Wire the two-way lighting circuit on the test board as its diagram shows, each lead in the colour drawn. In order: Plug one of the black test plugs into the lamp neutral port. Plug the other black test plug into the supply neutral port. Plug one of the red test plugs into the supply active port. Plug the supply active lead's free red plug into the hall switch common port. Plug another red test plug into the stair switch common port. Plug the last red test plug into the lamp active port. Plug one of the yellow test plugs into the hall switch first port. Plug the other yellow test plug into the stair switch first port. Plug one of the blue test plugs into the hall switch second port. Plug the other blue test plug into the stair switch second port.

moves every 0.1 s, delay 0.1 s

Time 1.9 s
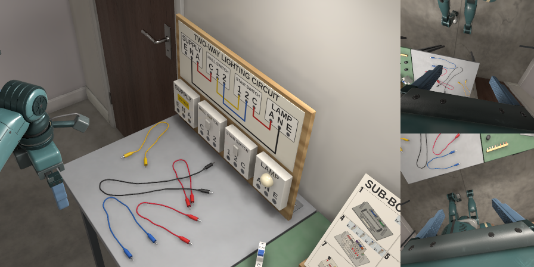C544 R423682399501600500557500418110e396656334 L374673467500600500444500583110e308654455

hold
B503501498
B512504492
B524508484
B536512476
B546515470
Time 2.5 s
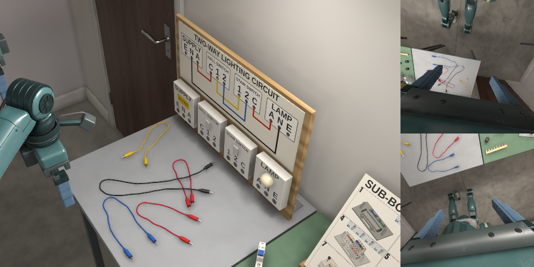C544 R427682401501600500554500416110e398656337 L380673470500600500446500584110e313654459

B555518464
B560519460
B563520458
B563520458
B562520459
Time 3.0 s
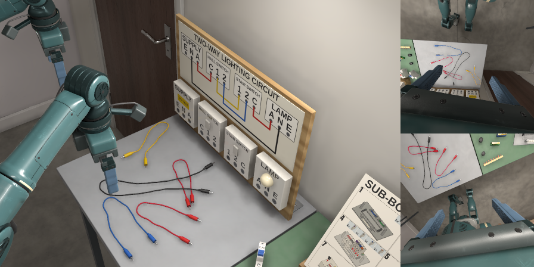C544 R450682410501600500542500409110e411656350 L413673486500600500458500591110e343654482

B558518462
B551516466
B542513471
B531510479
B519506487
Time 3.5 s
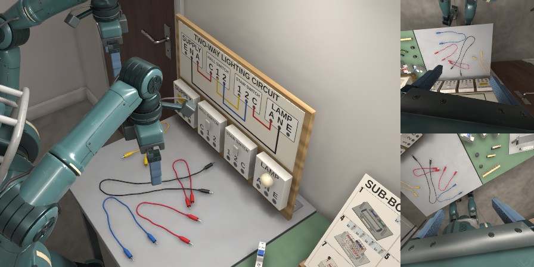C544 R472683416500600500530500405110e426656361 L445673495500600500470500595110e376654502

hold
hold
hold
hold
hold
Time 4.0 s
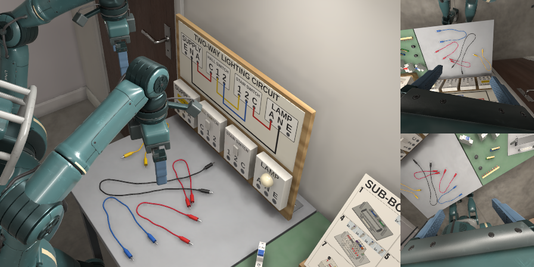C544 R474682416501600500529500404110e429656363 L448673495500600500471500596110e382654504

hold
hold
L500500500
L502502502501500499500
L507507507502501497500
L512514513505503495500
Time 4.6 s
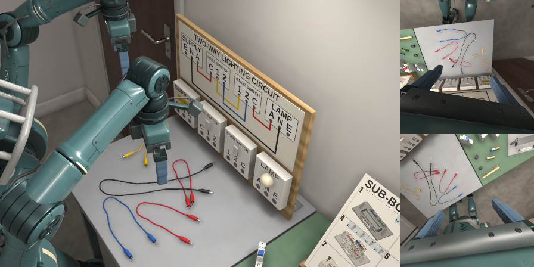C544 R474682416501600500529500404110e429656363 L448673496500600500471500596110e382654504

L518521519507505493500e498505517
L524525523510507489500e497508524
L529527525512511486500e495510527
L532527524515515483500e493511528
L534524519516519480500e492513530
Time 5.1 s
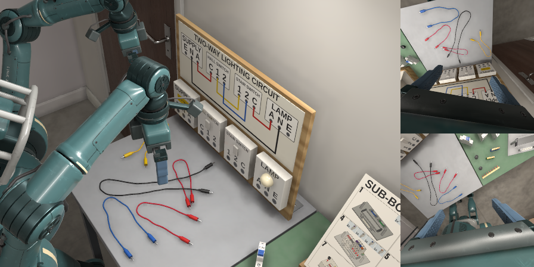C544 R474682416501600500529500404110e429656363 L458684506516598514481489598110e380657514

L535519512517524478500e491516531
L534512502517527476500e491518531
L530506490517530475500e490519530
L523499479516531475500e490519528
L515494471515530476500e490519525
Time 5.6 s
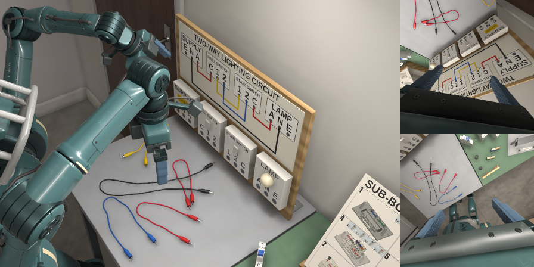C544 R474682416501600500529500404110e429656363 L476693510560576524513460591110e376665529

L508492467514528478500e491519522
L501492466512526480500
L497492470509521484500
L495494477506515489500
L496497486503509494500
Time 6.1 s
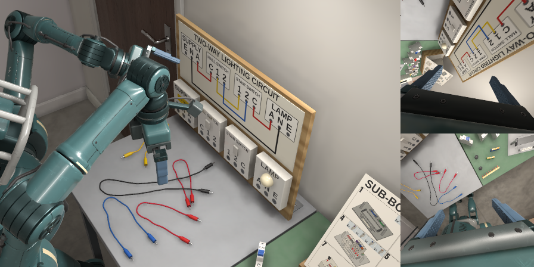C544 R474682416501600500529500404110e429656363 L479690494590544502532432566110e371674539

L498499494
hold
L500500500500500500500
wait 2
L501499500
L502498500501500499500
L504497498501501497500
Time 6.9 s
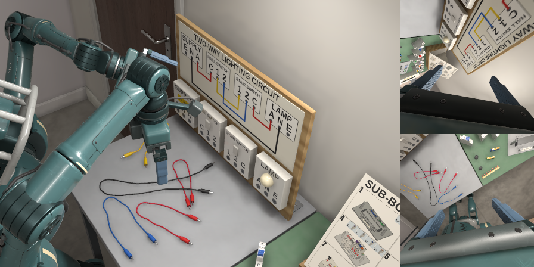C544 R474682416501600500529500404110e429656363 L479689491592539496533428561110e370676541

L506495497502502495500
L507493496502503494500
L508491495503504492500
L509489493504506491500
L509489491505507490500
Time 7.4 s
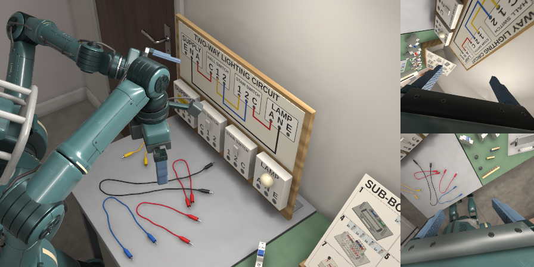C544 R474682416501600500529500404110e429656363 L482686489595531494529423557110e372676541

L509488489505507488500
L508488486506509487500
L507488483507510487500
L506489480508512487500e509503502
L504491477509513487500e509503501
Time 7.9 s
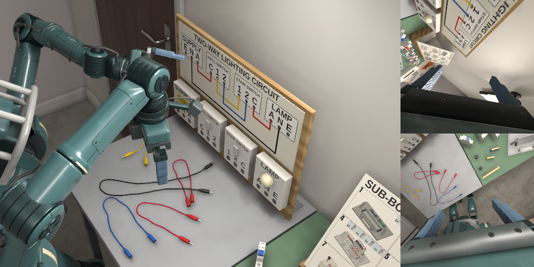C544 R474682416501600500529500404110e429656363 L486680483598512482519412544110e376678542

L501494474510515487500e510505502
L498498472511516487500e510507503
L495502471513517488500e511507503
L492508469514518489500e511507503
L490513469516518490500e512508503
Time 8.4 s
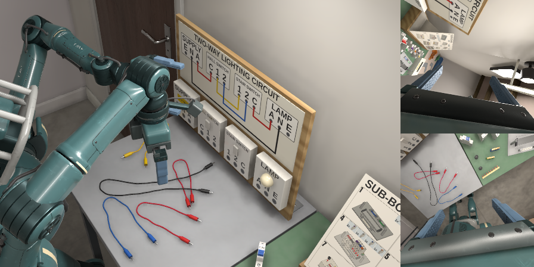C544 R474682416501600500529500404110e429656363 L487678469590498457508403522110e381681543

L488521470517518491500e512509502
L487527473519518492500e512509502
L486533476520518493500
L485538480522518494500
L486544484523516495500e511510502
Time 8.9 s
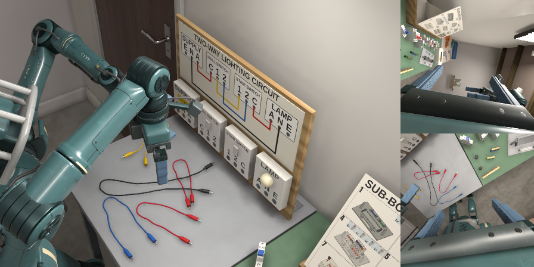C544 R474682416501600500529500404110e429656363 L481689454571504430495401490110e387685544

L488547489524514496500e512511502
L490552495526513496500e512512503
L492554502526512497500e511512503
L494551507525509497500e510511502
L497550512526507497500e509511502
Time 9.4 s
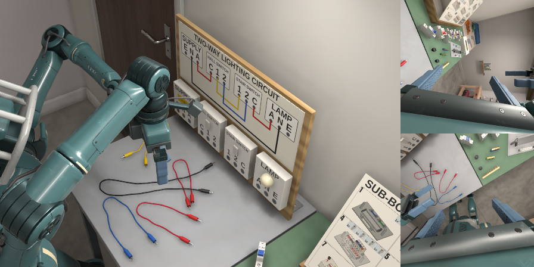C544 R474682416501600500529500404110e429656363 L475714449553533422482414452110e393690546

L501547517526505497500e509510501
L504544521524504497500e509510500
L507540523523502496500e508510501
L508537525522501496500e508510501
L510532526522499496500e507509501
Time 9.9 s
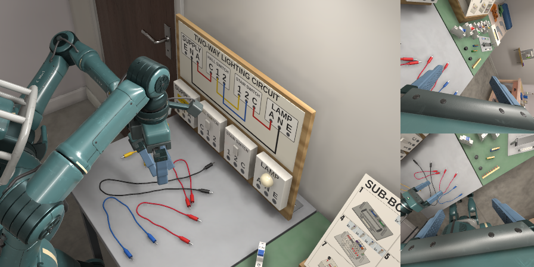C544 R474682416501600500529500404110e429656363 L475738458548563439474444422110e397696547

L511526526520498495500e506508500
L511522526518498495500e505508500
L511518525516497495500e505507500
L511515523515497495500e505507501
L510511520513497495500e505506500
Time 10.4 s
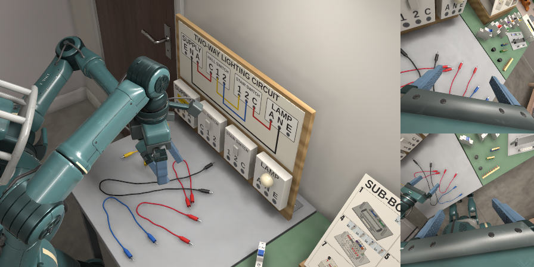C544 R474682416501600500529500404110e429656363 L480752472554576464473476407110e400701547

L509508518511497496500e503505500
L508506516509497496500e503504499
L507504513507497497500e502504500
L505502509505498497500e502503500
L504502506504499498500e502502500
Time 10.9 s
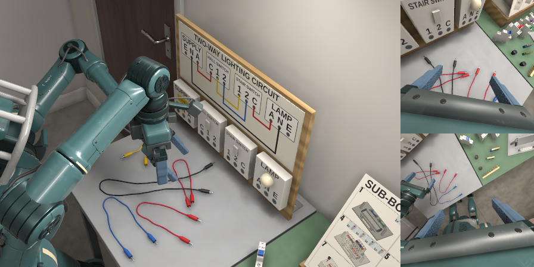C544 R474682416501600500529500404110e429656363 L484756481561577482477496403110e402703547

L502501504
hold
hold
hold
hold
L502508501500500499460
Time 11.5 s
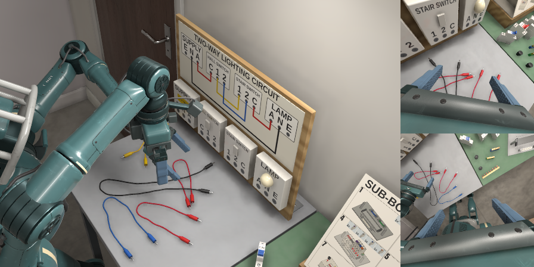C544 R474682416501600500529500404110e429656363 L485757483562577485477500403110e402704547

L504517503500500498460
L507527506499500497460
L509534507499500496460
L510538508499499496460
L510537508499499496460e504520502
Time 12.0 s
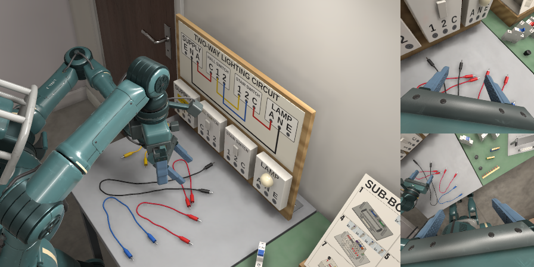C544 R474682416501600500529500404110e429656363 L488769485566574485477500403078e403710549

L508529506499500497460e503517501
L505521504499500498460e502514501
L503511502499500499467
L501504501500500499500
hold
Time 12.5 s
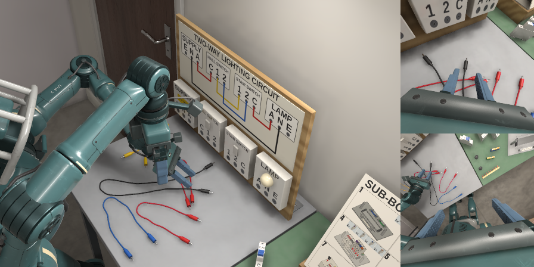C544 R474682416501600500529500404110e429656363 L491781488569571484478500403033e405718549

hold
hold
L507503500500499501500
L514507498501498503500
L522511496501498504500
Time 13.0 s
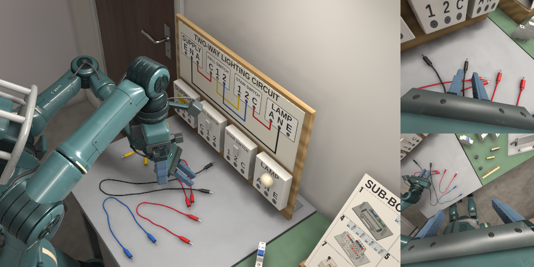C544 R474682416501600500529500404110e429656363 L493781488569571485479500402023e406719549

L526514496501498505500
L521518497500498504500
L513519498500498502500e514505489
L506516499500499501500
L502511500
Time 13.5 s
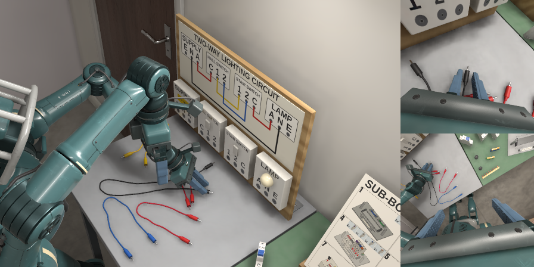C544 R474682416501600500529500404110e429656363 L503790486565575488482500402023e416721542

hold
hold
hold
L500501500500500500478
hold
hold
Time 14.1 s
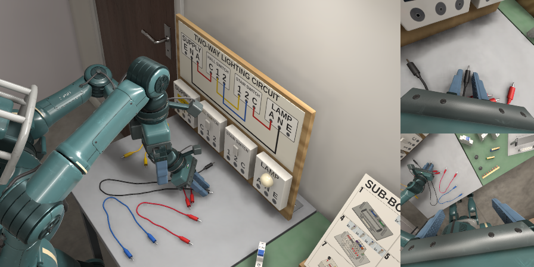C544 R474682416501600500529500404110e429656363 L503792486564576488482500402019e417722541

hold
hold
L500501500
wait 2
L500492500498498500500
L500482500496496499500
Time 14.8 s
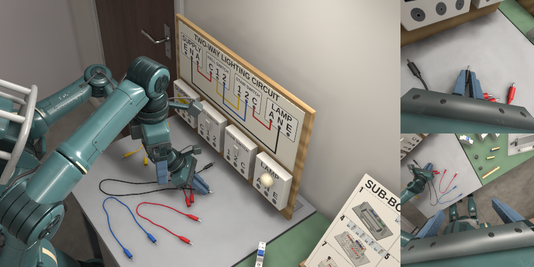C544 R474682416501600500529500404110e429656363 L503792486565575488482500402011e417722541

L501468499494494498500
L503461496492491497500
L510462486490486498500e506488493
L518471475488482499500e520493481
L525482465487479500500e531499469
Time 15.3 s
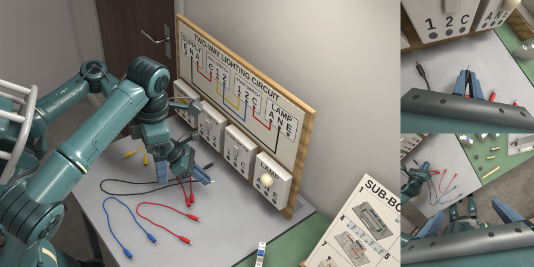C544 R474682416501600500529500404110e429656363 L505777484569572489496488401011e415718542

L529493461487479501500e536506460
L530498460488479500500e535510456
L530499461488479499500e532510453
L532501468489479497500
L535502478490481495500
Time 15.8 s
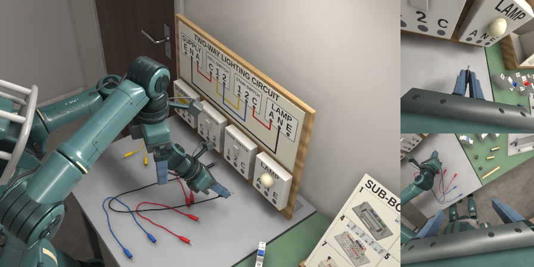C544 R474682416501600500529500404110e429656363 L520772465571570500532467411011e433720522

L534503492492485494500
L529503503494489494500
L523502508496492494500
L517502508498494495500
L512502506499497497500
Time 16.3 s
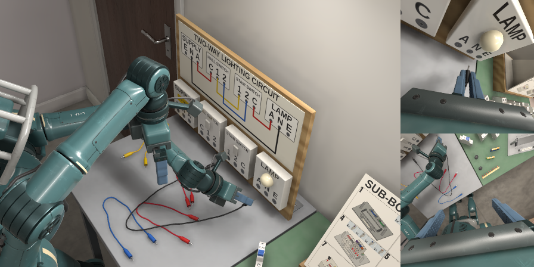C544 R474682416501600500529500404110e429656363 L535773461576564510549452427011e440727508

L507502505499498498500
L503500503
hold
hold
hold
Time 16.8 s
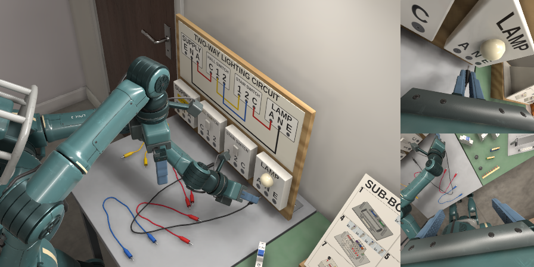C544 R474682416501600500529500404110e429656363 L539774463578561512550450430011e440728506

hold
L501500501
L503501502
L505501503
L505501503
L504501504
L504501504
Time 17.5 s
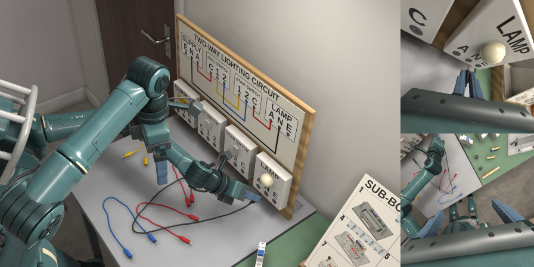C544 R474682416501600500529500404110e429656363 L540774464578561512550450429011e440729506

L505501504
L505501503
L505501503
L505500504
L505500504
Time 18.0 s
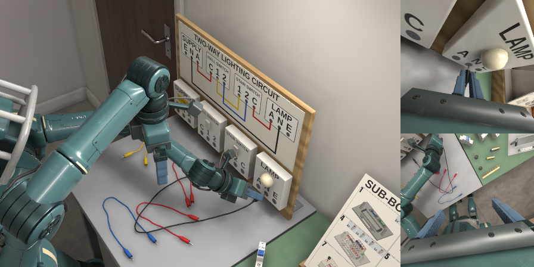C544 R474682416501600500529500404110e429656363 L543774466578561512550450429010e440729505

L504500503
L505500503
L506500504
L506500504
L507500505
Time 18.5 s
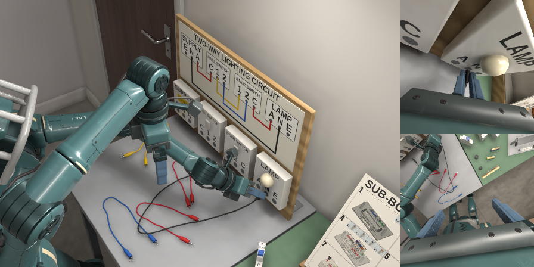C544 R474682416501600500529500404110e429656363 L544774467578562512550450429011e441730504

L509500506
L509500506
L509500506
L511500508
L513499509501499498500
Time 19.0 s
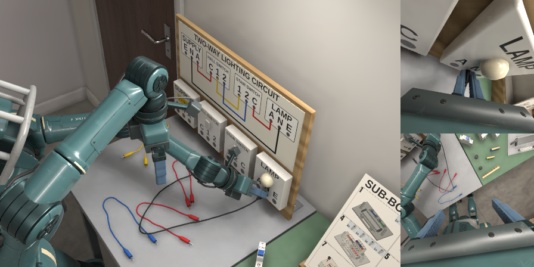C544 R474682416501600500529500404110e429656363 L546774468577562511550450429011e441730503

L515499510
L517499512
L518499513
L502503501500500500500
hold
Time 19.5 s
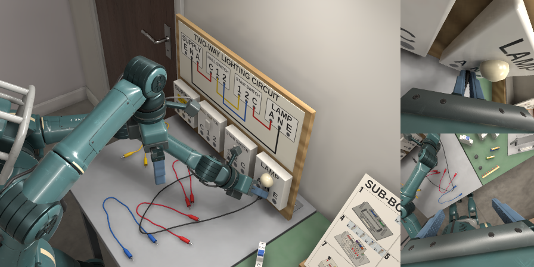C544 R473682416501600500529500404110e429656363 L546775468577564511550451429011e441730502

hold
hold
hold
hold
L501503499
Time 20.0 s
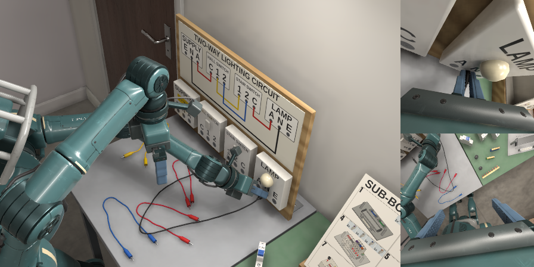C544 R474682416501600500529500404110e429656363 L546775468577563511551451429011e441730503

L498503498
L498503497
hold
hold
L500500500500500500500
hold
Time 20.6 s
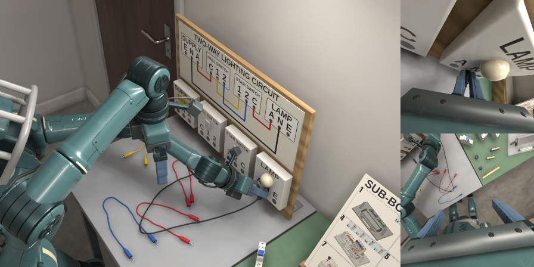C544 R474682416501600500529500404110e429656363 L546775468577563511551451429011e441730503

hold
hold
L500500500500500500510
hold
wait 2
L498498498
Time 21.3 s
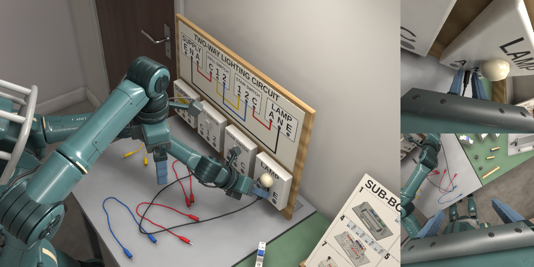C544 R474682416501600500529500404110e429656363 L546775468577563511551451429021e441730503

L494493495500500501500
L488487495500500502500
L480481500502500502500
L473481509504499503500
L468490522507498505500
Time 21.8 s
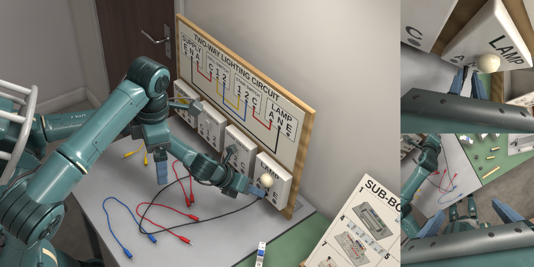C544 R474682416501600500529500404110e429656363 L541770467576564512551452429021e440727506

L466501533509498506500
L464506538510498507500
L464506539511497507500e484488529
L464507538511497508500
L464507538511497508500
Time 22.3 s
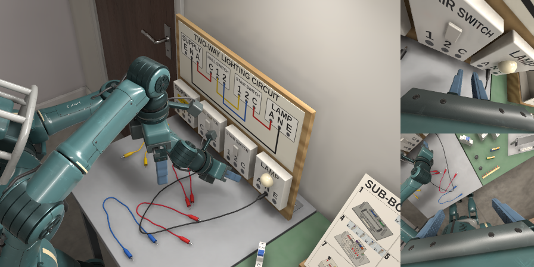C544 R474682416501600500529500404110e429656363 L523769482568569524558469425021e433721522

L464508538510498508500
L464512537510497508500
L465519535510497508500
L470523529509498507500
L478523521507498506500e492503510
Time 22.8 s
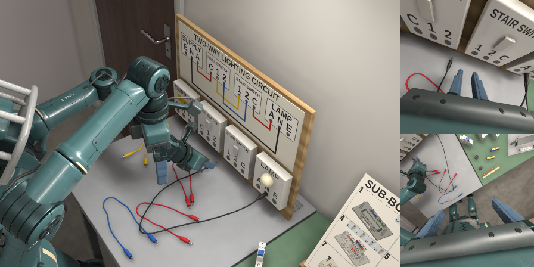C544 R474682416501600500529500404110e429656363 L504774500557572540564491424021e424719534

L486518513505499504500e496501505
L493509506
hold
hold
hold
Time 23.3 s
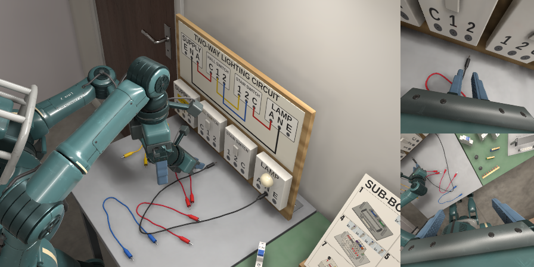C544 R474682416501600500529500404110e429656363 L497781507553572546565500424021e422720537

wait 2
L506503505500501500500
L512506510500503499500
L518510516501505499500
L522513519501507499500
L519517517500506499500
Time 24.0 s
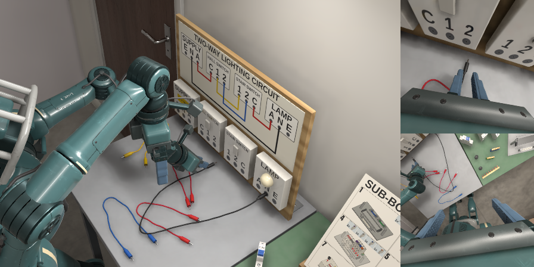C544 R474682416501600500529500404110e429656363 L502783510555571544562500422021e421721537

L512519511500504499500
L506516504500502500500
L502512501
hold
L500502500
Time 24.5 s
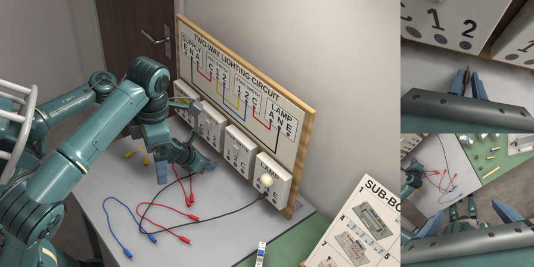C544 R474682416501600500529500404110e429656363 L507791515558571541557500418021e421726538

hold
L500502500500500500479
hold
hold
hold
hold
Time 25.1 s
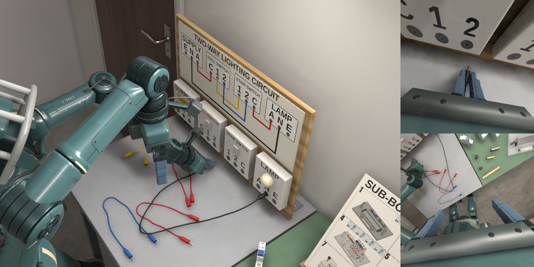C544 R474682416501600500529500404110e429656363 L507791516558570541557501418011e421726538

hold
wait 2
L497494497
L492486494e496488503
Re500501500 L486473494
L480468496500499500500
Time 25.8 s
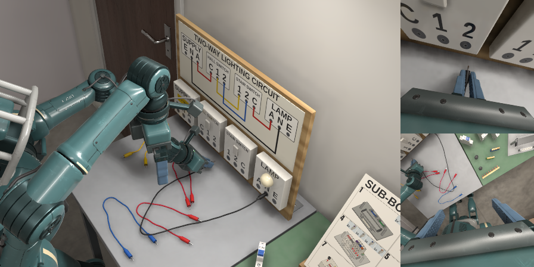C544 R474683416501600500529500404110e429657363 L505788514558570540557500418011e420724539

L474469508
L470479522
L470486534
L470493539
L470496541
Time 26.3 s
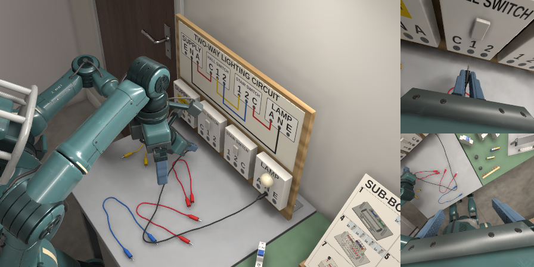C544 R474682416501600500529500404110e429656363 L491776523558571541558500418011e407717548

L471495541
L471495542
L472496541e451503515
L477497538e458503510
L485498531e469504506
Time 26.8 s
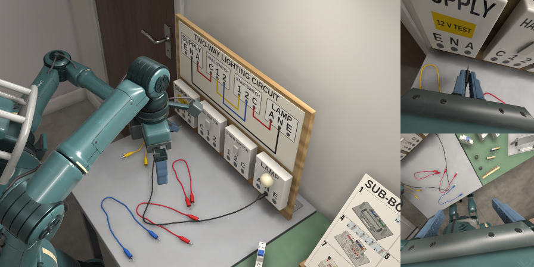C544 R474682416501600500529500404110e429656363 L475773544558571541558500418011e382719558

L495501524e483505503
L503502517e497501500
L506503509
L506501504
L503501501
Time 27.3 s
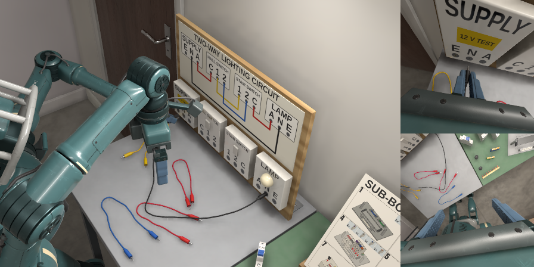C544 R474682416501600500529500404110e429656363 L474774554558571541558500418011e374721560

hold
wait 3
L501500501
L503500503501500499500
L504500504
L504500504
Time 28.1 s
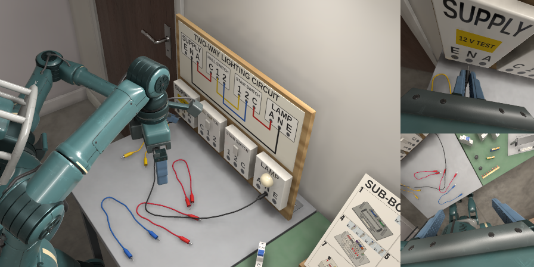C544 R474682416501600500529500404110e429656363 L476774555558570541558500418011e375721560

L504500504
L505500504
L505500504
L505500503
L505500503500500499500
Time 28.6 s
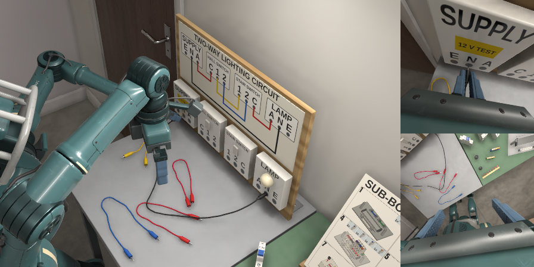C544 R474682416501600500529500404110e429656363 L478774557558570541558500418011e376721559

L505500503
L505500504
L505500504
L506500504
L506500504
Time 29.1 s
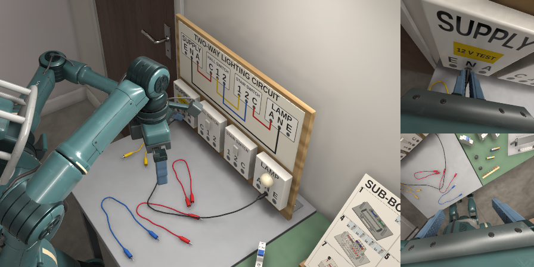C544 R474682416501600500529500404110e429656363 L480774558558570541558500418011e378721559

L507500505
L507500505
L508500506
L510500507
L512500509
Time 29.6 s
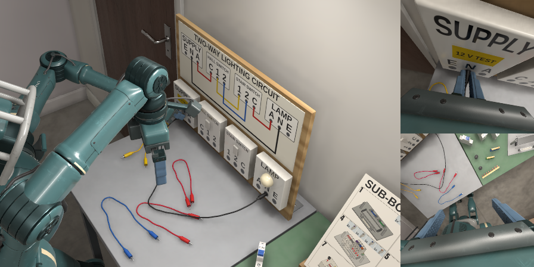C544 R474682416501600500529500404110e429656363 L481774559558571541558500418011e379720559

L514500510
L515500511
L517500512
L502502502500500500500
L502501502501500498500
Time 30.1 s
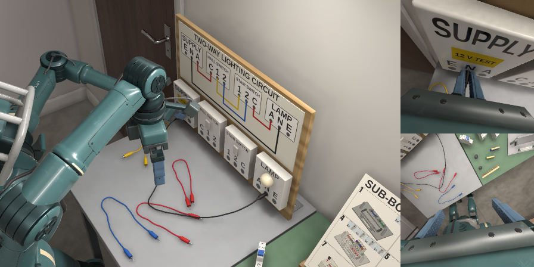C544 R473682415501600500529500404110e429656363 L481774559557572540558500418011e380720559

hold
hold
hold
hold
L501499500501500498500
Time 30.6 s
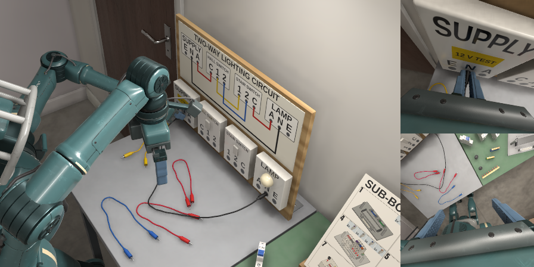C544 R474682416501600500529500404110e429656363 L481774559558571541558500418011e379721559

L499499499
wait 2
L499499499
hold
L499499499500500500510
hold
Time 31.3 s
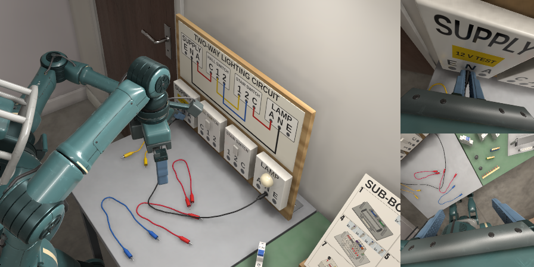C544 R474682416501600500529500404110e429656363 L481774559559570541558500418011e379721559

hold
hold
L499500500
L496494498
L493487494500501500500
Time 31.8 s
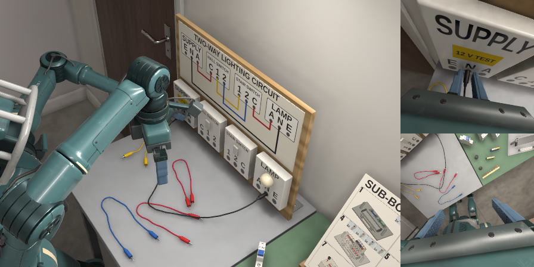C544 R474682416501600500529500404110e429656363 L481774559559570541558500418021e378721559

L491481486500507501500
L491479477500513501500
L497487471500520501500
L502497467500526501500
L506503467500528501500
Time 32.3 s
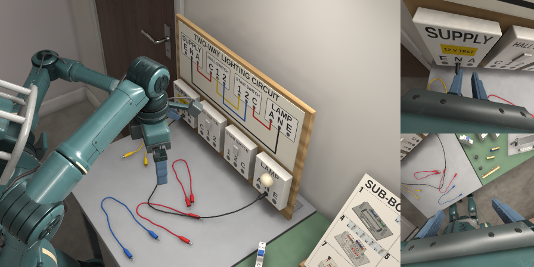C544 R474682416501600500529500404110e429656363 L478766548565571528539500408021e372720560

L506503466500529501500e498498500
L506503466500529501500e503496499
L506503466500529501500
L506504466500529502500
L506504467501529502500
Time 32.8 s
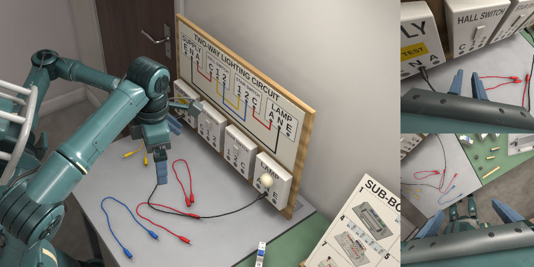C544 R474682416501600500529500404110e429656363 L481768530569572491488500401021e372720560

L506504466501530501500
L506504466501530501500
L506504466501529501500
L506504466501529501500
L506505467501529501500
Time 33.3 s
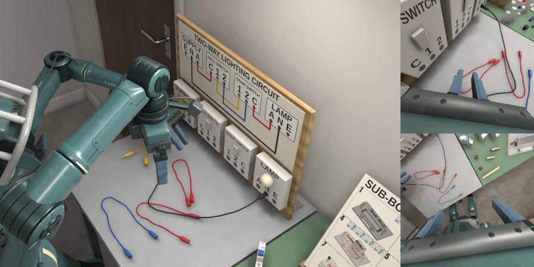C544 R474682416501600500529500404110e429656363 L485770513554574460440500420021e383720558

L506506467501530501500
L505509469501530500500e536505486
L504512471502529500500e535505484
L504515473502528500500
L503518474502528500500
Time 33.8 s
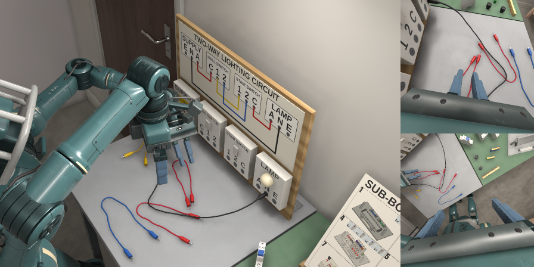C544 R474682416501600500529500404110e429656363 L488775497525576440408500461021e401723552

L503517480501523500500
L502514486501517500500
L501508493500509500500
L500503498
hold
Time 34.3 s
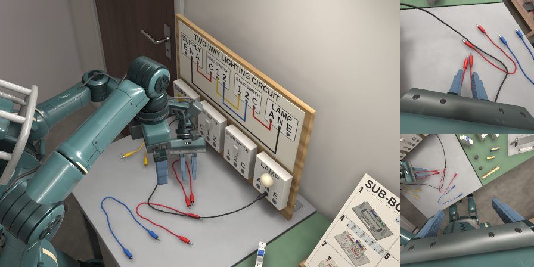C544 R474682416501600500529500404110e429656363 L489781489505576436400499492021e414728544

hold
hold
L502504497501500500503
L505508493
L507513489
L507516488500500499500
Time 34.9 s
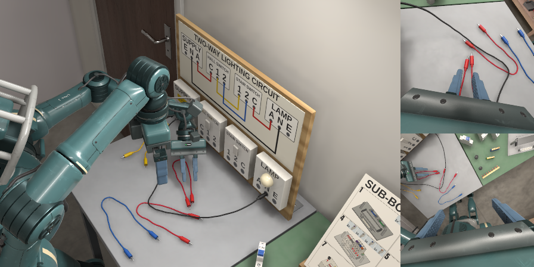C544 R474682416501600500529500404110e429656363 L490783488505577436400499491024e415729543

L505518491
L503516495
L501513499
L500509500
L497504500
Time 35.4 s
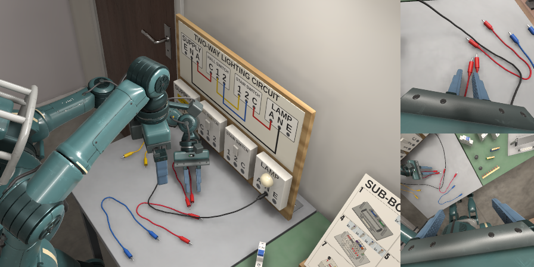C544 R474682416501600500529500404110e429656363 L492791484506577436400500491024e418733540

L494501500500500500505
L494500500
L496500500500500500495
L500496499
L503493496500500500493
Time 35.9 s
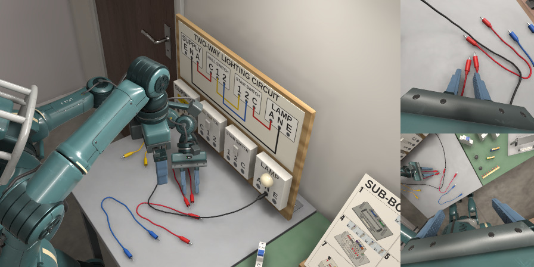C544 R474682416501600500529500404110e429656363 L490792484506577436400500491026e417733541

L504493488
L503496483
L502503486
L501509493
L500509498
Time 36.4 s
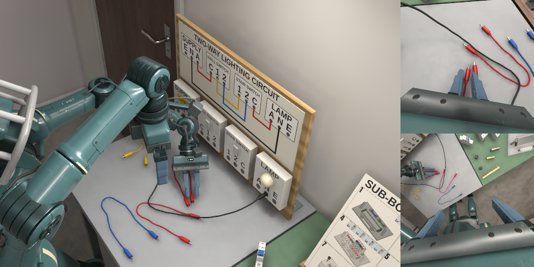C544 R474682416501600500529500404110e429656363 L492790479506577436400501491019e419733539

hold
L498506499501500501481
hold
hold
L500502500
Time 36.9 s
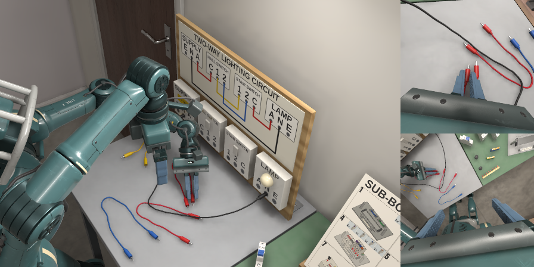C544 R474683416501600500529500404110e429656363 L492791478506577436400500491012e420734539

hold
hold
L500493500500498500500
L500483501500495500500e495487506
L499470506500489499500e486480514
L497466510500484500500e480476517
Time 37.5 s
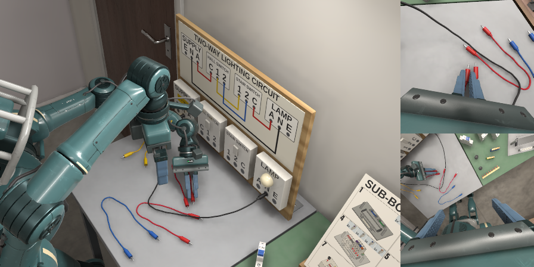C544 R474682416501600500529500404110e429656363 L492789478508577437401500488011e419731540

L497476508499488500500
hold
hold
L500500500500500500500
L500500500
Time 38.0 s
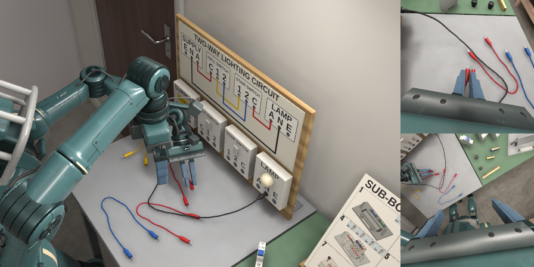C544 R474682416501600500529500404110e429656363 L491779481518577438404500473011e413725545

hold
L500500500500499500500
L500497502500494500500
L499494506500487500500
L496493516500479500500
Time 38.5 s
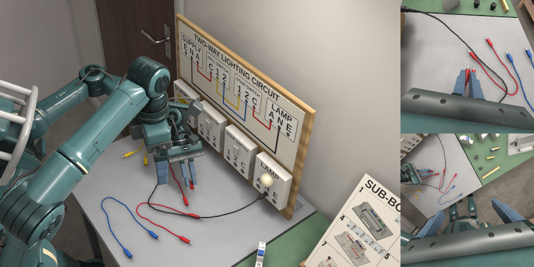C544 R474682416501600500529500404110e429656363 L491778481521577440406500467011e412725545

L494495526500473500500
L492496534499470500500
L492497537499470500500
L491497538500469501500
L491497538500469501500
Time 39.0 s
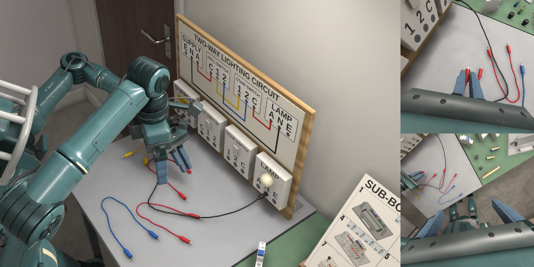C544 R474682416501600500529500404110e429656363 L487776497548576457432501426011e397718553

L492498538499469501500e475487507
L492498539499469500500
L492498539500469500500
L492498539500469500500
L492497539500469500500
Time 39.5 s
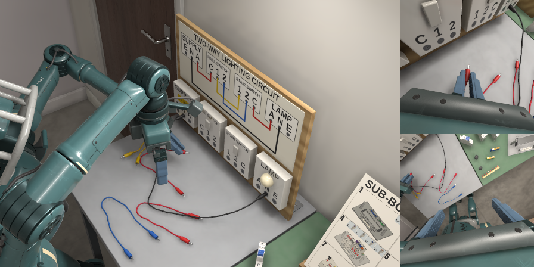C544 R474682416501600500529500404110e429656363 L482775517563577488481501402011e384713557

L492497539500469500500
L492497539499469501500
L493498538499469501500e499496500
L496499536500472500500
L499500532500475500500
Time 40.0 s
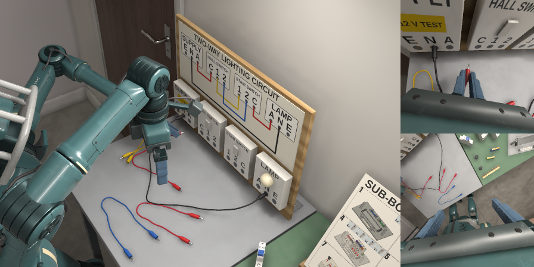C544 R474682416501600500529500404110e429656363 L478773537560577523535500406011e379714558

L503502525500482500500
L507502517500488500500
L507502509500494500500
L506502505500497500500
hold
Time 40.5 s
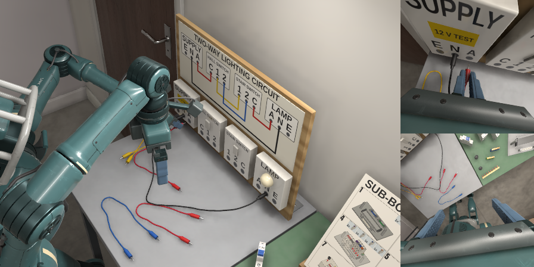C544 R474682416501600500529500404110e429656363 L480774547553577537557500418011e384714557

hold
hold
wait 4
L502500501
L504499503
L505499504499500501500
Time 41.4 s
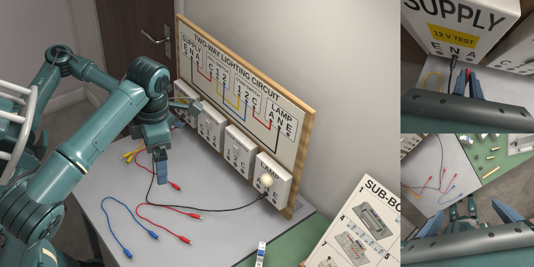C544 R474682416501600500529500404110e429656363 L481774547553576537557500418011e385714557

L505500504
L505500504
L504500503
L504500503
L505500503
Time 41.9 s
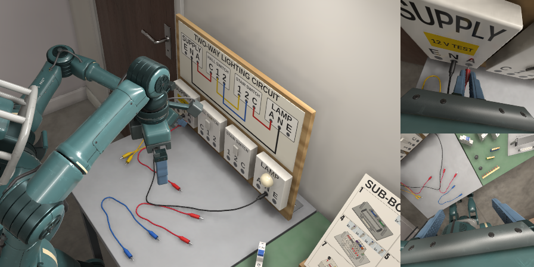C544 R474682416501600500529500404110e429656363 L483774549552577537558500418011e386713556

L506500504
L506499504
L506500504
L507500504
L508500505
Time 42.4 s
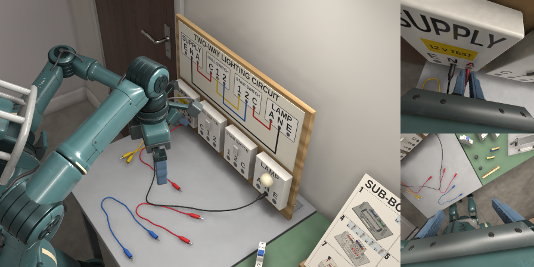C544 R474682416501600500529500404110e429656363 L485774551551578536558500418011e388713556

L508500505
L509499506
L511499507
L513499509
L513499509
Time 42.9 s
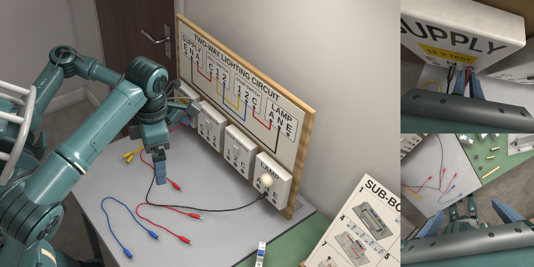C544 R474682416501600500529500404110e429656363 L486774552550579536558500418012e389713556

L514499509e507497497
L516499511
L518499512
L502503501500500500500
hold
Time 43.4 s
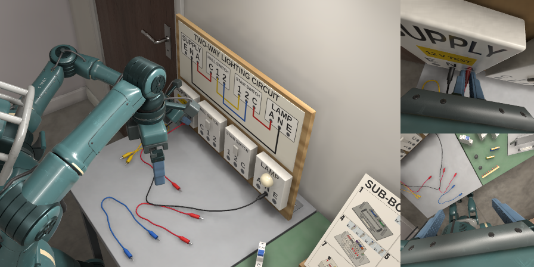C544 R473682415501600500529500404110e429656363 L486774552549580535558501418011e390712555

L503503501
hold
hold
hold
L501503500
L499503498
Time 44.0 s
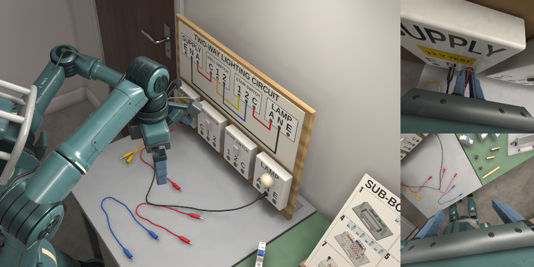C544 R474682416501600500529500404110e429656363 L486774552549579536558501418011e390713555

hold
hold
hold
L500500500500500500500
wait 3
L500500500500500500510
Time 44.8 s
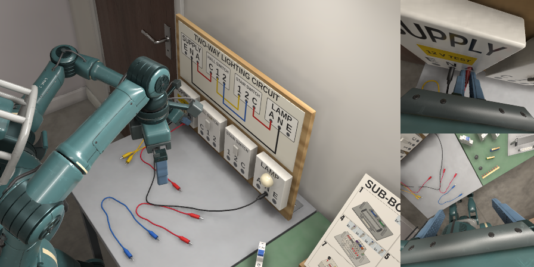C544 R474682416501600500529500404110e429656363 L486774552550579536558501419011e389713555

hold
hold
hold
L498498499
L494493496499500501500
L490487491499502501500
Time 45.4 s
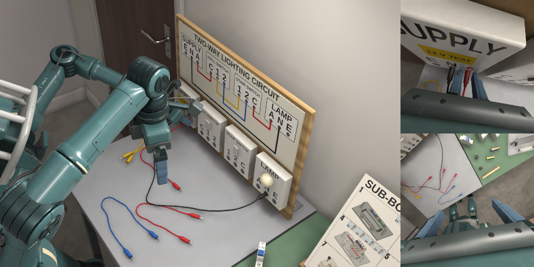C544 R474682416501600500529500404110e429656363 L486774552550579536558501419021e389713555

L486481483500508500500
L485482476501515499500
L487491470501522498500
L490500467501527497500
L492505466500529497500
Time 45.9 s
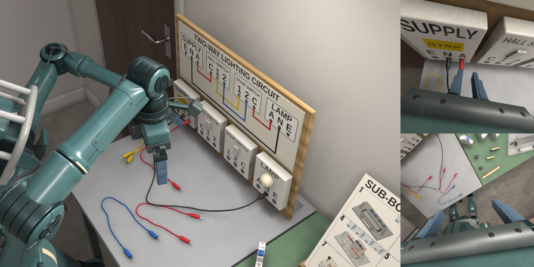C544 R474682416501600500529500404110e429656363 L480767542556578526541501409021e381712558

L492505467500529498500e485506503
L492505467500529498500e488505502
L492505467500529497500e489504502
L492506467499529497500
L492506467499529497500
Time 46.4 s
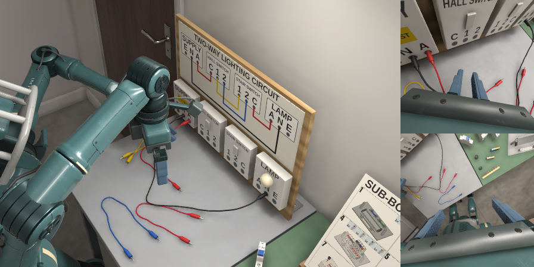C544 R474682416501600500529500404110e429656363 L476769524565576493490500400021e373716559

L492508466499530498500
L491512467499530498500
L491517468499529498500
L492520470499527498500
L493520476499522498500
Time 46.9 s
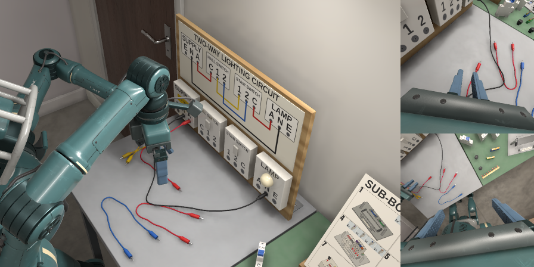C544 R474682416501600500529500404110e429656363 L472775507556572459442499419021e374719560

L495516484499515498500
L497508492499508499500
hold
hold
hold
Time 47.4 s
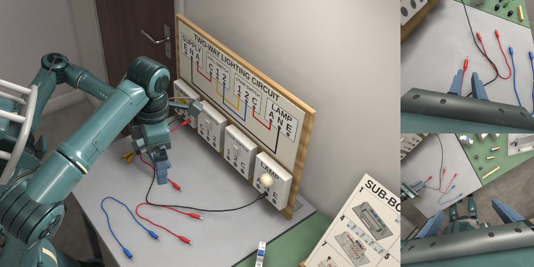C544 R474682416501600500529500404110e429656363 L470781499546570446424499435021e378722559

hold
L505503496
L510507490501499500500
L517511483e527495493
L520513480
L517517483
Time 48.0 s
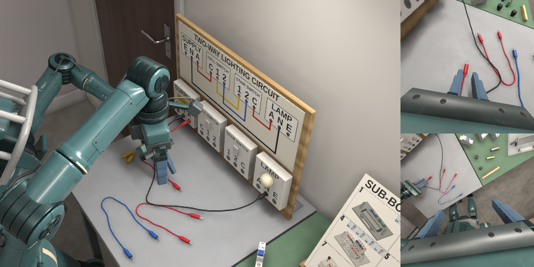C544 R474682416501600500529500404110e429656363 L475784494546571447425499434021e385722558

L510519490
L504516496
L501511499
L500506500
hold
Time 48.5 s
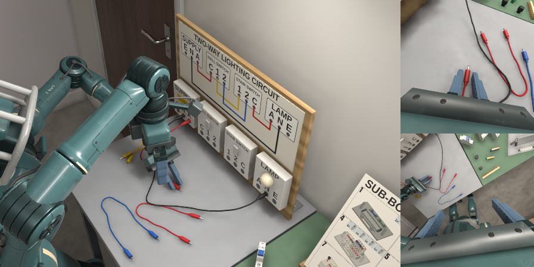C544 R474682416501600500529500404110e429656363 L479792491546571447425500434021e393723555

L500502500500500500479
hold
hold
hold
L499502499
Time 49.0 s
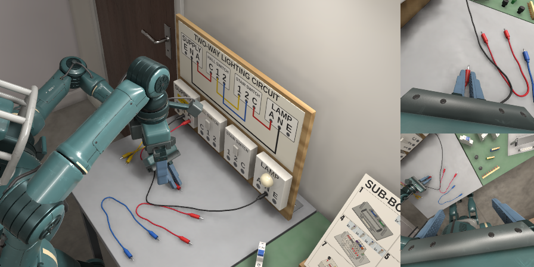C544 R474682416501600500529500404110e429656363 L479792491547571447425500434011e393724555

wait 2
L499493499500498501500
L499483500500495501500
L501470504500488500500
L501466511500481500500e485477503
L503471518500476500500e486483502
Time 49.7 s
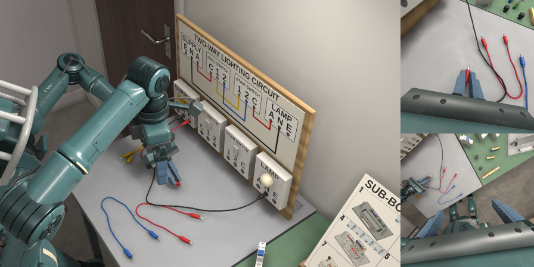C544 R474682416501600500529500404110e429656363 L479785491551571451431500428010e392719556

L505482524500473501500
L507491528500471500500
L508494529499470500500
L507496530499470500500
L507495530500470500500
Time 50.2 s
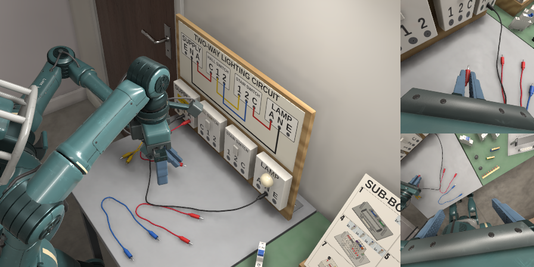C544 R474682416501600500529500404110e429656363 L481776504567571480471500404010e386715557

L507495530500470499500e506500499
L507496529500471499500e512499496
L507497530499471500500e514497495
L507497529499472500500e517495493
L509498528500474500500e519496492
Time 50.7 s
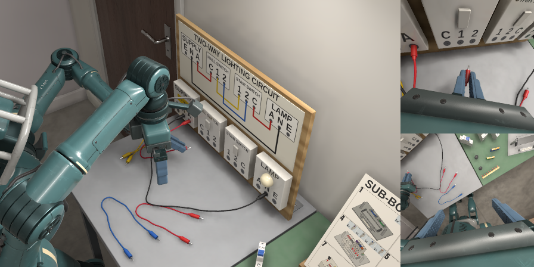C544 R474682416501600500529500404110e429656363 L485774519569571517523500403010e390716556

L511499525500477500500
L511501520500483501500
L510502514500489501500
L508502508500494500500
L505502504
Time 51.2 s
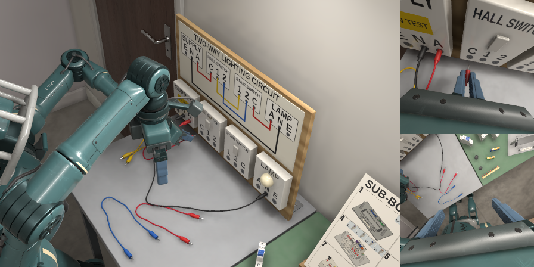C544 R474682416501600500529500404110e429656363 L490774531558571540556501417010e399715552

L503501502
L501500501500500500500
hold
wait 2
L501500500
L504500501500499499500
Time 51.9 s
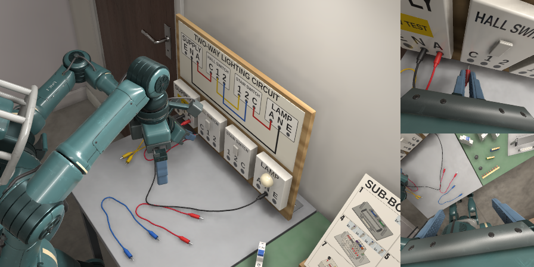C544 R474682416501600500529500404110e429656363 L491774532557571541558501418010e400715552

L505500502
L506500503
L505500503
L505500503
L505500502
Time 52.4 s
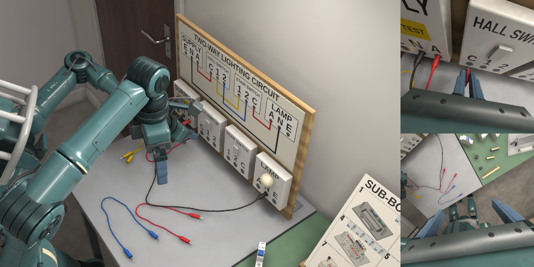C544 R474682416501600500529500404110e429656363 L493774533558570542559500419010e401715551

L505500503
L505500503
L505500503
L506500504
L506500504
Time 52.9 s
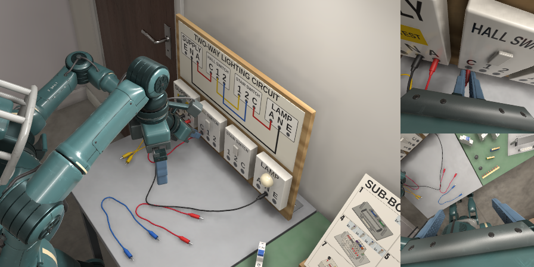C544 R474682416501600500529500404110e429656363 L496774535557570542559500419010e402716551

L507500504501499499500
L508500505
L508500505
L509500506
L511500507
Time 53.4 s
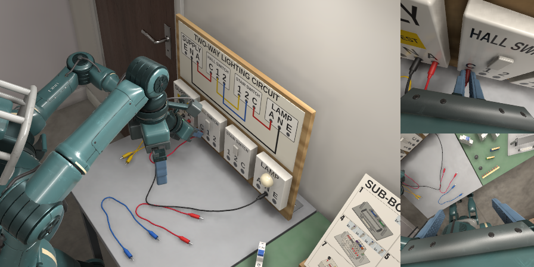C544 R474682416501600500529500404110e429656363 L497774536557570543559501420010e403716550

L513500508
L515500510
L516500511
L518500512
L502503501500500500500
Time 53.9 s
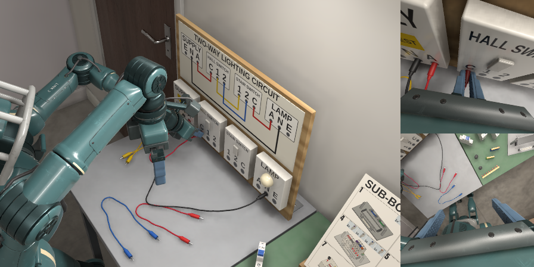C544 R473682416501600500529500404110e429656363 L498774536555572542559501419011e404716549

hold
hold
hold
hold
hold
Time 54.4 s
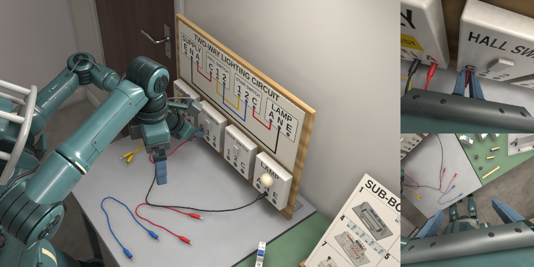C544 R474682416501600500529500404110e429656363 L498774536555572542559501419011e404716550

hold
L500503500
L498503498
hold
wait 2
L500500500500500500500
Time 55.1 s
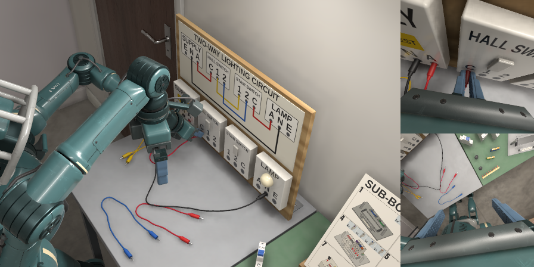C544 R474682416501600500529500404110e429656363 L498774536556571542559501419010e404716550

hold
hold
hold
L500500500500500500510
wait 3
L498498499
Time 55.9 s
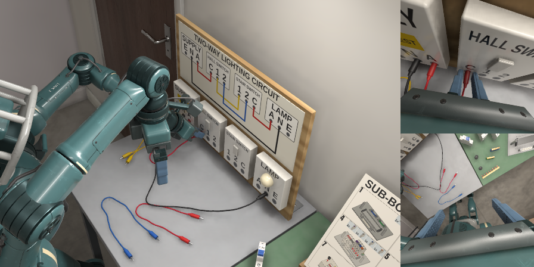C544 R474682416501600500529500404110e429656363 L498774536556571542559501419020e404716550

L494494496499500501500
L489487491499501501500
L486481484500503501500
L486481475500507500500
L489490463500513500500
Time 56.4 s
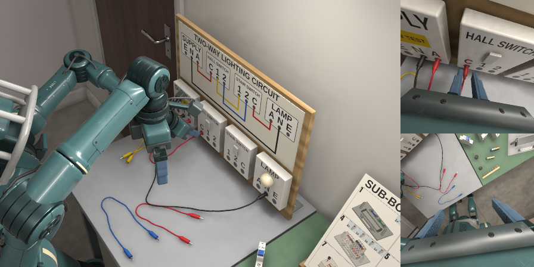C544 R474682416501600500529500404110e429656363 L493768531557572540557501418020e401714551

L491499454500517500500e501496499
L492504451500519500500e504497497
L492505450500519500500e507500496
L492505450500519500500e508501496
L492505450499519500500e509499495
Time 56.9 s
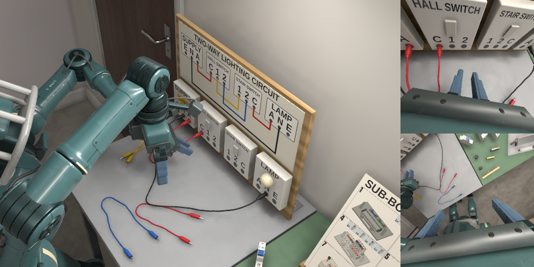C544 R474682416501600500529500404110e429656363 L489768507566572521529501404020e402713550

L492505451499519500500e510501495
L492505451499519500500e512501493
L492507451500520500500e515502490
L492511453500520499500e515504490
L492517455499520499500e514508492
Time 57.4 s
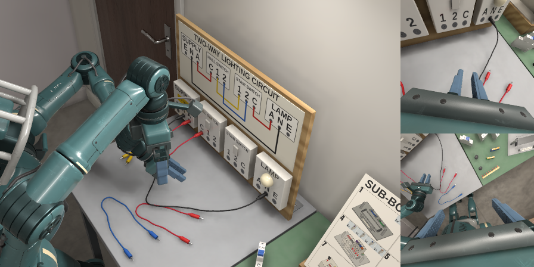C544 R474682416501600500529500404110e429656363 L485771481569572496494500400020e408713546

L492522461499519500500
L494521471499515500500
L496516482500510500500
L498508492500505500500
hold
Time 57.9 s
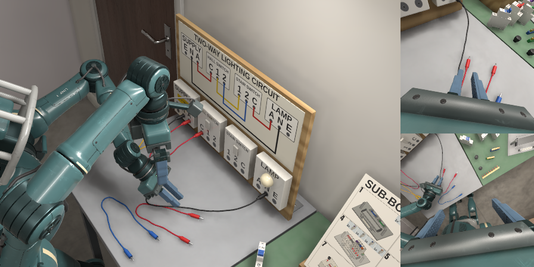C544 R474682416501600500529500404110e429656363 L482781465566572477468499405020e415718543

L500500500
hold
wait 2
L507503498
L515507496500501500500
L523511492500503499500e513504489
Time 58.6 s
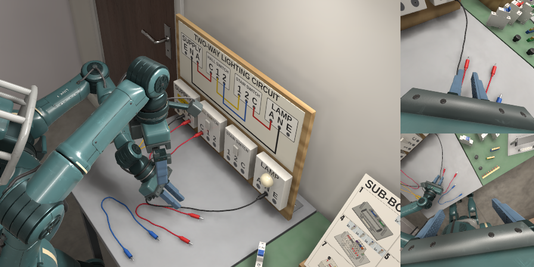C544 R474682416501600500529500404110e429656363 L484781465566571477468499405020e415719542

L528513491500503499500e515505487
L524517492500502499500e515509486
L515519495
L507517498500501500500
L502512500
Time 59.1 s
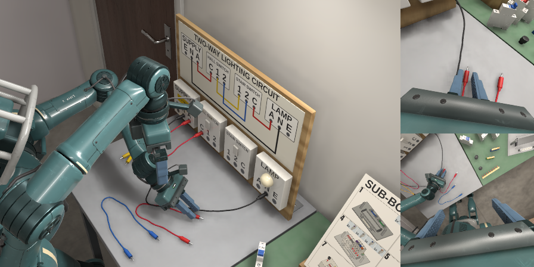C544 R474682416501600500529500404110e429656363 L495790461566571475464500407020e422723536

L500506500
hold
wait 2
L500502500500500500480
hold
hold
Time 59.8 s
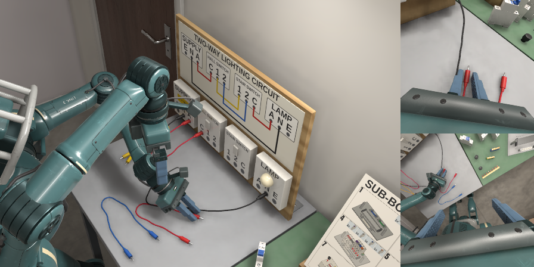C544 R474682416501600500529500404110e429656363 L495791461566570474464500407019e423725536

hold
hold
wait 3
L499493499499498501500
L500483500499495501500
L504470504500489500500e502482496
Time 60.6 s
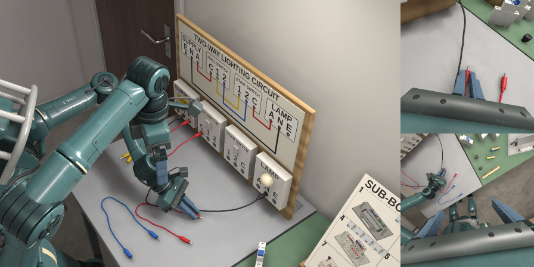C544 R474682416501600500529500404110e429656363 L495791461566571475465500406011e423725536

L509464509500483500500e504479493
L517469516500477500500e508484488
L524480522500473500500e511490485
L529489526500472500500
L530492526500471501500
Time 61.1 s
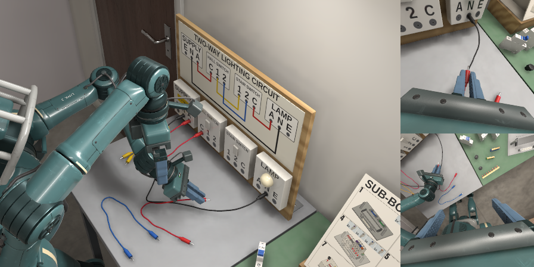C544 R474682416501600500529500404110e429656363 L502777468571571497497499400011e426717532

L531495527500471501500
L530496527500472500500
L528497525500476500500
L524498521500480500500
L519500515500487500500
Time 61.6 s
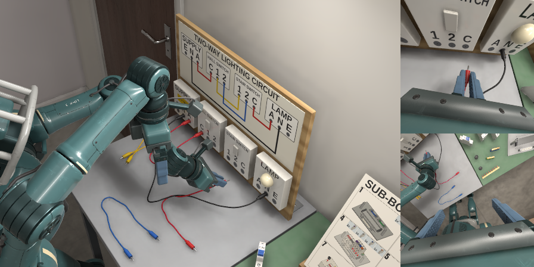C544 R474682416501600500529500404110e429656363 L517774482563571531545499411011e434718520

L514502510500492500500
L510502507501496500500
L506501504501498499500
L503501502
hold
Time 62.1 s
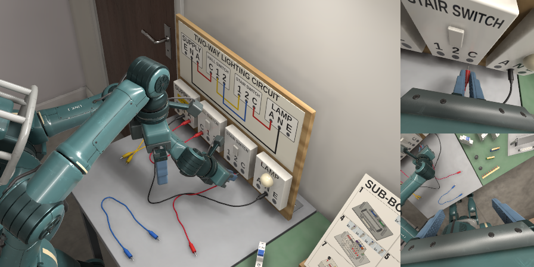C544 R474682416501600500529500404110e429656363 L524774487558571541558500418011e437720514

hold
hold
hold
L501500500
L503499502
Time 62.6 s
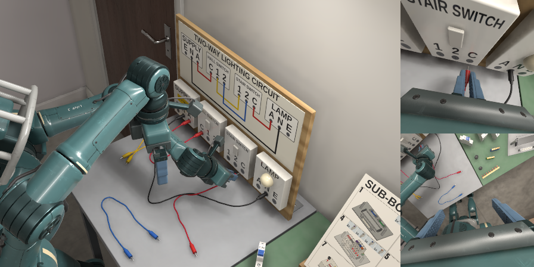C544 R474682416501600500529500404110e429656363 L524774487558571541558500418011e437720514

L505499503
L505500503
L505500502
L505500503
L505500504
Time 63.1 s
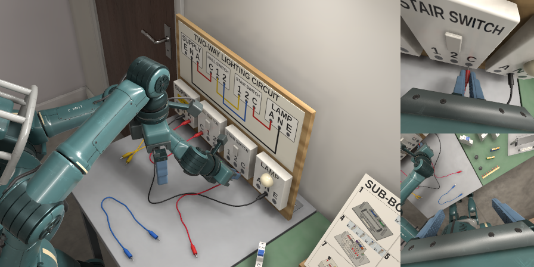C544 R474682416501600500529500404110e429656363 L526774489558571541558500418011e437721514

L505500504
L506500504
L506500504
L506500504500500499500
L507500504
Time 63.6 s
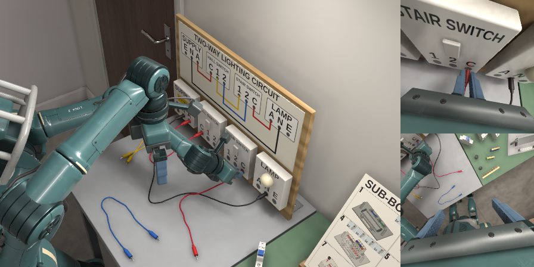C544 R474682416501600500529500404110e429656363 L528774490558571541558500418011e437721513

L508500505
L508500505
L508500505
L510500507
L512500508
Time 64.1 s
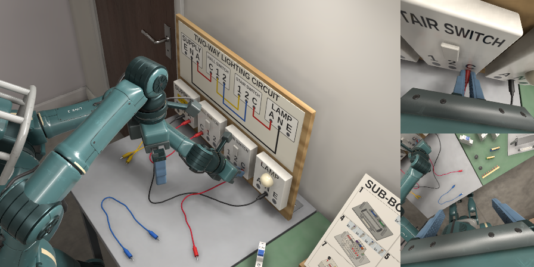C544 R474682416501600500529500404110e429656363 L529774491557571541558500418011e438722512

L514500510
L516500511
L517500511
L519500513
L503503501500500500500
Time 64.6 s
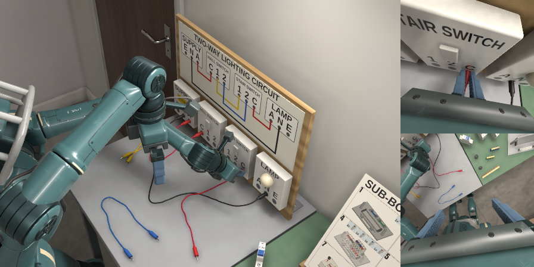C544 R473682416501600500529500404110e429656363 L530774491556572540558501419011e438722511

hold
hold
hold
hold
hold
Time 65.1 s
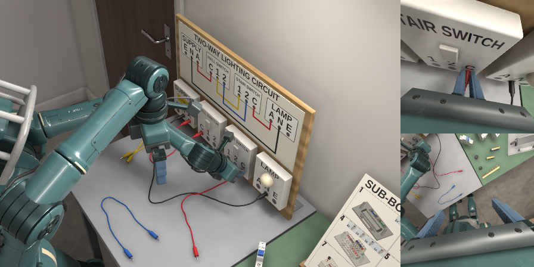C544 R474682416501600500529500404110e429656363 L530774491556572541558501419011e438722511

L501503499
L499503498
L498503498
hold
hold
L500500500500500500500
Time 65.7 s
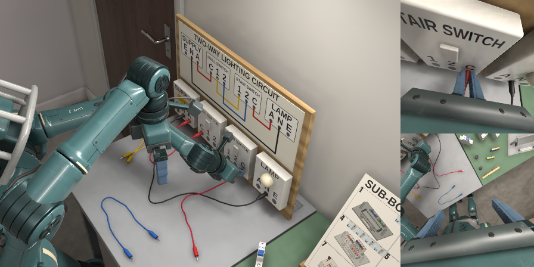C544 R474682416501600500529500404110e429656363 L530774491557571541558500419011e438722512

hold
hold
hold
L500500500500500500510
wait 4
L496496497499500501500
L491490493
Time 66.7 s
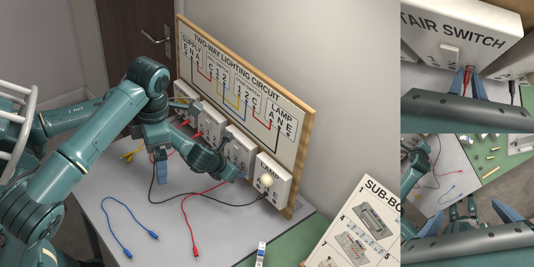C544 R474682416501600500529500404110e429656363 L530774491557571541558500419021e438722512

L485482487500506501500
L480479481500513500500
L478485478500521500500
L479495476500526500500
L481502475500529500500
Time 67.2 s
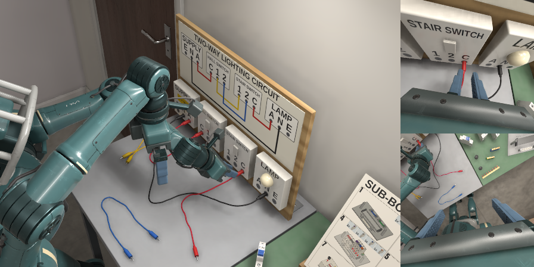C544 R474682416501600500529500404110e429656363 L522767483562572530543500410021e434717519

L482504474499531499500
L482504475499531499500
L482504476500530499500e487501518
L481504475500530500500
L481503475500531500500
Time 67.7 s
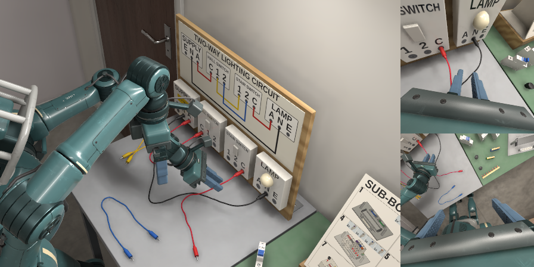C544 R474682416501600500529500404110e429656363 L512768470569572493491500400021e426718531

L482503475499531500500
L482504475499530500500
L482505475500530500500
L482505476500531499500
L482507476500531499500
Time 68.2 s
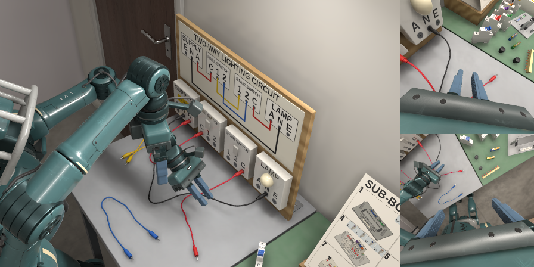C544 R474682416501600500529500404110e429656363 L503770457555572458441498420021e422720536

L482511477500531499500
L482515477500531499500
L483518478499530500500
L486518482499526500500
L490515487500520499500
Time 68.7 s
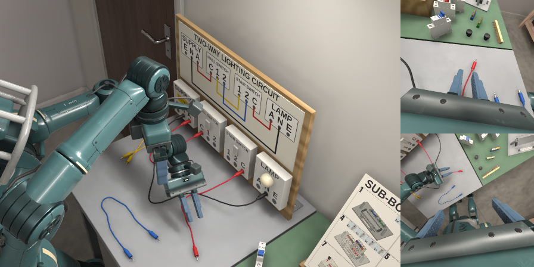C544 R474682416501600500529500404110e429656363 L494776445525571434407498462021e425732533

L494509493500512499500
L497504497
hold
hold
hold
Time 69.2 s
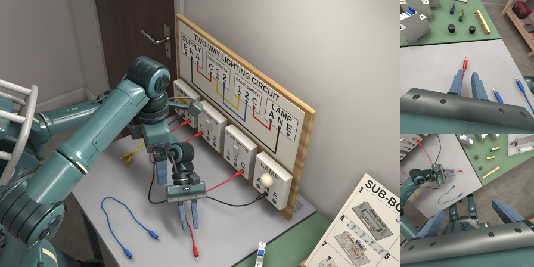C544 R474682416501600500529500404110e429656363 L491781441512570430402498481021e428737529

L502503494
L504507486501499500500
L507512477501498499500
L509515473501497499500
L507518477
L504519485
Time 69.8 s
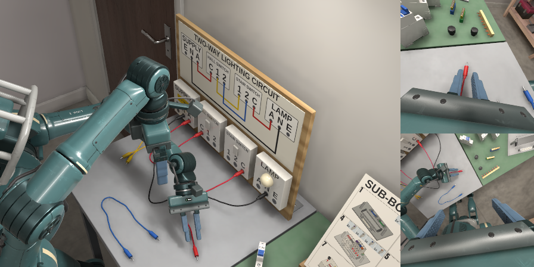C544 R474682416501600500529500404110e429656363 L494785433515571431402499479021e432739523

L502516494500499499500
L501511499
L500506500
hold
L500502500500500500479
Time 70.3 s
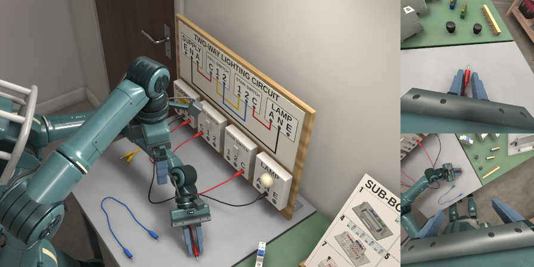C544 R474682416501600500529500404110e429656363 L495792429516571431403500478021e433742519

hold
hold
hold
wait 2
L501493501500498502500
L501483501499494505500
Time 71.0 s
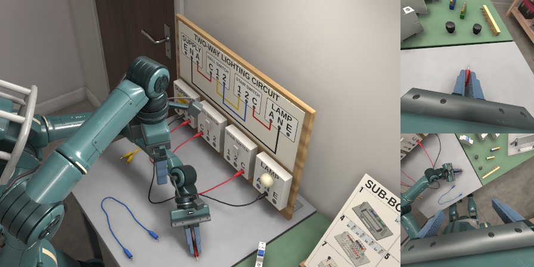C544 R474682416501600500529500404110e429656363 L495792429516571431402500478011e433742519

L504469504498487507500e500474508
L507465509498481508500
L513471514498475506500
L517483518498472503500
L520492521498470501500
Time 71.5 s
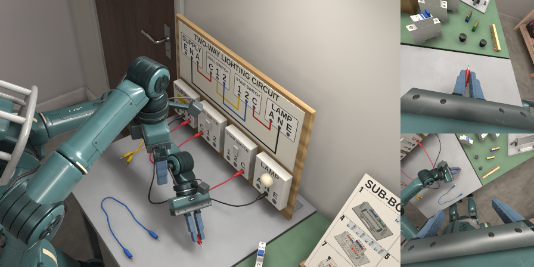C544 R474682416501600500529500404110e429656363 L498779432527571435412490453011e432730523

L521496523499470501500
L521497522500470501500
L521497522500469501500
L521497522499469500500
L522497523499469500500
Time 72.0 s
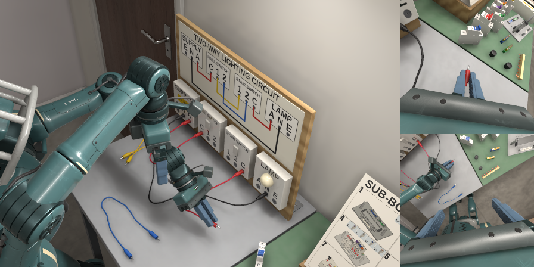C544 R474682416501600500529500404110e429656363 L509776444556571457448489415010e431716524

L522496523499469500500
L522497523500469500500
L522498523500469500500
L521498522500470500500
L521498523499470500500
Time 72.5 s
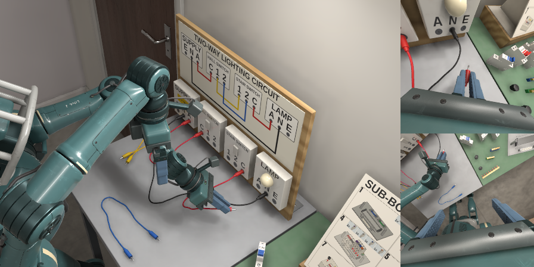C544 R474682416501600500529500404110e429656363 L520774456571570492500488401010e435717518

L522497523499470500500
L522498522499473500500
L521500520498476500500e509502472
L518502516498483499500e506503479
L514502512498489498500e504506487
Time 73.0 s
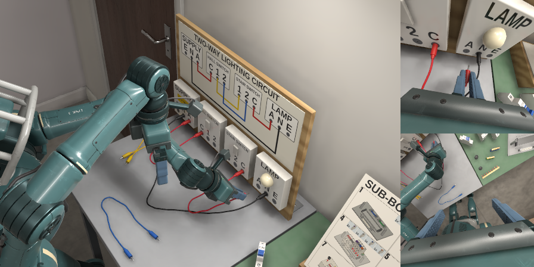C544 R474682416501600500529500404110e429656363 L530773468566570526548487413010e440719504

L509503508498495498500
L506501505498497499500
hold
L501500500500500500500
hold
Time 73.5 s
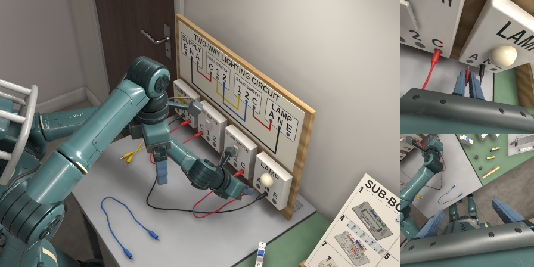C544 R474682416501600500529500404110e429656363 L535774472564570531557483420010e441721501

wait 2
L501500500
L503500501
L504500502500500499500
L505500503
L505500504
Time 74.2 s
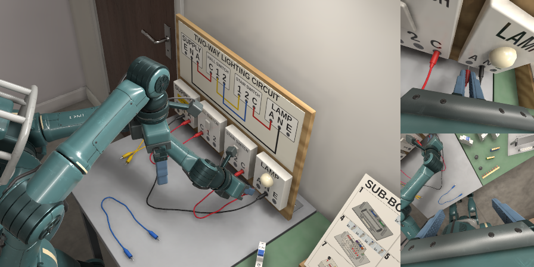C544 R474682416501600500529500404110e429656363 L536774472565569531557483420010e442721500

L505500503
L505500503501499500500
L505500503
L506500504500500500500
L506500504
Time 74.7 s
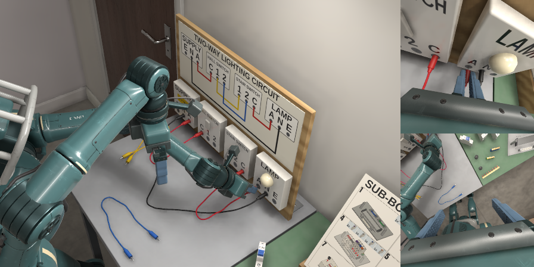C544 R474682416501600500529500404110e429656363 L538774474565569533558483420010e442722499

L506500504
L507500504
L508500505
L508500505
L509500506
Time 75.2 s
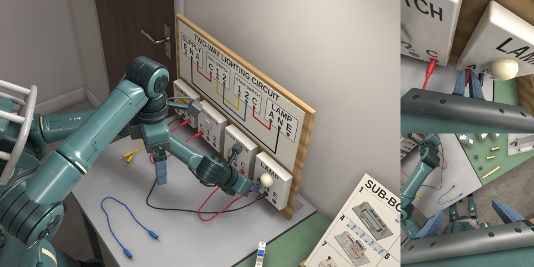C544 R474682416501600500529500404110e429656363 L540774475564570532558483420010e442723498

L511500507
L513500508
L514500510
L516500511
L518500512
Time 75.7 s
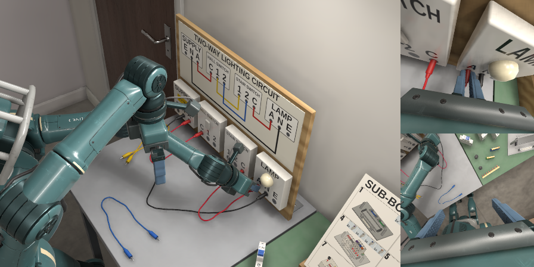C544 R473682416501600500529500404110e429656363 L540774475563571531558484420011e442724497

L519500513
L502503501500500500500
hold
hold
L503503501
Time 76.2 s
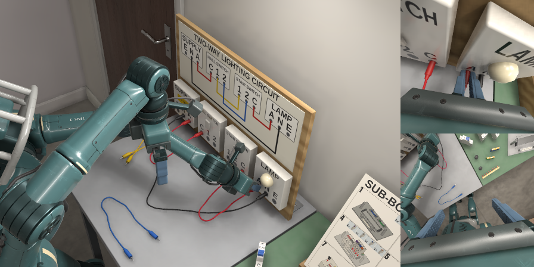C544 R475683416501600500529500404110e429656363 L541774476562572531558485420011e442723497

hold
hold
L500503499
L498503498
hold
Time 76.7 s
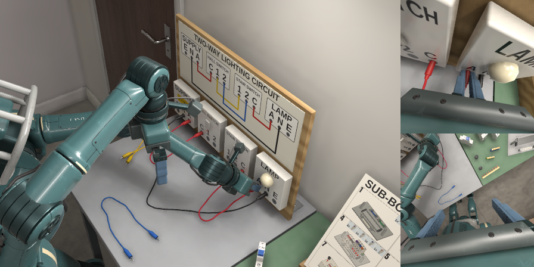C544 R474682416501600500529500404110e429656363 L541774476563571531558484420010e442723497

hold
hold
L500500500500500500500
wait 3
L500500500500500500510
hold
hold
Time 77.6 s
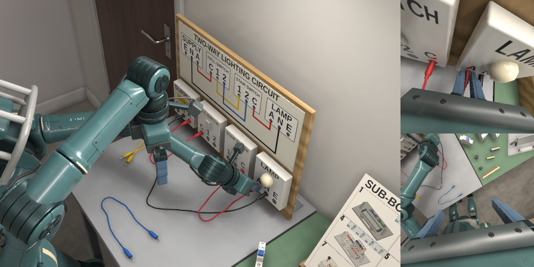C544 R474682416501600500529500404110e429656363 L541774476563571532558484420017e442723497

hold
L498498499
L493493495499500501500
L487486494499502501500
L478480498500507501500
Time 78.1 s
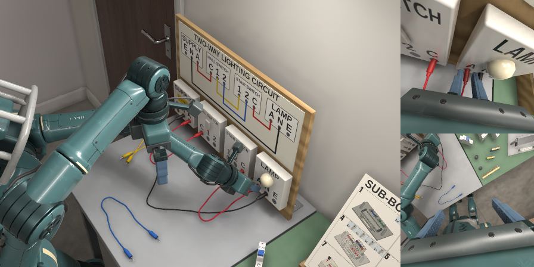C544 R474682416501600500529500404110e429656363 L539772474563572531558484420020e442722498

L470480507501514501500
L464488518501522501500
L460498525501528500500
L457502529502531500500
L457503528502531500500
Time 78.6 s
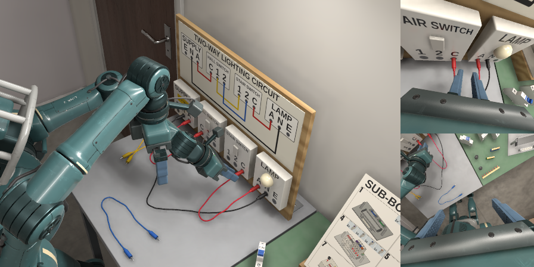C544 R474682416501600500529500404110e429656363 L522766481569572509527486405020e431715523

L457503528502531500500e449501553
L458503528502531500500e447500545
L459503528502531500500
L460503528501530500500
L461503527501529499500
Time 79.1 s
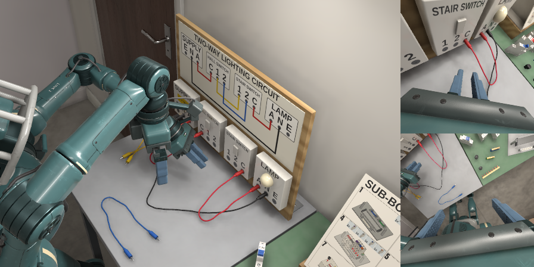C544 R474682416501600500529500404110e429656363 L500768495564572474474489404020e405716549

L462503527501528499500
L461503527502529499500
L460503528501530498500
L458503529501531498500
L458503529501531498500
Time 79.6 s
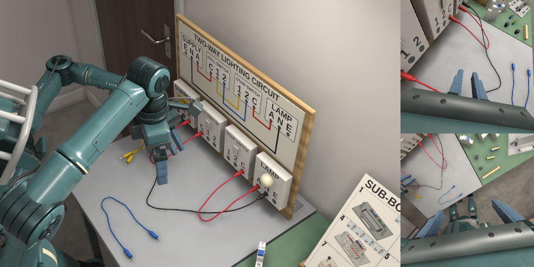C544 R474682416501600500529500404110e429656363 L479769509545572446429491430020e383724558

L459503528501531498500
L459504529501531499500
L460505528500531499500
L462507526500531499500
L467510522500531498500
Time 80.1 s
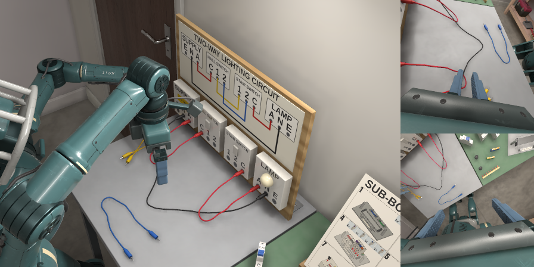C544 R474682416501600500529500404110e429656363 L457771523513571430403495477020e375728560

L471514519501532498500e513499499
L476517516501531499500e518500497
L480518514500530499500
L485517510500525499500
L490512507500518499500
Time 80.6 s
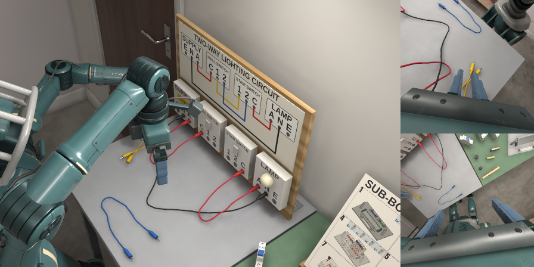C544 R474682416501600500529500404110e429657363 L443778531477570433405499531020e381729559

L495506504500509500500
L498503501500503500500
hold
L500500500
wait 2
L497503493500499500497
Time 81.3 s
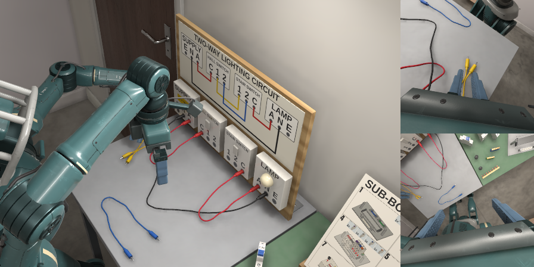C544 R474682416501600500529500404110e429657363 L441780532470570436409499542020e384730558

L493506484500498500497
L489509475500498500500
L487511470500497500500
L489515474500497499500
L492518482500497499500
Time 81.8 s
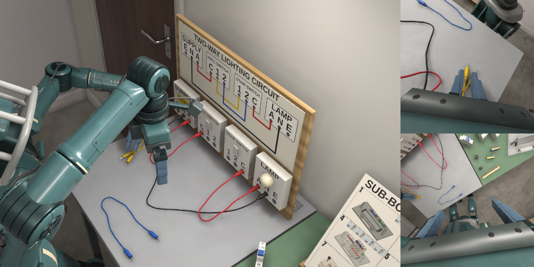C544 R474682416501600500529500404110e429657363 L438784523472571435408499539017e379731559

L496516491
L499512497
L502507503
L503504507
L502502506
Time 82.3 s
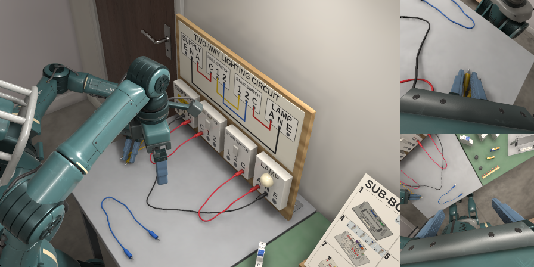C544 R474682416501600500529500404110e429657363 L436791518474571434407500537017e377733559

hold
hold
L500501500500500500483
hold
hold
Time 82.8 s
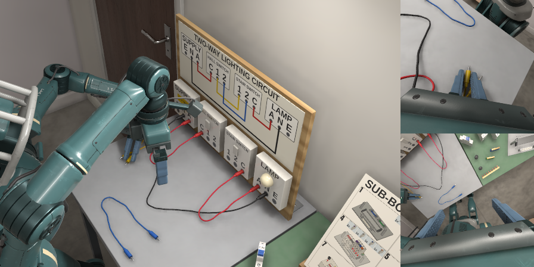C544 R474682416501600500529500404110e429657363 L436791520474571434407500537015e378733559

hold
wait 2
L501492500500498500500
L501481500500495500500
L504470500500488500500
L509465499500481500500
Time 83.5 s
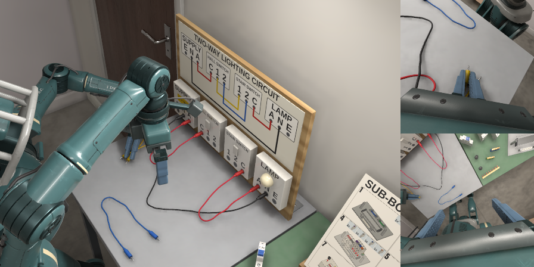C544 R474682416501600500529500404110e429657363 L437788520476571434406500534011e376732560

L515471500500476500500e480488503
L519481500499473500500
L522490500499471500500
L524495500500470500500
L524497500500470500500
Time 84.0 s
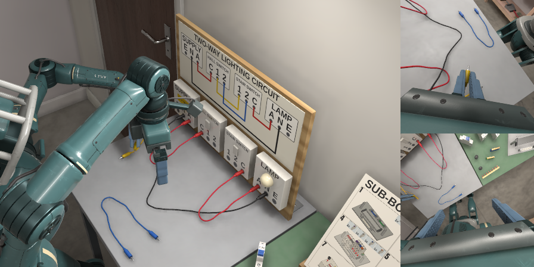C544 R474682416501600500529500404110e429656363 L445775520505571430400499492011e367728560

L524497500499470499500
L524497501500470499500
L524497500500471500500
L524497500500471500500
L524498500499470500500
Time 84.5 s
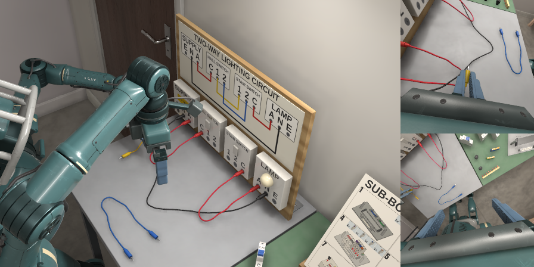C544 R474682416501600500529500404110e429656363 L457774521541571443419500442011e360728560

L524498501499470500500
L524498500500470500500
L524498500500470500500
L524497500499470500500
L524497501499470500500e527497499
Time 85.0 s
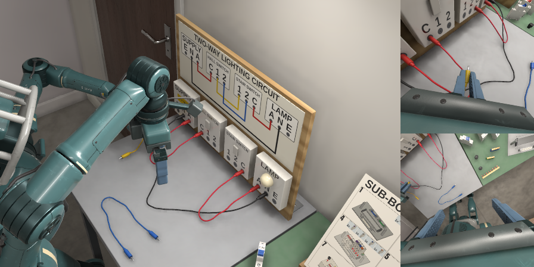C544 R474682416501600500529500404110e429656363 L470773521564571472459500409011e363728560

L524497501500470500500e534496498
L525497502500469499500e541496495
L525497501500469499500
L525498502499470499500
L525499502499470500500
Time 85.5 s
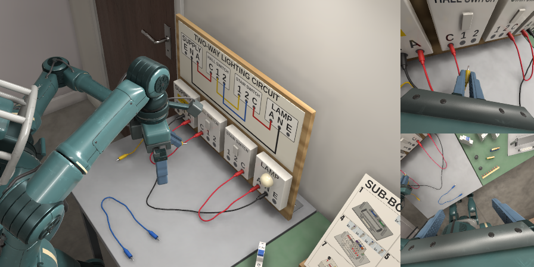C544 R474682416501600500529500404110e429656363 L482772521570571509511501401011e382726559

L525501503499472500500
L524502504500476500500
L519505506500483500500
L514506506500489500500
L509505505500494500500
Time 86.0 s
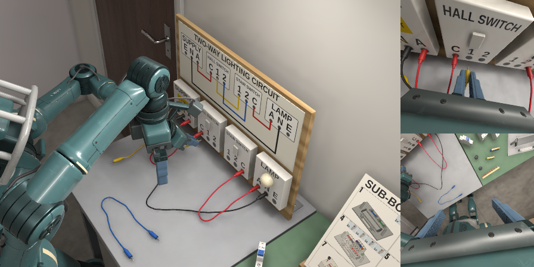C544 R474682416501600500529500404110e429656363 L495773523560571538553501415011e404727551

L505503503
L502502502
hold
L500500500
hold
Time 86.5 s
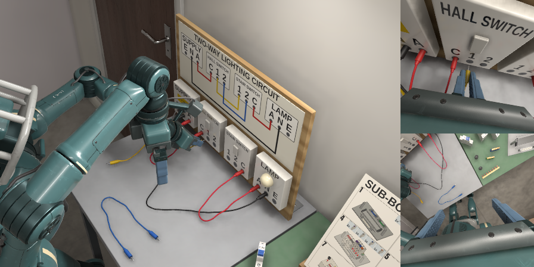C544 R474682416501600500529500404110e429656363 L497774525558571541558501418011e407728549

hold
hold
hold
L501500501
L503500502500499500500
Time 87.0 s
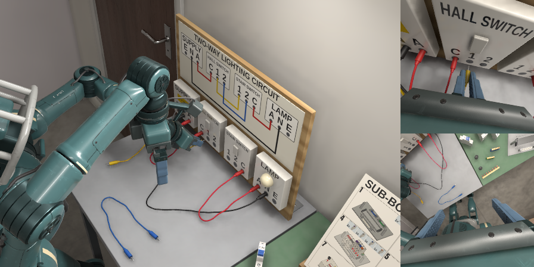C544 R474682416501600500529500404110e429656363 L497774525558571541558501418011e407728549

L505500502
L505500503499499500500
L505500503
L505500503
L505500503
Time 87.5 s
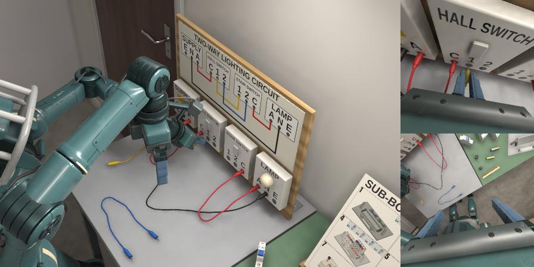C544 R474682416501600500529500404110e429656363 L500774526557571541559500419011e408728548

L505500504
L505500504
L506499504
L506499504
L506500504
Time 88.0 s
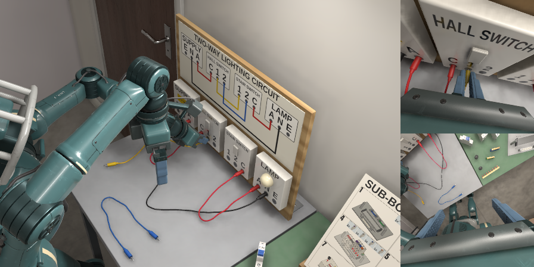C544 R474682416501600500529500404110e429656363 L502774528557572541559500419011e408728548

L507500505
L507500505e503495499
L508500506501500499500e503496498
L510500507
L512499509
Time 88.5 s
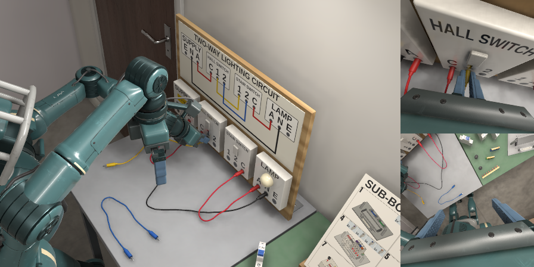C544 R474682416501600500529500404110e429656363 L502774528556572541559501419011e409727547

L514499510
L516499511
L517499512
L519499514
L502503501500500500500
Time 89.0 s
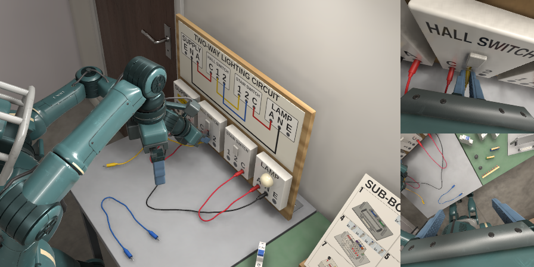C544 R473682416501600500529500404110e429656363 L503774529555574540558501419011e410727547

hold
hold
hold
hold
hold
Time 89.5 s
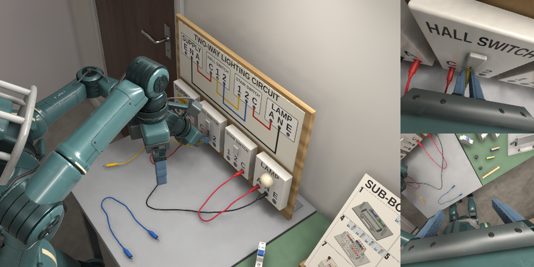C544 R474682416501600500529500404110e429656363 L503774529555573540558501419011e410727547

L501503500
L499503498
L498503498
hold
hold
L500500500500500500500
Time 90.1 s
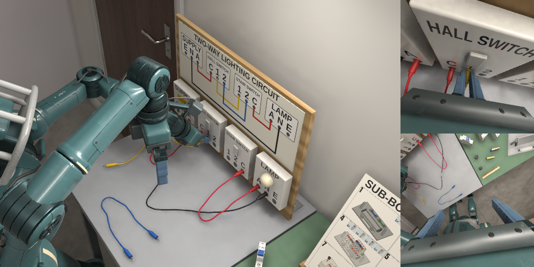C544 R474682416501600500529500404110e429656363 L503774529555573541558501419011e409727547

hold
hold
hold
L500500500500500500510
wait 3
L498498498
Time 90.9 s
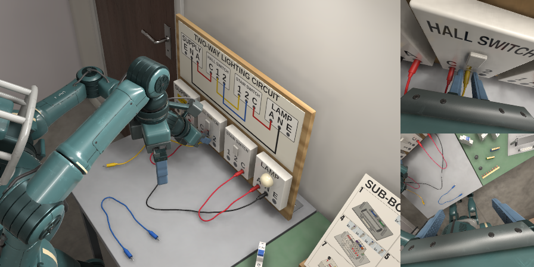C544 R474682416501600500529500404110e429656363 L503774529555573541558501419021e409727547

L493493495499500501500
L488486493499503501500
L481481492500510501500
L477482493500518500500
L476489494500525499500
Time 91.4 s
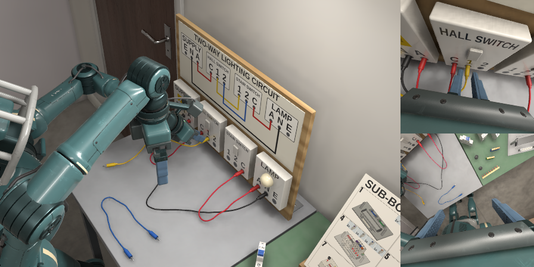C544 R474682416501600500529500404110e429656363 L497768525558574535550501413021e406725550

L478497496500529499500
L479501498500531500500
L479502498500531500500
L479502498500531499500
L480502498500531499500
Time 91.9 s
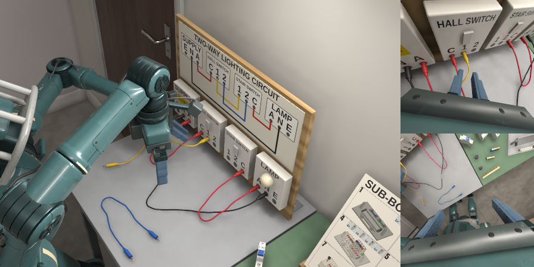C544 R474682416501600500529500404110e429656363 L485767523568573500500500400021e383726558

L480502499500531499500
L480502499500531500500
L480503498501531500500
L480502497500531499500
L479502497500531500500
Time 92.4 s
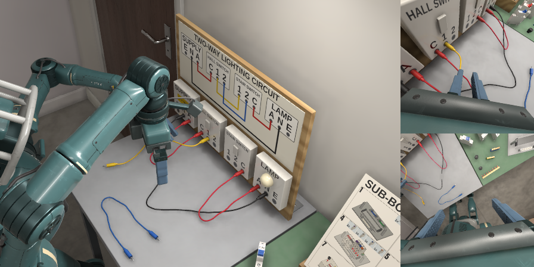C544 R474682416501600500529500404110e429656363 L475768523559572464448500415021e370728560

L479502498500531500500e502500501
L480503497500532500500e507499500
L480502498500531499500
L480502498500531499500
L479502498500531500500
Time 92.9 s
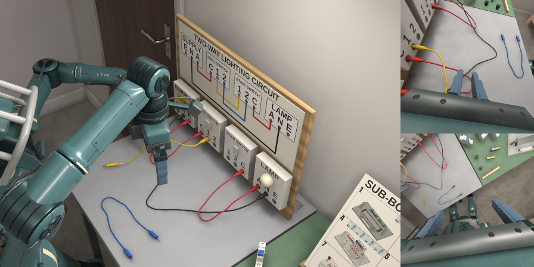C544 R474682416501600500529500404110e429656363 L464769521532572438411500454021e371728560

L479503498500531500500
L480503498500531500500
L480503498500531500500
L480503498500531500500
L480503498500530500500
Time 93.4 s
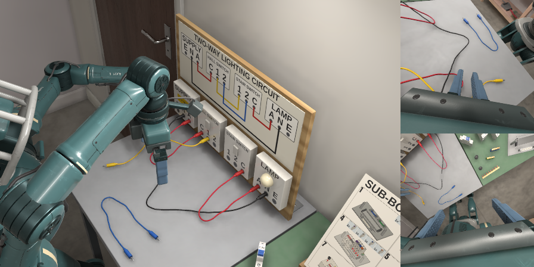C544 R474682416501600500529500404110e429656363 L454770520494571430400500509021e381730559

L480504498500530500500
L481505498500530500500e520499494
L481507499500531500500e519497494
L482508499501531500500e517499494
L482509498500530500500e516499494
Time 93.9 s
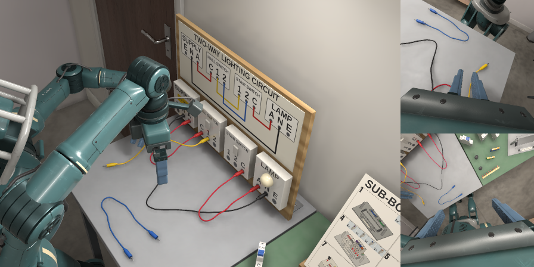C544 R474682416501600500529500404110e429656363 L443773519458570443420500560021e391730556

L484509498500530500500e515493494
Re500497500 L484511498500530500500e517486493
L485513497500531500500e518482491
L486513498500528500500e515481492
L489511498500522500500e512485493
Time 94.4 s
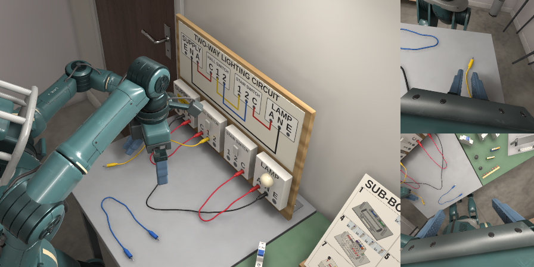C544 R474683416501600500529500404110e429657363 L435778518434570473463501593021e399726553

L493507499500515500500e508490495
L497504500
L499501500500502500500
hold
L500500500
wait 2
L494503498
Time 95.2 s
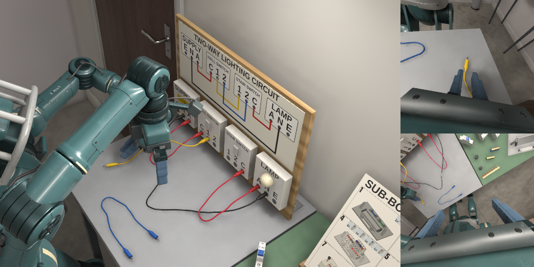C544 R474682416501600500529500404110e429656363 L432781517430570485480501598021e403721551

L486506496501499500500
L477510495501498499500
L473512494
L478516495500499500500
L486518497500499500500
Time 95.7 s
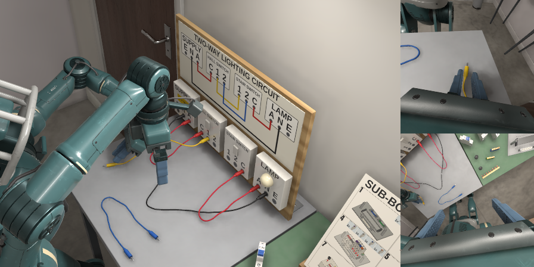C544 R474682416501600500529500404110e429656363 L424784515431571485479500598021e397723554

L494516499
L499511499
L501505500
hold
L500502500500500500503
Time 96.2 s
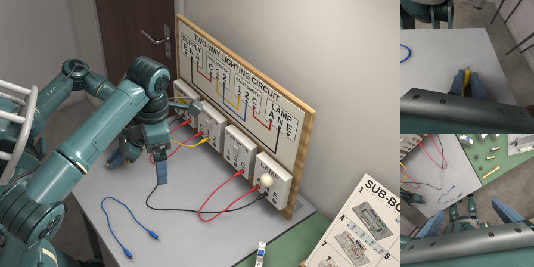C544 R474682416501600500529500404110e429656363 L420791514431571484478500598020e395726555

L500502500500500500480
hold
hold
hold
hold
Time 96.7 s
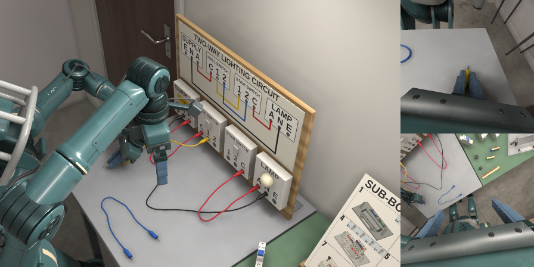C544 R474682416501600500529500404110e429656363 L421791514431570484478500598011e395726555

hold
L500493501501497500500
L501482501501494500500e492490503
L505470499500487500500e488486504
L511467497500479500500
L519474496500473500500
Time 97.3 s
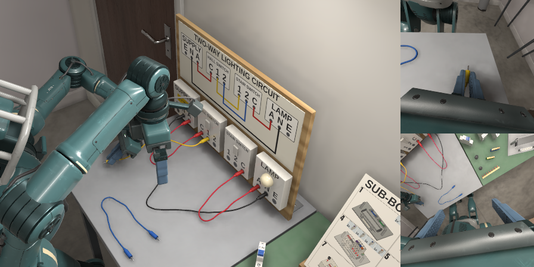C544 R474682416501600500529500404110e429656363 L421784514433571478469499595011e393723556

L524484496499471500500
L526493495499470500500
L527497495499470500500
L527498494500470500500e493498502
L527498494500470500500
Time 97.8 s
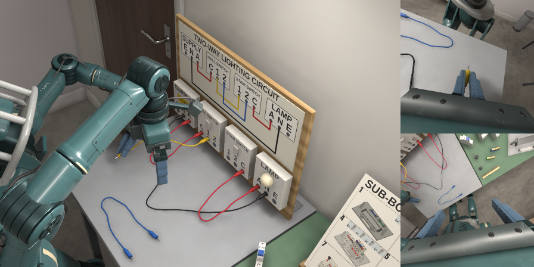C544 R474682416501600500529500404110e429657363 L433776512452571448426500567011e388722557

L528498494500470499500
L528499495499470499500
L527499495499470500500
L527498494500470500500
L527498494500470500500
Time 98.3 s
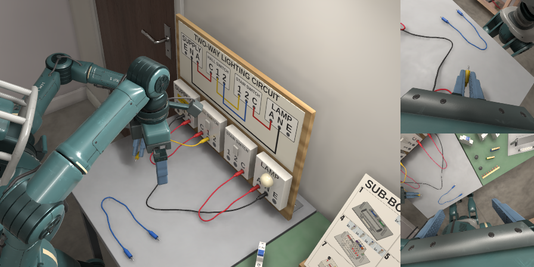C544 R474682416501600500529500404110e429657363 L448776510486571431402500519011e382722559

L528498495500470499500
L528498495500469500500e488496502
L527498495500469500500e491494501
L527498494499470500500
L527499494499470499500
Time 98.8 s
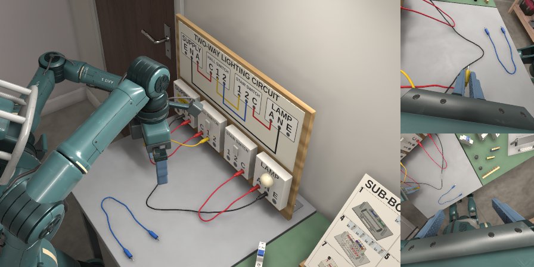C544 R474682416501600500529500404110e429656363 L462775507524571434406500465011e377721559

L528499494500469500500
L527498495500470500500
L525498495500473500500
L522499496499475500500
L521499496499476500500
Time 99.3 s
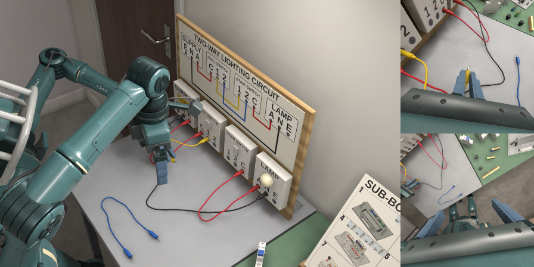C544 R474682416501600500529500404110e429656363 L476774505554571456436501423011e379716558

L520499496499477500500e521492493
L521498496500477500500e523503494
L523499496500474500500
L526498496500471500500
L528498496499469499500
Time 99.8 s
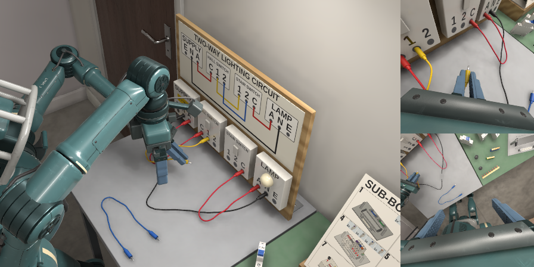C544 R474682416501600500529500404110e429656363 L487774502568571482473501404011e391713555

L529498496499469499500
L528499496499469500500e546497470
L528499495499469500500e547494463
L528499497500471500500e542498463
L526500499500474500500e536504465
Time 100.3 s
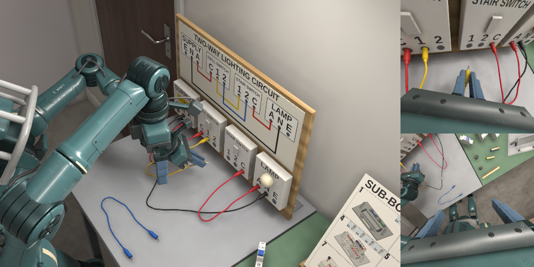C544 R474682416501600500529500404110e429656363 L502773500568571520528500404011e415713542

L522502502500480500500e526505472
L518503504500487500500e517504480
L512502505500493500500
L507502504500496500500
L504501502
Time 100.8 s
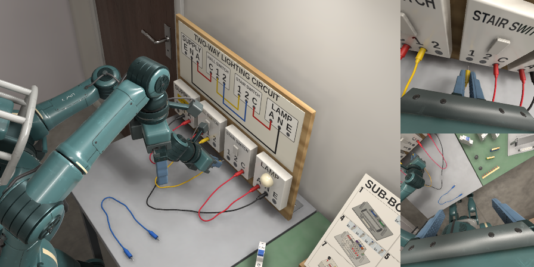C544 R474682416501600500529500404110e429656363 L513774501558571540556501417011e427715529

hold
hold
hold
hold
L500500501
L502500502
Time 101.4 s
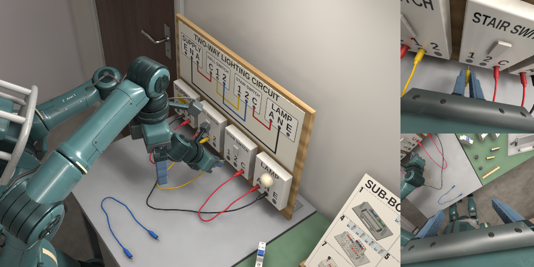C544 R474682416501600500529500404110e429656363 L514774502558571541558501418011e428715528

L504500503500499499500
L505500503
L505500504
L505499504
L505500504
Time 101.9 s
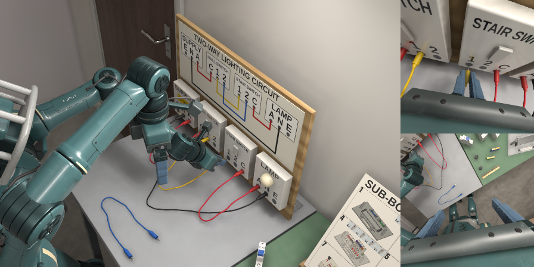C544 R474682416501600500529500404110e429656363 L516774504558570542558500419011e428715528

L505500503
L505500503
L505500504
L506500504
L506500505
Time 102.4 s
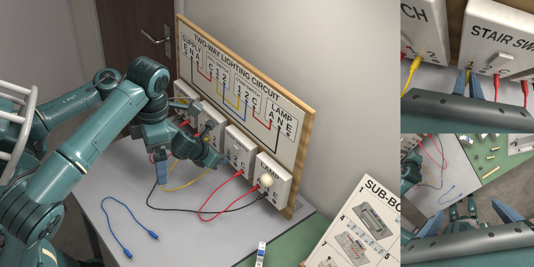C544 R474682416501600500529500404110e429656363 L518774505558570541558500419011e429716527

L507500505
L508500506
L509500506
L509500507
L511500509
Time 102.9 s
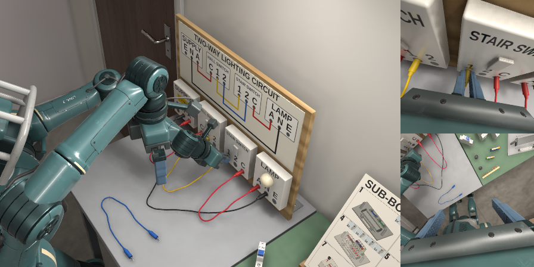C544 R474682416501600500529500404110e429656363 L519774506557571541558501419011e429716527

L513500510
L515500511
L516500512
L518500513
L503503501500500500500
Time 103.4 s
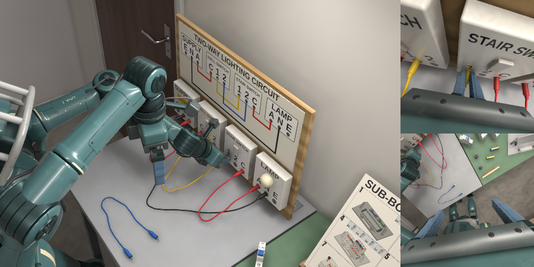C544 R473682416501600500529500404110e429656363 L519774506556572541558501418011e429717526

hold
hold
hold
hold
hold
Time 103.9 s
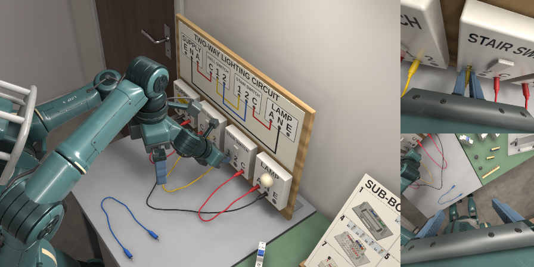C544 R474682416501600500529500404110e429656363 L519774506556572541558501419011e429717527

L501503500
L499503498
L498503498
hold
hold
L500500500500500500500
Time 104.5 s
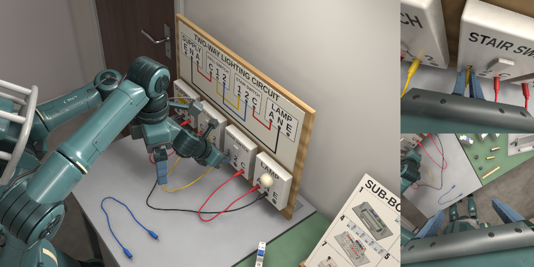C544 R474682416501600500529500404110e429656363 L519774506557571541558501419011e429717527

hold
hold
hold
L500500500500500500510
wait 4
L496495497499500501500
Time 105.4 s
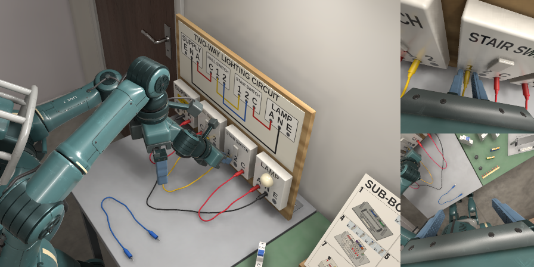C544 R474682416501600500529500404110e429656363 L519774506557571541558501419021e429717527

L491489493
L482482487500504501500
L474480481500510501500
L466486473499519502500
L460496467498526503500
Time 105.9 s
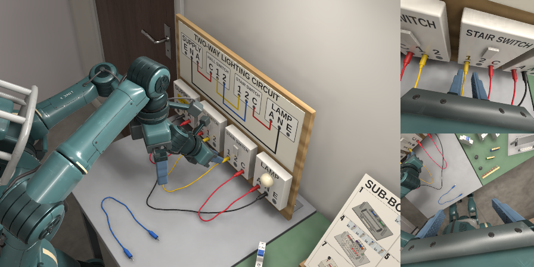C544 R474682416501600500529500404110e429656363 L511767499559573535550501413021e426713530

L457503464499530503500e475497526
L456505464499532503500e476497522
L456506463499532503500e478498519
L456506463499532503500e480500517
L455506462500532503500
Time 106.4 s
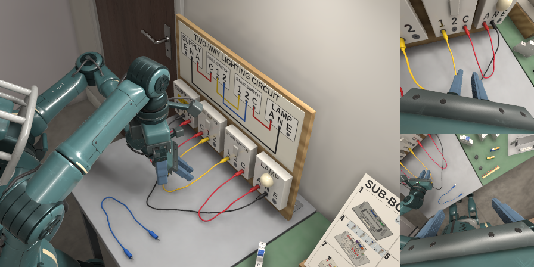C544 R474682416501600500529500404110e429656363 L489768480564577499498500400021e414711542

L455506463501532504500
L457507464501532504500
L459508465501532503500e495499503
L461514467501532503500e500501500
L465520471501531503500e504505498
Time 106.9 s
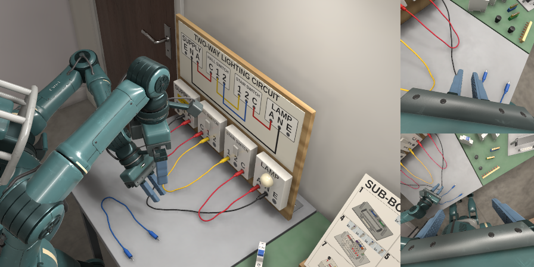C544 R474682416501600500529500404110e429656363 L467772461549580466444500417021e408711546

L473522478501526502500e507508496
L482520485501520501500
L490512492501512501500
L497505497
hold
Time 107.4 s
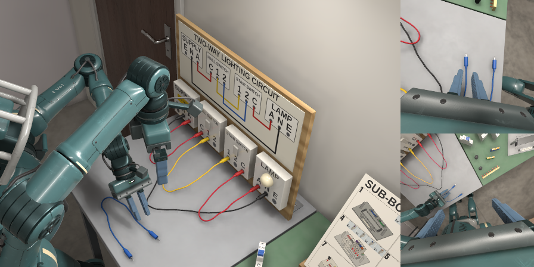C544 R474682416501600500529500404110e429656363 L456780452532582453418499443021e411714545

hold
hold
L504503495500500500507
L509507490
L515511483500501499500
L518515480
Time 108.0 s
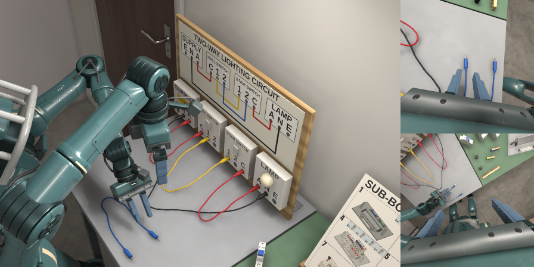C544 R474682416501600500529500404110e429656363 L458782450532582453418499443028e413715543

L515518483
L509519490500500499500e513510488
L504516496
L501511499
hold
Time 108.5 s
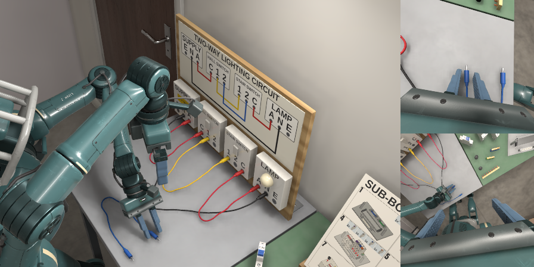C544 R474682416501600500529500404110e429656363 L464790443533582453417500444028e422720536

hold
L500501500
L500501500500500500472
hold
hold
hold
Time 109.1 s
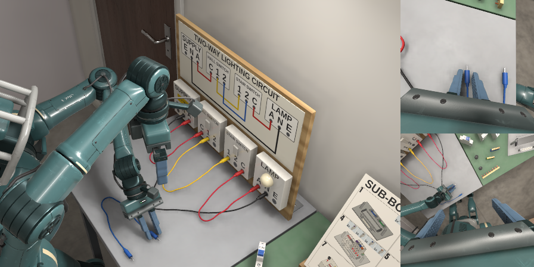C544 R474682416501600500529500404110e429656363 L465792443533581452417500444017e422721536

hold
hold
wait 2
L499492500500498501500
L500482501500495501500
L504469507500489500500
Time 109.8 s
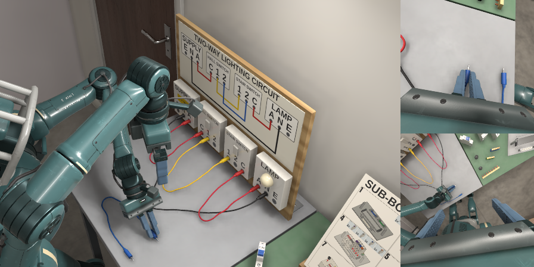C544 R474682416501600500529500404110e429656363 L464790443533582453419500442011e422721536

L507464515500483500500
L514471529500477500500e485482511
L520484540500473500500
L524493547500471500500
L525496549500471500500
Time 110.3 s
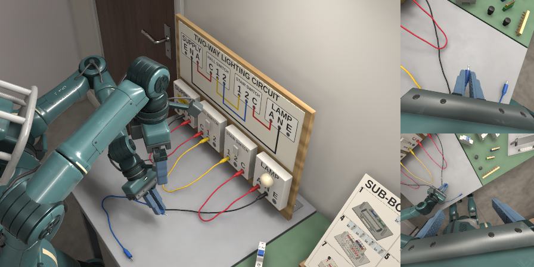C544 R474682416501600500529500404110e429656363 L471777457548582469446500416011e416713541

L525497549500472500500
L524497549500472500500e491498506
L524497549500472500500
L525497549500471500500
L525497548500471500500
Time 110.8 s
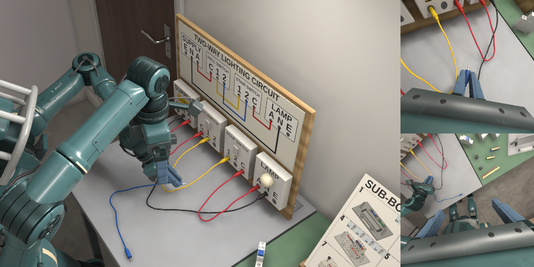C544 R474682416501600500529500404110e429656363 L483775483557582496494499400011e410714546

L524497548500472500500
L524497548500472500500e504496496
L524497547500473500500
L522498540500477500500
L519501531500482500500
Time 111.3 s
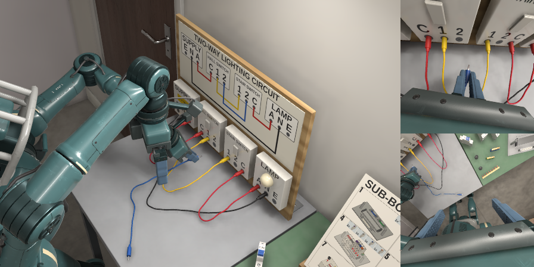C544 R474682416501600500529500404110e429657363 L495773508552582524543499410011e411713545

L516502521500488500500
L513502514500492500500
L509502508500496500500
L506502505501498500500
hold
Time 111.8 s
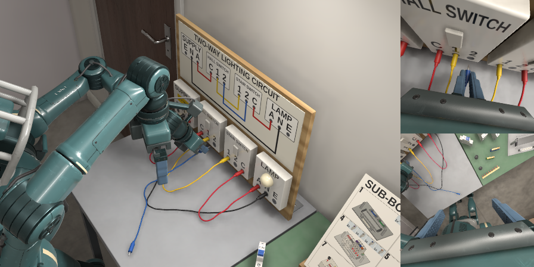C544 R474682416501600500529500404110e429656363 L502774517547582532557500418011e415715542

L501500500
hold
hold
hold
L501500501
L503499502
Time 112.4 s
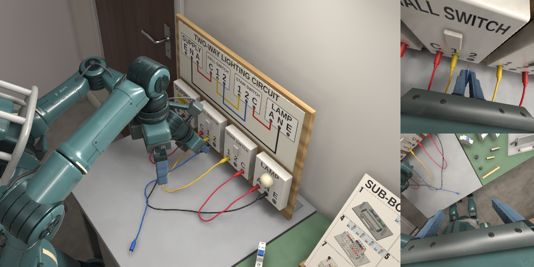C544 R474682416501600500529500404110e429656363 L502775517547582533558500418011e415715541

L505499502500499499500
L506499502
L505500503
L505500504
L505500504
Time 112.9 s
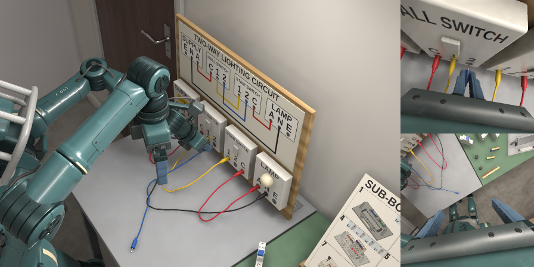C544 R474682416501600500529500404110e429656363 L505774519547581534558500419011e416715541

L505499503
L505499503
L506500504
L507500504
L507499504
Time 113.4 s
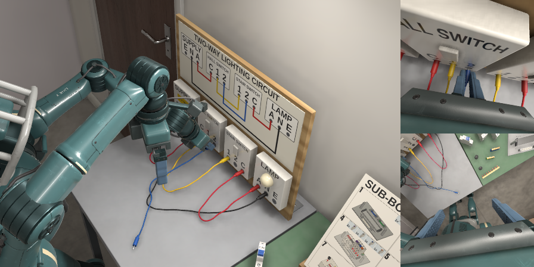C544 R474682416501600500529500404110e429657363 L507774520547582534558500419011e417716540

L508499505
L509500506
L509500506
L510499506
L512499508
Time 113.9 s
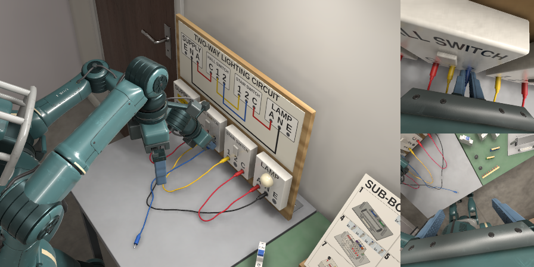C544 R474682416501600500529500404110e429656363 L508774521546582533558500419011e418716539

L514499509
L515499510
L517499511
L519499513
L502503501500500500500
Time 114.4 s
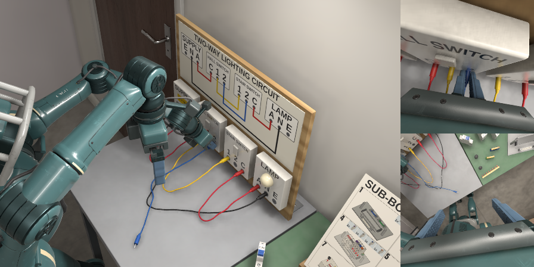C544 R473682416501600500529500404110e429656363 L508774521544584532558501419011e419716539

hold
hold
hold
hold
hold
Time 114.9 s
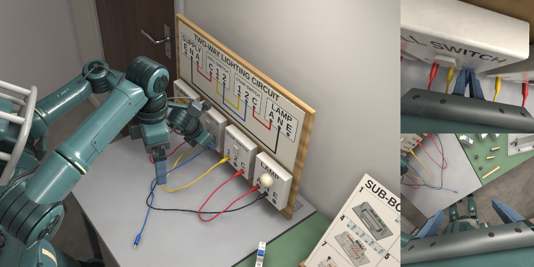C544 R474682416501600500529500404110e429656363 L508774521544584532558501419011e419716539

L501503500
L499503498
hold
hold
hold
L500500500500500500500
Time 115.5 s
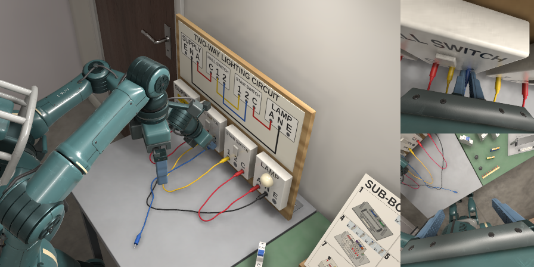C544 R474682416501600500529500404110e429657363 L508774521545583533558501419011e418716539

hold
hold
hold
L500500500500500500510
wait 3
L498498499
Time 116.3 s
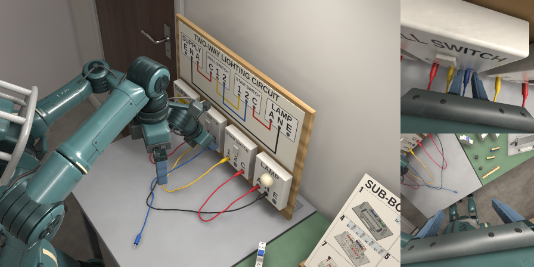C544 R474682416501600500529500404110e429656363 L508774521545583533558501419021e418716539

L494493496499500501500
L488486491499503501500
L482480483500508500500
L477481477501515499500
L475490472501523498500
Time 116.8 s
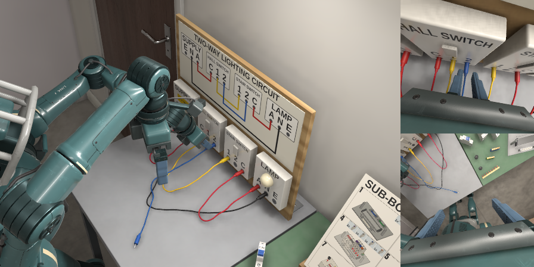C544 R474682416501600500529500404110e429657363 L502768516547583529552501415021e415714541

L475498470501528497500
L475502470501530497500
L476503469500531498500e477502515
L476504469500531498500
L476503469499530498500
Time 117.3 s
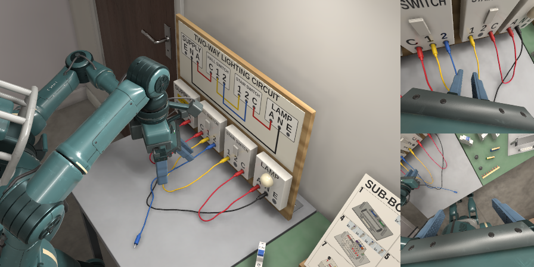C544 R474682416501600500529500404110e429657363 L490767500559581502503500400021e404714549

L475503469499530498500
L476503469499530497500
L476503469499530497500
L476503469499531498500
L475503469498531498500e495502502
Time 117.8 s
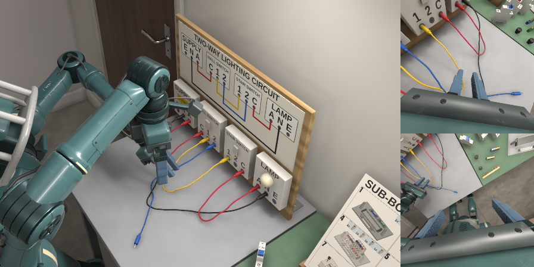C544 R474682416501600500529500404110e429657363 L477769484555578469451500413021e395717554

L476503469498531498500e499503501
L476503469498530498500
L476504469498531499500
L476505470498531499500
L478506472498531499500
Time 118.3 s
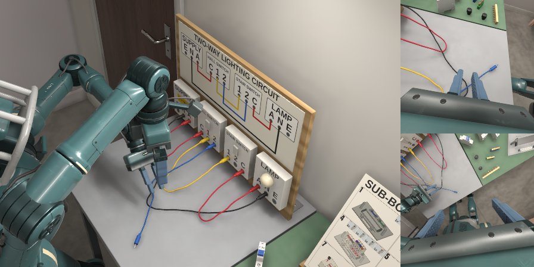C544 R474682416501600500529500404110e429656363 L465770467532575442413499451021e396721554

L479509474498531499500
L481513476497531499500
L483517479497531499500
L486518482497528500500
L489515487498522500500
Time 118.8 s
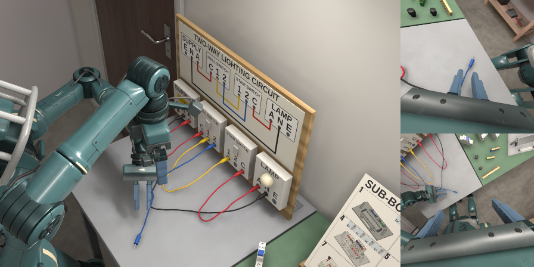C544 R474682416501600500529500404110e429656363 L455777454496571430400499504021e406730549

L493510492499515500500
L497505497500508500500
hold
hold
L500500500
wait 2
L500503493500500499500
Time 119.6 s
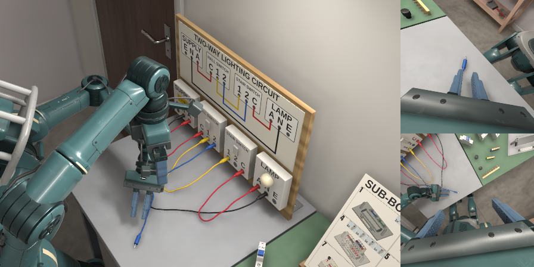C544 R474682416501600500529500404110e429656363 L453781451483570431403499523021e412734545

L499506486e508498494
L498510476
L499513472500499499500
L499517476
L499518485
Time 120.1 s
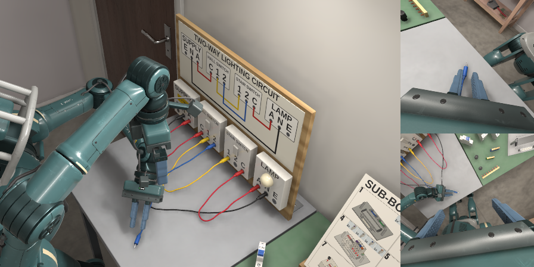C544 R474682416501600500529500404110e429657363 L452784443484571431403500523021e417735541

L500516494
L500512499
L500506500
hold
L500500500500500500479
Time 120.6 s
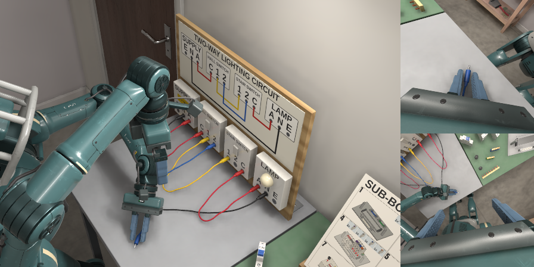C544 R474682416501600500529500404110e429657363 L452791439485571431402500522021e419738538

hold
hold
hold
hold
hold
L500491500500498500500
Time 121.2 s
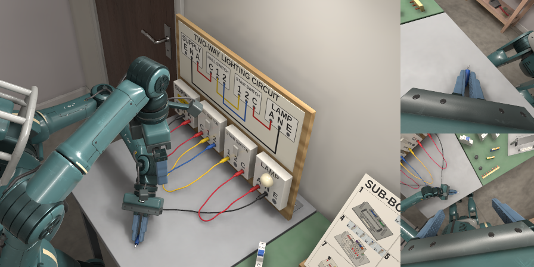C544 R474682416501600500529500404110e429657363 L452791439485571431403500522011e419738538

L500481500500495500500
L504469504500488500500
L511465509500480500500
L519472516499475500500
L524484520499472500500e481477516
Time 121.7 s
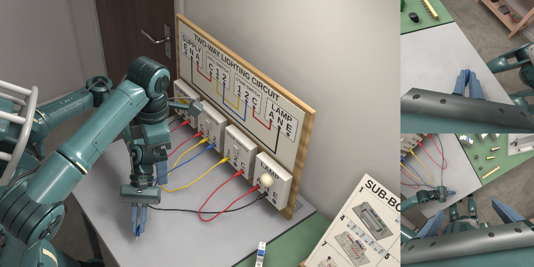C544 R474682416501600500529500404110e429657363 L454780441497571430400500505011e416731542

L528493523499470501500
L529496523500469500500
L530498524500469500500
L530498524500469500500
L530498524499469501500
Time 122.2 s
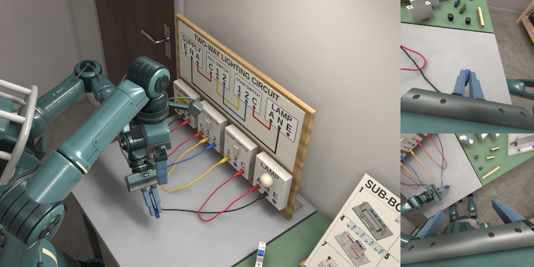C544 R474682416501600500529500404110e429656363 L468776453533570437411501454011e408721548

L530498524499469501500
L530497525499469500500
L530497525500469500500e507506496
L530497525500469500500e511504493
L531497524500468500500e516503489
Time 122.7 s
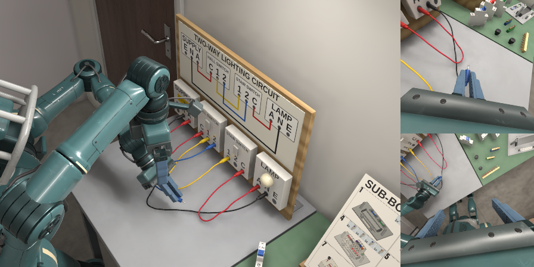C544 R474682416501600500529500404110e429656363 L483775466561570463448500415011e409721547

L531498524499468500500e518504487
L529499524499469500500e520501483
L529498525500470500500e521500481
L530497525500470500500e522500479
L530498524499469501500
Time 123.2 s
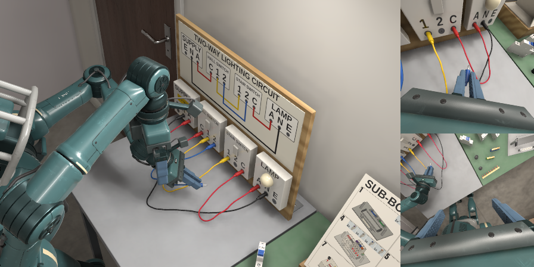C544 R474683416501600500529500404110e429657363 L499773479571570501501500400011e418722540

L529499524499469500500
L528499522500473500500
L525501520500478500500
L521502516500484500500
L515502511500490500500
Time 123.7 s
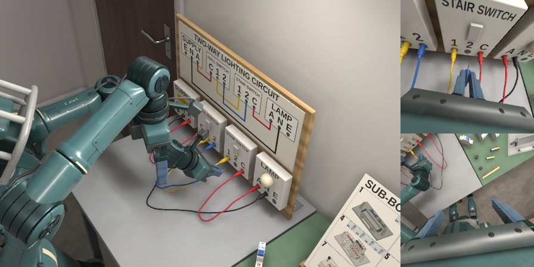C544 R474682416501600500529500404110e429656363 L513773491562571535549500413011e429724528

L510501507500495500500
L506501504500498500500
L503501502
hold
hold
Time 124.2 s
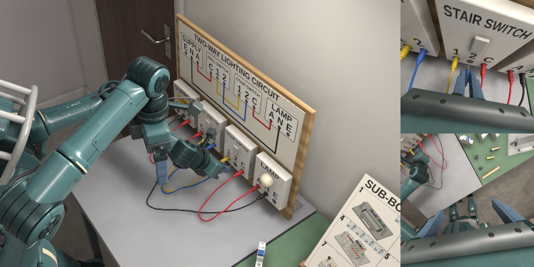C544 R474682416501600500529500404110e429656363 L518774495558571541558500419011e432725524

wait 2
L501501501
L503501501
L505501502
L506501502
L506501503
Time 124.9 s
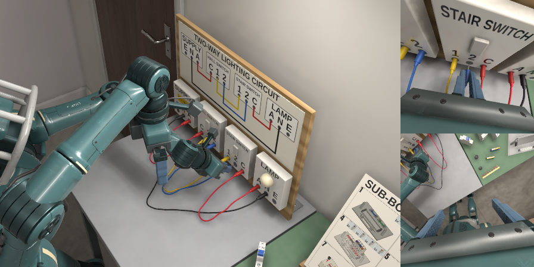C544 R474682416501600500529500404110e429656363 L520774496558571541558500419011e432725523

L505501502
L505500503
L505500503
L506500504
L506500504
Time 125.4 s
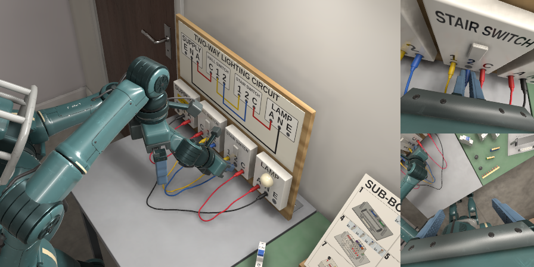C544 R474682416501600500529500404110e429656363 L522774497558571541558500419011e433725522

L506500504
L507500504500500499500
L508500505
L508500506
L509500506
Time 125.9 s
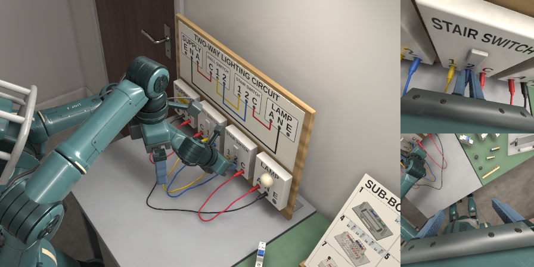C544 R474682416501600500529500404110e429656363 L524774498557571541558500419011e433726522

L511500507
L513500509
L514500510
L515500510
L516500511
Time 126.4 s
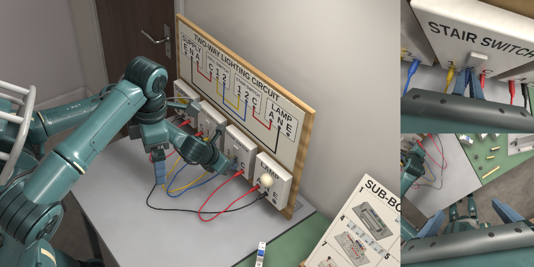C544 R473682416501600500529500404110e429656363 L524774499556572540558500418011e434726521

L518500512
L503503501500500500500
hold
hold
hold
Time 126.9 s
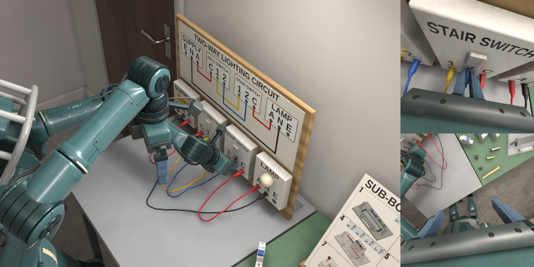C544 R474682416501600500529500404110e429656363 L524774498556573540558501419011e434726521

hold
hold
L501503499
L499503498
L498503498
hold
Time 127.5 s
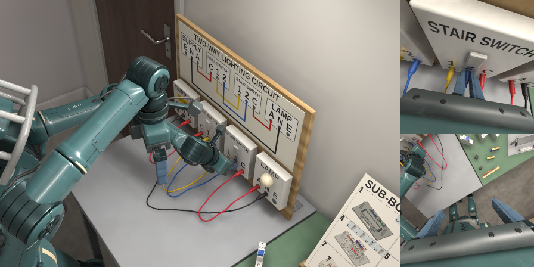C544 R474682416501600500529500404110e429656363 L524774498556572541558501419011e434726521

hold
L500500500500500500500
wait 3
L500500500500500500510
hold
hold
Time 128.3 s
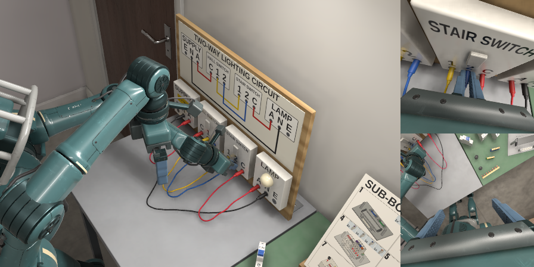C544 R474682416501600500529500404110e429656363 L524774498557572541558500419012e434726521

hold
hold
L496496497499500501500
L491490493
L485479490500500501500
L480470487500500501540
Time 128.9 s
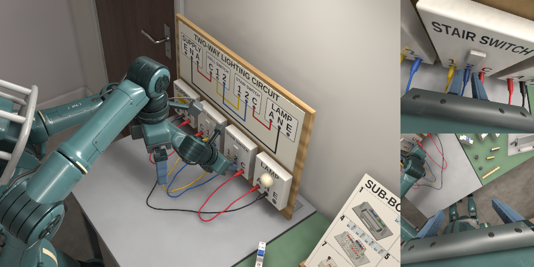C544 R474682416501600500529500404110e429656363 L523772497556572540558500418021e433725522

L474464483
L469463479
L466463477
L465464477
L470470481
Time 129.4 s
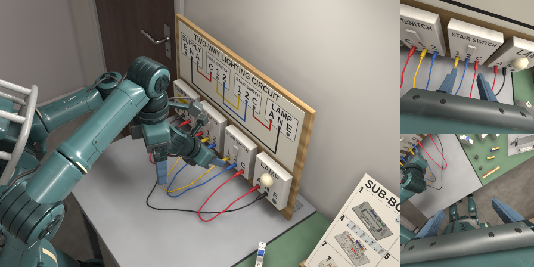C544 R474682416501600500529500404110e429656363 L509755487556573540558500418051e431715524

L478477485500500500500
L487488492
L495495497
hold
hold
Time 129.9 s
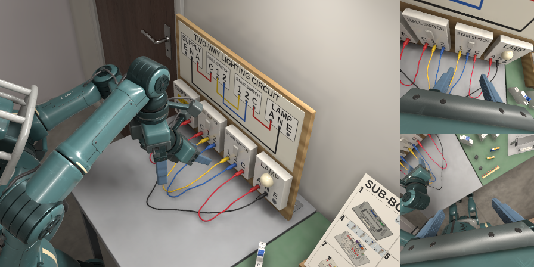C544 R474682416501600500529500404110e429656363 L499744481556573540558500418061e430710523

hold
hold
hold
hold
hold
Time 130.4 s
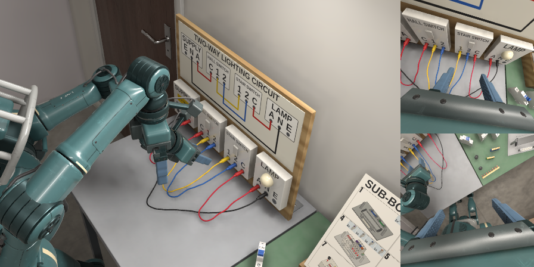C544 R474682416501600500529500404110e429656363 L499745481556573540558500418061e430710523

hold
hold
hold
hold
hold
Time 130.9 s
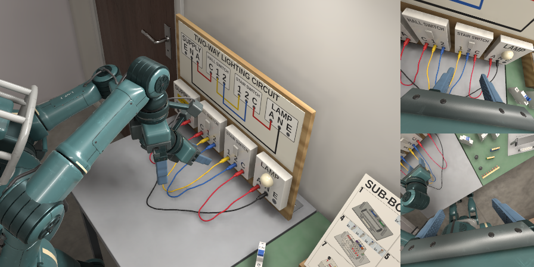C544 R474682416501600500529500404110e429656363 L500745481556573540558500418061e430710523

done
